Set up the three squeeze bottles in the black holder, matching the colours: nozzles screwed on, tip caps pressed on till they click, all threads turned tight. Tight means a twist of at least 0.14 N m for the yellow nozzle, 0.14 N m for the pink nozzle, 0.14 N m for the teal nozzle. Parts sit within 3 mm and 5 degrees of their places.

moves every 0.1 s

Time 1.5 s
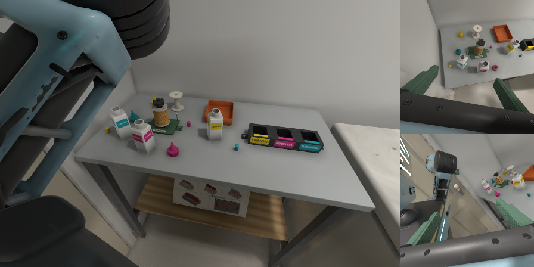C541 R552527266414513550550542576110e607594219 L419526334529575559585507448110e478500300

hold
R500497500e505495493 L500497500
R500490499e513483482 L500490499e499491498
R500482498e517472476 L500481499501500500500e499483497
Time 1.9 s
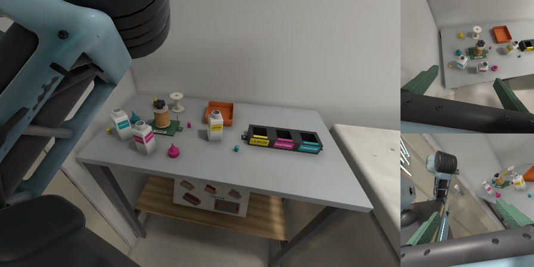C541 R552527266414513550550542576110e610593216 L419526334530575559585507448110e479501300

R499476499501500500500e516465477 L500475499e498479496
R499472500e515462481 L499472499e498478496
R500476500e511467484 L499477500e498480497
R501480500e506472485 L500481500e499483498
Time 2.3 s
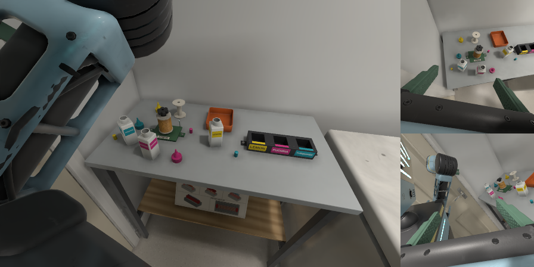C541 R553525269414513550550541576110e618587210 L421524337530575559585508448110e479501301

R501483500e505473484 L501483500e500484499
R500487501e504475481 L501486501e501485499
R500495502499500500500e503482481 L501495502499500500500e501492500
Re502492489
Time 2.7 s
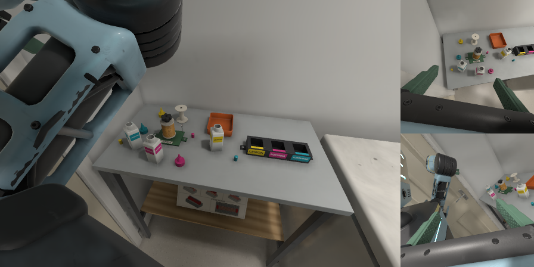C541 R555530272414513550550542576110e621585206 L422528340529575559585507448110e481504304

R501502501 L500502501
hold
hold
hold
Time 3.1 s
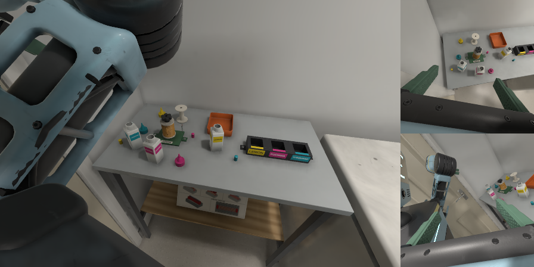C541 R555530272414513550550542576110e621585205 L422528340529576559585507448110e481504304

B500498501
B501495503
B503491505
B504487506
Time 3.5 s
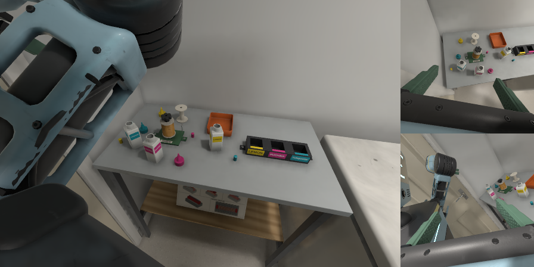C541 R555529272414513550550542576110e621585205 L422528340530575559585507448110e481504304

B505483508
B506479511
B507475513
B508472514
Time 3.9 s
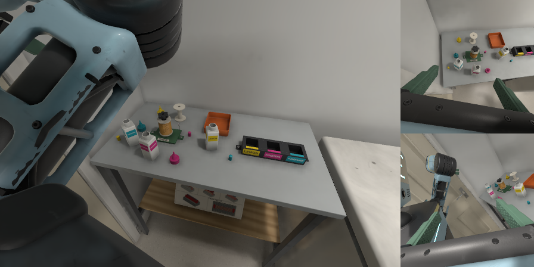C541 R555529272414513550550542576110e620585204 L422528340530575559585507448110e480504304

B509470515
B510468517
B510466518
B510464519
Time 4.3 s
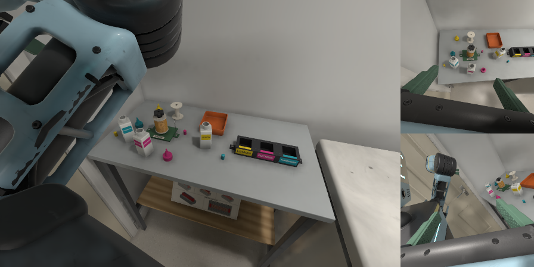C541 R555529272414513550550542576110e619585204 L422528340530575559585507448110e480504304

B511463519
B511463519
B511463519
B511463519
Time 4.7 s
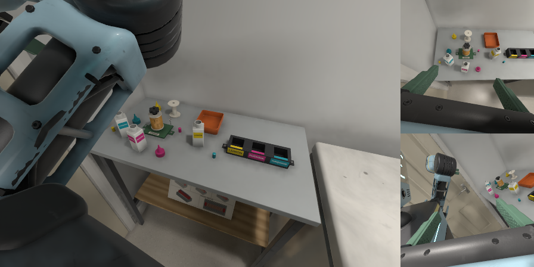C541 R555529272414513550550542576110e619585204 L422528340530575559585507448110e480504304

B511464519
B511465519
B510466518
B509468516
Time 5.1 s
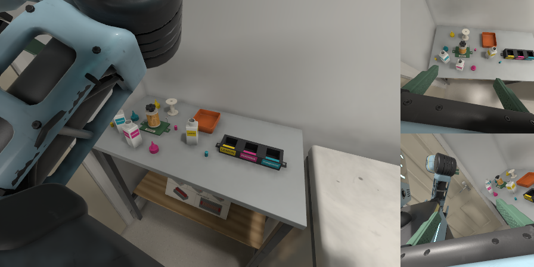C541 R555530272414513550550542576110e619585204 L422528340529575559585507448110e480504304

B508471515
B508474513
B507477512
B506481510
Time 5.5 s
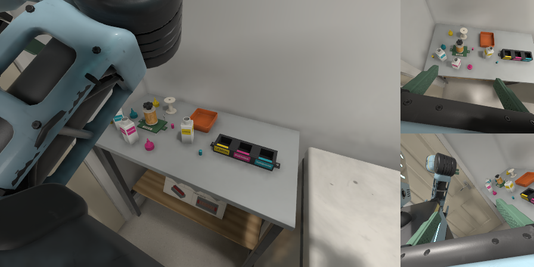C541 R555530272414513550550542576110e620585204 L422528340529575559585507448110e480504304

B504484508
B503488506
B502492504
hold
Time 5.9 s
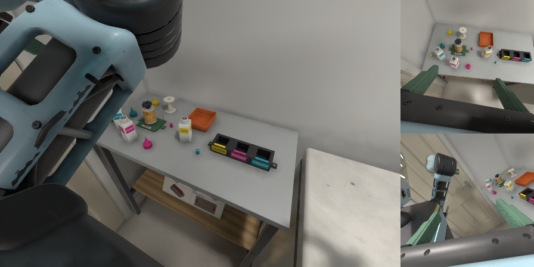C541 R555529272414513550550542576110e620585205 L422528340529575559585507448110e481504304

hold
hold
hold
hold
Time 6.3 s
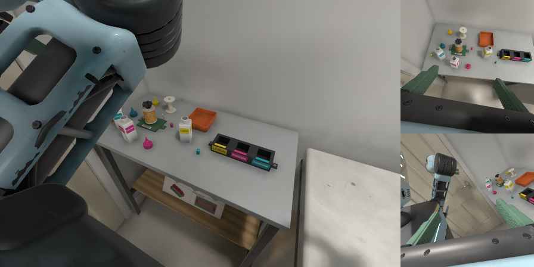C541 R555529272414513550550542576110e621585205 L422528340530575559585507448110e481504304

L492495501501494501460e498494496
L480488502502487503500e499492494
L469479501503479505500e499492494
L462471500504473506500
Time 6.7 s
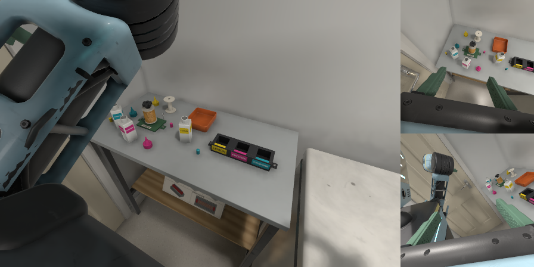C541 R555529272414513550550542576110e621585205 L412521341511574566594513470075e481501302

L459463498506467509500
L461457497507464511500e503518512
L471453495507463512500
L480454494507463514500e507531515
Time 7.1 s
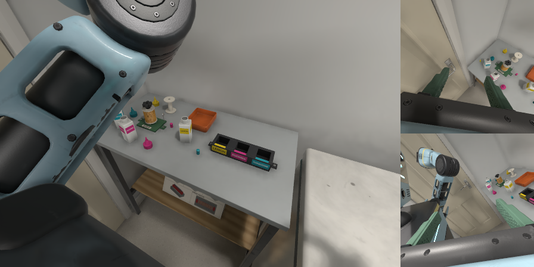C541 R555530272414513550550542576110e621585205 L397502339463566566593529524070e482507305

L492457494508464515500e502545524
L502462494508464516500e497550526
L511470495507464517500e498549520
L517477494507465517500e497547516
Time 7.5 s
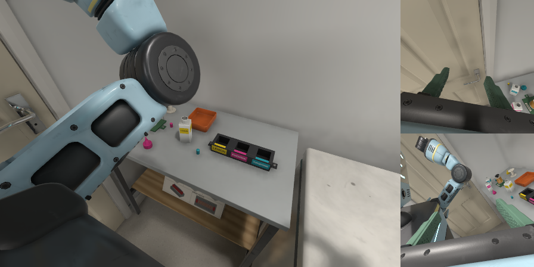C541 R555529272414513550550542576110e621585205 L399487336419544539557543570070e482526315

L521485491507465518500
L524492488507466518500
L526498483507466518500
L528503478507465518500e483543509
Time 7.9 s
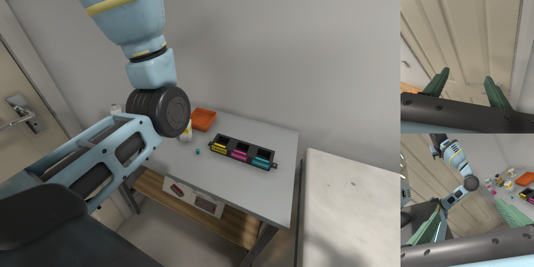C541 R555529272414513550550542576110e621585205 L410483329402517494502542591070e478547320

L531506473507465519500e478540509
L533509469508466518500
L537513467509465518500
L540514465509465518500
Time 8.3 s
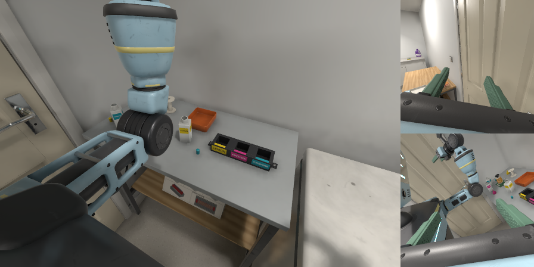C541 R555529272414513550550542576110e621585205 L426487316416493447447523581070e467563324

L544516465510466518500
L547519466511466518500
L551522469512466519500
L554525472512466519500
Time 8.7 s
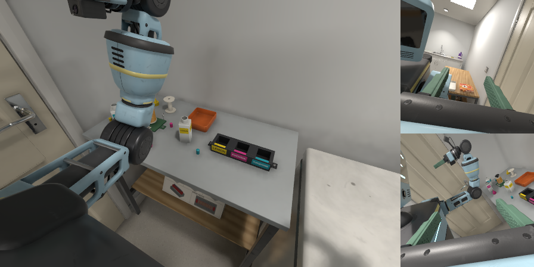C541 R555529272414513550550542576110e621585205 L447495302455485412412491547070e453572326

L555528477513467518500e462507503
L556531482514467519500e457501504
L556534488515467520500e460498503
L555537494515468520500
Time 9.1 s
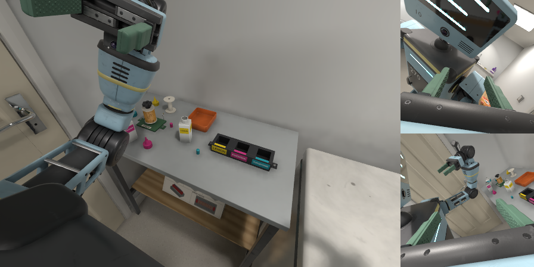C541 R555529272414513550550542576110e621585205 L472509296504498400409458497070e437575327

L554539499516468520500
L551540505516469520500
L547541510517470521500
L544542515517470521500
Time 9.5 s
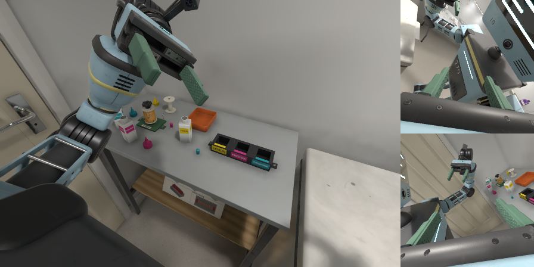C541 R555529272414513550550542576110e621585205 L494527299543528414439439449070e426571327

L541542519517470521500
L536541522517470521500
L533540525518470521500
L530539526519470521500
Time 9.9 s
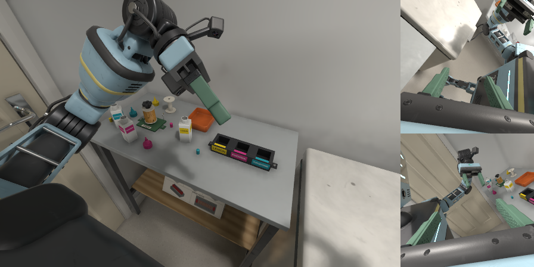C541 R555529272414513550550542576110e621585205 L510546309559563449490444418070e421564328

L528537527519471520500
L526537528519471519500
L524538528520470518500
L520538526521471517500
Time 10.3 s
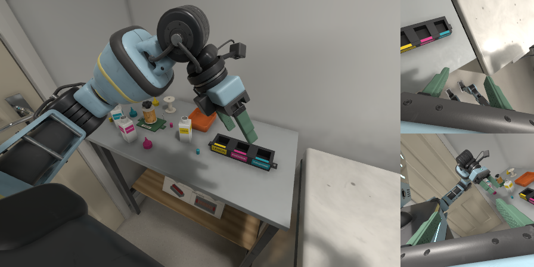C541 R555529272414513550550542576110e621585205 L521563321549587496541472413070e427555331

L515535524520475515500
L511530520517480511500
L506523515512486507500
L502515510508491505500
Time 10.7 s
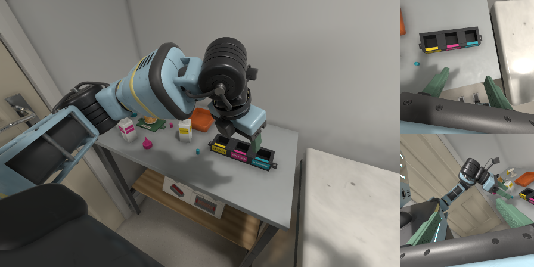C541 R555529272414513550550542576110e621585205 L525575329533591526566497425070e436553331

L500507505
L500502501502499501500
L500500500
hold
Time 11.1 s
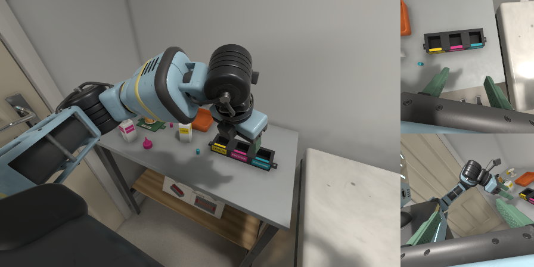C541 R555529272414513550550542576110e621585205 L525577330531591529568501426070e438553331

L499500501
L494501506500498500500
L487503513500495500500
L478505522499491500500
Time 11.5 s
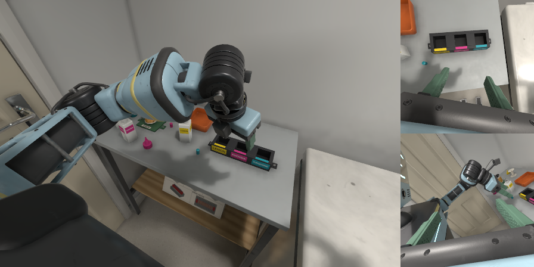C541 R555529272414513550550542576110e621585205 L521578334529591530571500430070e435553331

L470507531499487500500
L463508537500484500500
L459508540501483500500
L458508541501483500500
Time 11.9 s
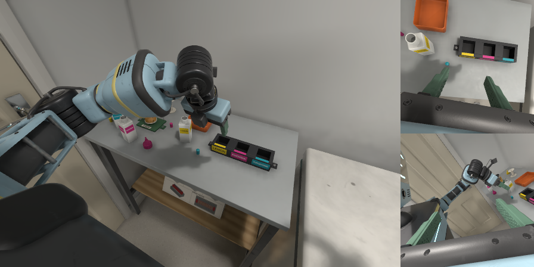C541 R555529272414513550550542576110e621585205 L505581350521591537586500449070e422555330

L458508541501483500500
L459510541502483500500
L461511542502483499500
L467513536502485499500
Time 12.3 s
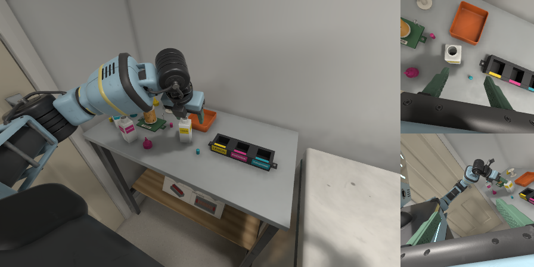C541 R555529272414513550550542576110e621585205 L487586368512590542596500473070e410557327

L475513529502488499500
L486513520502492499500
L493510512502495500500
L497506505501497500500
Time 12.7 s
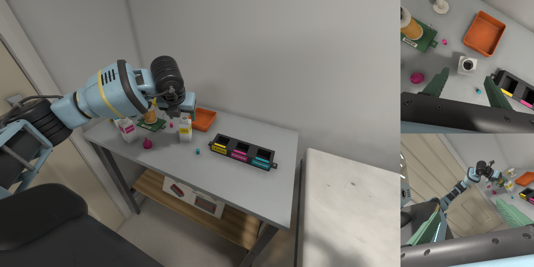C541 R555529272414513550550542576110e621585205 L482590376508589546599500483070e407559325

hold
hold
hold
L503515507500500501492e504502501
L504531514
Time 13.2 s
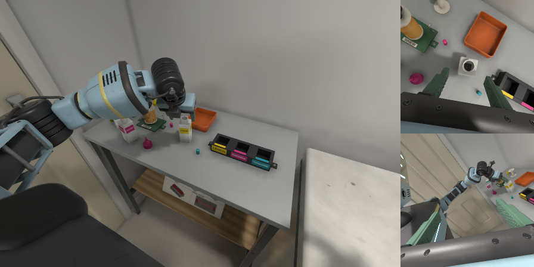C541 R555529272414513550550542576110e621585205 L482593377507589546599500484063e407560326

L504538518
L503536518500499500500
L502526513
L501516508500500500500
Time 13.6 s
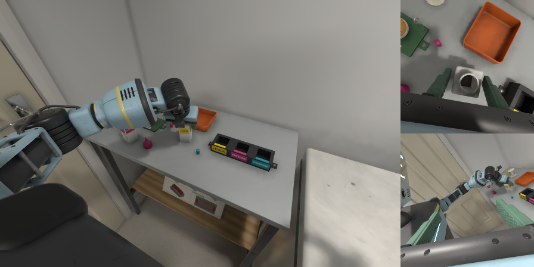C541 R555529272414513550550542576110e621585205 L483608384506589545599501485062e411565325

L501507504
hold
hold
L500499500500500500478
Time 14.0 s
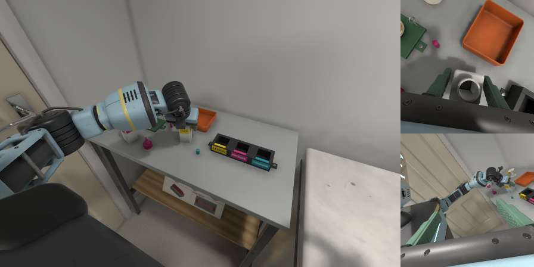C541 R555529272414513550550542576110e621585205 L484610385507589546599500485062e411566325

hold
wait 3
L500500500500500500495
hold
hold
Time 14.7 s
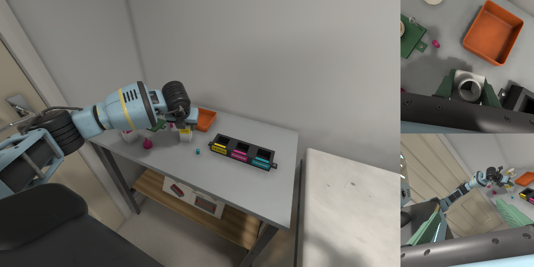C541 R555529272414513550550542576110e621585205 L484610385507589545599500485044e411566326

L500492500
L502482499500501500500
L509472496500504500500
L519468490499507500500
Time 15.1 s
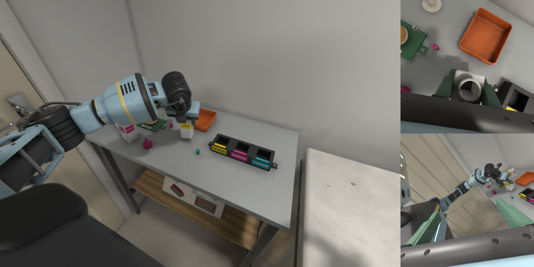C541 R555529272414513550550542576110e621585205 L486601384509589545598500481044e412563326

L533470483499509500500
L544477478500511500500
L550486476500511500500e531493507
L550493475500511500500
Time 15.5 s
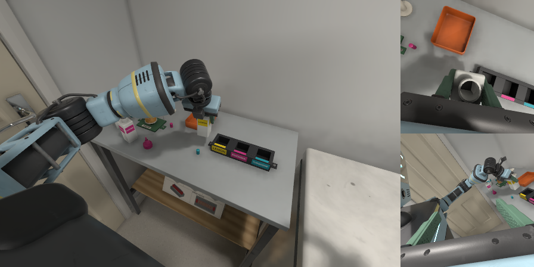C541 R555530272414513550550542576110e621585205 L506592375515589543594500465044e423560330

L543500478500510500500
L534506483500508499500
L522509490500506499500
L511511495500504500500
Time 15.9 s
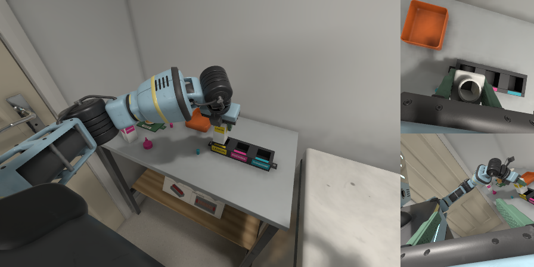C541 R555530272414513550550542576110e621585205 L518595368520589541589500455044e433561330

L503507498
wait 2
L500500500
hold
L502502505
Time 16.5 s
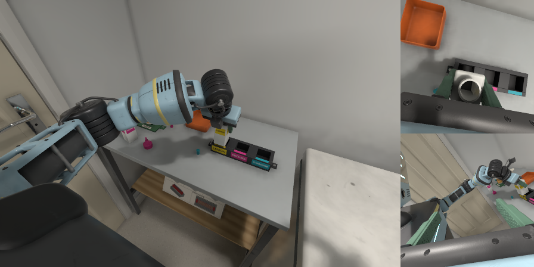C541 R555530272414513550550542576110e621585205 L519596368521589541589500454044e433562330

L505504509
L506505511
L506505510
L503507506
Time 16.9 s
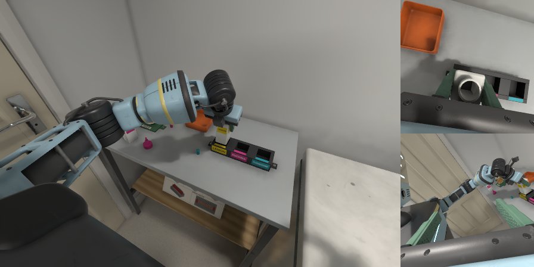C541 R555530272414513550550542576110e621585205 L521598372521589540589500454044e436562330

L501509502
L500512500
L500514500
L500515500
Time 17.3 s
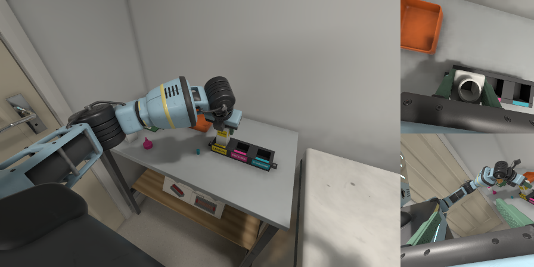C541 R555530272414513550550542576110e621585205 L522603372521589541589500454044e437565330

L500515500
L500511500
L500507500
hold
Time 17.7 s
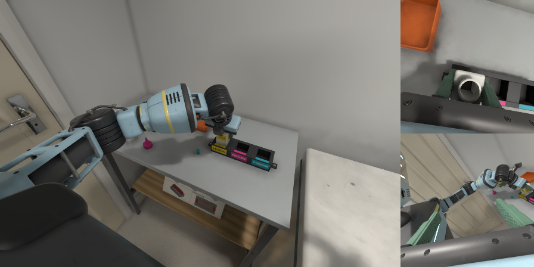C541 R555530272414513550550542576110e621585205 L522608373521589540589500454044e436567329

hold
hold
L500500500500500500510
hold
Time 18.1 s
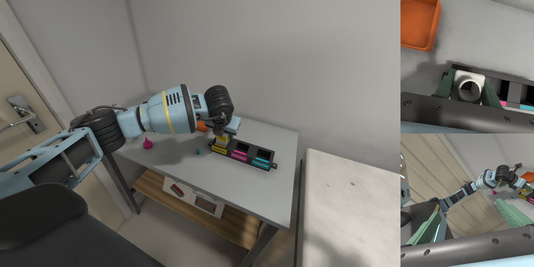C541 R555530272414513550550542576110e621585205 L521609373521589541589500454052e436567329

hold
hold
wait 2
L498493496
L496483493500499500500
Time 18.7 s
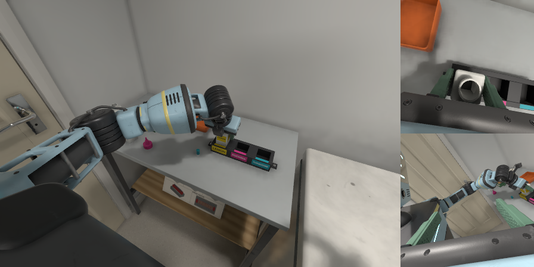C541 R555530272414513550550542576110e621585205 L521608372521589540589500454054e436567329

L494471490499497500500
L490462489498493500516
L481456492497487500500
L470457495496482501500
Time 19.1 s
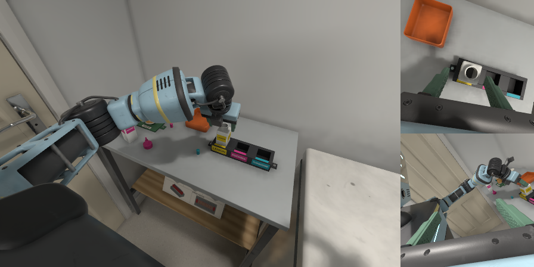C541 R555530272414513550550542576110e621585205 L516592368516590540594499465070e433560330

L459464499496479501500
L451473503496478501500
L445482505497478501500e467482498
L443488506498479501500e463479496
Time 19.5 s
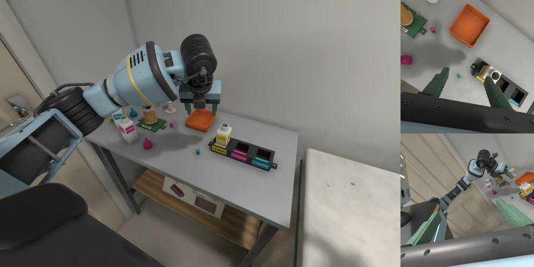C541 R555530272414513550550542576110e621585205 L496579368503592539600499496070e423553330

L441493507498479501500e460480492
L441497507499478501500e463487490
L442501508500478502500e467496489
L443506509500479502500e469501488
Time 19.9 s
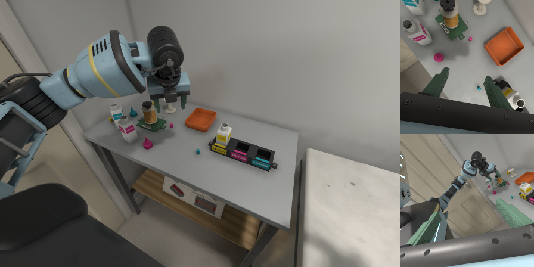C541 R555530272414513550550542576110e621585205 L470578372489592536596500529070e407548326

L443508509501479502500
L442510509502479502500
L444513509503479502500
L447516510503480502500
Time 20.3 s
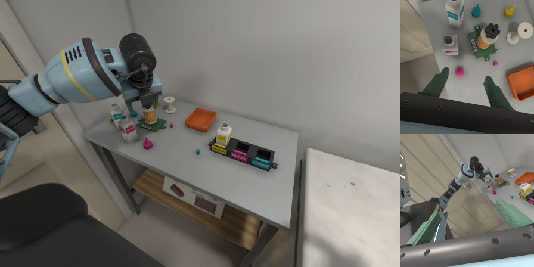C541 R555530272414513550550542576110e621585205 L445582376475591533582501557070e394549320

L455518509503482502500
L466518507503485502500
L479516505502490502500
L489512503502494501500
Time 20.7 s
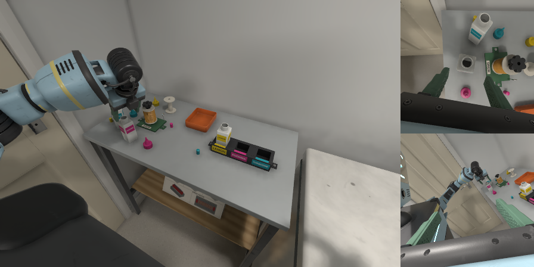C541 R555530272414513550550542576110e621585205 L430590379466589530567501574070e388552316

L495507502
hold
hold
hold
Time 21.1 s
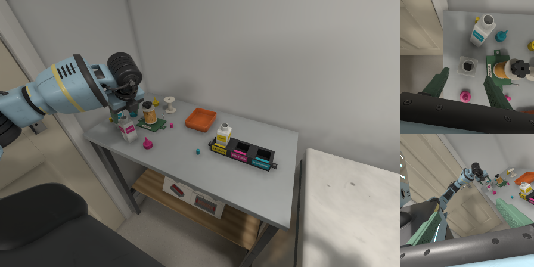C541 R555530272414513550550542576110e621585205 L428591380465589530565500576070e387552316

L495515504500500500492
L490530509
L486537512
L486534512500501500500
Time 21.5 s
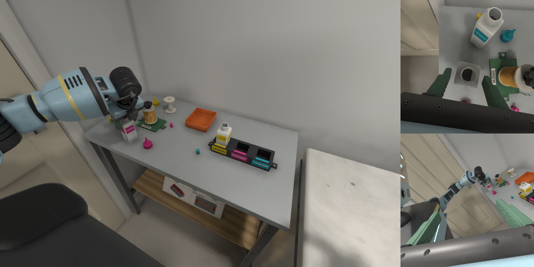C541 R555530272414513550550542576110e621585205 L424604383465589530565500576062e386555315

L490526509
L494516505
L498507502
hold
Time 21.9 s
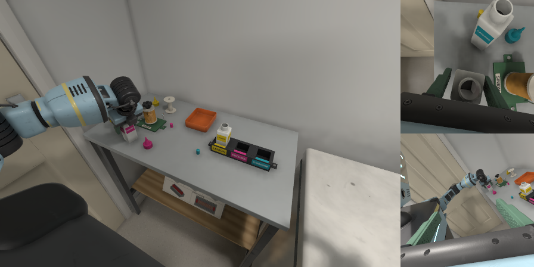C541 R555530272414513550550542576110e621585205 L421610385465589530566500576062e386557314

hold
L500500500500500500478
hold
hold
hold
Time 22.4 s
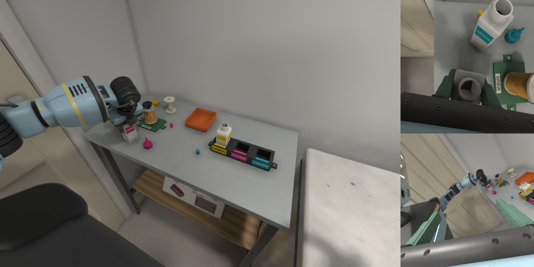C541 R555530272414513550550542576110e621585205 L421610385465589530566500576044e386557314

hold
L500500500500500500495
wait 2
L500491500e500494501
L502481500
L509469498499505499500
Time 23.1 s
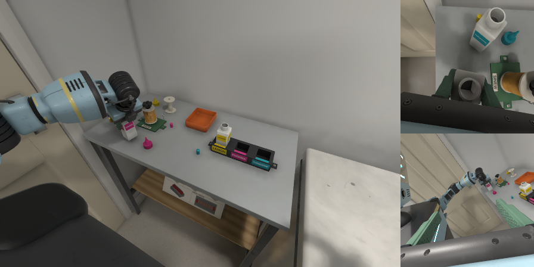C541 R555530272414513550550542576110e621585205 L422604385466589530566500575044e386555314

L519462496497510499500
L531460493497514499500
L543463490497516499500
L549468489497516499500
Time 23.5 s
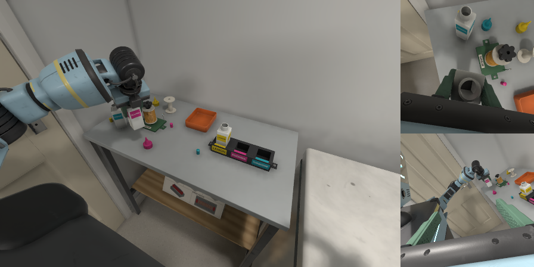C541 R555530272414513550550542576110e621585205 L437588382474591533581502559044e389551317

L553471488497516498500e525490516
L555475488498516498500e526490515
L555478487498516499500
L557481487498516499500
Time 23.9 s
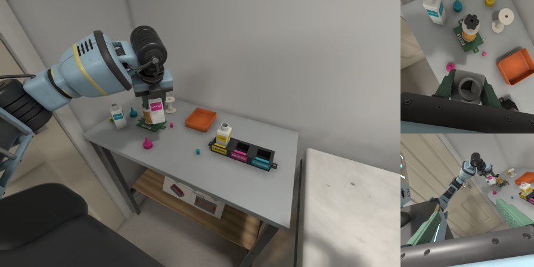C541 R555530272414513550550542576110e621585205 L461577376484592535593502537044e401548324

L558484487499516499500e533486513
L558487487500516499500e533484511
L559489486500517498500e536488510
L559493486500517498500
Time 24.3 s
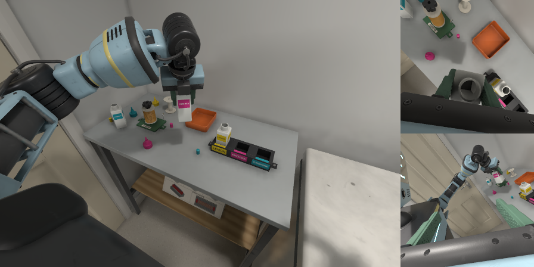C541 R555529272414513550550542576110e621585205 L487571370495593537599500513044e417542329

L559495487501516499500
L559500487501516499500
L559504486502516499500
L558512486502517499500
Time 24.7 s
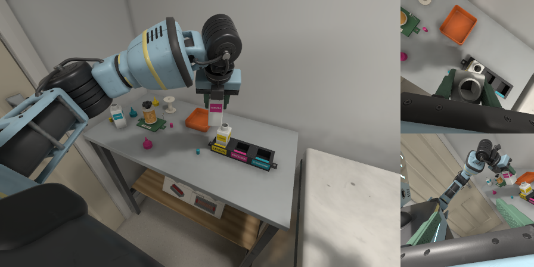C541 R555530272414513550550542576110e621585205 L513572364505592539599499488044e435541331

L555519487502516499500
L550530489503516499500
L541537491504516499500
L528541494503514499500
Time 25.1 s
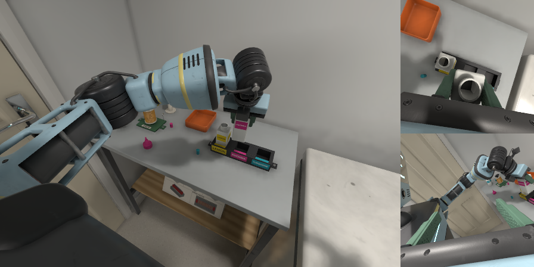C541 R555530272414513550550542576110e621585205 L533586359515590540593500465044e448547331

L515537497502511499500
L506528498502508500500
L502518500502505500500
L500509500
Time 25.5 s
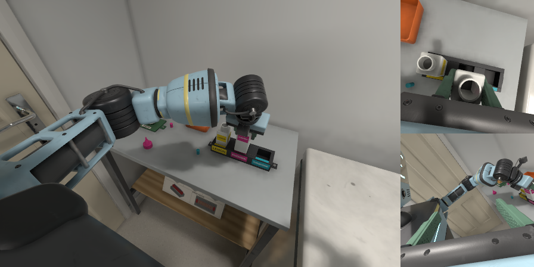C541 R555529272414513550550542576110e621585205 L536597359520589541589501455044e449554330

hold
hold
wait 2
L502502505
L505503510500501499500
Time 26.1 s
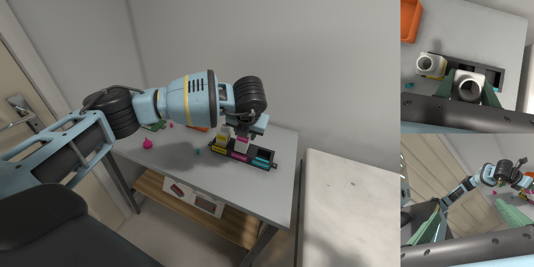C541 R555529272414513550550542576110e621585205 L537597359520589541589501455044e449554330

L506504511
L505504511500500499500
L503506507
L501508502
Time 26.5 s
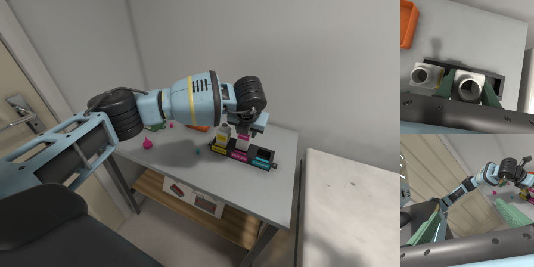C541 R555530272414513550550542576110e621585205 L539599364521589540589499454044e451555330

L500512500e499502500
L500514500
L500515500
L500515500
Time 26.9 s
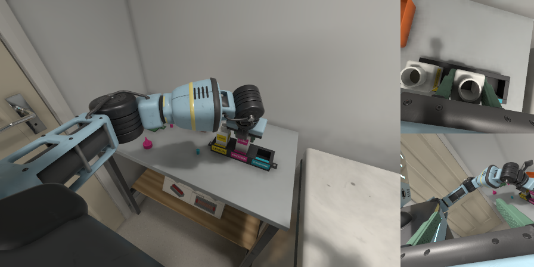C541 R555529272414513550550542576110e621585205 L539605364521589541589499455044e451557330

L500511500
L500507500
hold
hold
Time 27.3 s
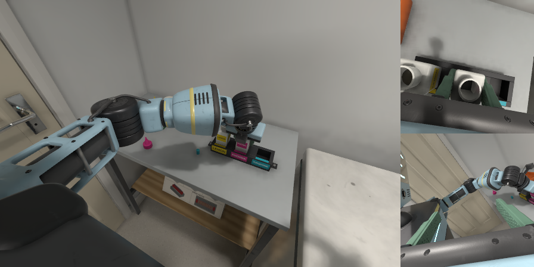C541 R555529272414513550550542576110e621585205 L539608364521589541589499455044e451559329

L500501500500500500510
hold
hold
hold
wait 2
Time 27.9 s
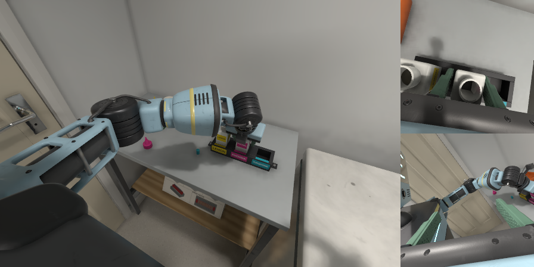C541 R555529272414513550550542576110e621585205 L539608364521589541589499455054e451559329

L498491496
L496481492
L494468490499498500500
L490459490499496500516
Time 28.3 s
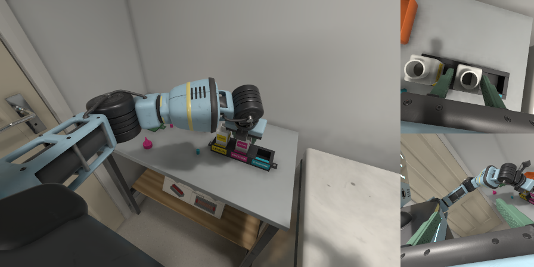C541 R555529272414513550550542576110e621585205 L537601361521589540590499456054e449556330

L482450495499494501500
L473448501499491501500
L462454507499490501500
L453463510499490501500
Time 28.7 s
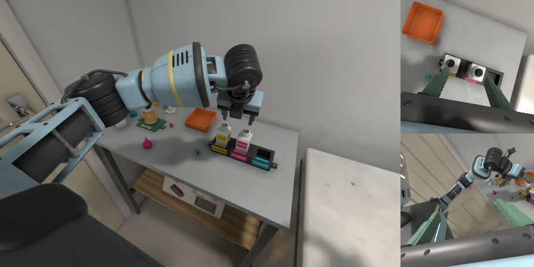C541 R555529272414513550550542576110e621585205 L525579361515589542594500466070e442546331

L447472513499490500500
L444478516499490500500e459490498
L441485517499490501500e456491495
L441490517499490501500
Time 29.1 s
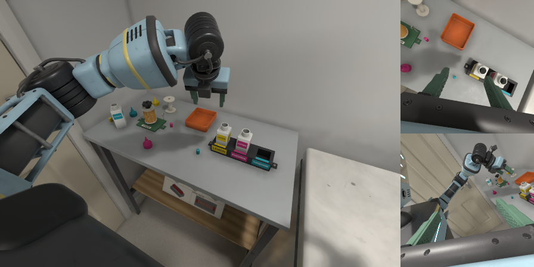C541 R555529272414513550550542576110e621585205 L501569367509590543598500481070e424541330

L440494519500490501500
L440498519500490501500
L440501519500489500500
L440503519500489500500
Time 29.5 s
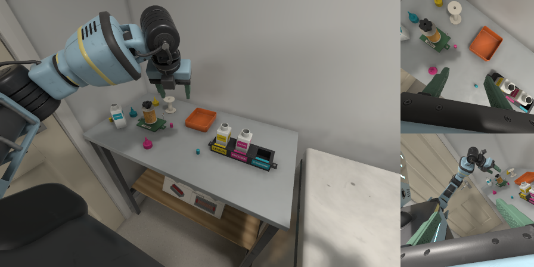C541 R555530272414513550550542576110e621585205 L475568376501590543600500497070e405542326

L441506519501490501500
L440508520501490501500
L442510520501490500500e471502483
L442513520501490500500e472501482
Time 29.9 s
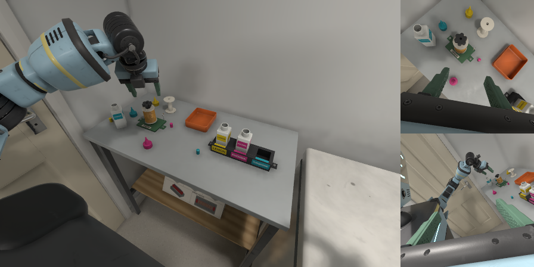C541 R555530272414513550550542576110e621585205 L449571384494590544599500512070e391544318

L443515520502490501500
L443518520502490501500
L444520521502490500500
L447524520502490500500
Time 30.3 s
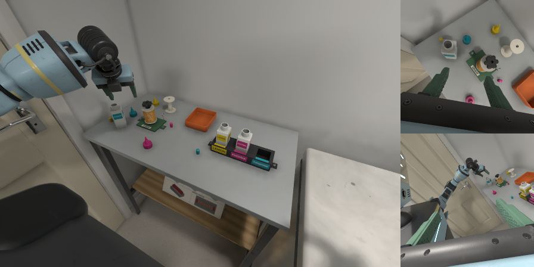C541 R555529272414513550550542576110e621585205 L423579393487589545596500527070e381546311

L458525517502492500500
L469525514501493500500
L481520509501495501500
L491514505501497501500
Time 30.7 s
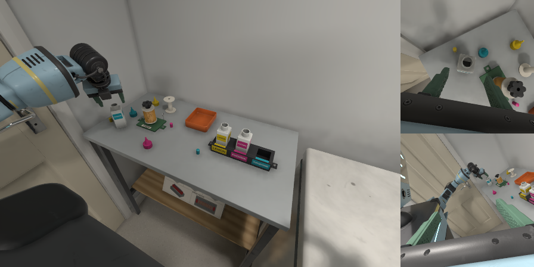C541 R555529272414513550550542576110e621585205 L409589399482588544593500537070e379549309

L497508502
hold
hold
hold
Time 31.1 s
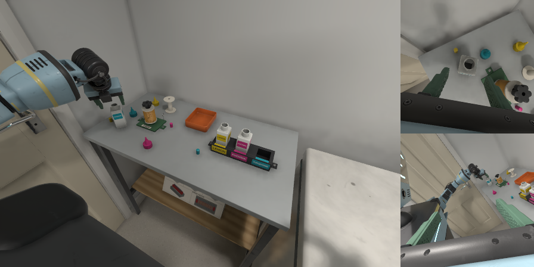C541 R555529272414513550550542576110e621585205 L408591400481587545592500538070e379549309

L497515508501500500492
L494530517
L493536520500500501500
L493534518
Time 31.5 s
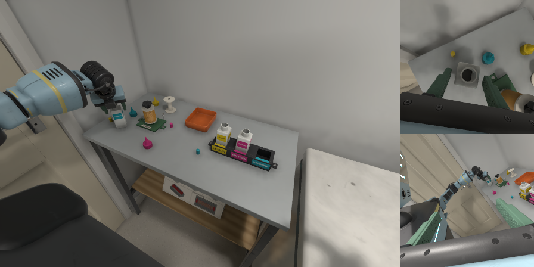C541 R555529272414513550550542576110e621585205 L406603407481587545592501538062e382552312

L495526513
L497515508e506502504
L499507504
hold
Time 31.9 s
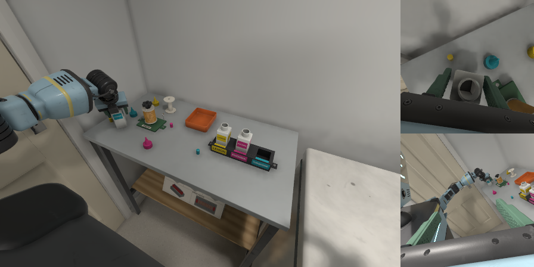C541 R555529272414513550550542576110e621585205 L404610410481587545592501538062e386554314

hold
L500500499500500500478
hold
hold
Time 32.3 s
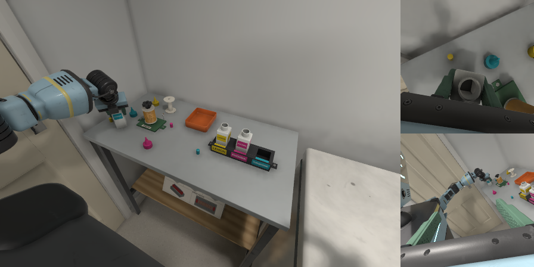C541 R555529272414513550550542576110e621585205 L405610410481587545592501538044e385554314

hold
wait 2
L500490500500500500495
L500479500
L502465500500502500500
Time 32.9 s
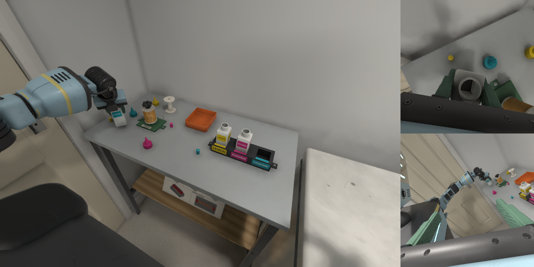C541 R555529272414513550550542576110e621585205 L405605410481587545592501538044e385553314

L506455498499505500500
L512447495499506500500
L519445493499507499500
L527446490499507499500
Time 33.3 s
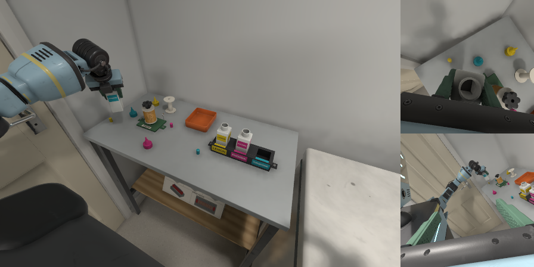C541 R555529272414513550550542576110e621585205 L409583408485588546595500530044e385548314

L534450487499507500500
L540455485499507500500e512483509
L544460483498507500500
L547465481499507500500
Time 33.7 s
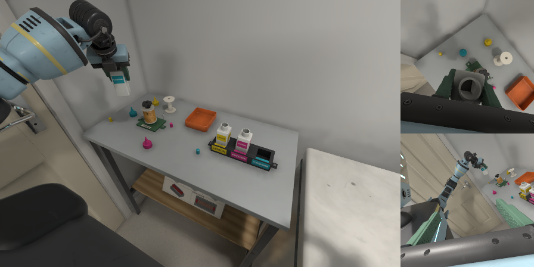C541 R555529272414513550550542576110e621585205 L426563401490588546598501520044e389541317

L551470480499507500500
L553474479499507500500
L555478479499507500500
L556482478499508499500
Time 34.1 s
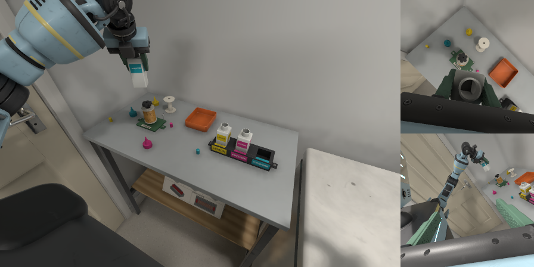C541 R555529272414513550550542576110e621585205 L449551392495589546600501509044e399536322

L557486477499508499500
L557489477500507500500e529489510
L558492477500507500500e532489509
L557496477500507500500e532493508
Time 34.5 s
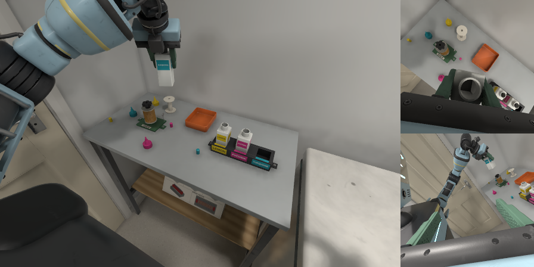C541 R555529272414513550550542576110e621585205 L474546382500589546600501498044e412532327

L558499477500508499500e536493508
L558503477500508499500e533489505
L558505477500507499500e535490504
L557509477500507499500e538495503
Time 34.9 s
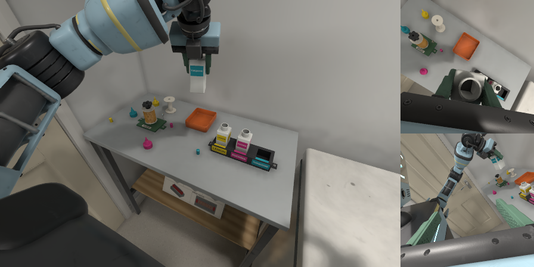C541 R555530272414513550550542576110e621585205 L500547372506589545599500487044e428528329

L557515477500507500500e540501502
L556517479501507500500e539503500
L555522479501508499500
L552526479501508499500
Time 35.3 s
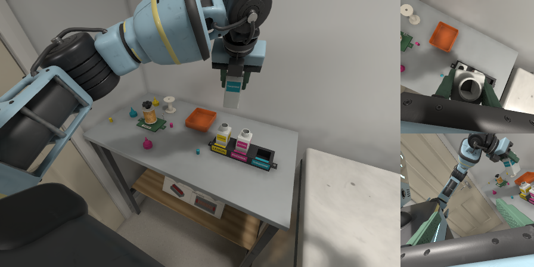C541 R555530272414513550550542576110e621585205 L525555362512589545597500476044e445530329

L549531480500507500500
L545537482501507500500
L541544484501507499500
L533549487501507499500
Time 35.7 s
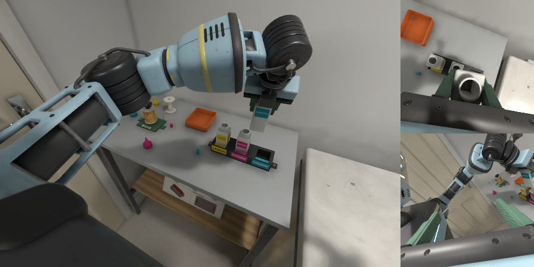C541 R555530272414513550550542576110e621585205 L545571354516588544594500466044e460537328

L526552490501507499500
L518548493501507499500
L510540496501505499500
L504528498501504500500
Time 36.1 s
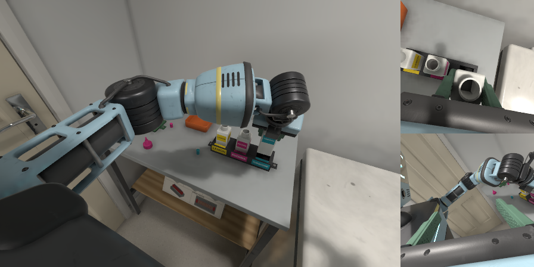C541 R555530272414513550550542576110e621585205 L553592350521587544590499457044e464548327

L501518499
L500509500500501500500
hold
hold
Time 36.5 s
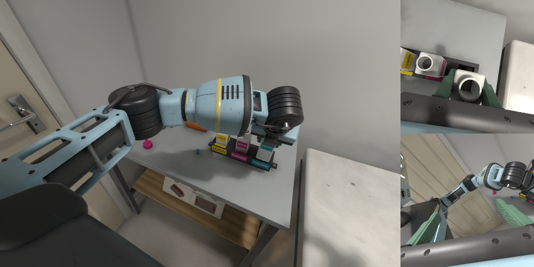C541 R555530272414513550550542576110e621585205 L554597350522587543589500455044e464551327

hold
L502501505
L504503510
L506504511
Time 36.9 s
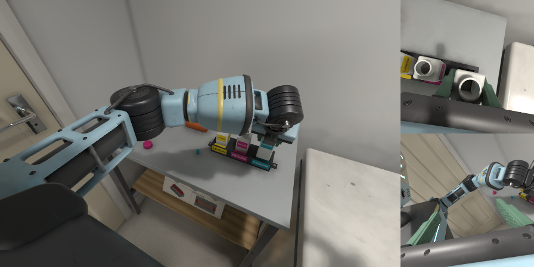C541 R555530272414513550550542576110e621585205 L555598353522587543589500455044e465551326

L505504511500500499500
L503505506
L501508502
L501512500
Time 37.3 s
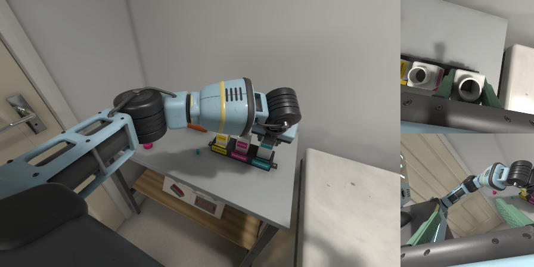C541 R555530272414513550550542576110e621585205 L556601355523587543589499455044e466553326

L501515500
L500516500
L499515500
L500511500
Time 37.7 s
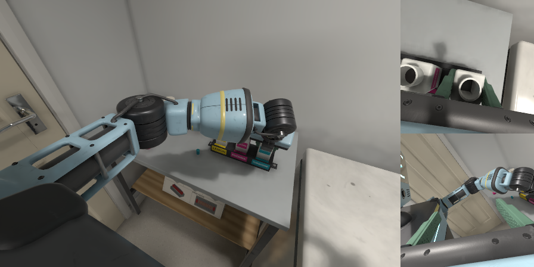C541 R555530272414513550550542576110e621585205 L556607355523587543589499455044e467556325

L500506500
L500503500
hold
hold
L500500500500500500510
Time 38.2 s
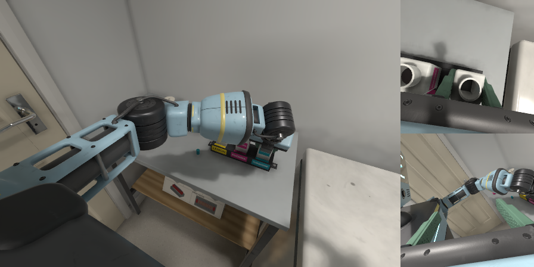C541 R555530272414513550550542576110e621585205 L556608355523587543589499455044e467557325

hold
hold
hold
hold
hold
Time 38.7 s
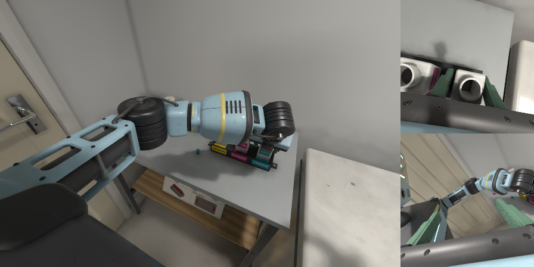C541 R555530272414513550550542576110e621585205 L556608355523587543589499455054e467557325

L498492496
L495483492
L492470489499501501500e493481505
L487461488498502503504
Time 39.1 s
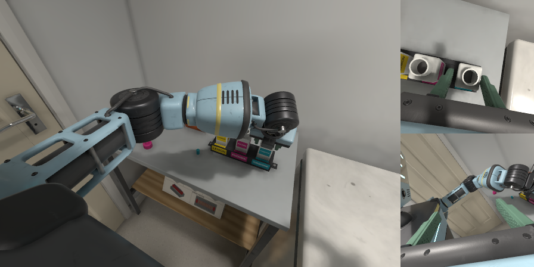C541 R555529272414513550550542576110e621585205 L553598351523588542589499454054e464553326

L474458493496502504500
L461463499494503504500
L450473505494503505500
L443483509494503505500
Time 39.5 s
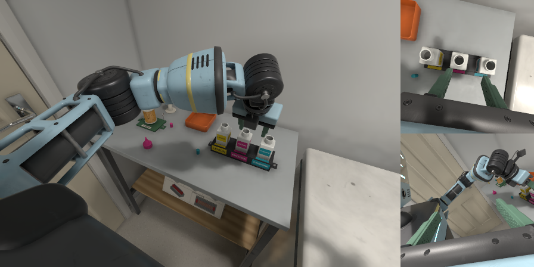C541 R555529272414513550550542576110e621585205 L535584351518592535587502450058e452544330

L440492511494504505500
L439498512494504505500
L439502513493504505500
L440505513493503505500
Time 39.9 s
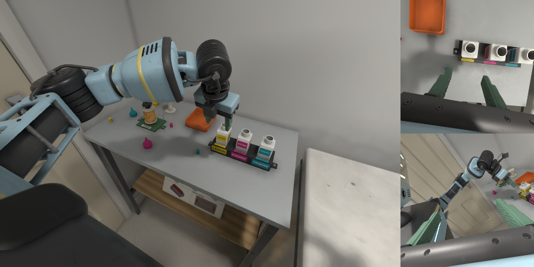C541 R555529272414513550550542576110e621585205 L509583357514596525583503445058e429544331

L440508513494503505500e452501492
L441511513494504504500
L442513513494504504500
L442515513493504505500
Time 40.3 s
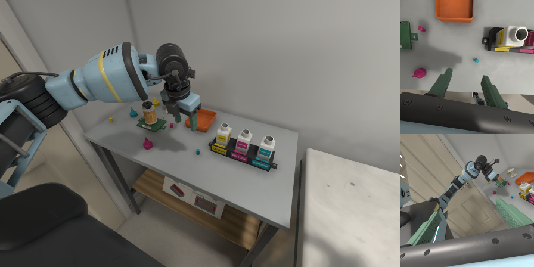C541 R555530272414513550550542576110e621585205 L483589363509598516580503440058e409546327

L443515514494503504500
L443518514494503504500
L444521513494504504500
L447523512494504504500
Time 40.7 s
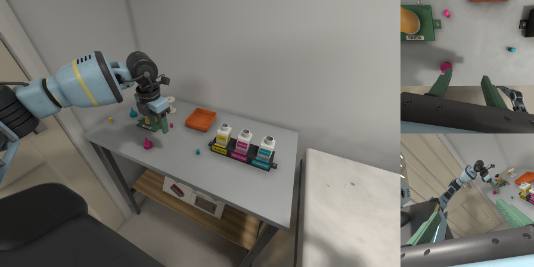C541 R555530272414513550550542576110e621585205 L458597369503600506576501435058e395549321

L455524511495503503500
L466522508496502503500
L479519505497502502500
L490514503498501501500
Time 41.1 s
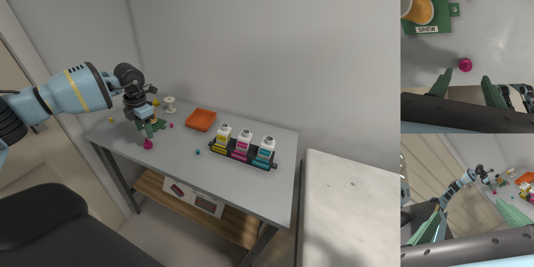C541 R555530272414513550550542576110e621585205 L445606372500600500574500432058e390552318

L496508501
hold
hold
L501512500500500500496e501501501
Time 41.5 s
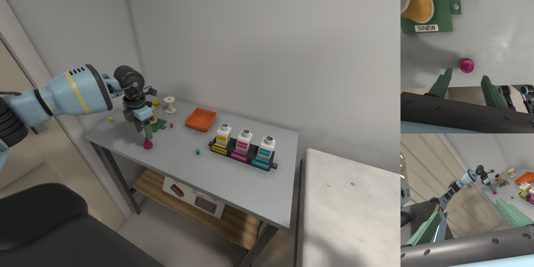C541 R555530272414513550550542576110e621585205 L445608372500600500574500432058e390552318

L501525501501500500500e501503501
L500530501
L500528500
L500522500
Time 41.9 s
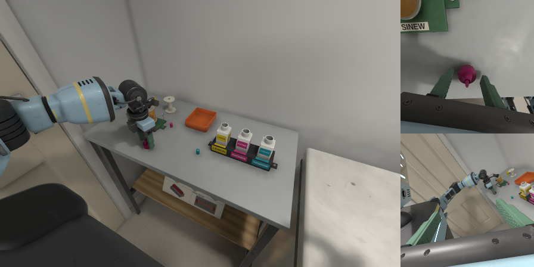C541 R555529272414513550550542576110e621585205 L445620372500600500574500432054e390554317

L500514500
L500506500
hold
hold
L500500500500500500475
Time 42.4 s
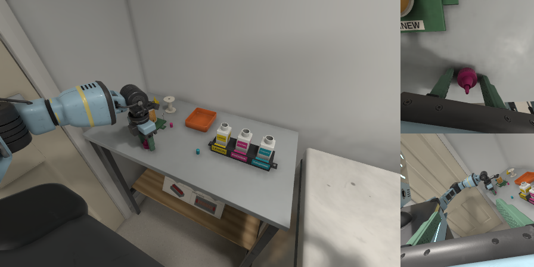C541 R555529272414513550550542576110e621585205 L445622372500600501574500432054e391556318

hold
hold
hold
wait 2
L501500500500500500493
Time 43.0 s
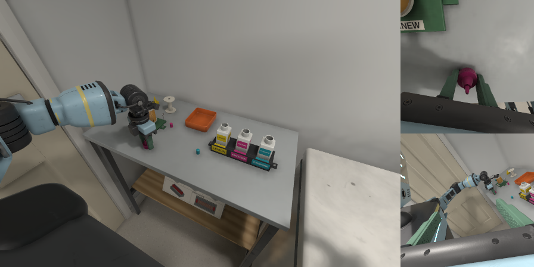C541 R555529272414513550550542576110e621585205 L445622372500600501574500432035e391556318

hold
L500500500
hold
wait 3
L500491500500499500500
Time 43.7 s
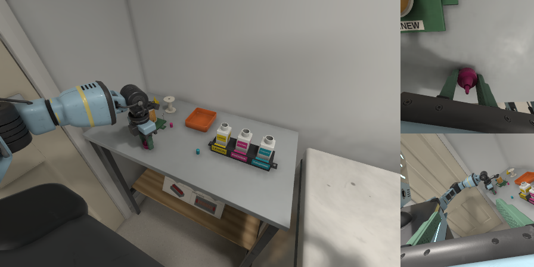C541 R555529272414513550550542576110e621585205 L445622372500600500574500432035e391556318

L503481499500496500500
L515473498501487498500
L529469496502477497500
L542468495503470496500
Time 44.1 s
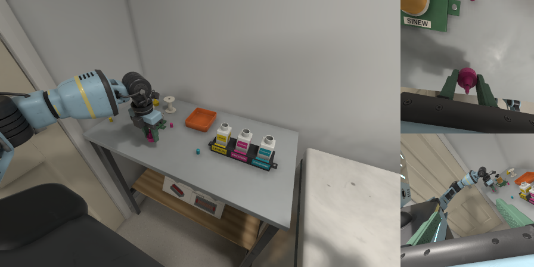C541 R555529272414513550550542576110e621585205 L453610371503600503588499453035e392553319

L550470494503466495500
L554472493502464494500
L555474493502465493500e530492515
L556476493501465493500e532491514
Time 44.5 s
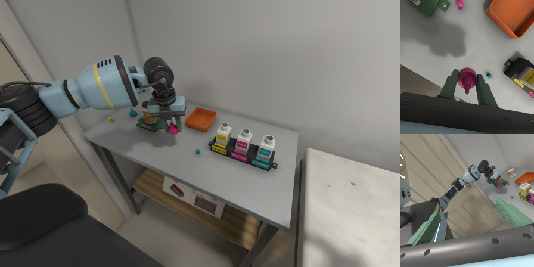C541 R555529272414513550550542576110e621585205 L477598368509599510600491503035e403550325

L557477493501465492500
L557479493500465491500
L557482493500465491500
L558483492499465490500
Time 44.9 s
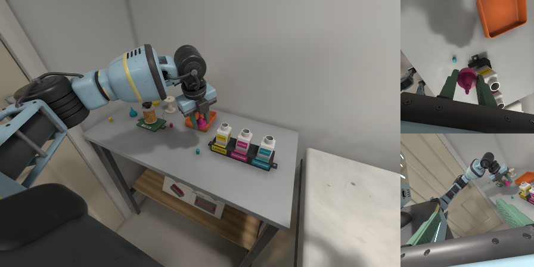C541 R555529272414513550550542576110e621585205 L502589364515598516582479553035e420548330

L559484492499465490500
L559488492499465489500
L558493493498467489500
L550501494498471489500e539500498
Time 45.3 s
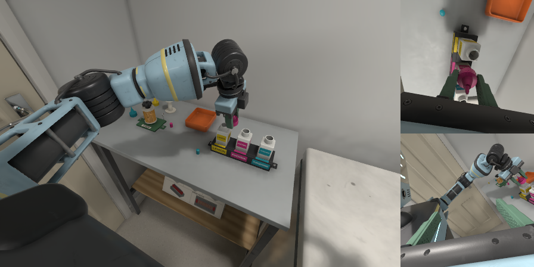C541 R555529272414513550550542576110e621585205 L528584361521595522542471586035e440547331

L539508495498476491500
L523512497499483494500
L510513499499490496500
L503507500500495497500
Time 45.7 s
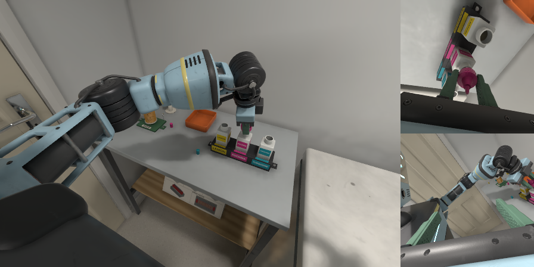C541 R555530272414513550550542576110e621585205 L537590360523594525519470593035e449549330

L500503500
hold
hold
L500503500
L500505500
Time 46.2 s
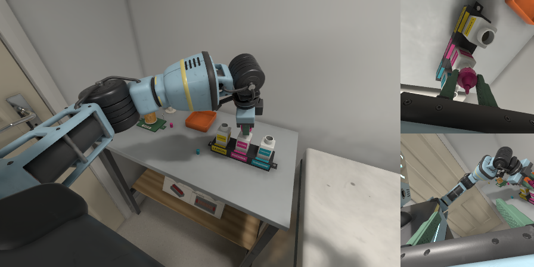C541 R555530272414513550550542576110e621585205 L537590360524594526518470594035e449550331

L500506500
L500505500
L500503501
L501501502499500501500
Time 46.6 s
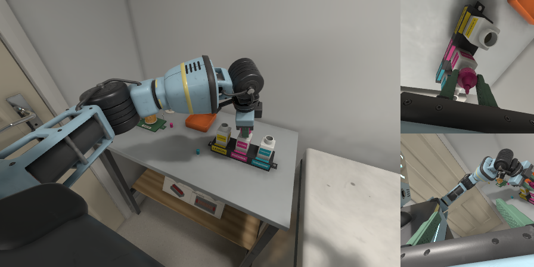C541 R555530272414513550550542576110e621585205 L537592360524594526518470594035e449551330

L502501502
L502500502498500502500
L501501502494500505500
L501501501491500509500
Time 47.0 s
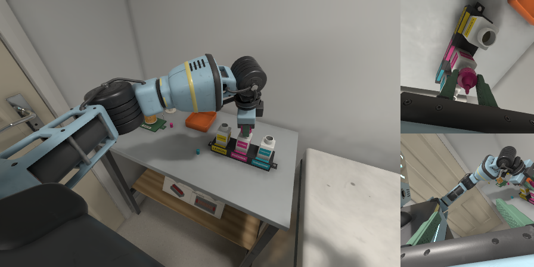C541 R555530272414513550550542576110e621585205 L537593361519596521520475595035e453550330

L501502500489500510500
L501502500489500510500
L500502500490500510500
L500502499491500508500
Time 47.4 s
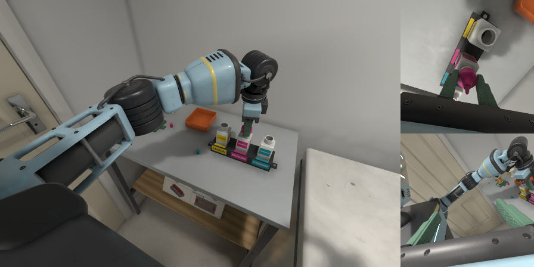C541 R555530272414513550550542576110e621585205 L538594361504600505522494597035e466548326

L499503499495500505500
L499504500498500502500
hold
hold
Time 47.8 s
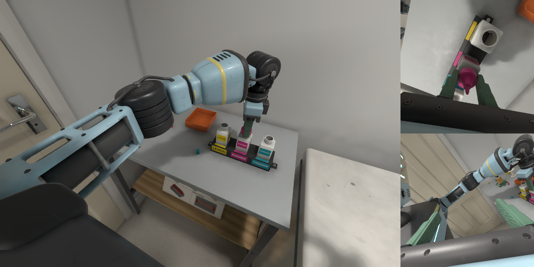C541 R555530272414513550550542576110e621585205 L537595361500600499522501597035e470548324

L500500500
hold
L500500500500504500500
L500500500500523500500
L500501500500543500500
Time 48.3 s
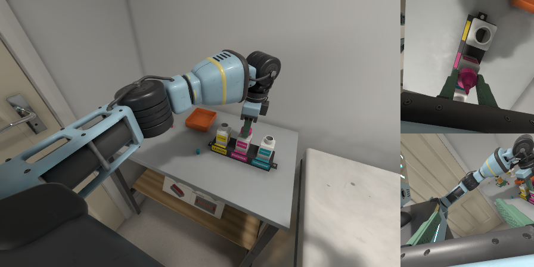C541 R555530272414513550550542576110e621585205 L537595361500600499545501589035e470547324

L500501500500553500500
L500501501500555500500
L500501501500555500500
L500501501500554500500
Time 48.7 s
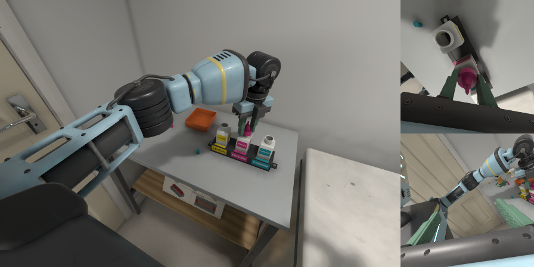C541 R555530272414513550550542576110e621585205 L537595361499600499596501528035e470547324

L500501501500555500500
L500501501500556500500
L500501501500555499500
L500501501500552499500
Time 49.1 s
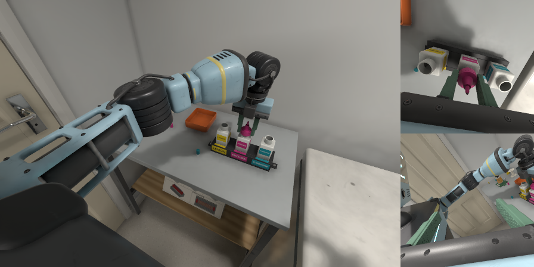C541 R555530272414513550550542576110e621585205 L537595361500600499586500448035e470547325

L501501500501540500500
L501500500501526500500
L501500501500520500500
L500500501500518500500
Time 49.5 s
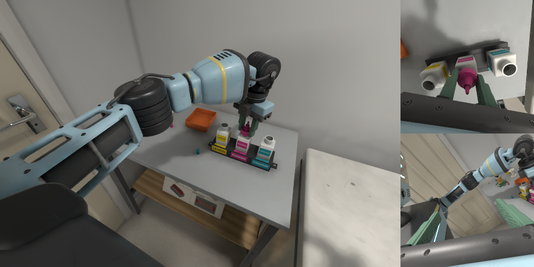C541 R555530272414513550550542576110e621585205 L537595361499600499558500418035e470546324

L500500501501518499500
L500501501501521499500
L500500500500534500500
L501500500500547500500
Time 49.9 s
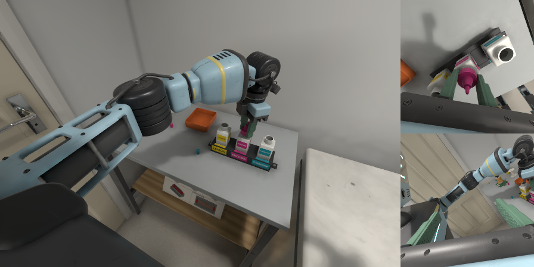C541 R555530272414513550550542576110e621585205 L537595361500600499518500402035e470546325

L501501500500553500500
L500501501500555499500
L500501501500555499500
L500500501500555500500
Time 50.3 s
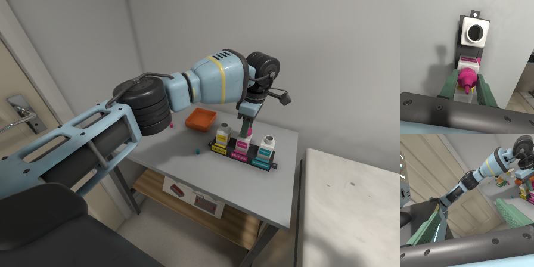C541 R555530272414513550550542576110e621585205 L537595361500600499440499420035e469546325

L501501500500555500500
L501501500500555500500
L500501500500556499500
L500501501500555499500
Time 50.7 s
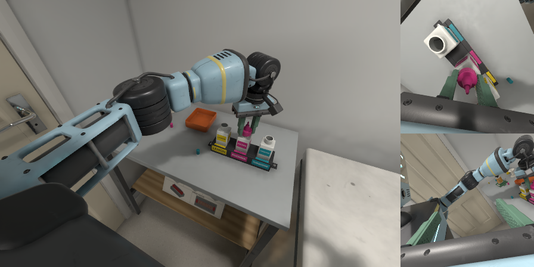C541 R555530272414513550550542576110e621585205 L537596361500600499400500491035e470546325

L500501501500555500500
L501501500500555500500
L500501500500555500500
L500501501500552499500
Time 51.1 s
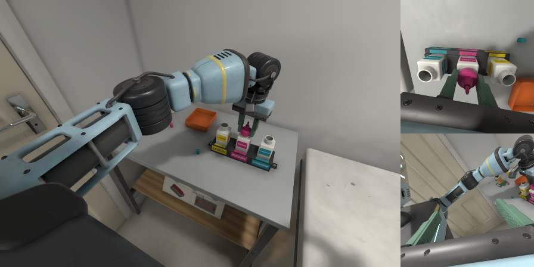C541 R555530272414513550550542576110e621585205 L537596361500600499426500567035e470545325

L500500501500532500500
hold
hold
hold
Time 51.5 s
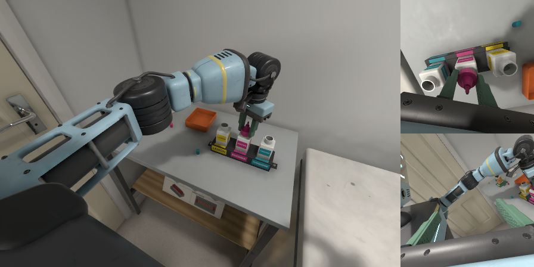C541 R555530272414513550550542576110e621585205 L537596361499600499440500580035e470545324

L500500500500491500510
L500500500500479500500
L500501500501464500500
L500501500501451500500
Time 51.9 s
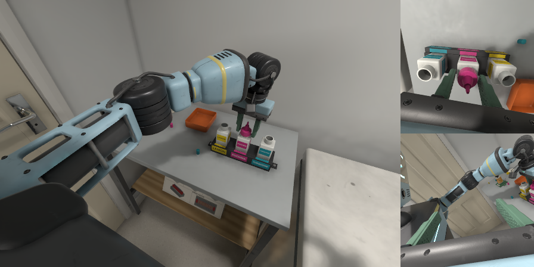C541 R555530272414513550550542576110e621585205 L537596361499600500413500549045e470545324

L500500500501445500500
L500500500500445500500
L500500500500445500500
L500500500500445501500
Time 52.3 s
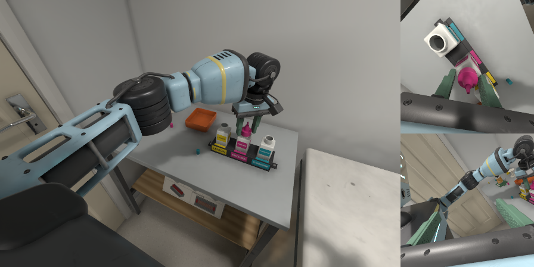C541 R555530272414513550550542576110e621585205 L537596361499600499405499469045e470546325

L500500500501445501500
L500500500501444500500
L500500500501445500500
L500500500500445500500
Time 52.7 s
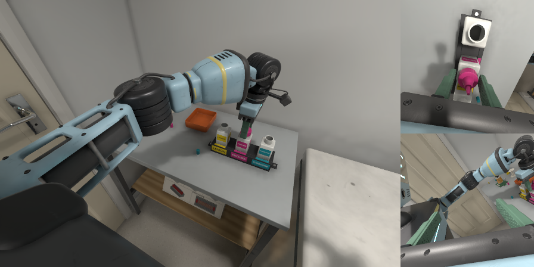C541 R555530272414513550550542576110e621585205 L537596361499600500459499409045e470546324

L500500500500445500500
L500500500500445500500
L500500500501445501500
L500500500501444501500
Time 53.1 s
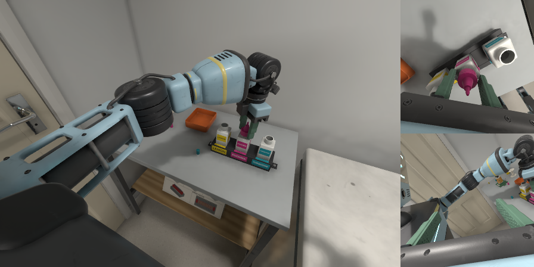C541 R555530272414513550550542576110e621585205 L537596361499600499541500409045e470546324

L500500500501445500500
L500500500500445500500
L500500500500444500500
L500500500500445501500
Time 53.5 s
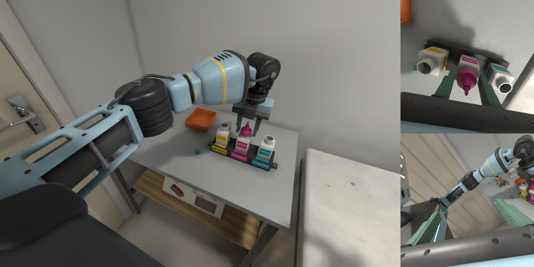C541 R555530272414513550550542576110e621585205 L537596361499600499595500469045e470547324

L500500500500445501500
L500500500501445500500
L500500500501445500500
L500500500500445501500
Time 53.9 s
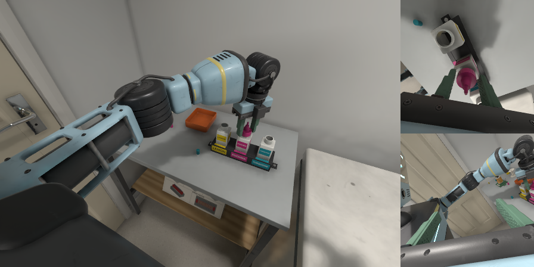C541 R555530272414513550550542576110e621585205 L537596361500600499587501549045e470547324

L500500500500445501500
L500500500501447500500
L500500500501456500500
L500500500500468500485
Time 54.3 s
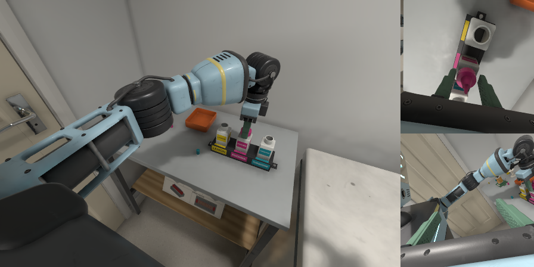C541 R555530272414513550550542576110e621585205 L537596361500600499533501594045e470547324

L500500499500488500500
L500501500500510500500
L500501500499533500500
L500501500499550500500
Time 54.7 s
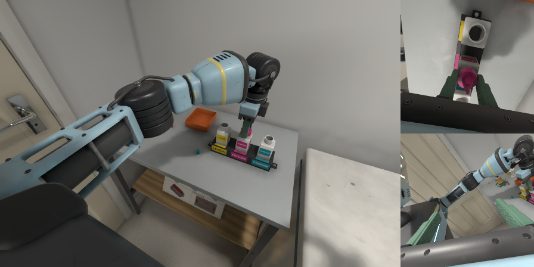C541 R555530272414513550550542576110e621585205 L537596361500600499557501582035e470547324

L500501500500557500492
L500501500500558500500
L500501500499559500500
L500501500499558500500
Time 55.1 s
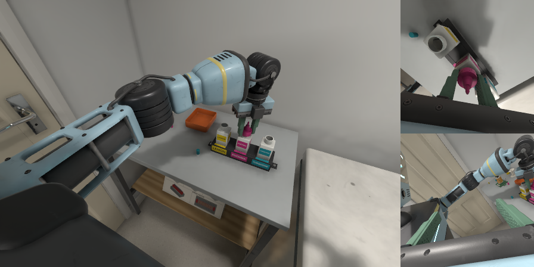C541 R555530272414513550550542576110e621585205 L537596361499600499600501509035e470547324

L500501500500558500500
L500501500500559500500
L499501501500558500500
L500501501500558500500
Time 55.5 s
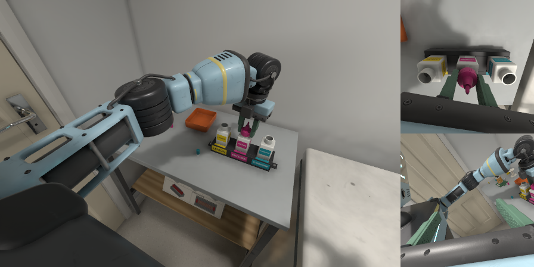C541 R555530272414513550550542576110e621585205 L537596360499600499570500429035e470546324

L500501501500558500500
L500501501500558500500
L500501501500558499500
L500501501500559499500
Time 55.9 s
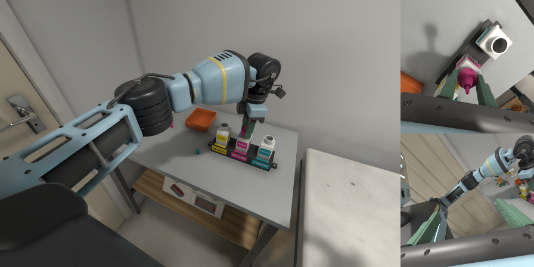C541 R555530272414513550550542576110e621585205 L537596360499600499490499401035e470546324

L500501501500559500500
L501501501500558500500
L501501501500558500500
L500501501500556499500
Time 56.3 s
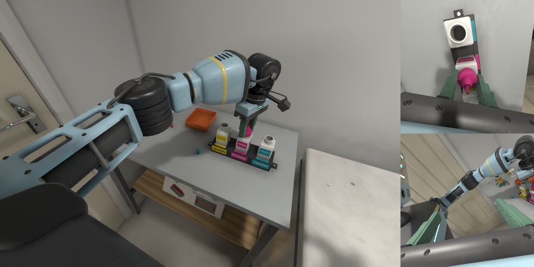C541 R555530272414513550550542576110e621585205 L537596361499600500417499444035e470546324

L500500501500542499500
L500500501500527500500
L501500500500520500500
L501500500500519500500
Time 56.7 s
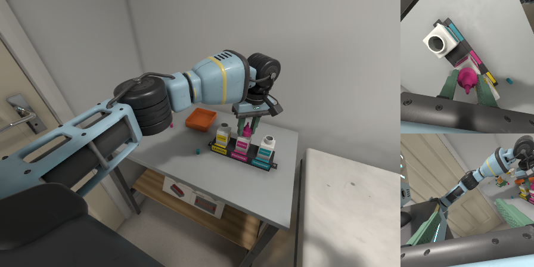C541 R555530272414513550550542576110e621585205 L537596361499600499401499483035e470546324

L500500500500519500500
L500500500500521499500
L500500501500534499500
L501501500499549500500
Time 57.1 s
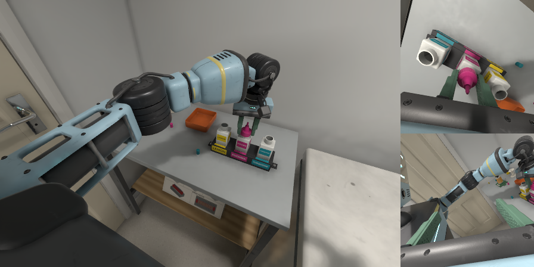C541 R555530272414513550550542576110e621585205 L537596361500600499404500528035e470546325

L501501500500556500500
L500500500500555499500
L500500500499536499500
L500500500500514500500
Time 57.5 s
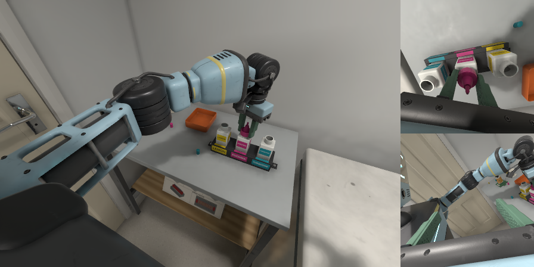C541 R555530272414513550550542576110e621585205 L537596361500600499440501580035e470546325

hold
L500500500500500500500
L500500500500498500510
L500500500500491500509
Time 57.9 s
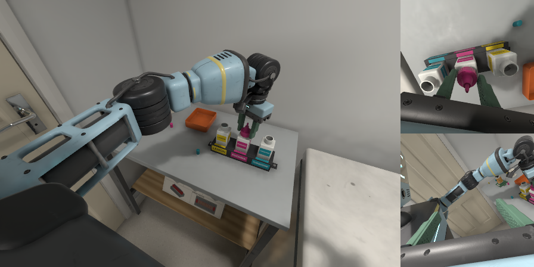C541 R555530272414513550550542576110e621585205 L537596361500600500438500579045e470546325

L500500500500481500500
L500500500500465500500
L500501500500452500500
L500500500500446500500
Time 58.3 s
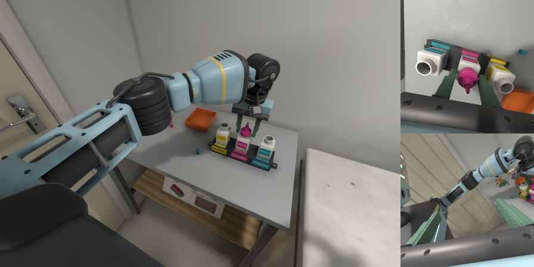C541 R555530272414513550550542576110e621585205 L537596361500600499405500532044e470546325

L500500500500444500500
L500500500501443500500
L500500500501444500500
L500500500500444500500
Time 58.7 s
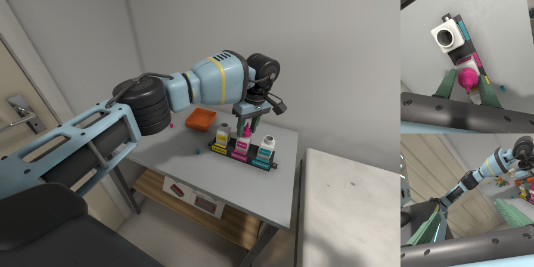C541 R555530272414513550550542576110e621585205 L537596361500600500413500450044e469546325

L500500500500444500500
L500500500500444500500
L500500500500444500500
L500500500500444500500
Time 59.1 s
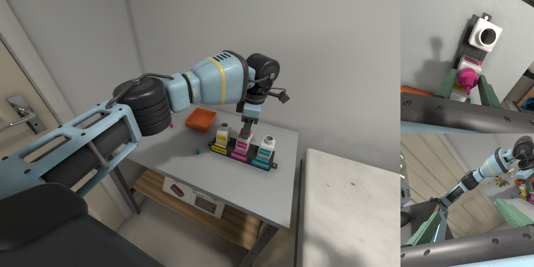C541 R555530272414513550550542576110e621585205 L537596361500600500481500402044e469546325

L501500500501444500500
L500500500501443500500
L500500500500442500500
L500500501500441500500
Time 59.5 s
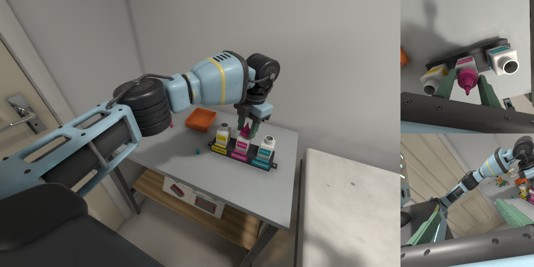C541 R555530272414513550550542576110e621585205 L537596361500600500562500422044e469547325

L500500500500441501500
L500500500500441501500
L500500500501441500500
L499500500501441500500
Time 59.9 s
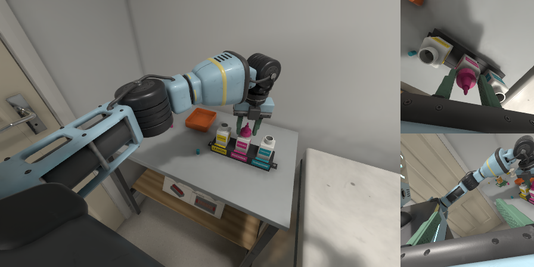C541 R555530272414513550550542576110e621585205 L537596361499600500600501499044e470547324

L499500500500441500500
L500500500500441500500
L501500500500442500500
L500500500500441500500
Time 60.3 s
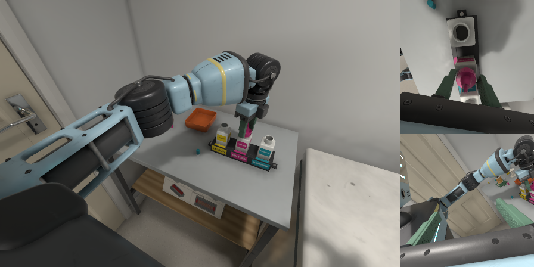C541 R555530272414513550550542576110e621585205 L537596361500600499564501577044e470547324

L500501500500441501500
L500501500500445501500
L500500499500456500500
L500500499501474500485
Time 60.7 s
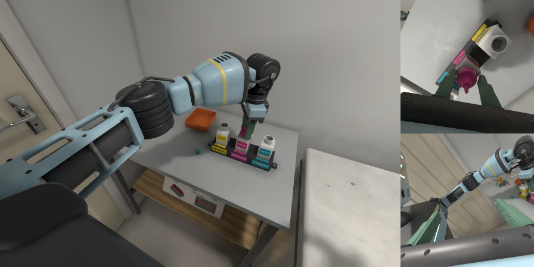C541 R555530272414513550550542576110e621585205 L537596361499600499496501600041e470548324

L500500500500495500500
L500500500500517500500
L500500500500539500500
L500500501500553500492
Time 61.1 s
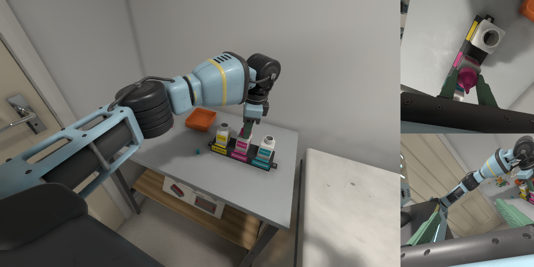C541 R555530272414513550550542576110e621585205 L537596360499600499532501595035e470548324

L500500501500558500500
L500500501500558500500
L500500501500558500500
L500500501500559500500
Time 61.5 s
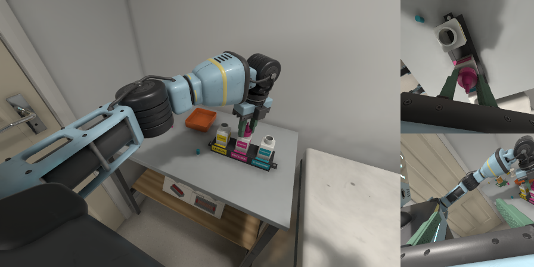C541 R555530272414513550550542576110e621585205 L537597361499600499594501535035e470547324

L500500501500560499500
L500500501500559499500
L500500501500559500500
L500500501500559500500
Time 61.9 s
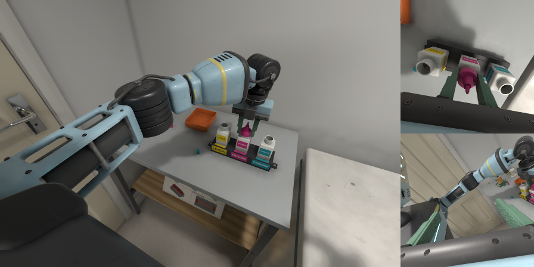C541 R555530272414513550550542576110e621585205 L537597361499600499586501449035e470547324

L500500500500559499500
L500500500500559499500
L501500500500559499500
L501500501500559500500
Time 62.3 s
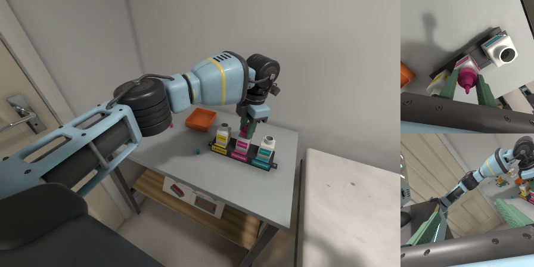C541 R555530272414513550550542576110e621585205 L537597361500600500515500401035e469547325

L501500500500559500500
L500500500500559499500
L500500501500559499500
L500501501500558500500
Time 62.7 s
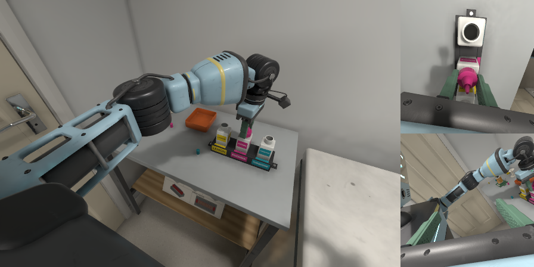C541 R555530272414513550550542576110e621585205 L537597361500600499433500426035e469546325

L501501500500558500500
L501500500500557500500
L500500500500556499500
L500500500500553499500
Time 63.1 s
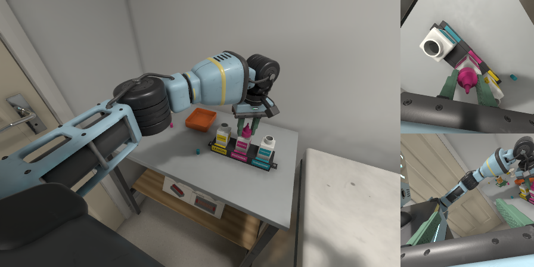C541 R555530272414513550550542576110e621585205 L537597361500600499400500501035e469546325

L500500500500546500500
L501500500500536500500
L501500500500529500500
L501500500500523500500
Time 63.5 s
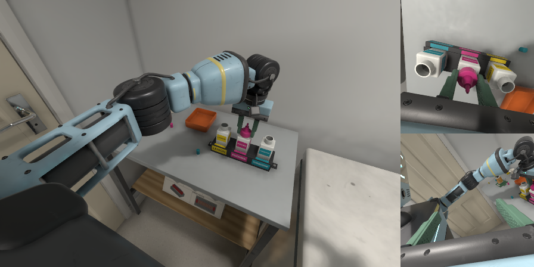C541 R555530272414513550550542576110e621585205 L537597361500600499413500549035e470546325

L500500500500513500500
hold
hold
L500500500500502500510
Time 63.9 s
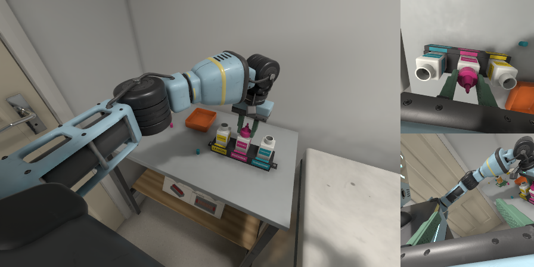C541 R555530272414513550550542576110e621585205 L537597361500600499416500554035e470546325

L500500500500502500509
hold
hold
hold
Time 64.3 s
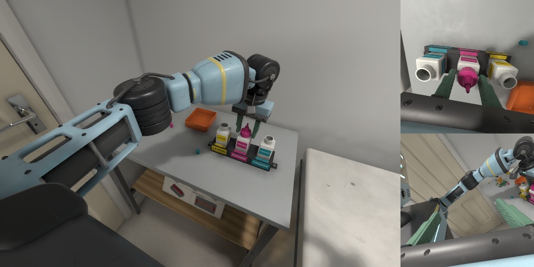C541 R555530272414513550550542576110e621585205 L537597361500600499417500556044e470546325

hold
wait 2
L500492500
L500482500500498500500
L499472500502487499500
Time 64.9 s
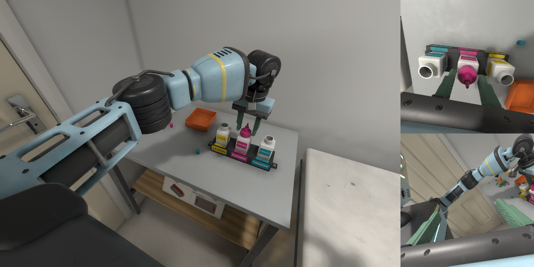C541 R555530272414513550550542576110e621585205 L537593361500600499416500555044e470544324

L497467501503475499500
L490464503504464498500
L483465505505456497500
L472472507505452496500
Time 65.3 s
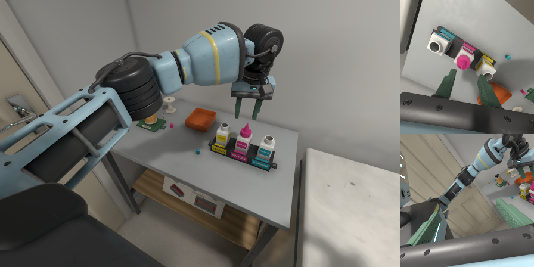C541 R555530272414513550550542576110e621585205 L533578362501600506400501507044e463536326

L465481508505451494500
L461491509504452493500
L460498509504452492500
L460503509504451491500
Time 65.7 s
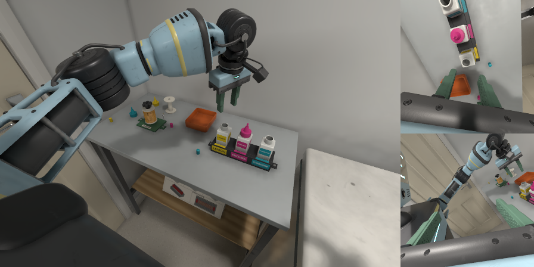C541 R555530272414513550550542576110e621585205 L517573366504599515422513439044e444535330

L460506509504452490500
L460509509503452489500
L460511509503453488500
L461513509503453487500
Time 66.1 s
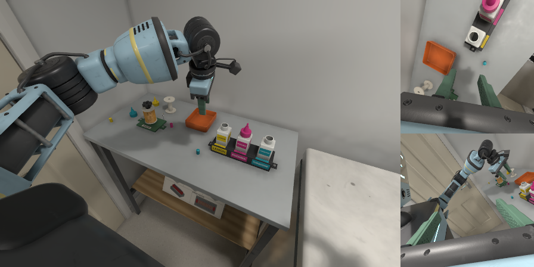C541 R555530272414513550550542576110e621585205 L499576370506597525485525404044e425540331

L461515509502453486500
L462516508502454484500
L463516508502454483500
L463517508502454483500
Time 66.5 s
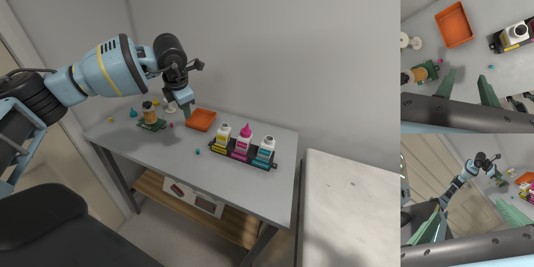C541 R555530272414513550550542576110e621585205 L482583374508594533556523420044e408546327

L465518508502456483500
L470516507502462484500e471507486
L475514506501468486500
L482510504501478490500
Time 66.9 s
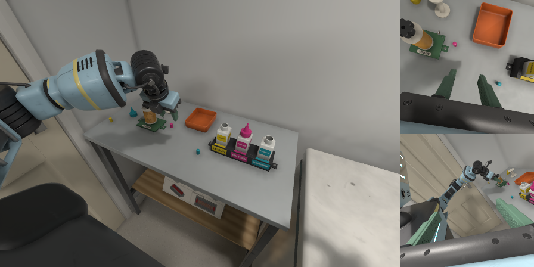C541 R555530272414513550550542576110e621585205 L469590377509591541594506466044e395550321

L489507502500487493500
L495503501500493497500
hold
L501500500500500500500
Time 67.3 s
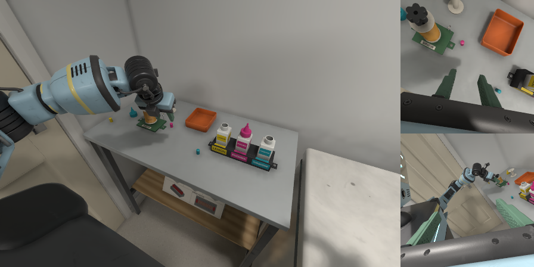C541 R555530272414513550550542576110e621585205 L466592377509590542598500478044e392551319

hold
hold
B501503498
B503508493
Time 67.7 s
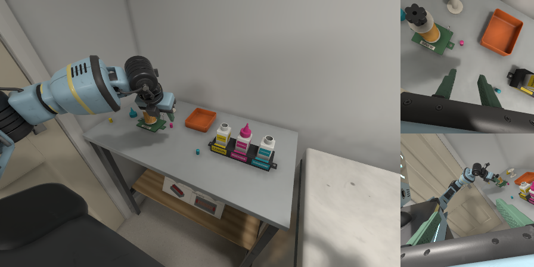C541 R555530272414513550550542576110e621585205 L466592377510590542598500478044e392551319

B505513488
B507518484
B509522480
B510526476
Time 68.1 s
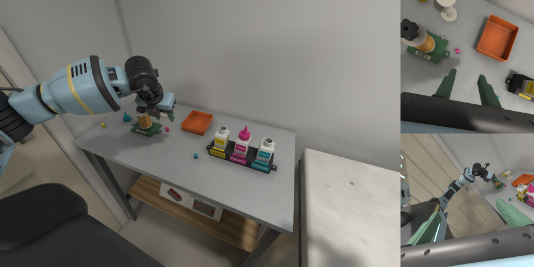C541 R555530272414513550550542576110e622585205 L466592377510590542598500478044e392551317

B512529473
B513532471
B514534468
B515536467
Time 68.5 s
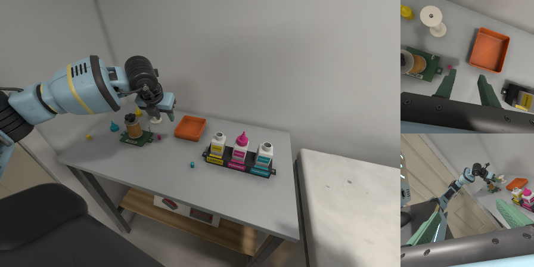C541 R555530272414513550550542576110e622585205 L466592377510590542597500478044e392551316

B515536467
B515535467
B514534468
B513533470
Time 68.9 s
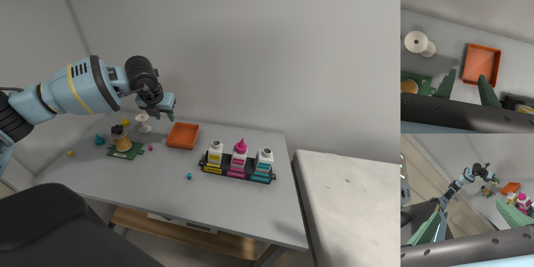C541 R555530272414513550550542576110e622585205 L466592377510590542598500478044e392551317

B512530472
B511527475
B510523478
B508519482
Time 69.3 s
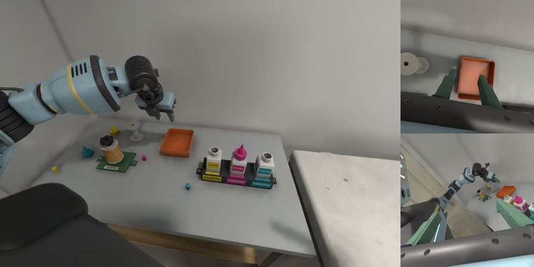C541 R555530272414513550550542576110e622585205 L466592377510590542597500478044e393551317

B505515487
B503510492
B502504496
hold
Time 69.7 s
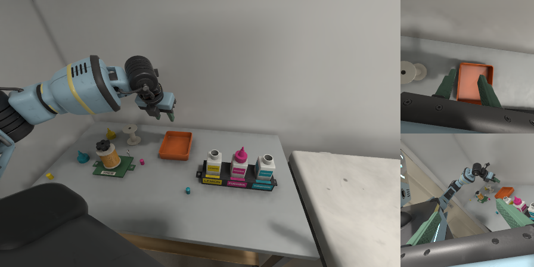C541 R555530272414513550550542576110e621585205 L466592377510590542597500478044e393551319

hold
hold
hold
hold
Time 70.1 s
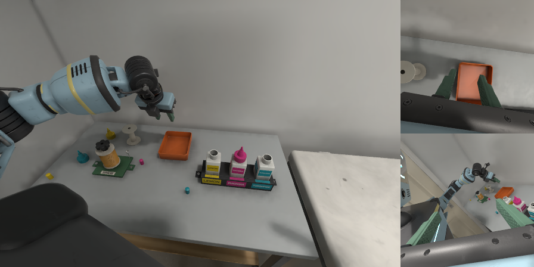C541 R555530272414513550550542576110e621585205 L466592377510590542597500478044e393551319

hold
hold
L493498501499506503514
L483496502498512506500
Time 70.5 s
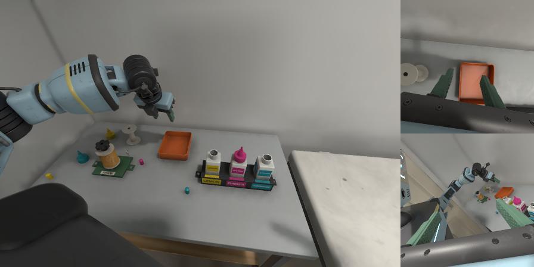C541 R555530272414513550550542576110e621585205 L464591378509591541596503472058e392551319

L471496504497520509500
L462498506496528512500
L456500507495533514500
L452503507494537515500
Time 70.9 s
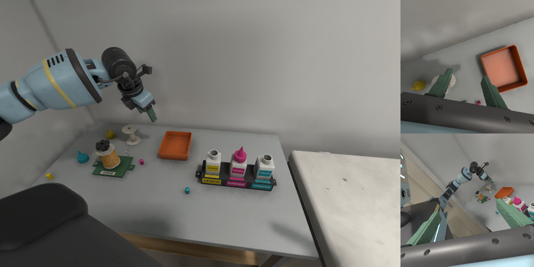C541 R555530272414513550550542576110e621585205 L447591380507595531573516434058e385549314

L451506507494538513500
L452508507493539512500
L452510507493539511500
L452512507493539510500
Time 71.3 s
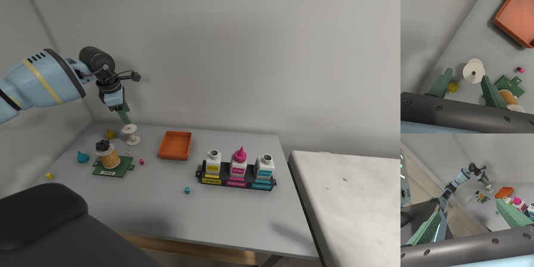C541 R555530272414513550550542576110e621585205 L425595383504598517522516404058e381549311

L452514506493540508500
L454516506493540507500
L459518506493537505500
L467519505494532504500e505500505
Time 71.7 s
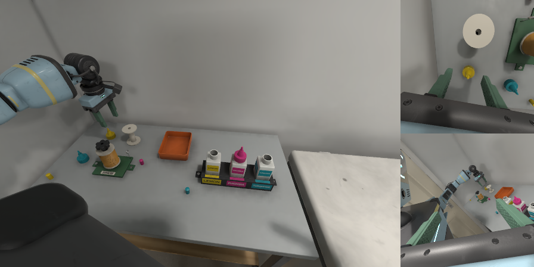C541 R555530272414513550550542576110e621585205 L406602386502600504465505406058e380550310

L477516503495524503500
L488513501497516502500
L495509500498509501500
hold
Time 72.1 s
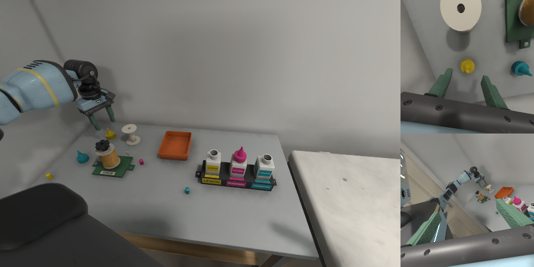C541 R555530272414513550550542576110e621585205 L401607386500600499446500416058e382550312

hold
L500502500501500500496
L500513500
L500525500
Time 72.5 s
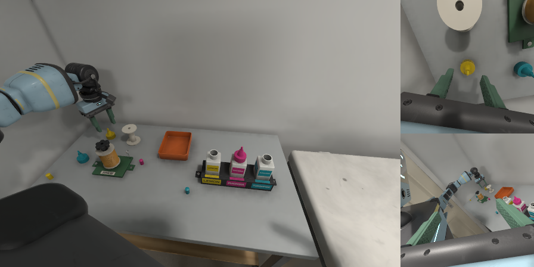C541 R555530272414513550550542576110e621585205 L401611386500600500446500416054e382551312

L500530500
L500529500
L500523499
L499514499
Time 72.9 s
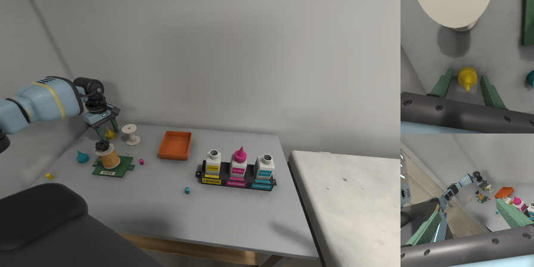C541 R555530272414513550550542576110e621585205 L401622386500600500446500416054e383555312

L499506500
L500502500
hold
L500500500500500500476
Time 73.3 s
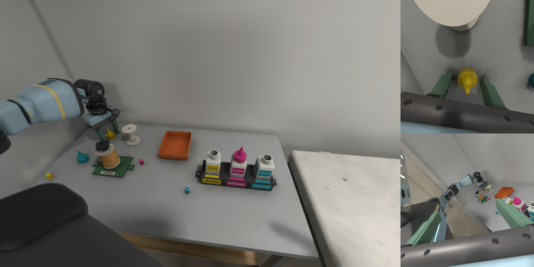C541 R555530272414513550550542576110e621585205 L401623386500600500446500416054e383555312

hold
hold
hold
hold
hold
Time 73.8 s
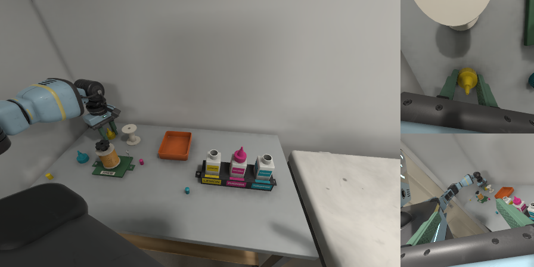C541 R555530272414513550550542576110e621585205 L401623386500600500446500416035e383555312

L500492500500500500492
L501482500500501500500
L503470499500503500500
L507461499500506500500
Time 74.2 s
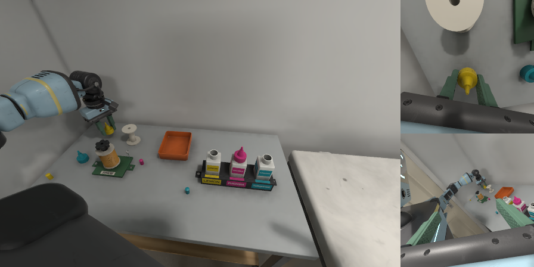C541 R555530272414513550550542576110e621585205 L402613386500600501443500418035e382553312

L517456497500508500500
L527457494499509500500
L537463493499509500500
L544471492500509500500
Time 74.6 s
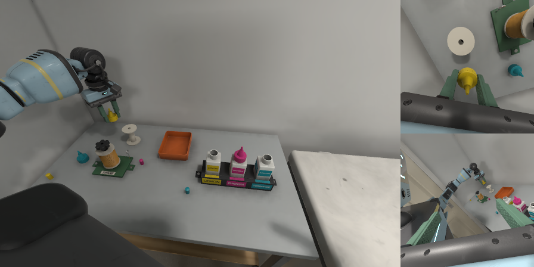C541 R555530272414513550550542576110e621585205 L415596384500600500433500426035e383549313

L549479491500509500500e512492509
L551485490499509500500
L552491489499509500500
L553496489500510499500
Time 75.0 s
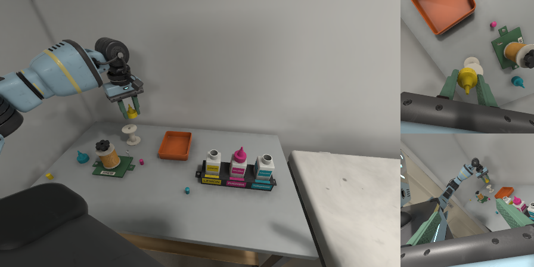C541 R555530272414513550550542576110e621585205 L438590379500600500423500436035e390547318

L553500489500510499500
L552502490500509500500
L545504492500507500500
L536505493500506500500
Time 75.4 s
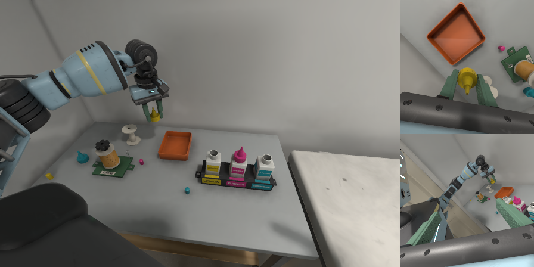C541 R555530272414513550550542576110e621585205 L458591375500600500416500446035e400547324

L525505495500504500500
L516504497500503499500
L507502498
hold
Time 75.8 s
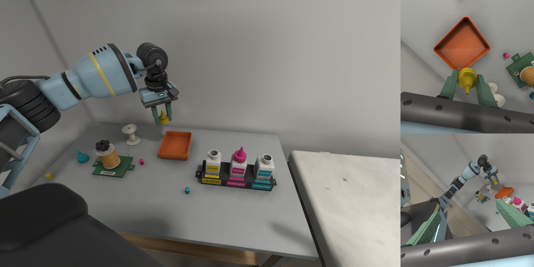C541 R555530272414513550550542576110e621585205 L465593373501600500414501450035e405548325

hold
hold
L500500501
B497496500
B492489500
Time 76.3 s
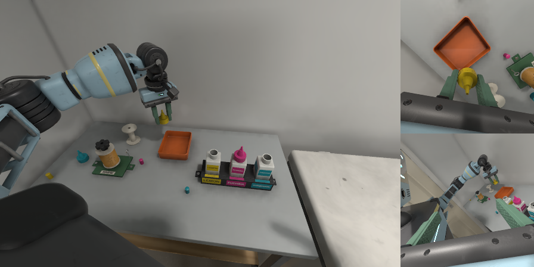C541 R555530272414513550550542576110e621585204 L465593373501600500414501449035e405548325

B487482500
B483476500
B479471500
B477468500
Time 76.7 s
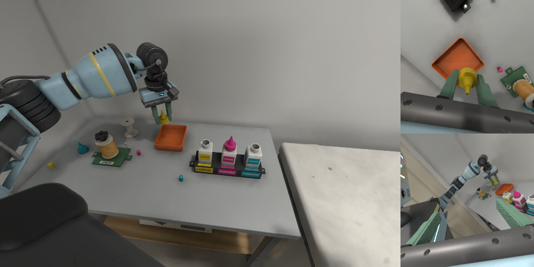C541 R555530272414513550550542576110e620585206 L465593374501600500414501450035e404548327

B477468500
B478469500
B480471500
B483476500
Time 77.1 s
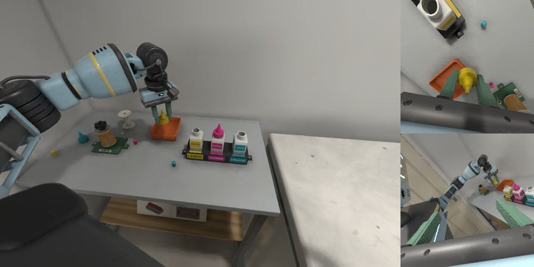C541 R555530272414513550550542576110e620585207 L465592374501600500414501450035e404548327

B487483500
B492490500
hold
hold
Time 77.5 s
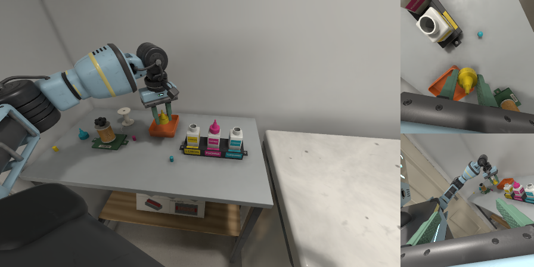C541 R555530272414513550550542576110e621585205 L465592374501600500414501449035e405548326

hold
hold
hold
hold
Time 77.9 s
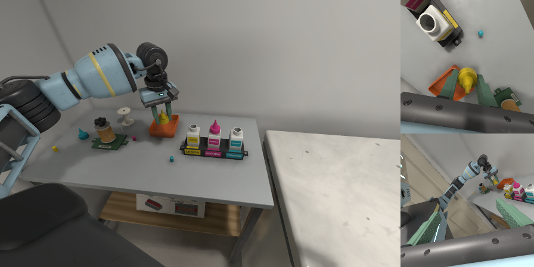C541 R555530272414513550550542576110e621585205 L465592374501600500414501449035e405548326

hold
L501499500500493500500
L503496499501484499500
L505494499502474499500
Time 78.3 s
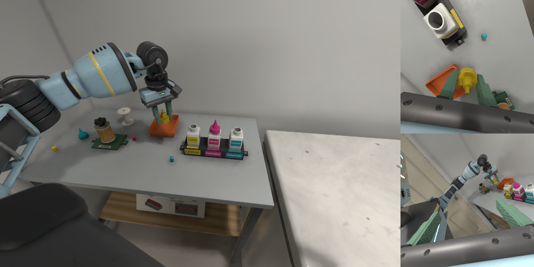C541 R555530272414513550550542576110e621585205 L465591373501600501423502436035e405548326

L506493499502465498500
L508492498502458497500
L510493497502454496500
L511493497502452496500
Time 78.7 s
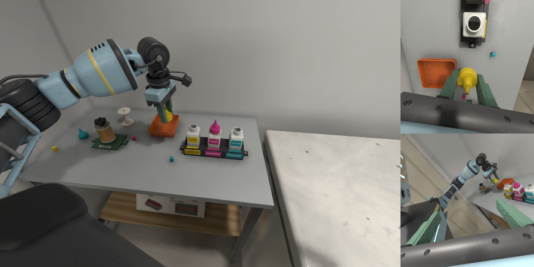C541 R555530272414513550550542576110e621585205 L469588372504600506478507403035e405548326

L511494497502451495500
L512495498502451494500e502497501
L512496497501451493500
L512496497500451493500
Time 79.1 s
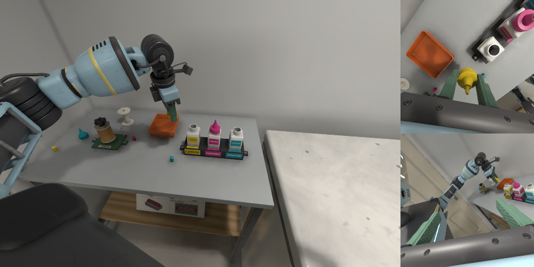C541 R555530272414513550550542576110e621585205 L474586371507599512549507413035e406547326

L512497497500451492500
L513498497500452492500
L513499496500452491500
L513500496500452490500
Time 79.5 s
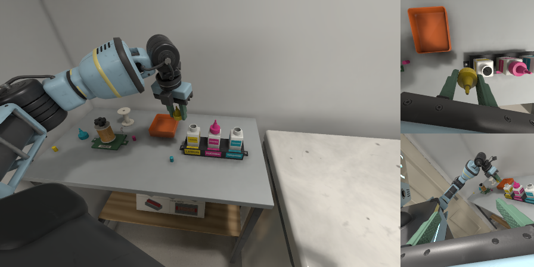C541 R555530272414513550550542576110e621585205 L480585370509598518595497469035e408549327

L513500497500452489500
L512501497499452489500e503501501
L512502497498453488500
L512502497498453487500
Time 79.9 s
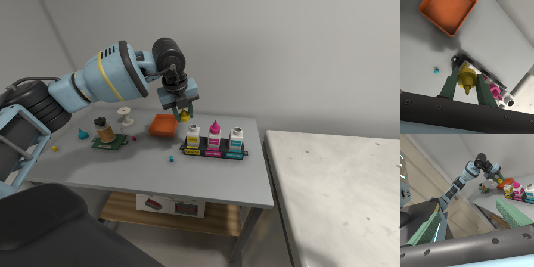C541 R555530272414513550550542576110e621585205 L485586368511597523590480538035e409550327

L512504496498452487500
L512506497498453486500
L511507498498455486500
L508507498498460487500
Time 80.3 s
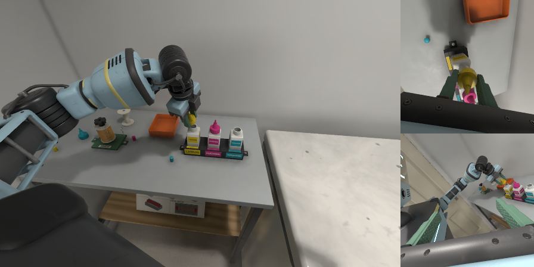C541 R555530272414513550550542576110e621585205 L490588367513595529539468586035e412554328

L505507498498468489500
L502505500498477492500e498502499
L501503500499486495500
L500501500499493497500
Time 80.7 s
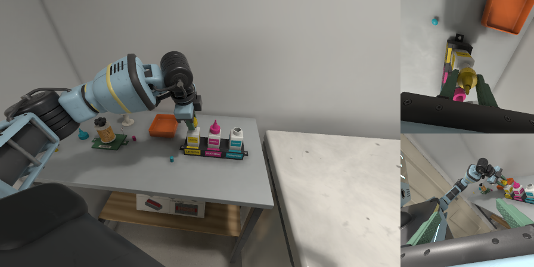C541 R555530272414513550550542576110e621585205 L491590367514594531508468594035e412555328

hold
hold
hold
L501502501
L501505501
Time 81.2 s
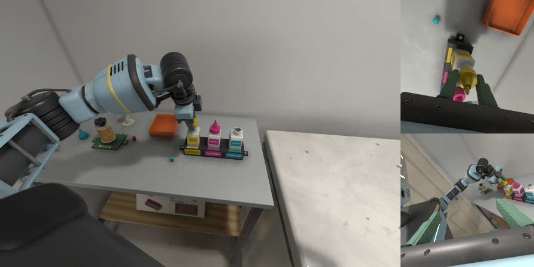C541 R555530272414513550550542576110e621585205 L491591367515594531507468595035e412556327

L501506501
L500505501
L501503501
L501502502
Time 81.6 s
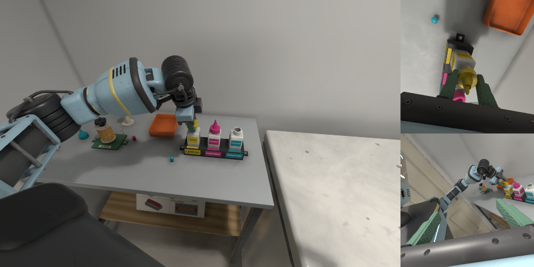C541 R555530272414513550550542576110e621585205 L492593368515594531507468594035e412557327

L501501502499500501500
L501501502497499502500
L501501502493499503500
L500501501490500505500
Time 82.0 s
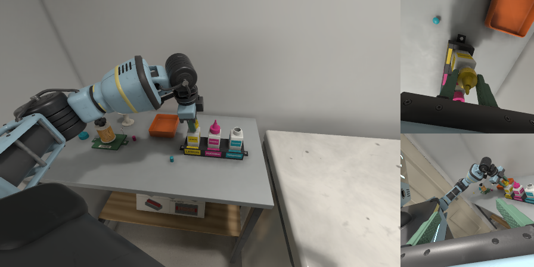C541 R555530272414513550550542576110e621585205 L492593368511597523508476597035e415557328

L500501500488500506500
L500502500487500507500
L500503500487500506500
L500503499490500505500
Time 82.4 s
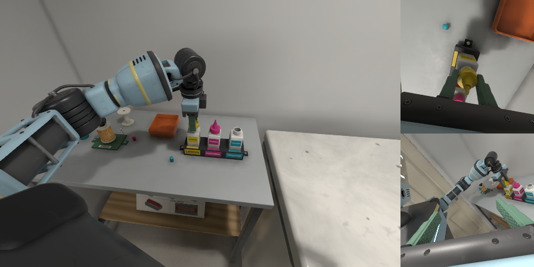C541 R555530272414513550550542576110e621585205 L492594368502600504509495599035e423555330

L500503499494500503500
L500503499
hold
L499501500500500500500
hold
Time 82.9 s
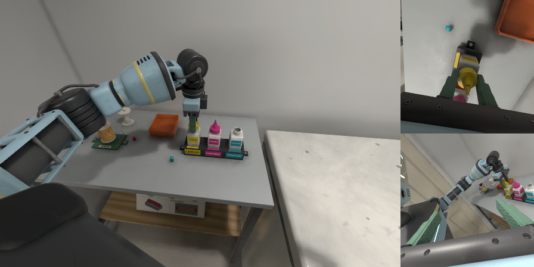C541 R555530272414513550550542576110e621585205 L492595368500600501509499600035e426555331

hold
L500501500500524501500
L500501501500547501500
L500501501500555500500
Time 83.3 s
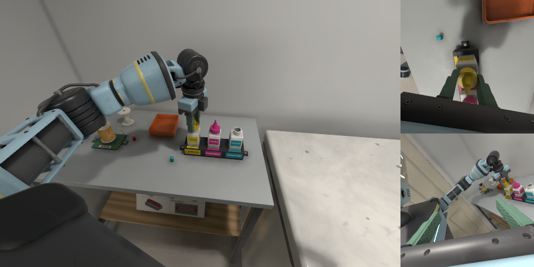C541 R555530272414513550550542576110e621585205 L492595368500600500552500586035e426555331

L500501501500556500500
L500501501501557500500
L500501501501556500500
L500501501501556500500
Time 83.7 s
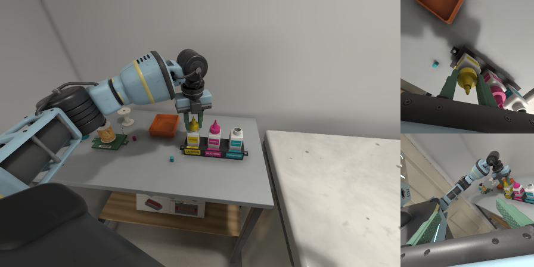C541 R555530272414513550550542576110e621585205 L492595368500600500598500517035e426554331

L500501501501556500500
L500501501501556500500
L501501501501557500500
L501501501501557500500
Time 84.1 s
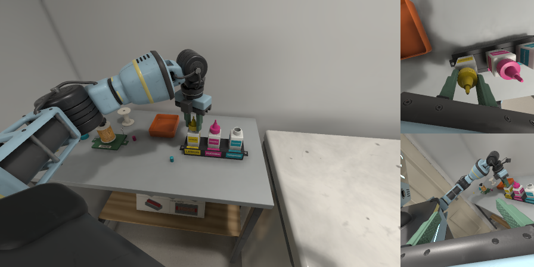C541 R555530272414513550550542576110e621585205 L492596368500600501578500437035e425553331

L501501501500556500500e499495500
L500501501500556500500
L500501501501556500500
L500501501501556500500
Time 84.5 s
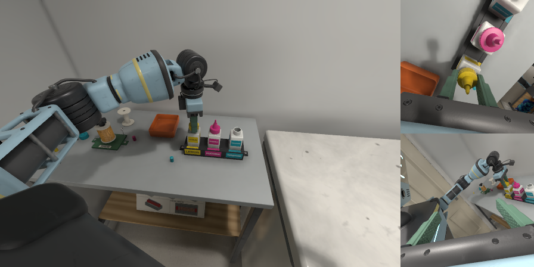C541 R555530272414513550550542576110e621585205 L492596368500600500504500400035e425552331

L500501501501556500500
L501501501501556500500
L501501501501554500500
L501501501501541500500
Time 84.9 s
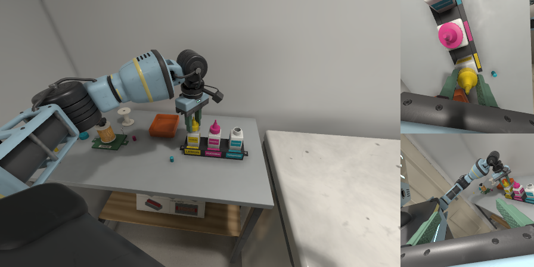C541 R555530272414513550550542576110e621585205 L492596368500600500431500428035e425551331

L501501501501527500500
L501501501501520499500
L501501501501519499500
L501501501501519500500
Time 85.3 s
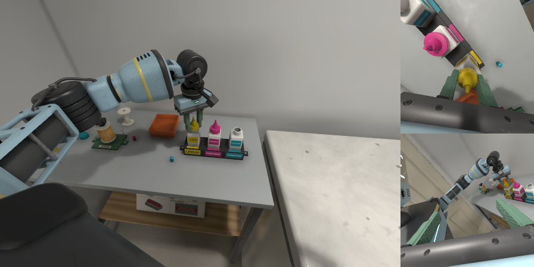C541 R555530272414513550550542576110e621585205 L492596368500600500412500453035e425551331

L501500500501521500500
L501501500500534499500
L501501500500548499500
L501501500500555500500
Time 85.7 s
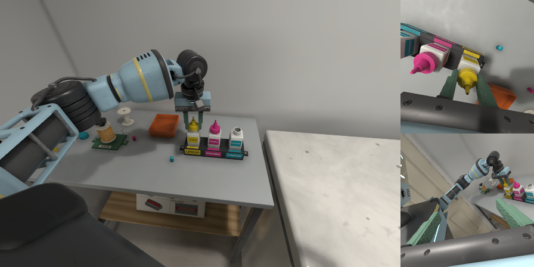C541 R555530272414513550550542576110e621585205 L492596368500600500400500509035e425551331

L501501500500556500500
L501501500500556500500
L500501500500552500500e499495500
L500500500500533500500
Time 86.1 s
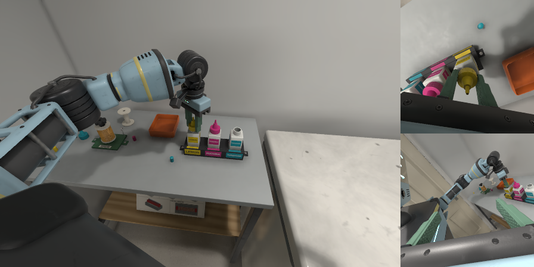C541 R555530272414513550550542576110e621585205 L492596368500600500435500576035e425550331

hold
L500500501500502500500
hold
hold
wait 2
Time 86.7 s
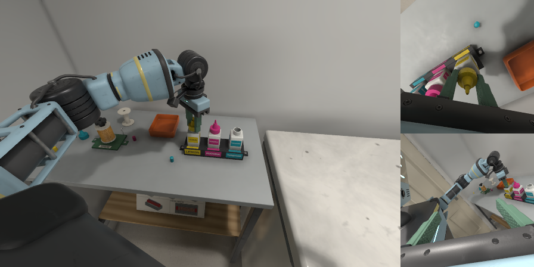C541 R555530272414513550550542576110e621585205 L492596368499600500439500579035e425549331

L500500500501490500510
L500500500501478500509
L500500500500464500500
L500500500500453500500
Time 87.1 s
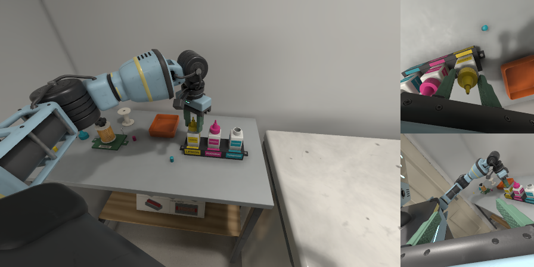C541 R555530272414513550550542576110e621585205 L492596368499600500417500556044e425550331

L500500500501447500500
L500500500501445500500
L500501500500445500500
L500501500500445500500
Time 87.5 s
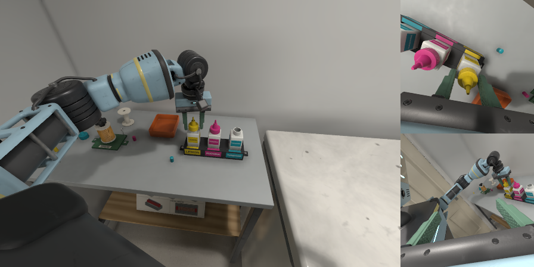C541 R555530272414513550550542576110e621585205 L492596368499600500402499478044e425551331

L500500500500445500500
L500500500501446500500
L500500500501446500500
L500500500500445500500
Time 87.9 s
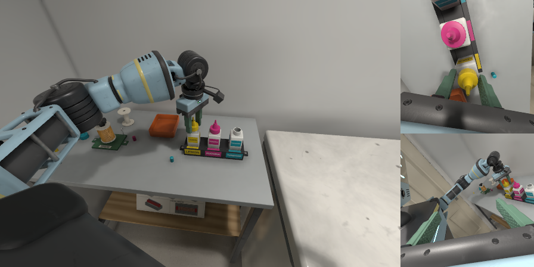C541 R555530272414513550550542576110e621585205 L492596368499600500450500414044e426552331

L500500500500446500500e501497501
L500500500500445500500
L500499500500445500500
L500500500500445500500
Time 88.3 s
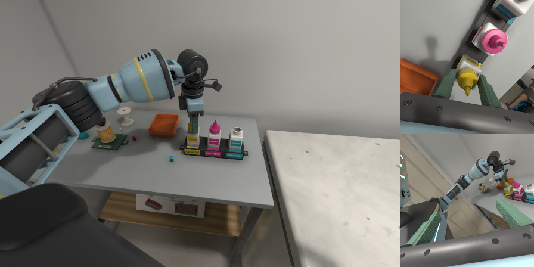C541 R555530272414513550550542576110e621585205 L492596368500600499529500404044e426551331

L500501500500445501500
L500500500501446501500
L500500500501446500500
L500500500501445500500
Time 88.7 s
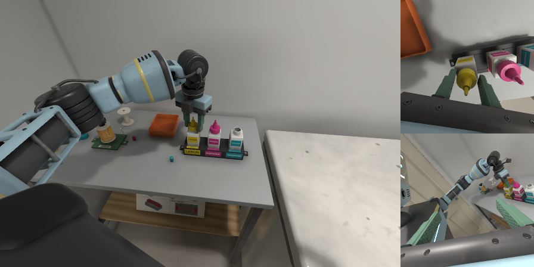C541 R555530272414513550550542576110e621585205 L492596368499600500590500457044e426552331

L500500500500446500500
L501500500500446500500
L500500500500445500500
L500500500500445500500
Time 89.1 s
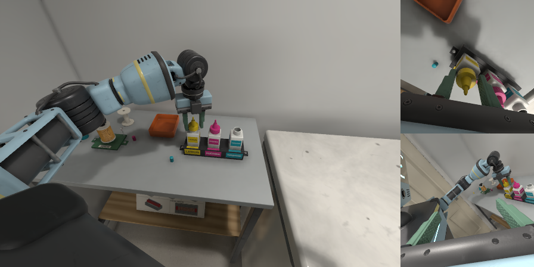C541 R555530272414513550550542576110e621585205 L492596368500600499593500536044e426554331

L499500500500445501500
L500500500500448501500
L500500500501456500500
L500500500500468500485
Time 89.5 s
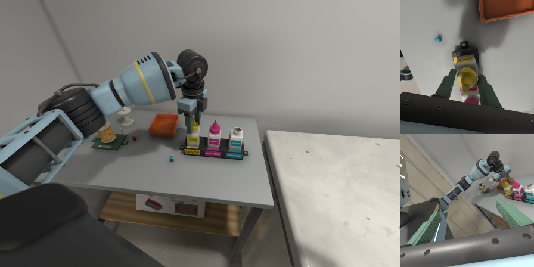C541 R555530272414513550550542576110e621585205 L492596368500600500542500591044e426555331

L500500500500489500500
L501500500500510500500
L500501500500532500500
L500501500500549500500
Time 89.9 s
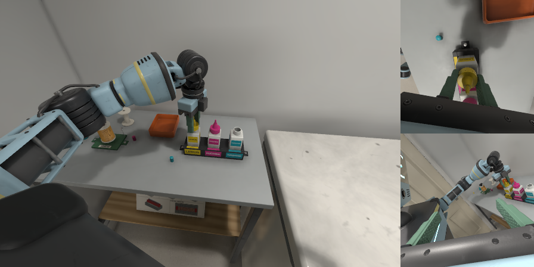C541 R555530272414513550550542576110e621585205 L492596368500600500551500586035e426555331

L500501500500557500492
L500501500499558500500
L500501500499558500500e499494500
L500501500500558500500
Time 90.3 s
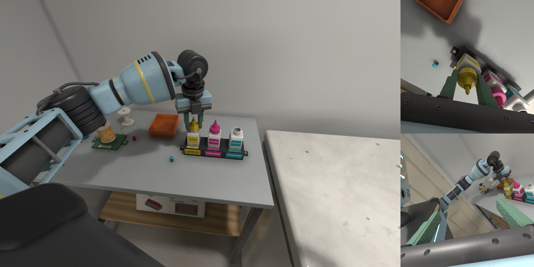C541 R555530272414513550550542576110e621585205 L492596368500600499599501517035e426553331

L500501500500558500500
L500501501499558500500
L500501501499557500500
L500501501500558499500
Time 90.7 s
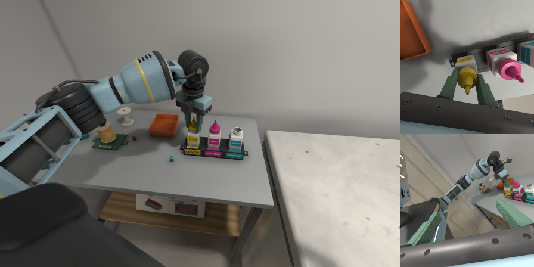C541 R555530272414513550550542576110e621585205 L492596368499600499576500435035e426552331

L500501500500558499500
L500501501500557500500
L500501501500557500500
L500501501500557500500
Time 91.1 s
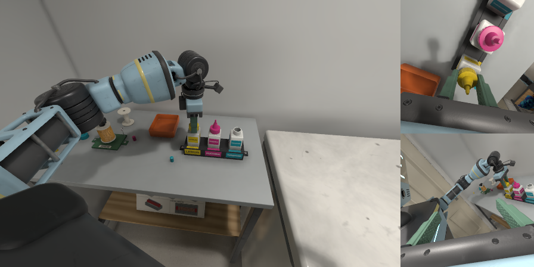C541 R555530272414513550550542576110e621585205 L492596368499600499500499400035e426552331

L500501501500558499500
L501501501500559499500
L501500501500558500500
L501500500500558500500
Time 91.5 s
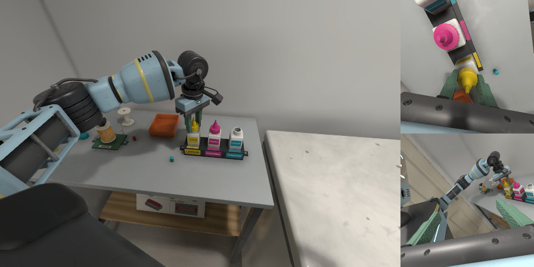C541 R555530272414513550550542576110e621585205 L492597368499600500423499436035e426551331

L501500500500558499500
L500500500500558499500
L501500500500558499500e498495500
L501500500500557500500
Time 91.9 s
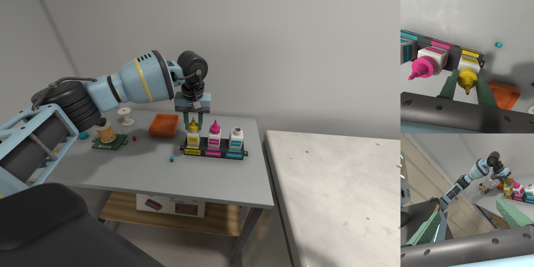C541 R555530272414513550550542576110e621585205 L492597368499600500402499518035e425550331

L501500500500557500500
L501500500499554500500
L500500500499534499500
hold
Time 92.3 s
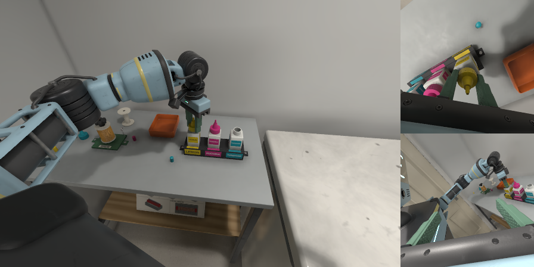C541 R555530272414513550550542576110e621585205 L492597368500600500438500578035e425550331

hold
L501500500500500500500
L501500500500499500510
L501500500500490500500
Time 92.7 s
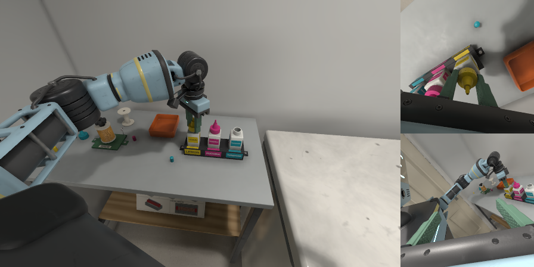C541 R555530272414513550550542576110e621585205 L492597368500600500438500579037e425550331

L500500500500479500500
L499500500500463500500
L499500500500448500500
L500500500500442500500
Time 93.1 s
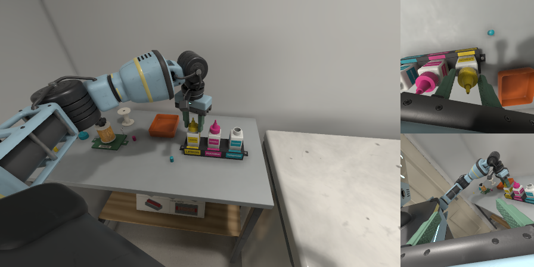C541 R555530272414513550550542576110e621585205 L492597368500600500407500537045e425550331

L500501500501441500500
L500501500501442500500
L500500500500441500500
L500500500500440500500e500499500
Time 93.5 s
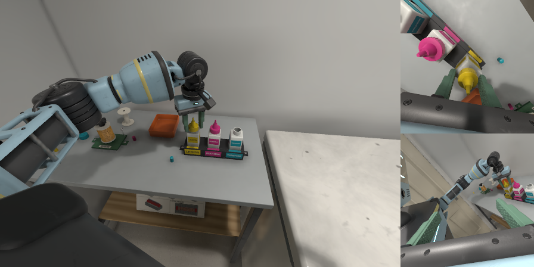C541 R555530272414513550550542576110e621585205 L492597368500600500413500451045e425552331

L500500500500441500500
L500500500500441500500
L500500500500440500500
L500500500501441500500
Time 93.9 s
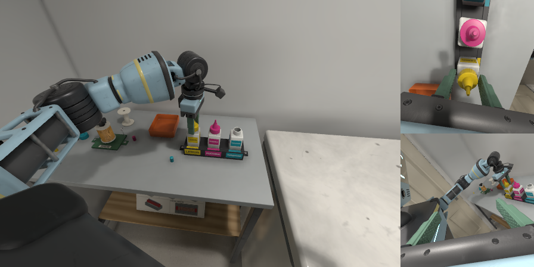C541 R555530272414513550550542576110e621585205 L492597368500600499484499401045e425552331

L500500500501442500500
L500500500500441500500
L500500500500441500500
L500500500500441500500
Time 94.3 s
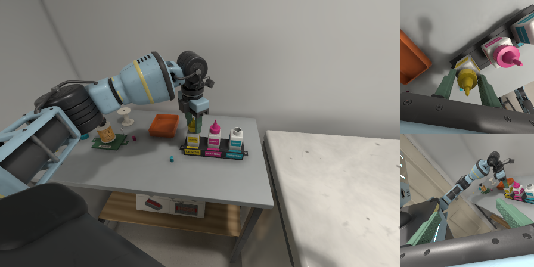C541 R555530272414513550550542576110e621585205 L492597368500600500567500426045e425553331

L500500500500441500500
L500500500501441500500e499499500
L500500500501441500500
L500500500500441500500
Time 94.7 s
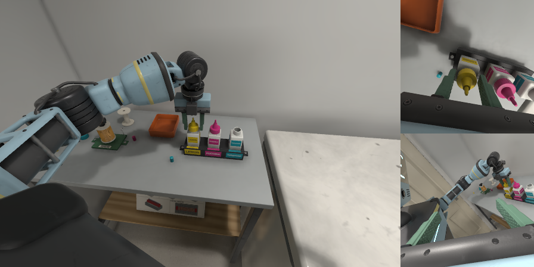C541 R555530272414513550550542576110e621585205 L492597368500600501600500505045e425553331

L500500500500441500500
L501500500500441500500
L500500500500441500500
L500501500500441500500
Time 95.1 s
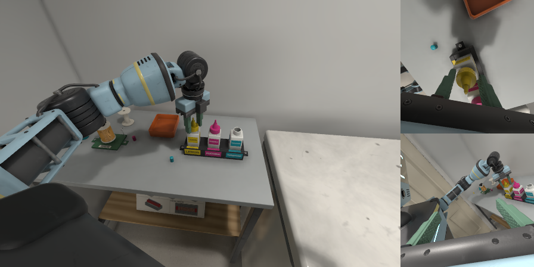C541 R555530272414513550550542576110e621585205 L492597368500600500559500581045e426555331

L500500500500443500500
L500500500500453500500
L500500500500467500485
L500500500500489500500
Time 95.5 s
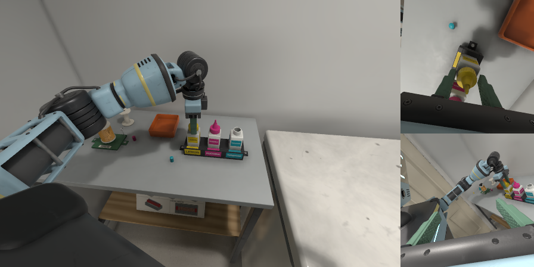C541 R555530272414513550550542576110e621585205 L492597368500600500493500600045e426556330

L500500500500510500500
L500500500500532500500
L500500500500549500500
L500500500500557500500
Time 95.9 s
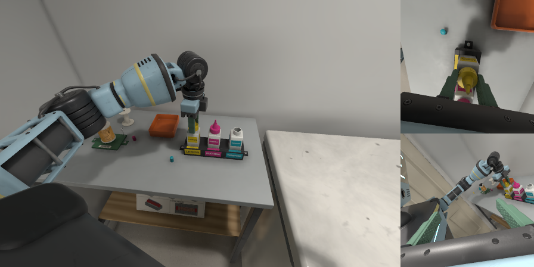C541 R555530272414513550550542576110e621585205 L492597368500600500534500594035e426556331

L500500501500558500500e498495500
L500500501500558500493
L500500501500558500500
L500501501501558500500
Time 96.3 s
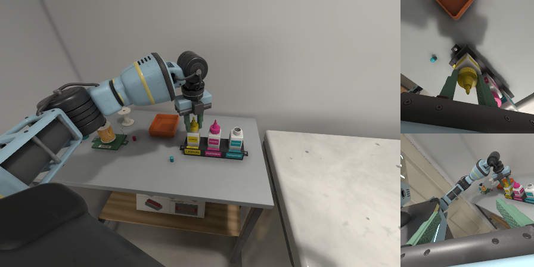C541 R555530272414513550550542576110e621585205 L492597368500600499594500533035e426554331

L500501501501558500500
L500501501501558500500
L500501501500559500500
L500501501500559500500
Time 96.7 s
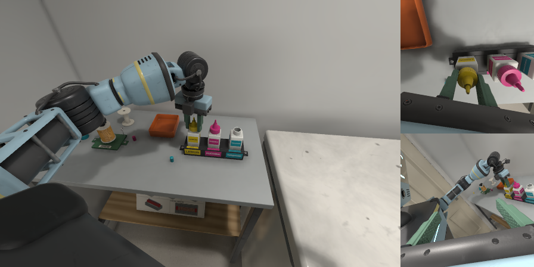C541 R555530272414513550550542576110e621585205 L492597368500600499586500449035e426553331

L500501501500558499504
L500501501501558499500
L500501501501558499500
L501501501501558500500e499495500
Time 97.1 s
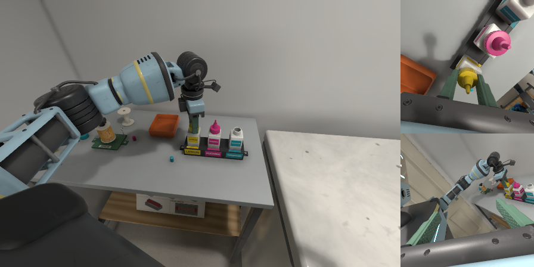C541 R555530272414513550550542576110e621585205 L492597368500600500516500401035e425553331

L501500501500559500500
L501500501500559500500
L501500501501559499500
L501500501501558499500
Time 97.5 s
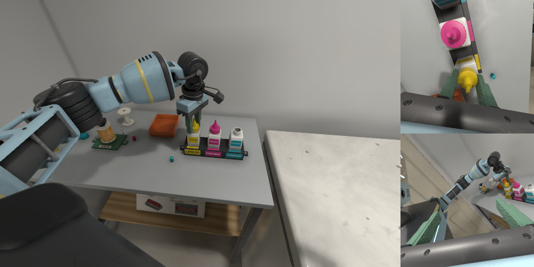C541 R555530272414513550550542576110e621585205 L492597368499600499434499425035e426552331

L501500501501558499500
L501500501501559499500
L501500501500557499500
L501500500500548499500
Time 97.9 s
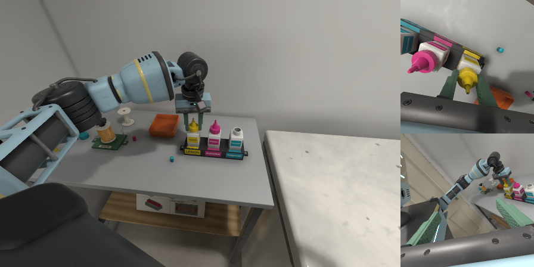C541 R555530272414513550550542576110e621585205 L492597368499600499400499503035e425551331

L501500500501537499500
L501500500501529499500
L501500500500523500500
L501500500500513500500
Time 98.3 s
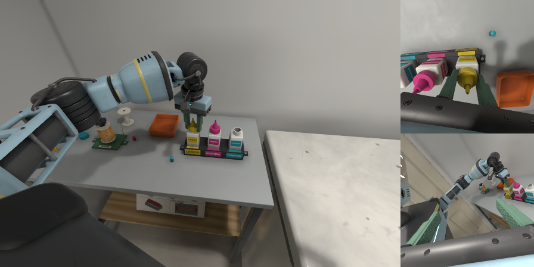C541 R555530272414513550550542576110e621585205 L492597368500600500411500545035e425551331

L501500499500506500500
hold
hold
L501500499500501500510
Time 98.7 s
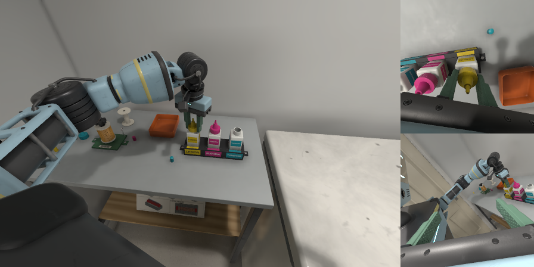C541 R555530272414513550550542576110e621585205 L492597368500600501413500549035e425551331

hold
hold
hold
hold
hold
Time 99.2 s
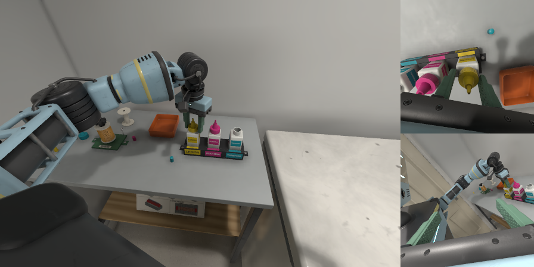C541 R555530272414513550550542576110e621585205 L492597368500600501413500550045e425551331

L500492500
L499481500500499500500
L498467501500493500500
L495458501500486500513
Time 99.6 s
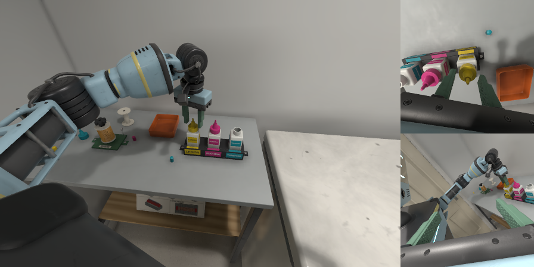C541 R555530272414513550550542576110e621585205 L492589368500600500411500546045e425548331

L485453502500479500500e492475498
L472453504499475500500e484469496
L459461506499473500500e471472491
L450473507500472500500e465478489
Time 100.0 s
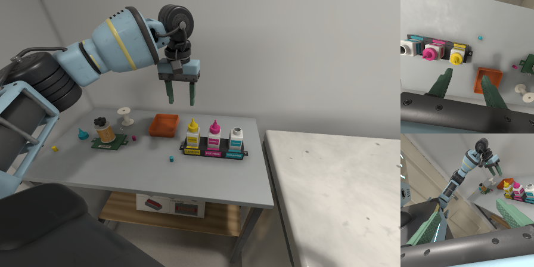C541 R555530272414513550550542576110e621585205 L480570370500600500401500512058e418536329

L444485508500472500500e462490488
L443493509500473500500e463499487
L442500509500474500500
L443504509500474500500
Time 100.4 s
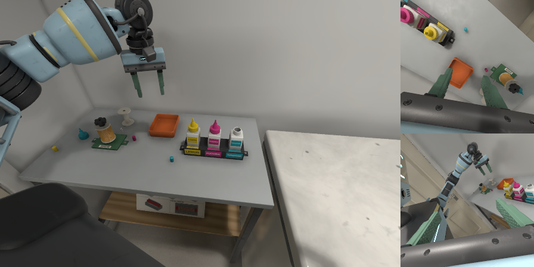C541 R555530272414513550550542576110e621585205 L456566374500600500404501471058e402534323

L442510508499473500500
L443512508500473500500
L444514509500473500500
L445516509500473500500
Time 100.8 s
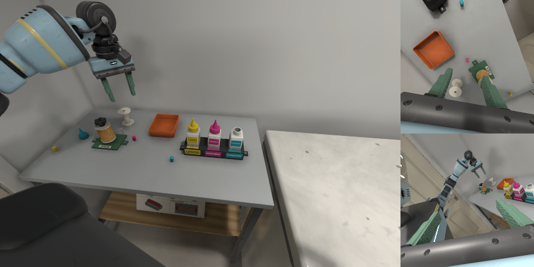C541 R555530272414513550550542576110e621585205 L430571377501600500424501435058e389538316

L445519508500473500500
L445521508500473501500
L446523508500473501500
L447524508500473500500
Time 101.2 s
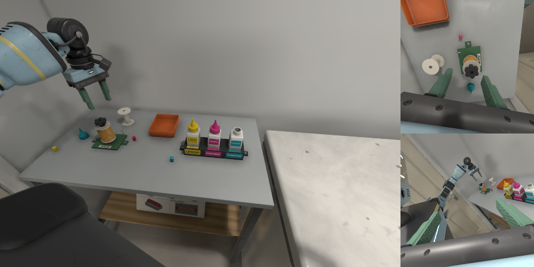C541 R555530272414513550550542576110e621585205 L406580381500600500457500409058e380542310

L449526508500473500500
L450529508500473500500
L451532507500473501500
L454534507500474501500
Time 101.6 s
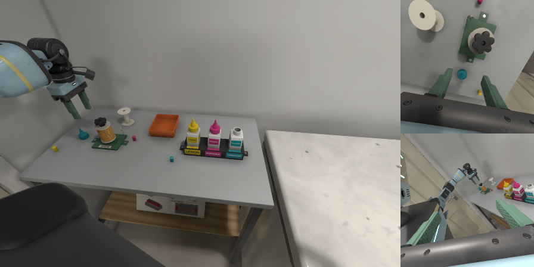C541 R555530272414513550550542576110e621585205 L384593384501600500498500400058e378545308

L464533506501477500500
L474530504501481500500
L485523502500487501500
L494516501500492501500
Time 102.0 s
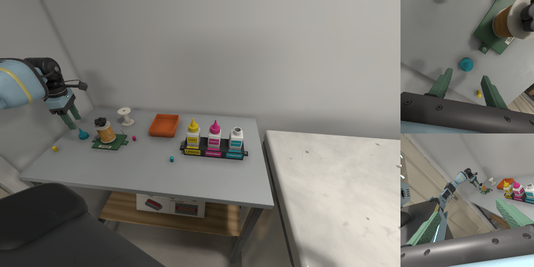C541 R555530272414513550550542576110e621585205 L372606386500600500527500404058e379549309

L499508501
hold
hold
L502512500500500500496
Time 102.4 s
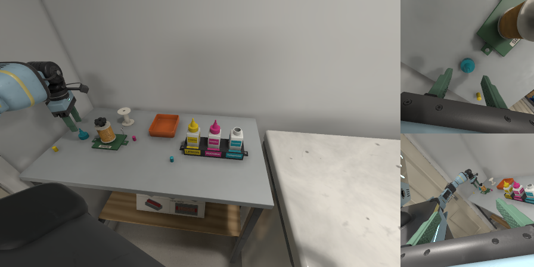C541 R555530272414513550550542576110e621585205 L371608386500600500529500404058e379549309

L502525500
L501530500
L501528500
L500521500
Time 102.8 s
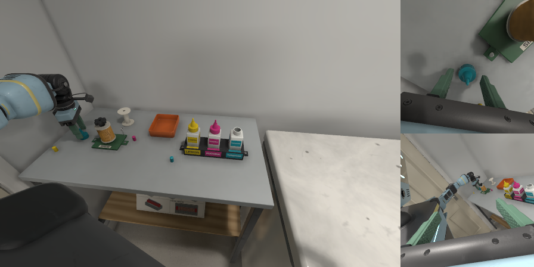C541 R555530272414513550550542576110e621585205 L372619386500600500530500404054e381553310

L500513500
L500506500
hold
hold
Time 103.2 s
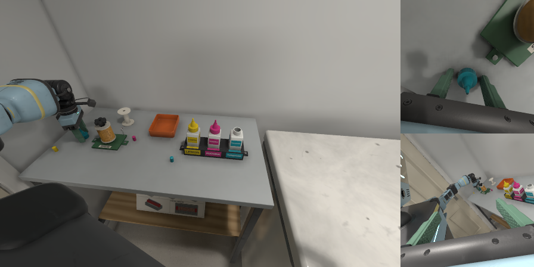C541 R555530272414513550550542576110e621585205 L372623386500600500530500404054e381554311

L500500500500500499476
hold
hold
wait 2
L500500500500500500492
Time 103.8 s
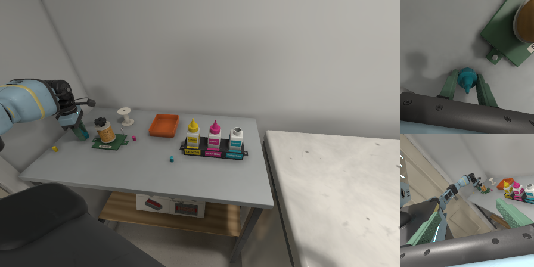C541 R555530272414513550550542576110e621585205 L372623386501600500530500404035e381554311

hold
hold
L500491500500499500500
L501480500501497500500
L502467501501492500500e494485496
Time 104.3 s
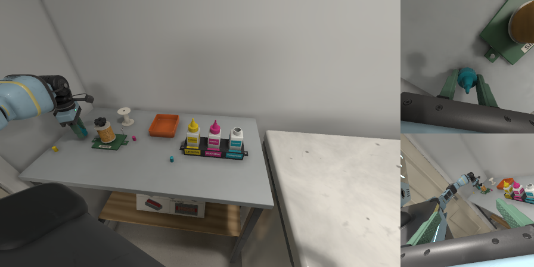C541 R555530272414513550550542576110e621585205 L372617386501600501533501406035e380553310

L506457502501487499500
L513450504501483498500
L519447506501480498500
L527448508501480498500
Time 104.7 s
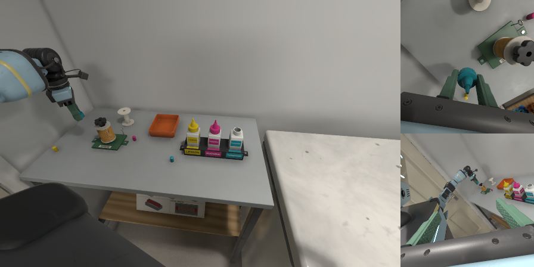C541 R555530272414513550550542576110e621585205 L379595389503600504557501418035e379546309

L532451509501480498500
L537454509501479497500
L541457508501480497500
L544461507501480497500
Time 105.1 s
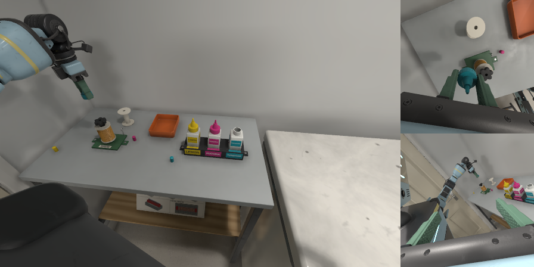C541 R555530272414513550550542576110e621585205 L395575392506600507579500439035e384540313

L547465506500480497500
L550468505500480497500
L552471504500480497500e520485511
L554473502500479496500
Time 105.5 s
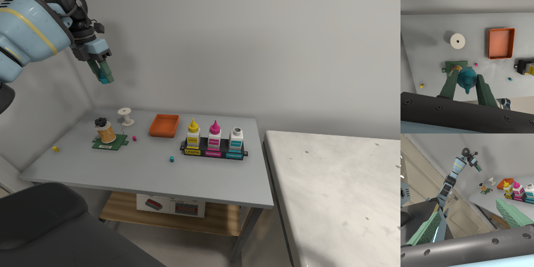C541 R555531272414513550550542576110e621586205 L418562394508599509594496466035e393536319

L555476500500479496500
L556481498500480496500
L557481497500480496500
L558484495500480496500
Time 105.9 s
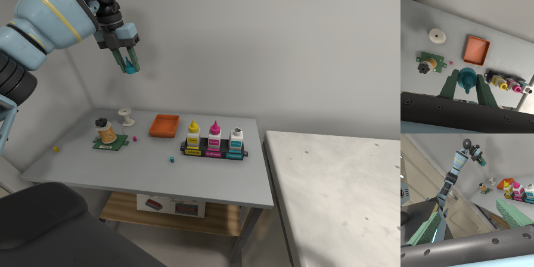C541 R555531272414513550550542576110e621586204 L443553393510599512599490496035e403531323

L557487493500480496500
L558490491500479495500
L558493490500479495500e524493505
L558497488499480495500e524493504
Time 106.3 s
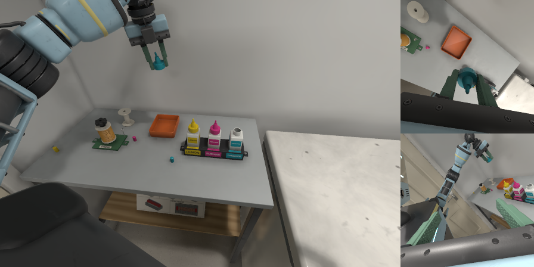C541 R555530272414513550550542576110e621586204 L468549389513598516595484526035e414528326

L558499485499480495500
L557502483499480494500
L555507482499480494500
L554511481499480494500
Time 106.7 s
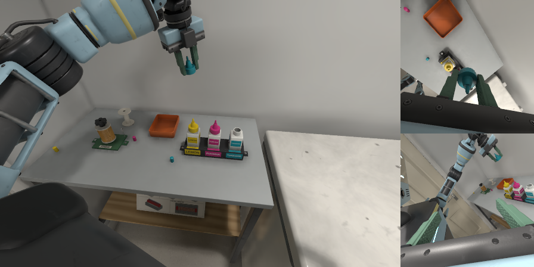C541 R555530272414513550550542576110e621586205 L493551381516597519581476553035e426527329

L554515479499481494500
L551520478498481494500
L548524478498480494500
L544532478498480494500
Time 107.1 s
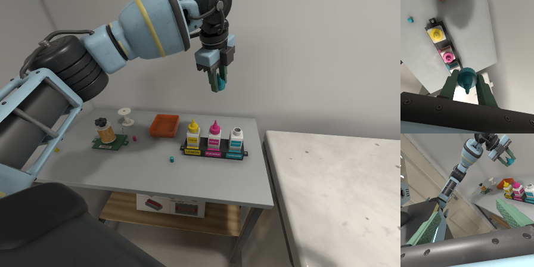C541 R555530272414513550550542576110e621586205 L515560371518596522560472575035e437530330

L539537478499480494500
L532544481498480493500
L525548484498481493500e507520502
L516545489498484494500
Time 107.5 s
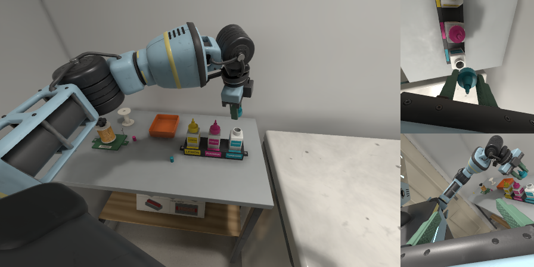C541 R555530272414513550550542576110e621585205 L528580363520595525533470589035e443538331

L509537494498487495500
L504528498499491496500
L501519499500494498500
L500508500
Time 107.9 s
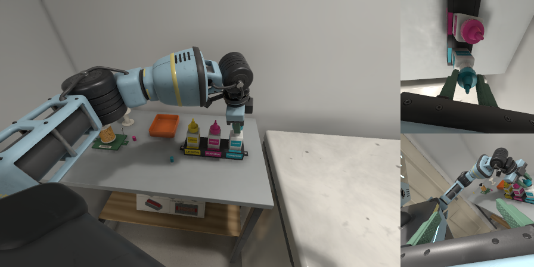C541 R555530272414513550550542576110e621585205 L530590362522594526520469593035e443545331

L500502500500499500500
hold
hold
L499502501
L499504501
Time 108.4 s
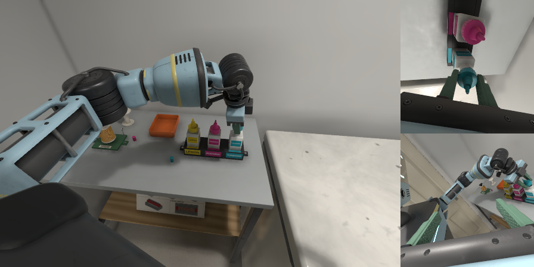C541 R555530272414513550550542576110e621585205 L530591362522594526520469593035e443545331

L500506501
L500505500
L501503501
L502501502
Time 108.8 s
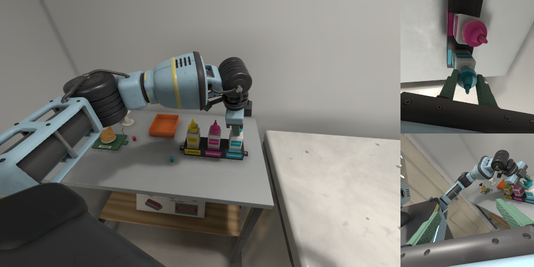C541 R555530272414513550550542576110e621585205 L530593363522594526519469593035e443546331

L502500502499500501500
L502500502497500502500
L501501502494500505500
L501502501491500508500
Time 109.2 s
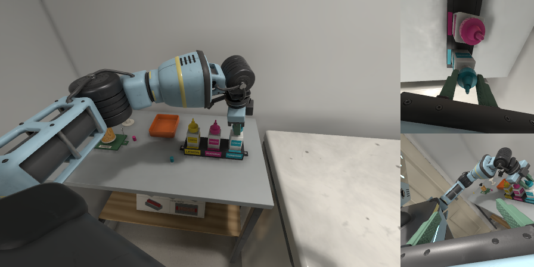C541 R555530272414513550550542576110e621585205 L530593364518596521521475595035e447546331

L501501500489500509500
L500502500489500509500
L500502500490500508500
L500503499491500507500
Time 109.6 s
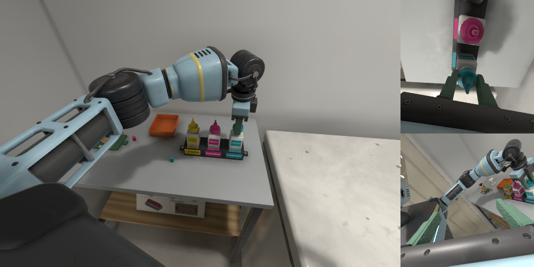C541 R555530272414513550550542576110e621585205 L531594364505600505523494597035e458545329

L500503499494500505500
L499504500
L499503500
hold
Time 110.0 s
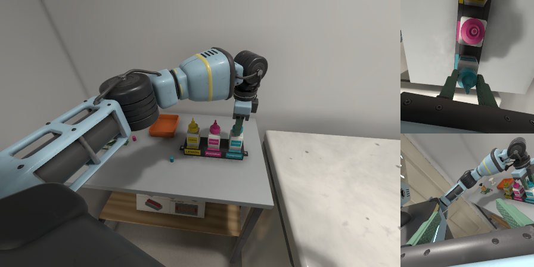C541 R555530272414513550550542576110e621585205 L530595363500600500523500597035e462545328

hold
hold
hold
L500501500500523500500
L500501500500546500500
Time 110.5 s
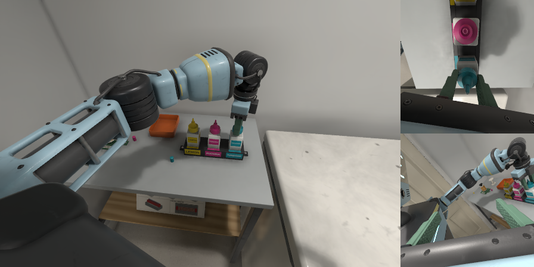C541 R555530272414513550550542576110e621585205 L530595363500600500545500589035e462545328

L500501500500554500500
L500501500500553500500
L500501501500540500500
L500501501500526500500
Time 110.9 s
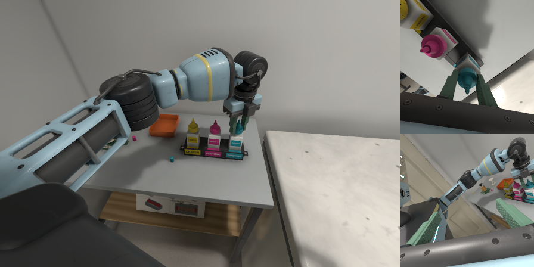C541 R555530272414513550550542576110e621585205 L530595363500600499591500541035e462545328

L500501500501519500500
L500501500501518500500
L500501501500518500500
L500501501500521501500
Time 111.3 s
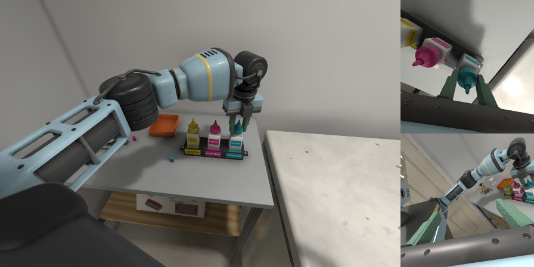C541 R555530272414513550550542576110e621585205 L530596363500600499599500514035e462545328

L500501501501534501500
L500501501501547500500
L500501501501553500500
L500501501501555500500
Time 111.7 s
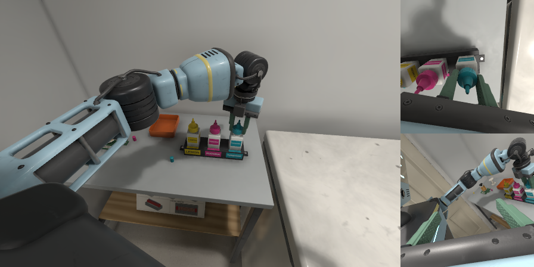C541 R555530272414513550550542576110e621585205 L531596363500600500585500447035e462545328

L500501501501555500500
L500501501501553500500
L500501501501540500500
L500501501501526500500
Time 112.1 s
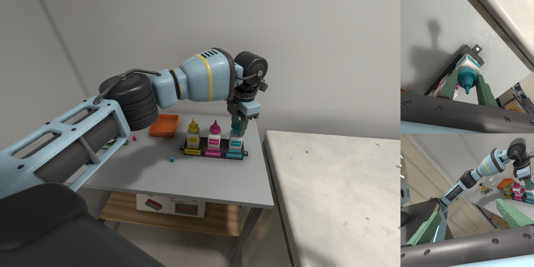C541 R555530272414513550550542576110e621585205 L530596363500600500533500406035e462545328

L500501501501520500500
L500501501501519500500
L501501501501518500500
L501501501501520500500
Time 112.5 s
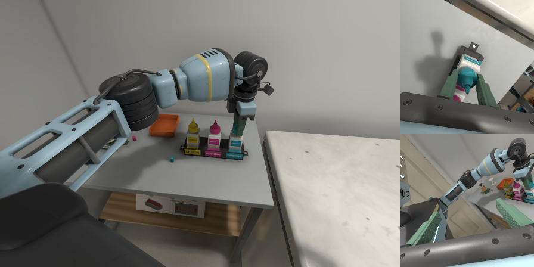C541 R555530272414513550550542576110e621585205 L530596363500600500505500400035e462545328

L501501501501533500500
L500501501501547500500
L500501501501554499500
L501501501500555499500
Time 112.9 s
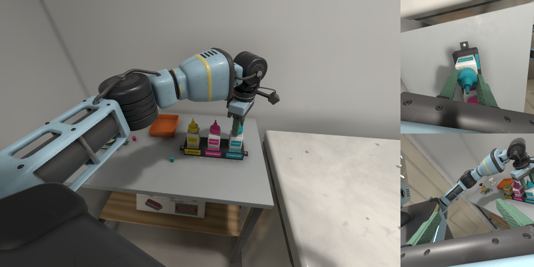C541 R555530272414513550550542576110e621585205 L530596363501600500439500421035e462545328

L501501501500555500500
L501501501501552500500
L500501501501540499500
L500501501500526499500
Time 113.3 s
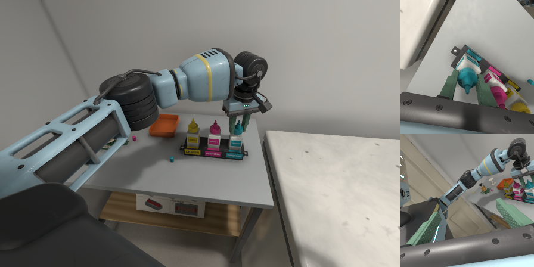C541 R555530272414513550550542576110e621585205 L530596363500600500403500476035e462545328

L500501501500520499500
L501501500501519500500
L501501500501518500500
L501501501500520500500
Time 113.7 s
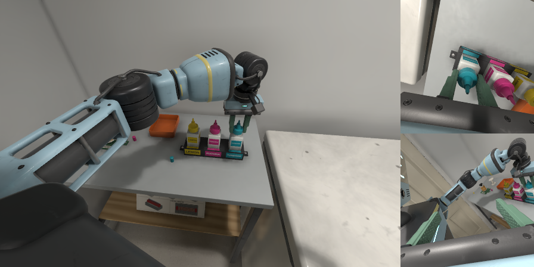C541 R555530272414513550550542576110e621585205 L530596363500600500400500505035e462545328

L500501501500534499500
L500501500500547499500
L500501500500554499500
L501501500500552500500
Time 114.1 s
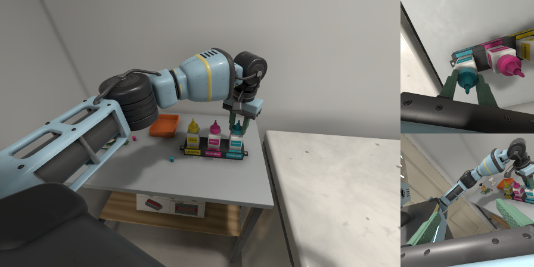C541 R555530272414513550550542576110e621585205 L530596363501600500427501568035e462545328

L501501500500532500500
hold
hold
hold
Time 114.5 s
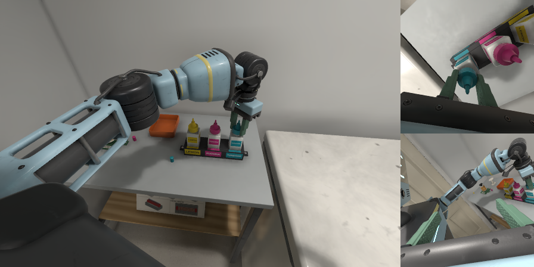C541 R555530272414513550550542576110e621585205 L531596363500600500441500580035e462545327

L500501500500491499510
L500501500500479500500
L500500501500463500500
L500499500500451500500
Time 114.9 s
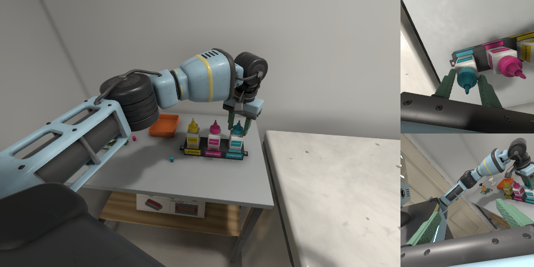C541 R555530272414513550550542576110e621585205 L531596363500600500413500550045e462545327

L500499500500446500500
L500500500500446500500
L500500500500445500500
L500500500500445500500
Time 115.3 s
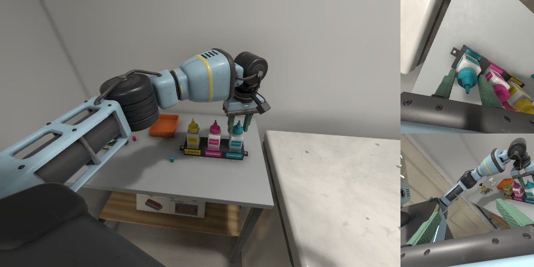C541 R555530272414513550550542576110e621585205 L530596363500600500405500470045e462546327

L500500500501444500500
L500500500501445500500
L500500500500445500500
L500500500500445500500
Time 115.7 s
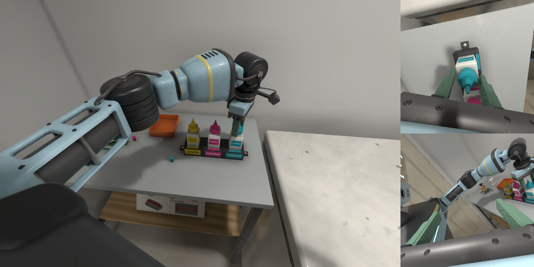C541 R555530272414513550550542576110e621585205 L530596363500600500458500409045e462546327

L500500500500445500500e500497500
L500500500500444500500
L500500501500444500500
L500500500500445500500
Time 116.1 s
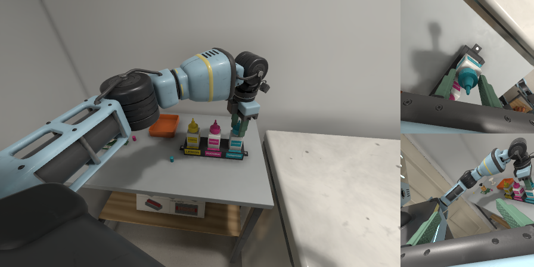C541 R555530272414513550550542576110e621585205 L531596363500600500539500408045e463545327

L500500500500445500500
L500500500500445500500
L500501500500445501500
L500501500500445501500
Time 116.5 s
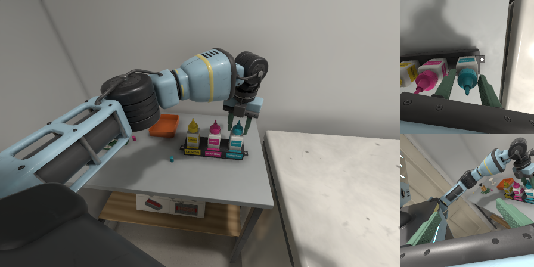C541 R555530272414513550550542576110e621585205 L531596363499600499595500467045e463545327

L500500500501445500500
L500500500501445500500
L500500500500445500500
L500500500500445500500
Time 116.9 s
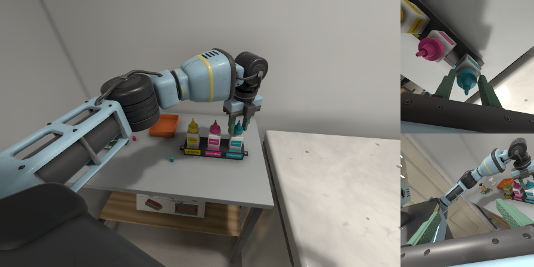C541 R555530272414513550550542576110e621585205 L531596363500600499588501548045e463546327

L500500500500445500500
L500500500500447500500
L500500500500455500500
L500500500500468500485
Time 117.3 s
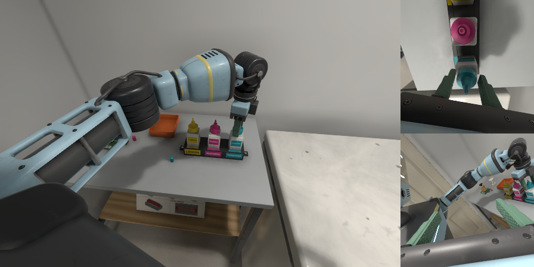C541 R555530272414513550550542576110e621585205 L531596363500600499534501594042e463546327

L500500500500489500500
L500500500500510500500
L500500500500532500500
L500500500500550500493
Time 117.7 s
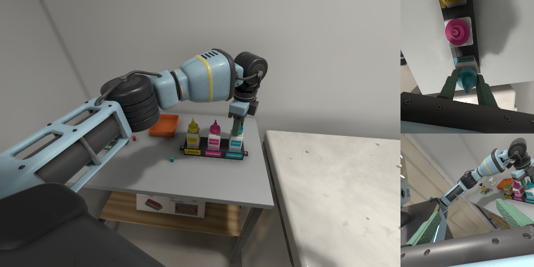C541 R555530272414513550550542576110e621585205 L530596363500600499558501582035e463546327

L500500500500557500500
L500500500500558500504
L500500500500559500500
L500500500500558500500
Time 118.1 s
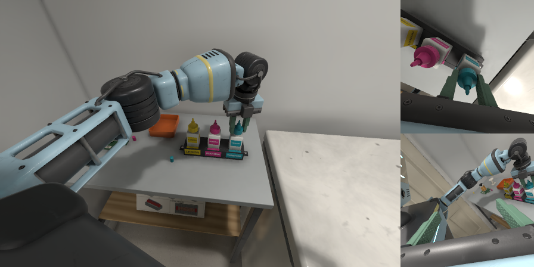C541 R555530272414513550550542576110e621585205 L530596363500600499600500507035e463546327

L500500501500558500500
L499500501500558500500
L499500501500559500500
L500500501501558500500
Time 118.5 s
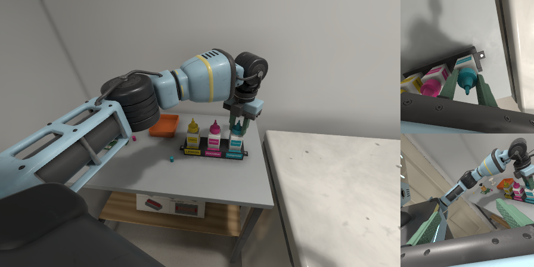C541 R555530272414513550550542576110e621585205 L530596363499600499569500428035e463546327

L500500500500558500500
L500500501500559500500
L500500501500558499500
L500500501501558499500
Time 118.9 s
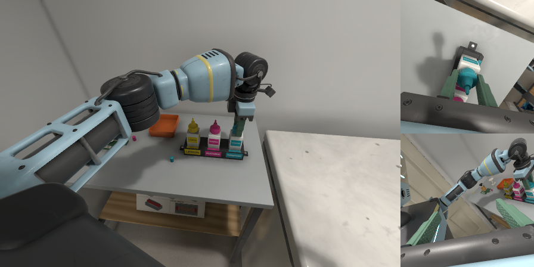C541 R555530272414513550550542576110e621585205 L530596363500600499489499401035e463546327

L500501501501558499500
L501501501501559500500
L501501501501559500500
L501500501501559499500
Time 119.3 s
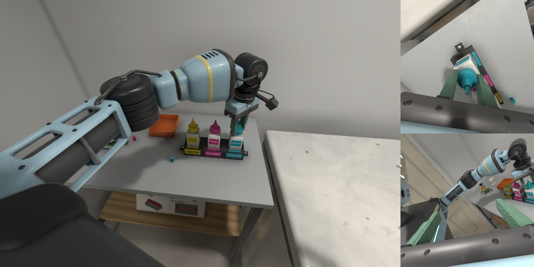C541 R555530272414513550550542576110e621585205 L530597363500600500416500446035e462546327

L500500501500558499500
L500500501500559500500
L501500500500558500500
L501500500501559500500
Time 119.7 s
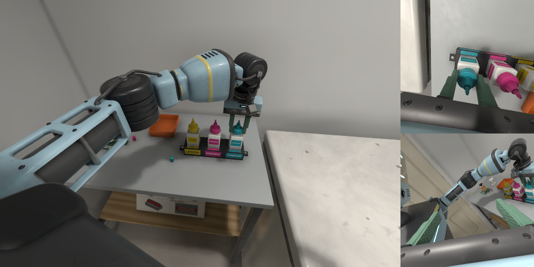C541 R555530272414513550550542576110e621585205 L530597363500600499405500530035e462546327

L500500500500558499500
L500500500500554499500
L500501500500534500500
L500501500500513500500
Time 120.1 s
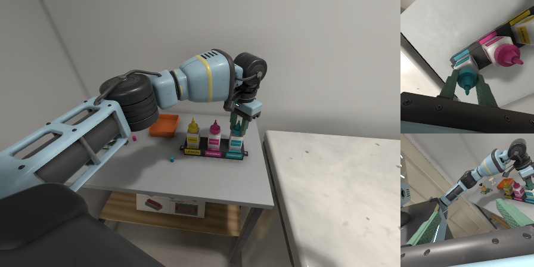C541 R555530272414513550550542576110e621585205 L530597363500600499441501581035e462546328

hold
hold
L500500500500490500510
L501500500500478500500
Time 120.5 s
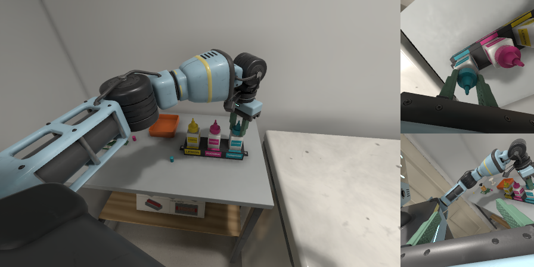C541 R555530272414513550550542576110e621585205 L530597363501600499433501574043e462546328

L501500500500463500500
L500500500500451501500
L499500500500445501500
L500500500500444500500
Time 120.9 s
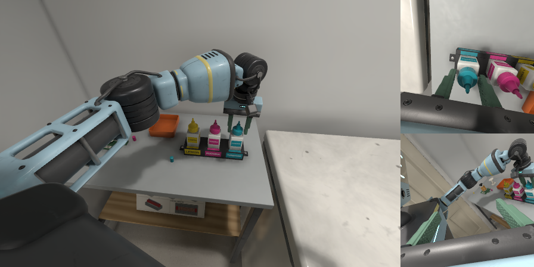C541 R555530272414513550550542576110e621585205 L530597363500600499401500510045e462546327

L500500500500442500500
L500500500500442501500
L500500500500442501500
L500500500500442500500e500496501
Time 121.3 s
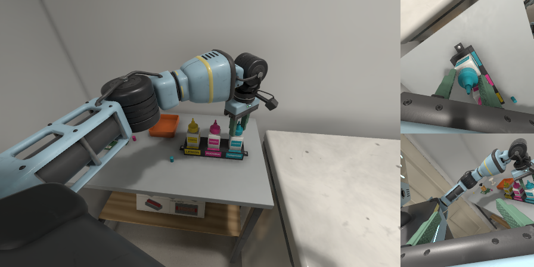C541 R555530272414513550550542576110e621585205 L530597363500600499429499430045e463546327

L500499500500443500500
L500499500500444500500
L500500500500444500500
L500501500500444500500
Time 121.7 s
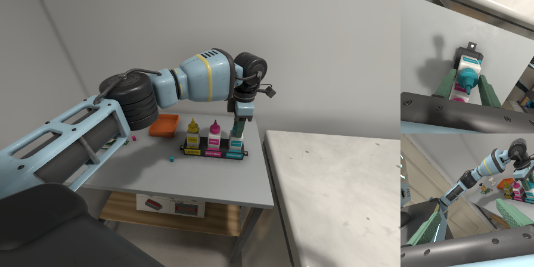C541 R555530272414513550550542576110e621585205 L530596363500600499505499400045e462545327

L500500500500444501500
L500500500500444501500
L500500500500443500500
L500500500500444500500
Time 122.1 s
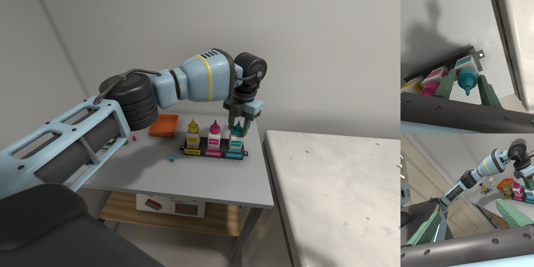C541 R555530272414513550550542576110e621585205 L530596363501600499579499438045e462545327

L500500500500444500500
L500500500500444500500
L500500500499444501500
L500500500499443501500
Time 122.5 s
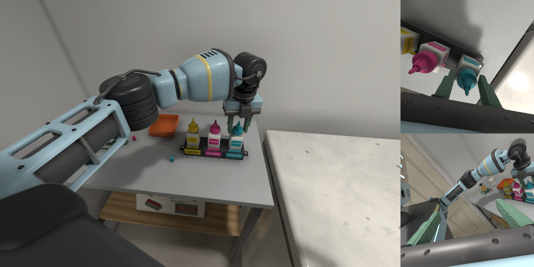C541 R555530272414513550550542576110e621585205 L531596363501600499598500519045e462545327

L500500500500443501500
L500500500500444500500
L500500500500443500500
L500501500500444501500
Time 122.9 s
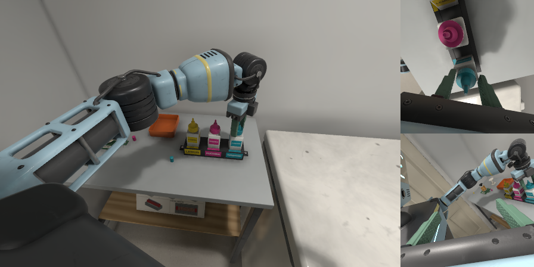C541 R555530272414513550550542576110e621585205 L530596363501600499550500586045e462546328

L500500500500446501500
L500500500500454500500
L500500500500466500485
L500500500500486500500
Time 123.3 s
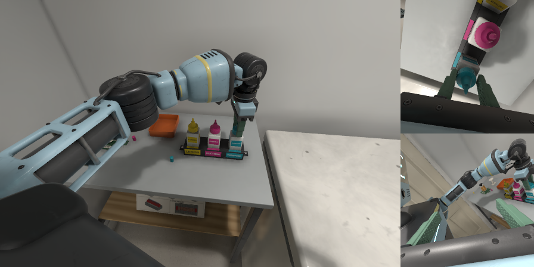C541 R555530272414513550550542576110e621585205 L530597363501600500493500600035e462546327

L500500499500507500500
L500500500500531500500
L500500500500549500500
L500500500500557500492
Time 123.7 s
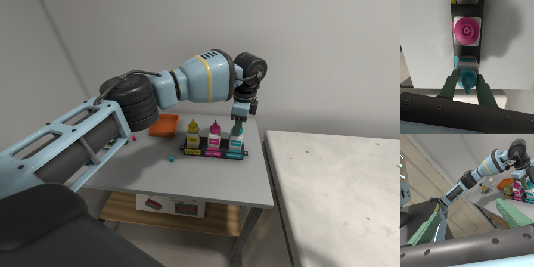C541 R555530272414513550550542576110e621585205 L530597363501600500544500590035e462546328

L500500500500559499500
L500500500500558499500
L500500500500559500500
L500500500500559500500
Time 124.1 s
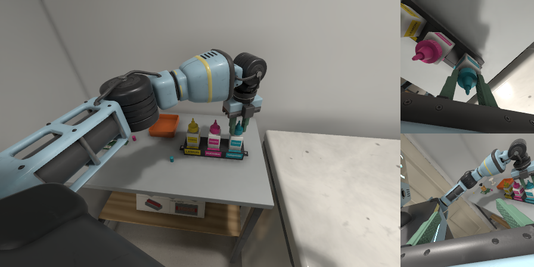C541 R555530272414513550550542576110e621585205 L531597363501600499597500523035e462546327

L500500500501558500500
L500500501501559499500
L500500501500559499500
L499500501500559499500
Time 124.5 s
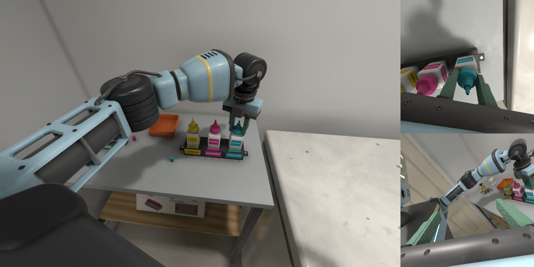C541 R555530272414513550550542576110e621585205 L530597363501600498579498439035e462546327

L500500501501559500500
L500500501501558499500
L500500501501558499500
L500501501501559499500
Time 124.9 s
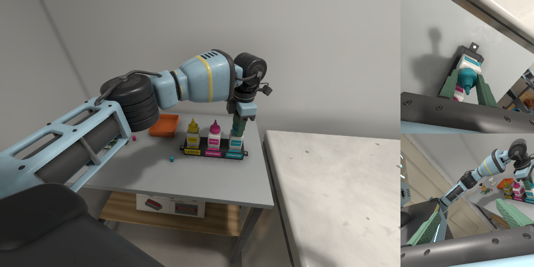C541 R555530272414513550550542576110e621585205 L530597363500600498503498400035e462546327

L500501501501559499500
L501501501501559499500
L501500501501558499500
L501500500501559499500
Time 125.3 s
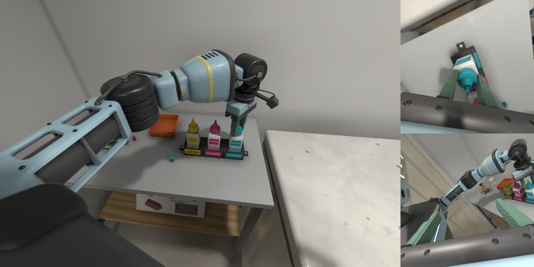C541 R555530272414513550550542576110e621585205 L530597363500600499424499435035e463546327

L501500500500559499500
L501500500500559499500
L501500500500557499500
L501500500500549499500
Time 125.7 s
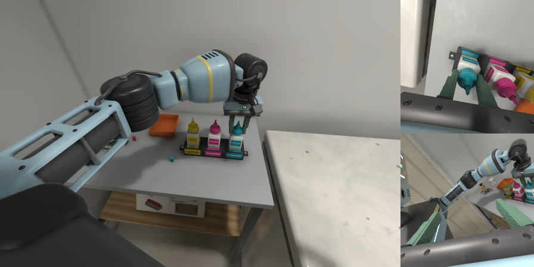C541 R555530272414513550550542576110e621585205 L530597363499600499401500514035e462546327

L501500500500538499500
L501500500500530499500
L501500500500524499500
L500500499500515500500
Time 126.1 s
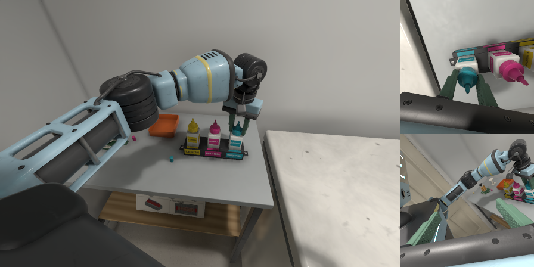C541 R555530272414513550550542576110e621585205 L530597363500600500414500552035e462546327

hold
hold
L500500500499500500510
hold
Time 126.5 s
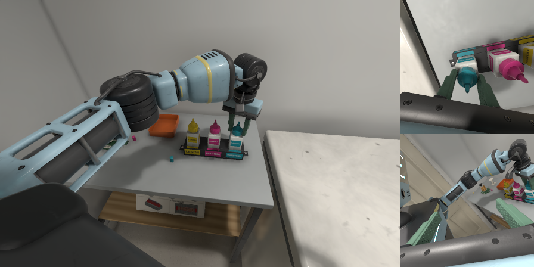C541 R555530272414513550550542576110e621585205 L530597363500600499416501554045e462546327

hold
hold
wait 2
L500491500
L500481500501498500500
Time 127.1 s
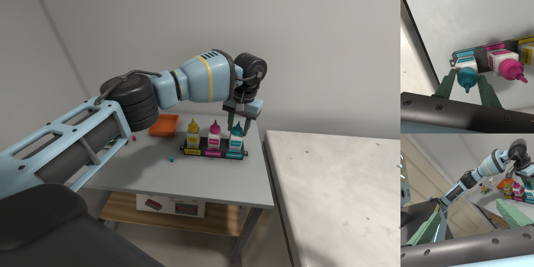C541 R555530272414513550550542576110e621585205 L530596363500600499416501554045e462545327

L499469500502488499500
L497459500503476498493
L492453498504464496500
L484452496504456494500
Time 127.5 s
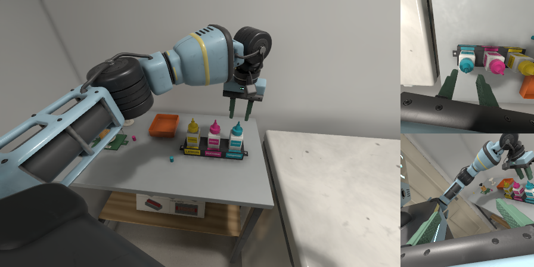C541 R555530272414513550550542576110e621585205 L529579363503600504403502523038e458537328

L472462493503454493500e460480506
L463475490502455493500
L456491488502455492500
L453503487501454490500
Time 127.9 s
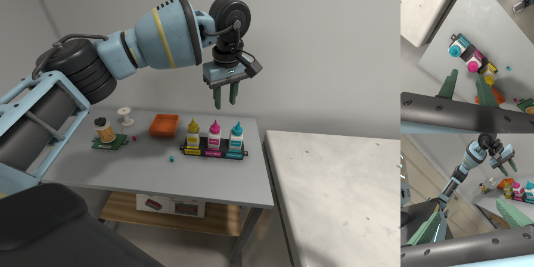C541 R555530272414513550550542576110e621585205 L514567359509599513411514456038e437532330

L453515487500454489500
L454523487500453488500
L455529488499452487500
L458532489498453486500
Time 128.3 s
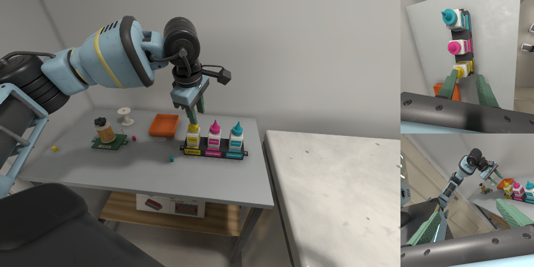C541 R555530272414513550550542576110e621585205 L494576353515596522464526410038e411539327

L460536490497454485500e450518481
L462538491497454484500e453517478
L465541492497454482500e456518475
L469543493496455481500
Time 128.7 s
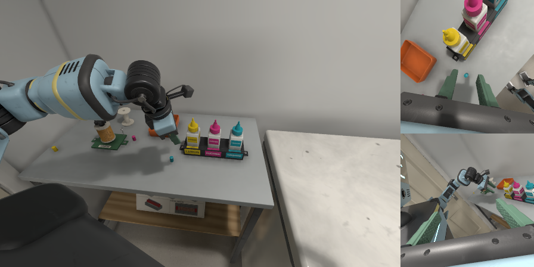C541 R555530272414513550550542576110e621585205 L477592349520593531537522409038e390547318

L476540496496460482500
L483536498496467485500
L491528500497476489500
L497519501498484492500
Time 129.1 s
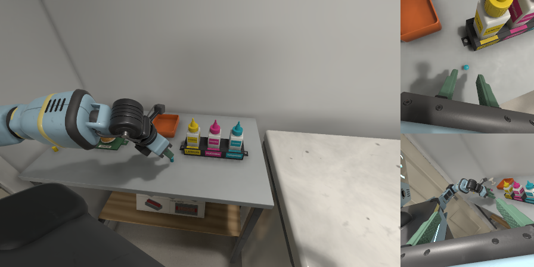C541 R555530272414513550550542576110e621585205 L469608348524590537579504438038e381553310

L500510501499491496500
L500504501
hold
hold
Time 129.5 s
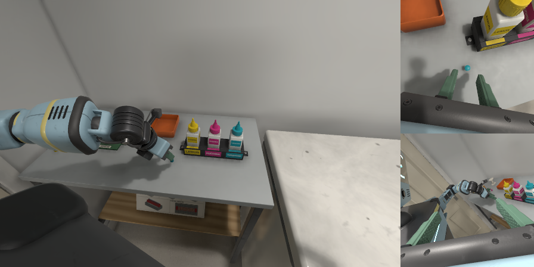C541 R555530272414513550550542576110e621585205 L469611349525589538583500445038e381554310

L502509503499500499493
L505518507
L506521509499500499500
L506520509
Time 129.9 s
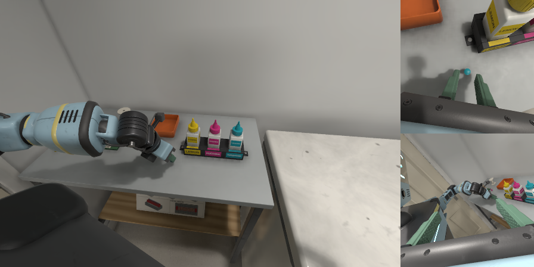C541 R555530272414513550550542576110e621585205 L471617351526589537583499445031e383556312

L504515506
L503509504e503500503
L502504502
hold
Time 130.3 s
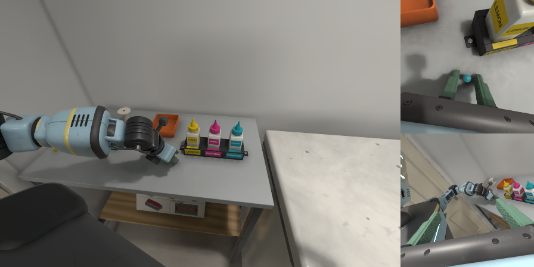C541 R555530272414513550550542576110e621585205 L472621353526589537583498445031e385557313

hold
L499500500500500500469
hold
hold
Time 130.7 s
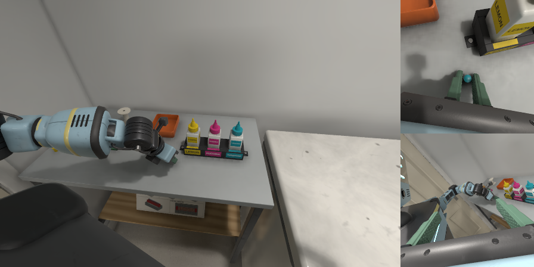C541 R555530272414513550550542576110e621585205 L472622353526589537583498445014e385557313

hold
hold
hold
L500491500
L501481500
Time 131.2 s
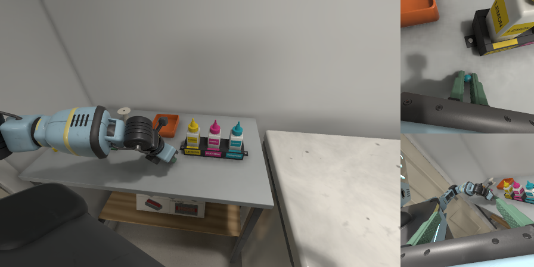C541 R555530272414513550550542576110e621585205 L472620353526589537583498445013e384557313

L503470500
L507461501500501500500
L515454502500502501500
L523452503500503501500e519485515
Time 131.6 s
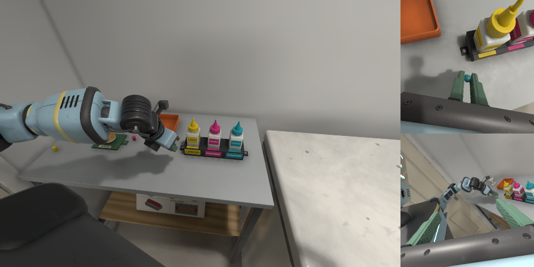C541 R555530272414513550550542576110e621585205 L475604354526589536583499444013e386553315

L531455504
L537459506500502500500
L541465506500503500500
L545470507
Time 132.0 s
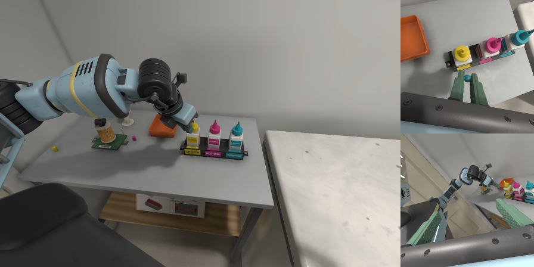C541 R555530272414513550550542576110e621585205 L491586356527590535580499440013e400547324

L549475507501502500500
L551479507501502500500e551486515
L552485508500502500500
L551492508500502500500
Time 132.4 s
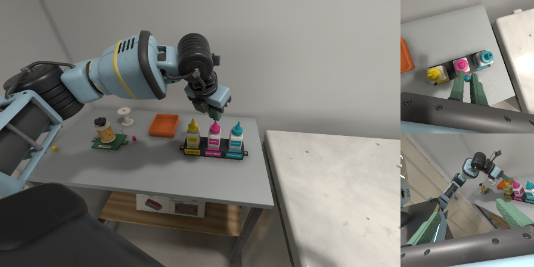C541 R555530272414513550550542576110e621585205 L513577359528590534579499438013e422542330

L545501507501502500500
L535508505501502500500
L521512503
L509512502
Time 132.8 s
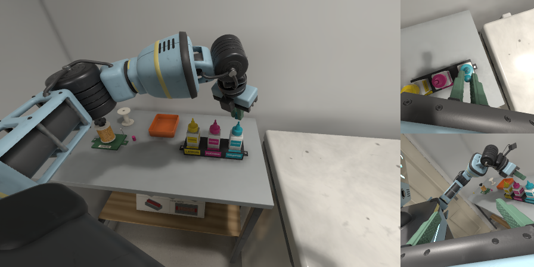C541 R555530272414513550550542576110e621585205 L528579361528590534577500436013e438542331

L502508501
hold
hold
hold
L501500501
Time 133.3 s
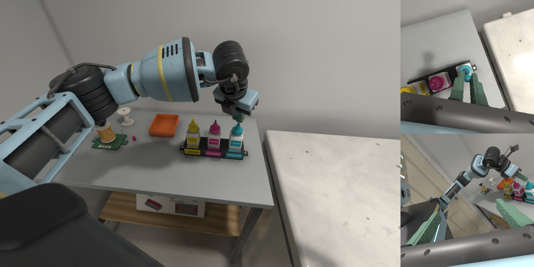C541 R555530272414513550550542576110e621585205 L529581361528590534577500436013e438543332

L502501503
L503503504
L503503504501501500500
L503502504
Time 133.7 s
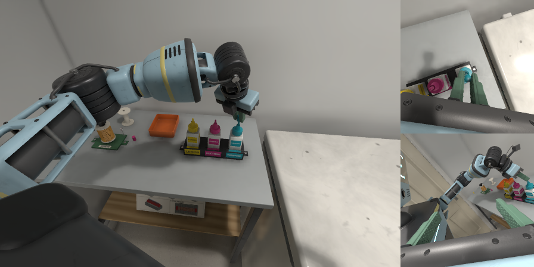C541 R555530272414513550550542576110e621585205 L530582363528590534577500436013e439544331

L502503503
L501505502
L500505501
L500506500
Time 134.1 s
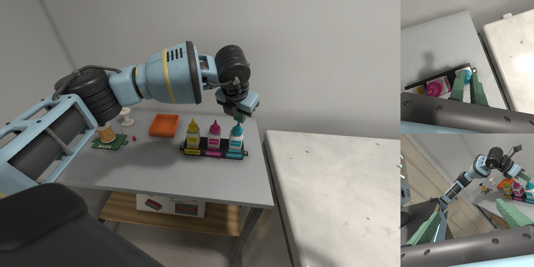C541 R555530272414513550550542576110e621585205 L531583363529589534576500435013e440545331

L500506500
L500506500
L500506500
L500506500
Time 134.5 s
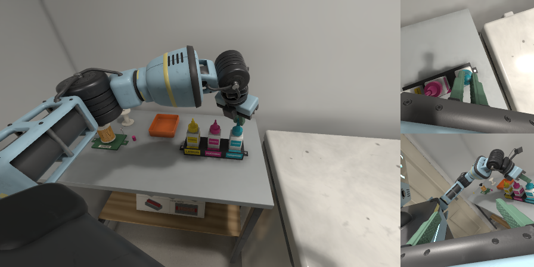C541 R555530272414513550550542576110e621585205 L531586363529589535576500436013e440546332

L500505500
L500500500
hold
hold
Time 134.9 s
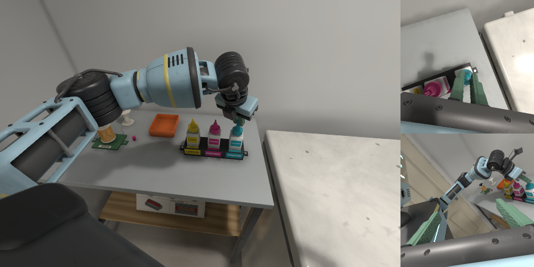C541 R555530272414513550550542576110e621585205 L531586363529589535576500436013e440546332

hold
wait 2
L500504500
L500507500
L499511500
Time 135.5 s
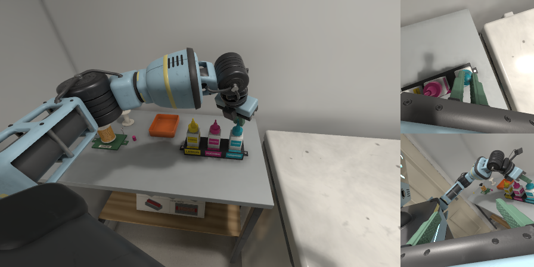C541 R555530272414513550550542576110e621585205 L531587364529589535577500436013e440547332

L500513500
L500515500
L499517500
hold
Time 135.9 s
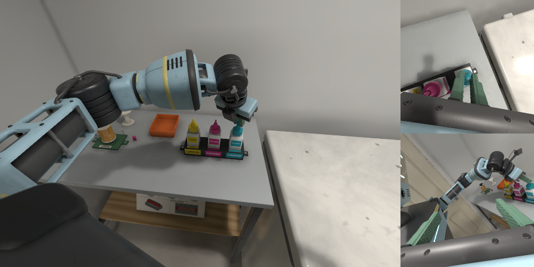C541 R555530272414513550550542576110e621585205 L531587364530588536577500436013e439547332

hold
L500512500
L500508500
L500505500
L500502500499500501513
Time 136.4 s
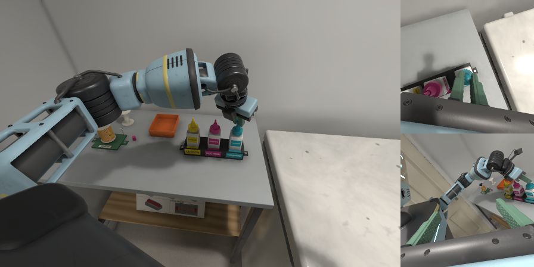C541 R555530272414513550550542576110e621585205 L531587363529589535577500436013e439547332

hold
hold
hold
L500499500
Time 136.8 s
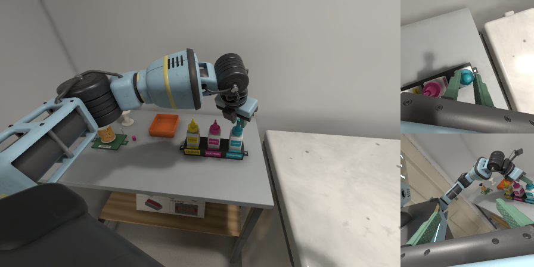C541 R555530272414513550550542576110e621585205 L531587363529589535577500436026e439547332

hold
hold
hold
L498495498
L496488495
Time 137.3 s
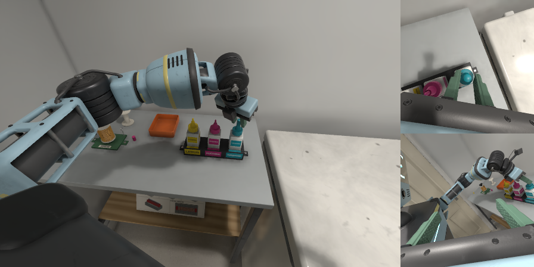C541 R555530272414513550550542576110e621585205 L530586363529589535577500436026e439546331

L495477494
L496469495500499500500
L497462497
L499460498
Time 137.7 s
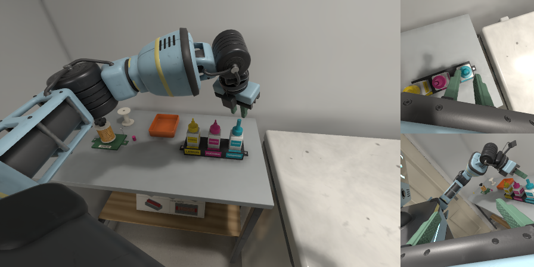C541 R555530272414513550550542576110e621585205 L529573361529589535577500436026e438541331

L502463501500500499500
L503471503
L502480503
L501487502
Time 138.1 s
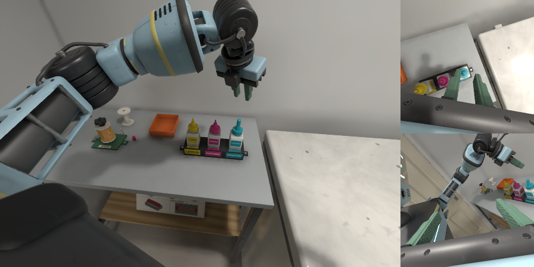C541 R555530272414513550550542576110e621585205 L529560362529589535577500436026e441534331

L501494501
hold
hold
hold
B500500502
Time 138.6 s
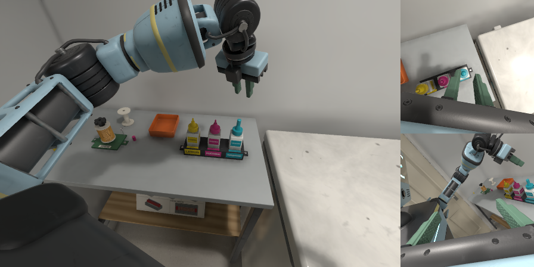C541 R555530272414513550550542576110e621585205 L530558362529589535577500436026e441533330

B501500510
B503500520
B504500531
B505499541
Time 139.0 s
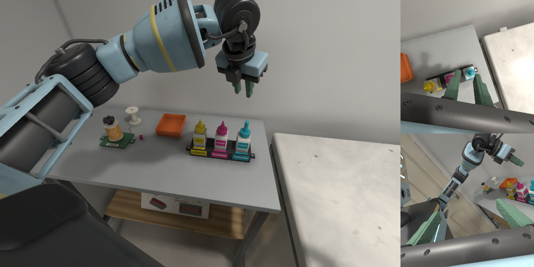C541 R555530272414513550550542576110e621585205 L530559362529589535577500436026e441533330

B506499550
B507500558
B508500565
B509499570
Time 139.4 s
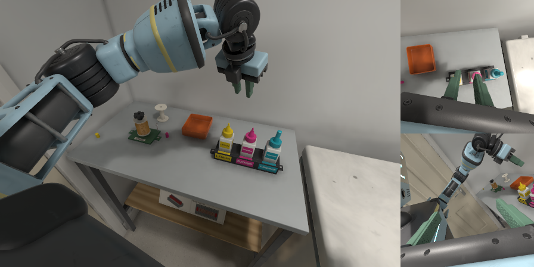C541 R555530272414513550550542576110e621585205 L530559362529589535577500436026e441534330

B510499574
B510500577
B510500579
B509500579
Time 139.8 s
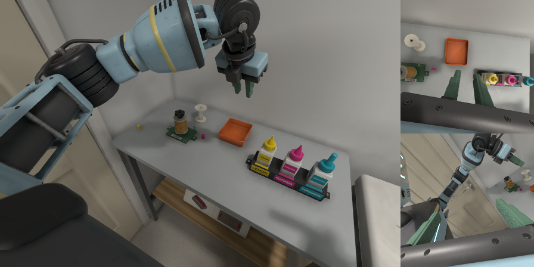C541 R555530272414513550550542576110e621585205 L530559362529589535577500436026e441534330

B509500576
B509499573
B509499568
B508499563
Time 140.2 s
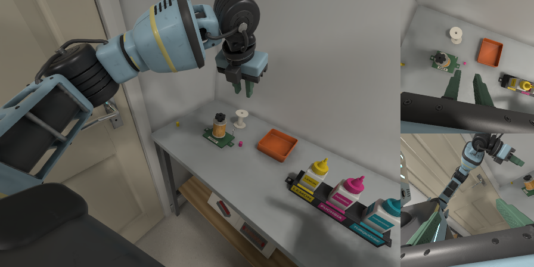C541 R555530272414513550550542576110e621585205 L530559362529589535577500436026e441534330

B507500555
B506500548
B505500538
B503500529
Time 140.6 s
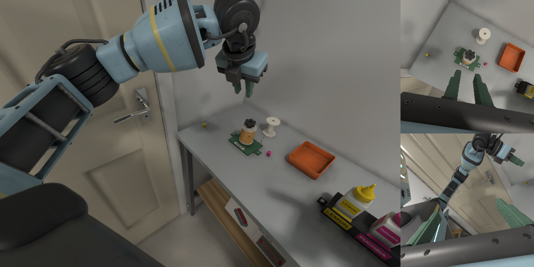C541 R555530272414513550550542576110e621585205 L530559362529589535577500436026e441534330

B502500518
B501500508
hold
hold
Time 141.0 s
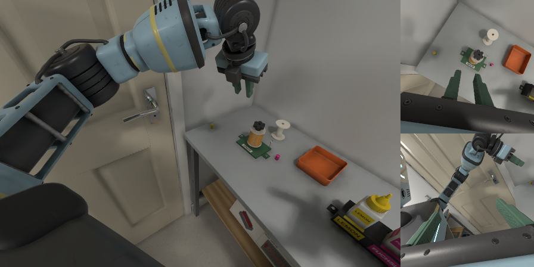C541 R555530272414513550550542576110e621585205 L530559362529589535577500436026e441534330

hold
hold
R500501500498501497500 L498507505500496500512
R501501501496503493500 L495516510499491501500
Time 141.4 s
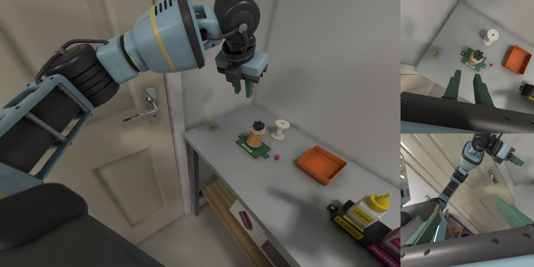C541 R555530272415515550551542575110e622584205 L529560363529589536579500438031e441534330

R501501501494504490500 L491527517498486501500
R501500501492505489500 L488535523498481501500
R502499501489507487500 L485541528499476501500
R503497500488509485500 L485545530500474502500
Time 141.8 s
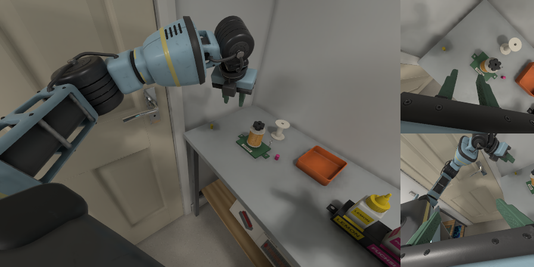C541 R555530272423535553564541565110e627571206 L524574372516590540593500462038e442540331

R504495500487510485500 L484547531502474501500
R503494500486510486500 L484546530503474500500
R503492500486511486500 L484547531503473500500
R504490499486512486500 L485544530504474500500
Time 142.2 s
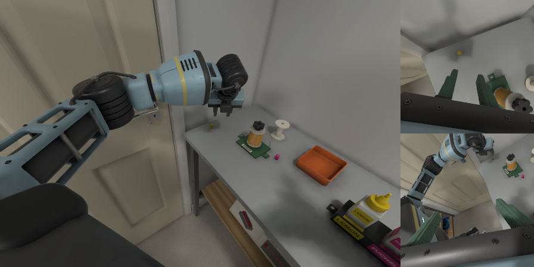C541 R557527272442562553581536546110e629551213 L517595386498589545600501502038e448549331

R504489499486513486500 L487539525505478500500
R504487499487514486500 L490532520505482500500
R504486499488515487500e489452513 L493521514503488500500
R504484498488516487500e487447503 L496513509502492500500
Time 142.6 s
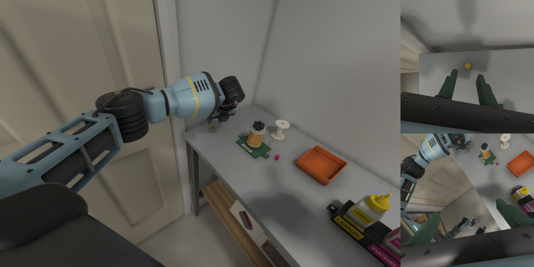C541 R559522272468582548595525520110e624531221 L513609395485587547596501529038e455556329

R504483497488516487500e484444497 L498506504
R504482497489517488500e481448496
R504482498491516489500e481456496 L500498501
R503486499493513491500e482465497
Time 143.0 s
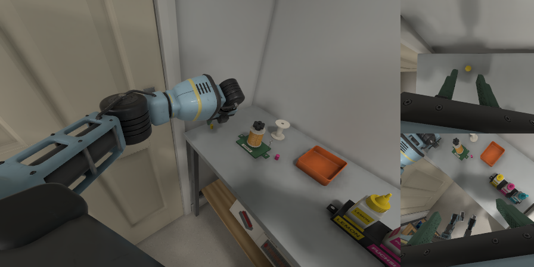C541 R561514271495593537599508493110e617509219 L512611396483586548595500533038e457556328

R503489499496509493500e487475496
R502493499498506496500e492485496
R501497499499503498500e496493498
hold
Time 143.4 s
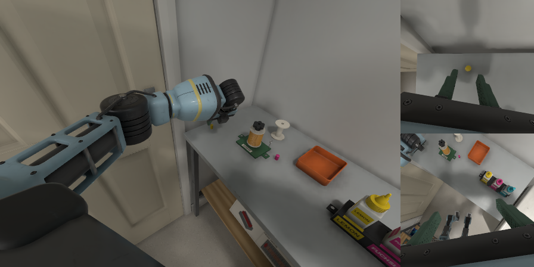C541 R562511271506594533599500483110e613502218 L512611396483586548595500532038e457557328

hold
hold
L499509504501500499492
L499518509
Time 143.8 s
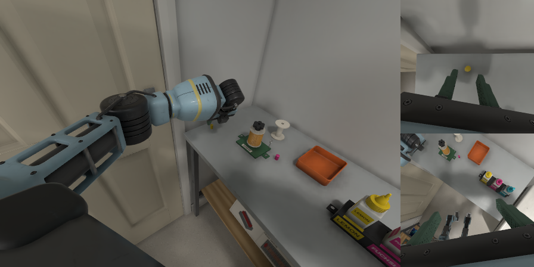C541 R562511271506594533599500483110e613502218 L512612397484586548595499533038e457557328

R500500501 L498522511
L497519512501500500500
L497514509
L498509505
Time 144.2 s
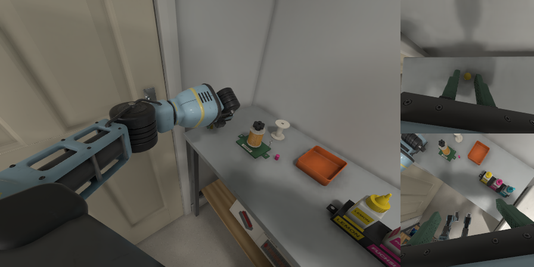C541 R562511271506594533599500483110e613502218 L511620401484586549595499533030e460561327

hold
hold
hold
L500500501500500500470
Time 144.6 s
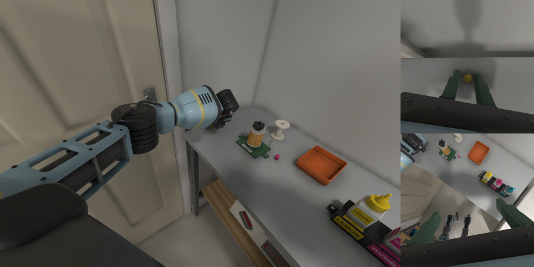C541 R562511271506594533599500483110e613502218 L511621402484586549595499533030e461562326

hold
hold
hold
hold
hold
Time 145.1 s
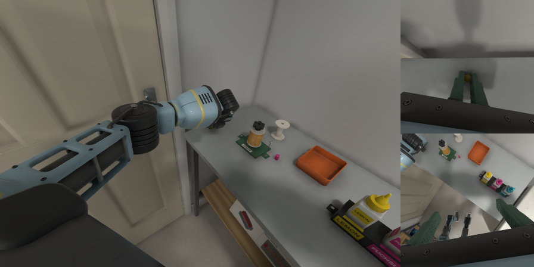C541 R562511271506594533599500483110e613502218 L511621402484586549595499533013e461562326

L500491500
L501480499499502500500
L506468493496509501500
L512460486493516502500
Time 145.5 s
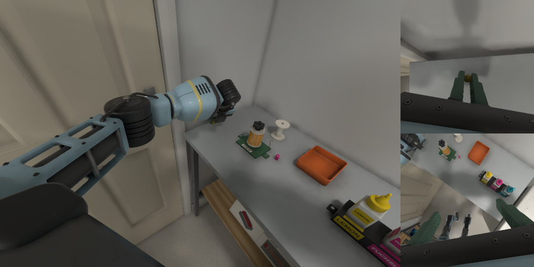C541 R562511271506594533599500483110e613502218 L513611400487587547597501523013e459558328

L521458476492520502500
L528460466492522502500
L534466460492523501500
L537470458493524501500
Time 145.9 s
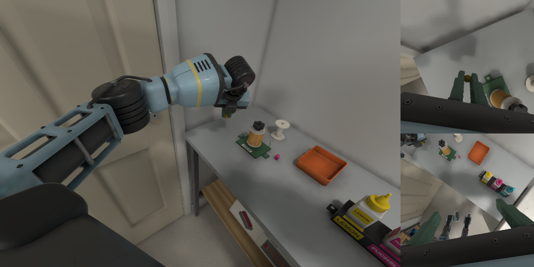C541 R562511271506594533599500483110e613502218 L526595385500592539599504489013e456549329

L538476455494524501500
L539478454494524500500
L540481453495525499500
L540483453496525498500
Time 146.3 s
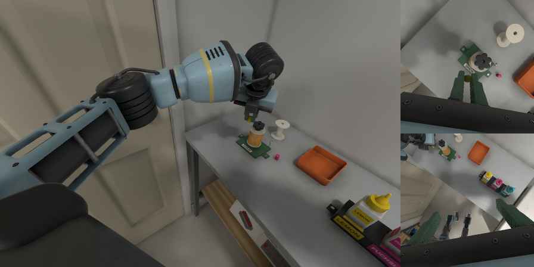C541 R562511271506594533599500483110e613502218 L543585365514595530588502453013e461545328

L541486452497524498500
L541487451497524498500
L541488452498525497500
L541489452499525496500
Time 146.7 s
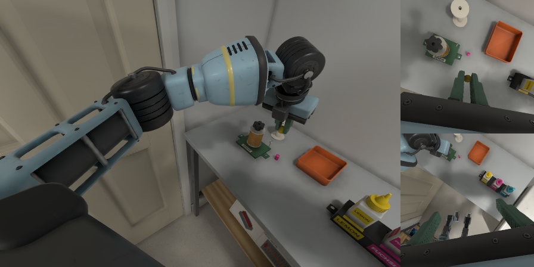C541 R562511271506594533599500483110e613502218 L561579343526595519565497424013e470543324

L541491451500524496500
L541493451501524495500
L542494451501524494500
L542496450501524494500
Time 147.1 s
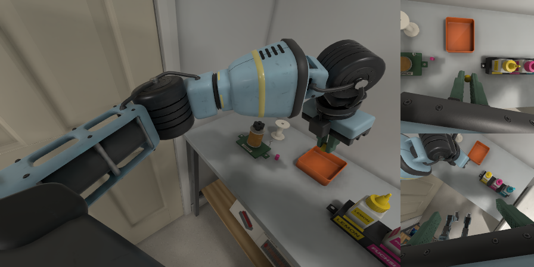C541 R562511271506594533599500483110e613502218 L579576321538592508533495406013e481543318

L541499451502524493500
L540501452503523493500
L535505458503520493500
L527508467503516494500
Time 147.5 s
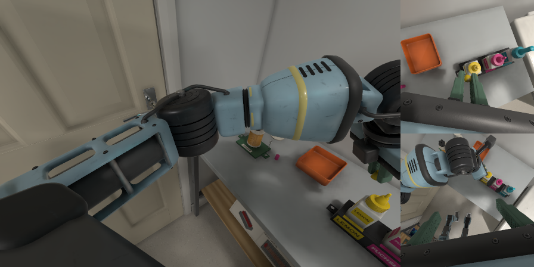C541 R562511271506594533599500483110e613502218 L595578302548588498500497400013e492545310

L517510480502511495500
L509510490502506497500
L503507496501503498500
L501502499
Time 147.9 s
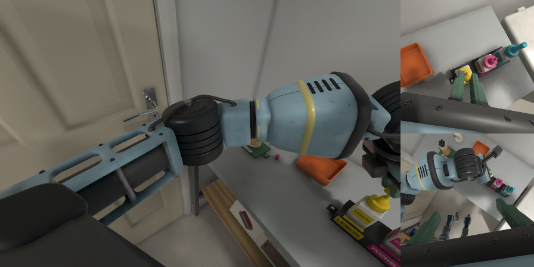C541 R562511271506594533599500483110e613502218 L599581297552586495491500400013e495548307

hold
L500500500
hold
L502501500
L504502500
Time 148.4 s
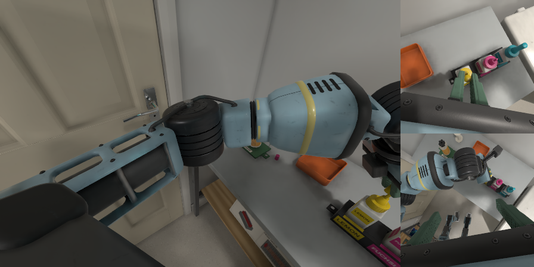C541 R562511271506594533599500483110e613502218 L599581297552585495491500400013e495548307

L505503499
L505503499
L505503499
L503504499
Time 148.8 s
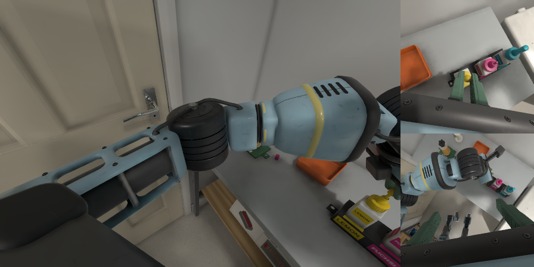C541 R562511271506594533599500483110e613502218 L601582297552586495491500400013e497548305

L501505500
L500505501
L500505501
L500506500
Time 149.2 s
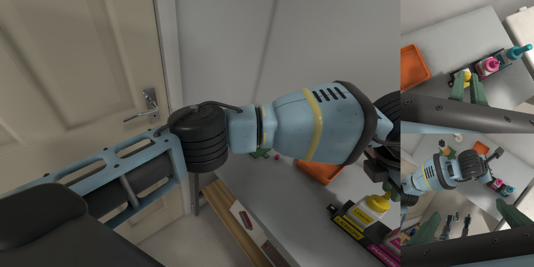C541 R562511271506594533599500483110e613502218 L601585297552586495491500400013e497550305

L500506500
L500505500
L500505500
L500507500
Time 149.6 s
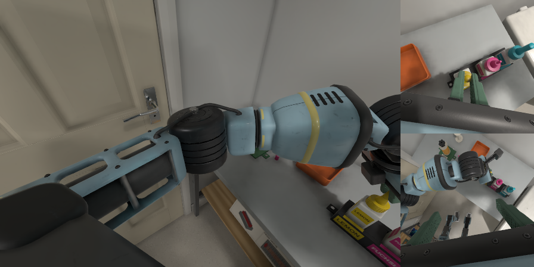C541 R562511271506594533599500483110e613502218 L602586297552585495491500400013e497551305

L500500500
hold
hold
hold
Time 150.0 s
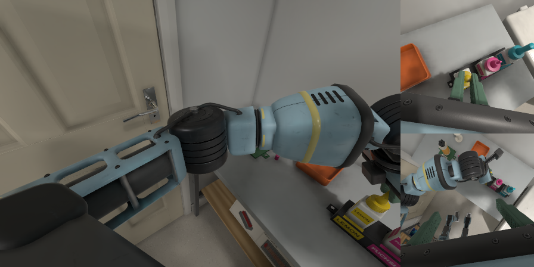C541 R562511271506594533599500483110e613502218 L601586297552586495491500400013e497550305

hold
hold
L500504500
L500508500
L500511500
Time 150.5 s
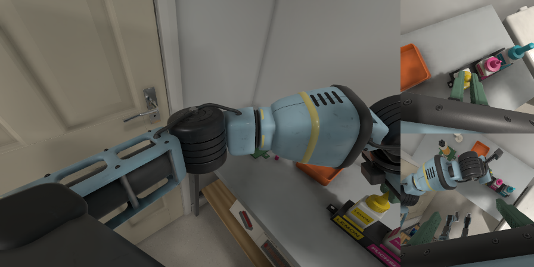C541 R562511271506594533599500483110e613502218 L602586297553585495491500400013e497551305

L500514500
L500515500
L500516500
hold
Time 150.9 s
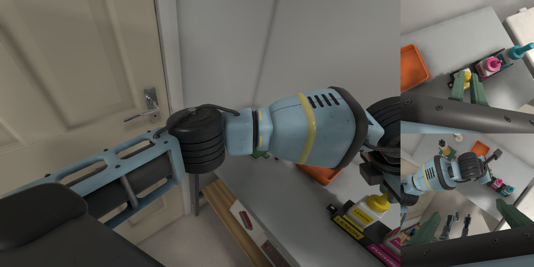C541 R562511271506594533599500483110e613502219 L602586297554584496491500400013e497551306

hold
L500512500
L500508500
L500505500
L500502499500500502513
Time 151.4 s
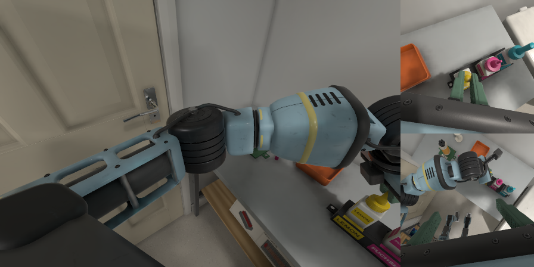C541 R562511271506594533599500483110e613502218 L601586297553585495491500400013e497551306

hold
hold
hold
hold
hold
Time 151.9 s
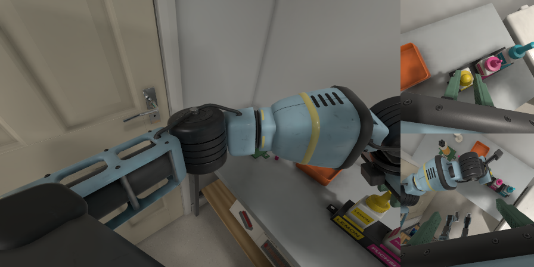C541 R562511271506594533599500483110e613501218 L601587297552586495491500400026e497551305

L495492501
L488485502500499501500
L475481506499493502500
R500501501500500500460 L462482510498488503500
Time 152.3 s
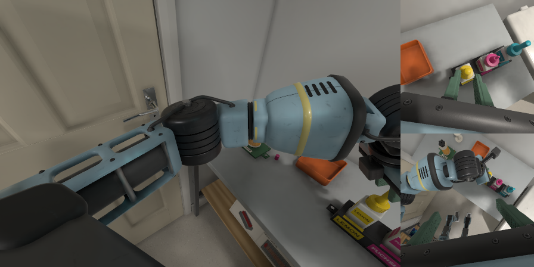C541 R562511271506594533599500483110e613502218 L596581298550586497496499400026e493548310

R500507506500499500460 L451486515499484504500
R501514512500498500460 L443492518499482505500
R503524520500496500460 L440498520498482505500
R504532527501494500460e507513502 L440501520499481504500
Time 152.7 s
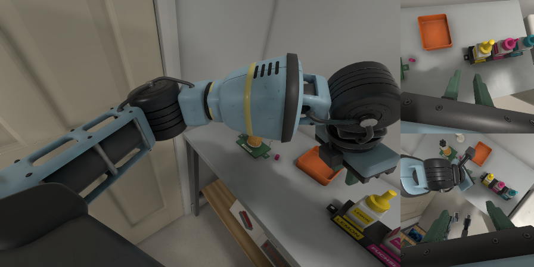C541 R562517276505594534599500487066e614505221 L572577305545589508521498402026e475545322

R505539532501493501472e508515502 L441503520499481503500
R506541534501493501500 L442504519500482503500
R506544536501493501500 L448505517500484503500
R506544537502493500500 L458505514500487502500
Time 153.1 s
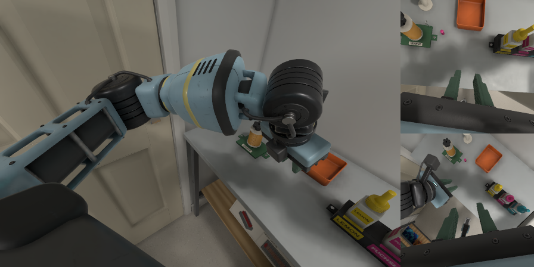C541 R565535291500594535600501497038e618514224 L548579313538590519546499411026e457546329

R506543536502493500500 L471503510500490502500
R506543536502493500500 L482502506500494501500
R506544536502493501500 L491501503500497501500
R506543536502493501500
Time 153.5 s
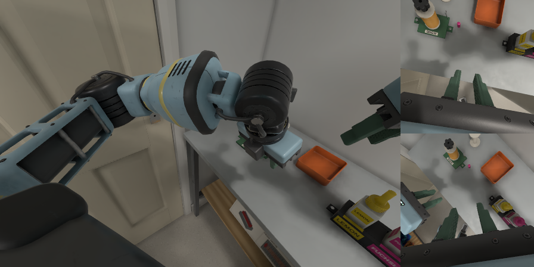C541 R567554306495593537600502508038e618526231 L539579317535591523555500417026e449546331

R506543536502493500500
R505543536503493500500
R505543537503493500500
R506543537502493500500
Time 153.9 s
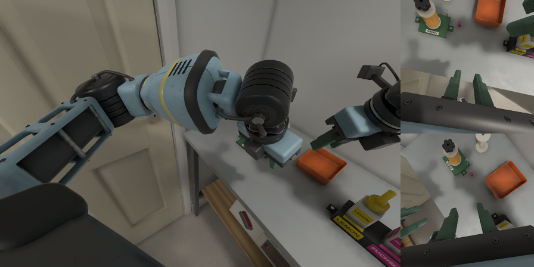C541 R570574322491592539598502519038e617538238 L539579317534591523555500417026e449546331

R505543536502493500500
R505543536503493500500
R505544537503493500500
R504543535503493500500
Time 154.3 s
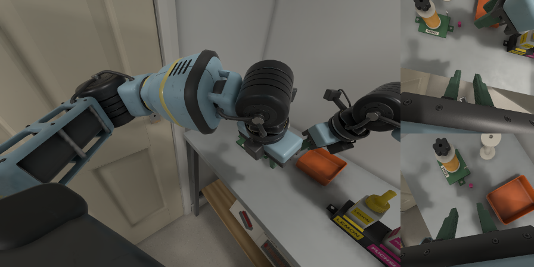C541 R572593338486591540595501530038e611549246 L539579317534591523555500417026e449546331

R503537530503494500500
R502530524502495500500
R501520517502497500500
R500513511
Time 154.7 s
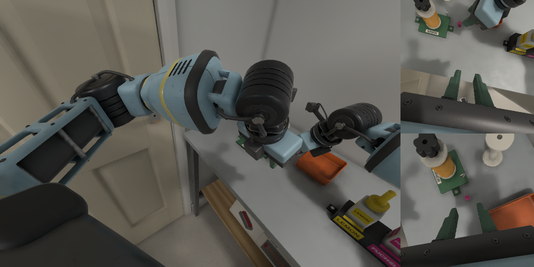C541 R573607348483589541593500538038e604557252 L539579317534591523555500417026e450546330

R500506505501500500500
hold
hold
R500500500
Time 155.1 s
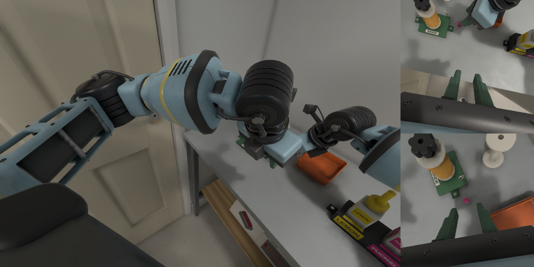C541 R573609349483589542593500538038e603558252 L539579317534591523555500417026e449546331

R499502501500500500492
R497511504500499501500
R495520508500499502500
R495524511
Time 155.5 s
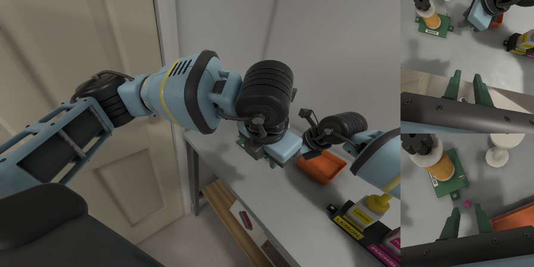C541 R571615352481589542592502538030e601560254 L539579317534591523555500417026e449546331

R495523512
R496518509
R498510505
R499505502
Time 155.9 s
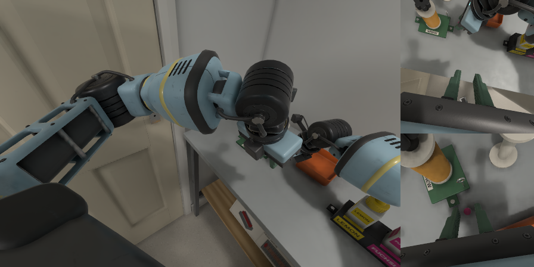C541 R570621355481589542592501539030e596564257 L539579317534591523555500417026e450546331

hold
hold
R500499500500500500470
hold
hold
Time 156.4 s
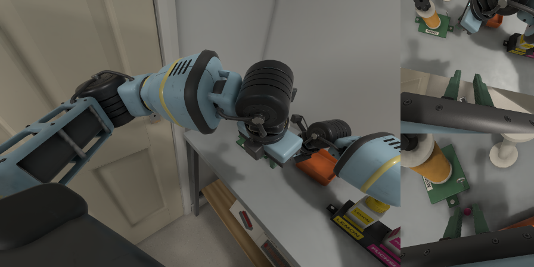C541 R570622355481589542592501538014e596564257 L539579317534591523555500417026e450546331

hold
hold
hold
R500492500500501500500
R501482499500502500500
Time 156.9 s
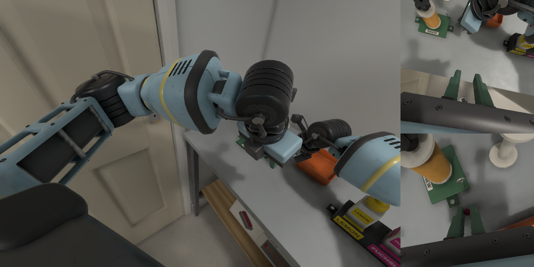C541 R569620355481589542593501538013e596564257 L539579317534591523555500417026e449546330

R505471492499505500500 L500500500
R509465483498510500500
R514461473498513500500
R518461466497514500500e530474475
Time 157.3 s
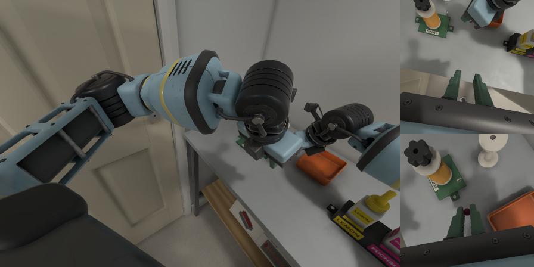C541 R573606348488590543597501525013e604556252 L539579317534591523555500417026e449546330

R520462462497515500500
R520465460498515500500
R521467458498515500500
R523468457498515499500
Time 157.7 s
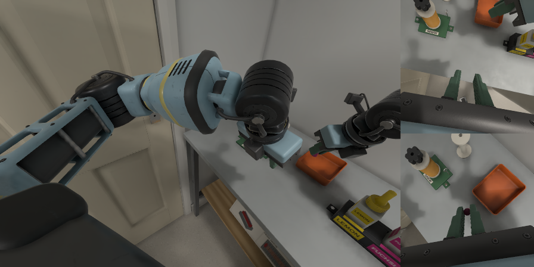C541 R582590331498591542600501502013e617546238 L539579317534591523555500417026e449546331

R523470456499515499500
R523472456499515500500
R524474454499515500500
R525477453499515500500e515486460
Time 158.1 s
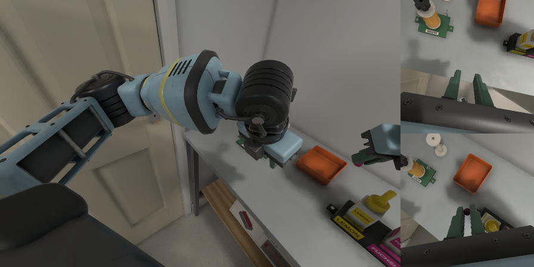C541 R593577312508591541598500480013e625540223 L539579317534591523555500417026e449546331

R525480452500515500500
R525484451501515499500
R526493450501515499500
R526501452501515499500
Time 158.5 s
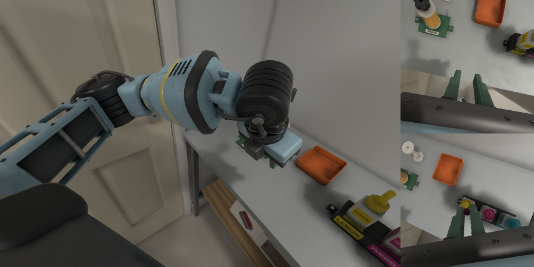C541 R604570290519590540591500458013e630538203 L539579317534591523555500417026e449546331

R520514463501513500500
R513524476501510500500
R507523489500507499500
R502517496500505500500
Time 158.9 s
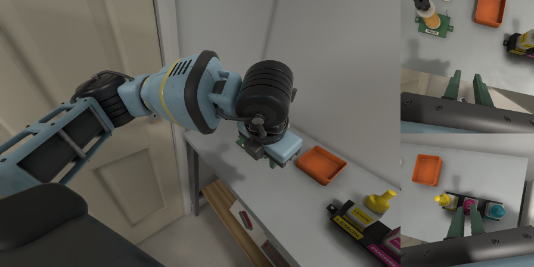C541 R610578279526589538583500444013e631542191 L539579317534591523555500417026e449546331

R500509499
R500503500
hold
hold
hold
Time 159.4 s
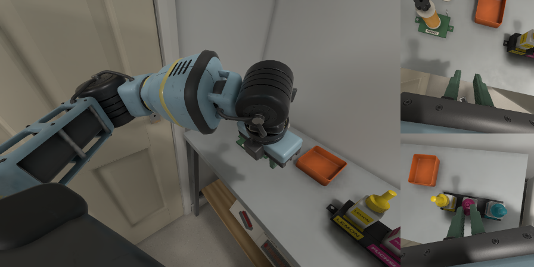C541 R610580278526589537582500442013e632543191 L539579317534591523555500417026e449546331

R501501502
R502503503
R502504504499500499500
R502504504
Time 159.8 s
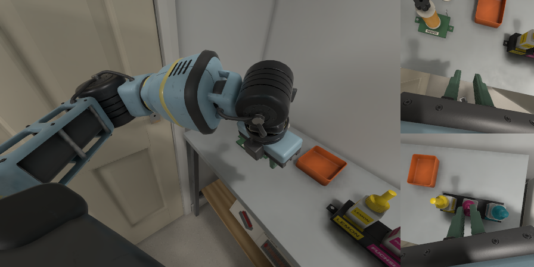C541 R611581280527589537582499442013e632543192 L539579317534591523555500417026e449546331

R502504504
R502504504
R502504504
R502504503499500500500
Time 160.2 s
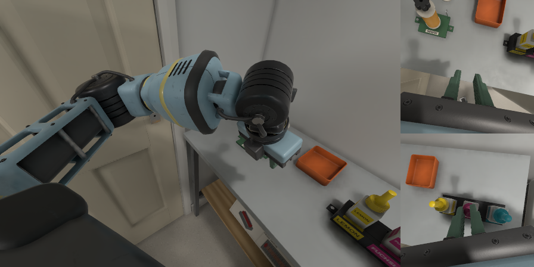C541 R611583281527589536582499442013e632543193 L539579317534591523555500417026e449546331

R501505501
R500505500500500500500
R500505500
R501505500
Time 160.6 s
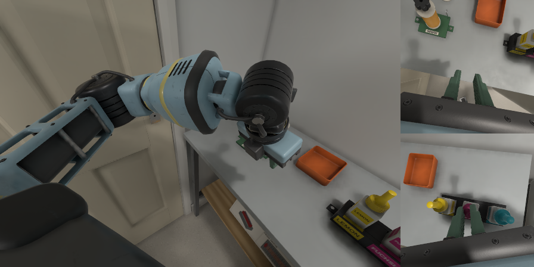C541 R612585282527589536582499442013e632544193 L539579317534591523555500417026e450546331

R500506500e500497499
R500506500e500498499
R500500500e500503501
Re500503501
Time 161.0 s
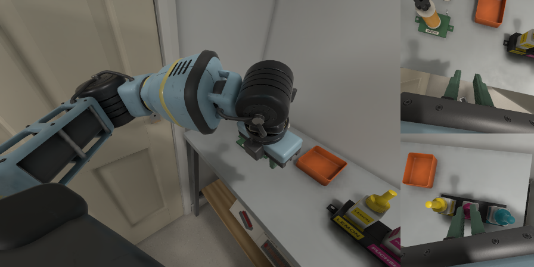C541 R612586282527589536582499442013e632544193 L539579317534591523555500417026e450546331

hold
hold
hold
hold
R500504500
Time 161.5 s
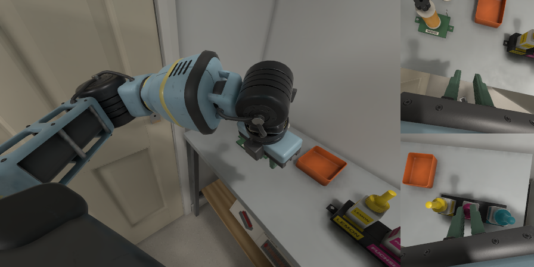C541 R612586282527589536582499442013e632544193 L539580317534591523555500417026e450546331

R500507500
R500511499
R500513500
R500514500
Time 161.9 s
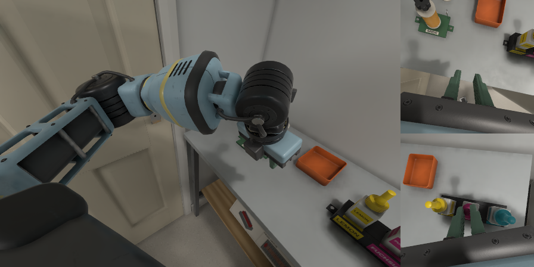C541 R612587282528588538581499442013e632545193 L539580317534591523555500417026e450546331

R500516500
hold
hold
hold
R500510500
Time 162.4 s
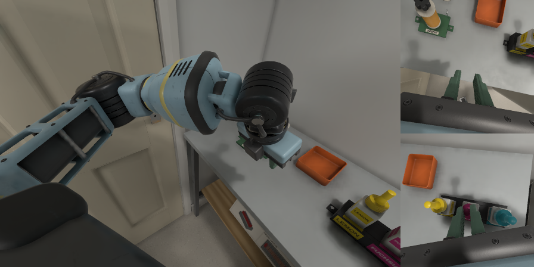C541 R612587282528588538581499442013e632545193 L539580317534591523555500417026e450546331

R500506500
R500504500
R500502500498500501513
hold
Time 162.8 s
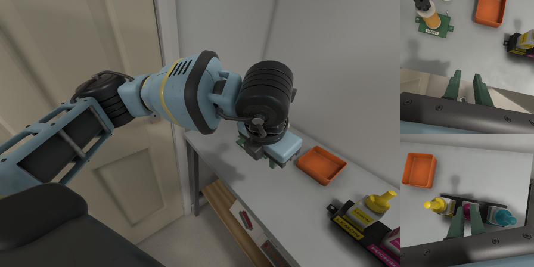C541 R612587282527589536581499442013e632545193 L539580317534591523555500417026e450546331

hold
hold
R500499500
hold
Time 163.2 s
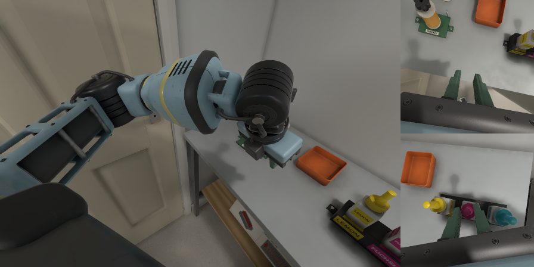C541 R612587282527589536582499442026e632545193 L539579317534591523555500417026e450546331

hold
hold
R497492497
R494483494500499500500
R488471496499497501500
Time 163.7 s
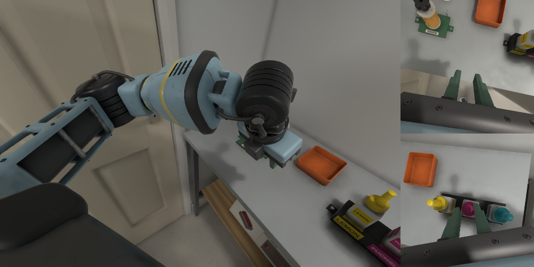C541 R610584280527589536582499443026e632544193 L539580317534591523555500417026e449546331

R482464502497494502534
R480463510497493503500
R481469514497494503500e496482524
R486478511498496502500
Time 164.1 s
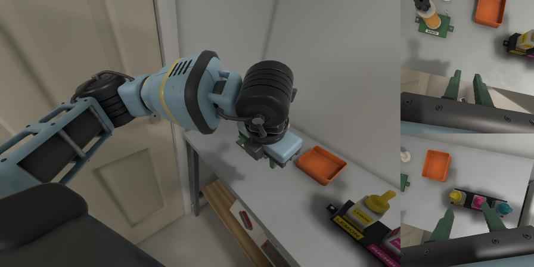C541 R603569284520592535587500450060e631537201 L539580317534591523555500417026e450546331

R490486507499498501500
R495494503
R499499501500499500500
hold
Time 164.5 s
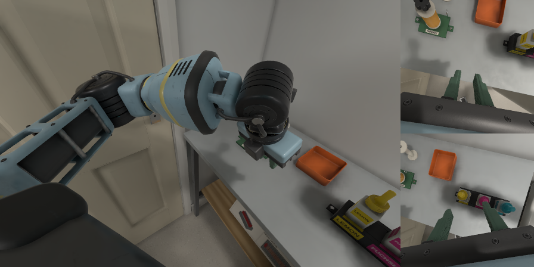C541 R600565286518592534588500452060e630535204 L539580317534591523555500417026e450546331

R500500500
hold
hold
hold
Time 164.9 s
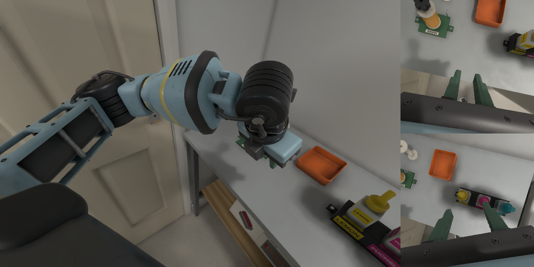C541 R600565286518592534588500452060e630535204 L539580317534591523555500417026e449546331

hold
hold
hold
hold
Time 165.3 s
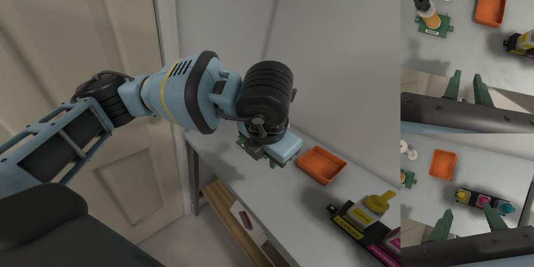C541 R600565286518592534588500452060e630535204 L539580317534591523555500417026e449546331

done
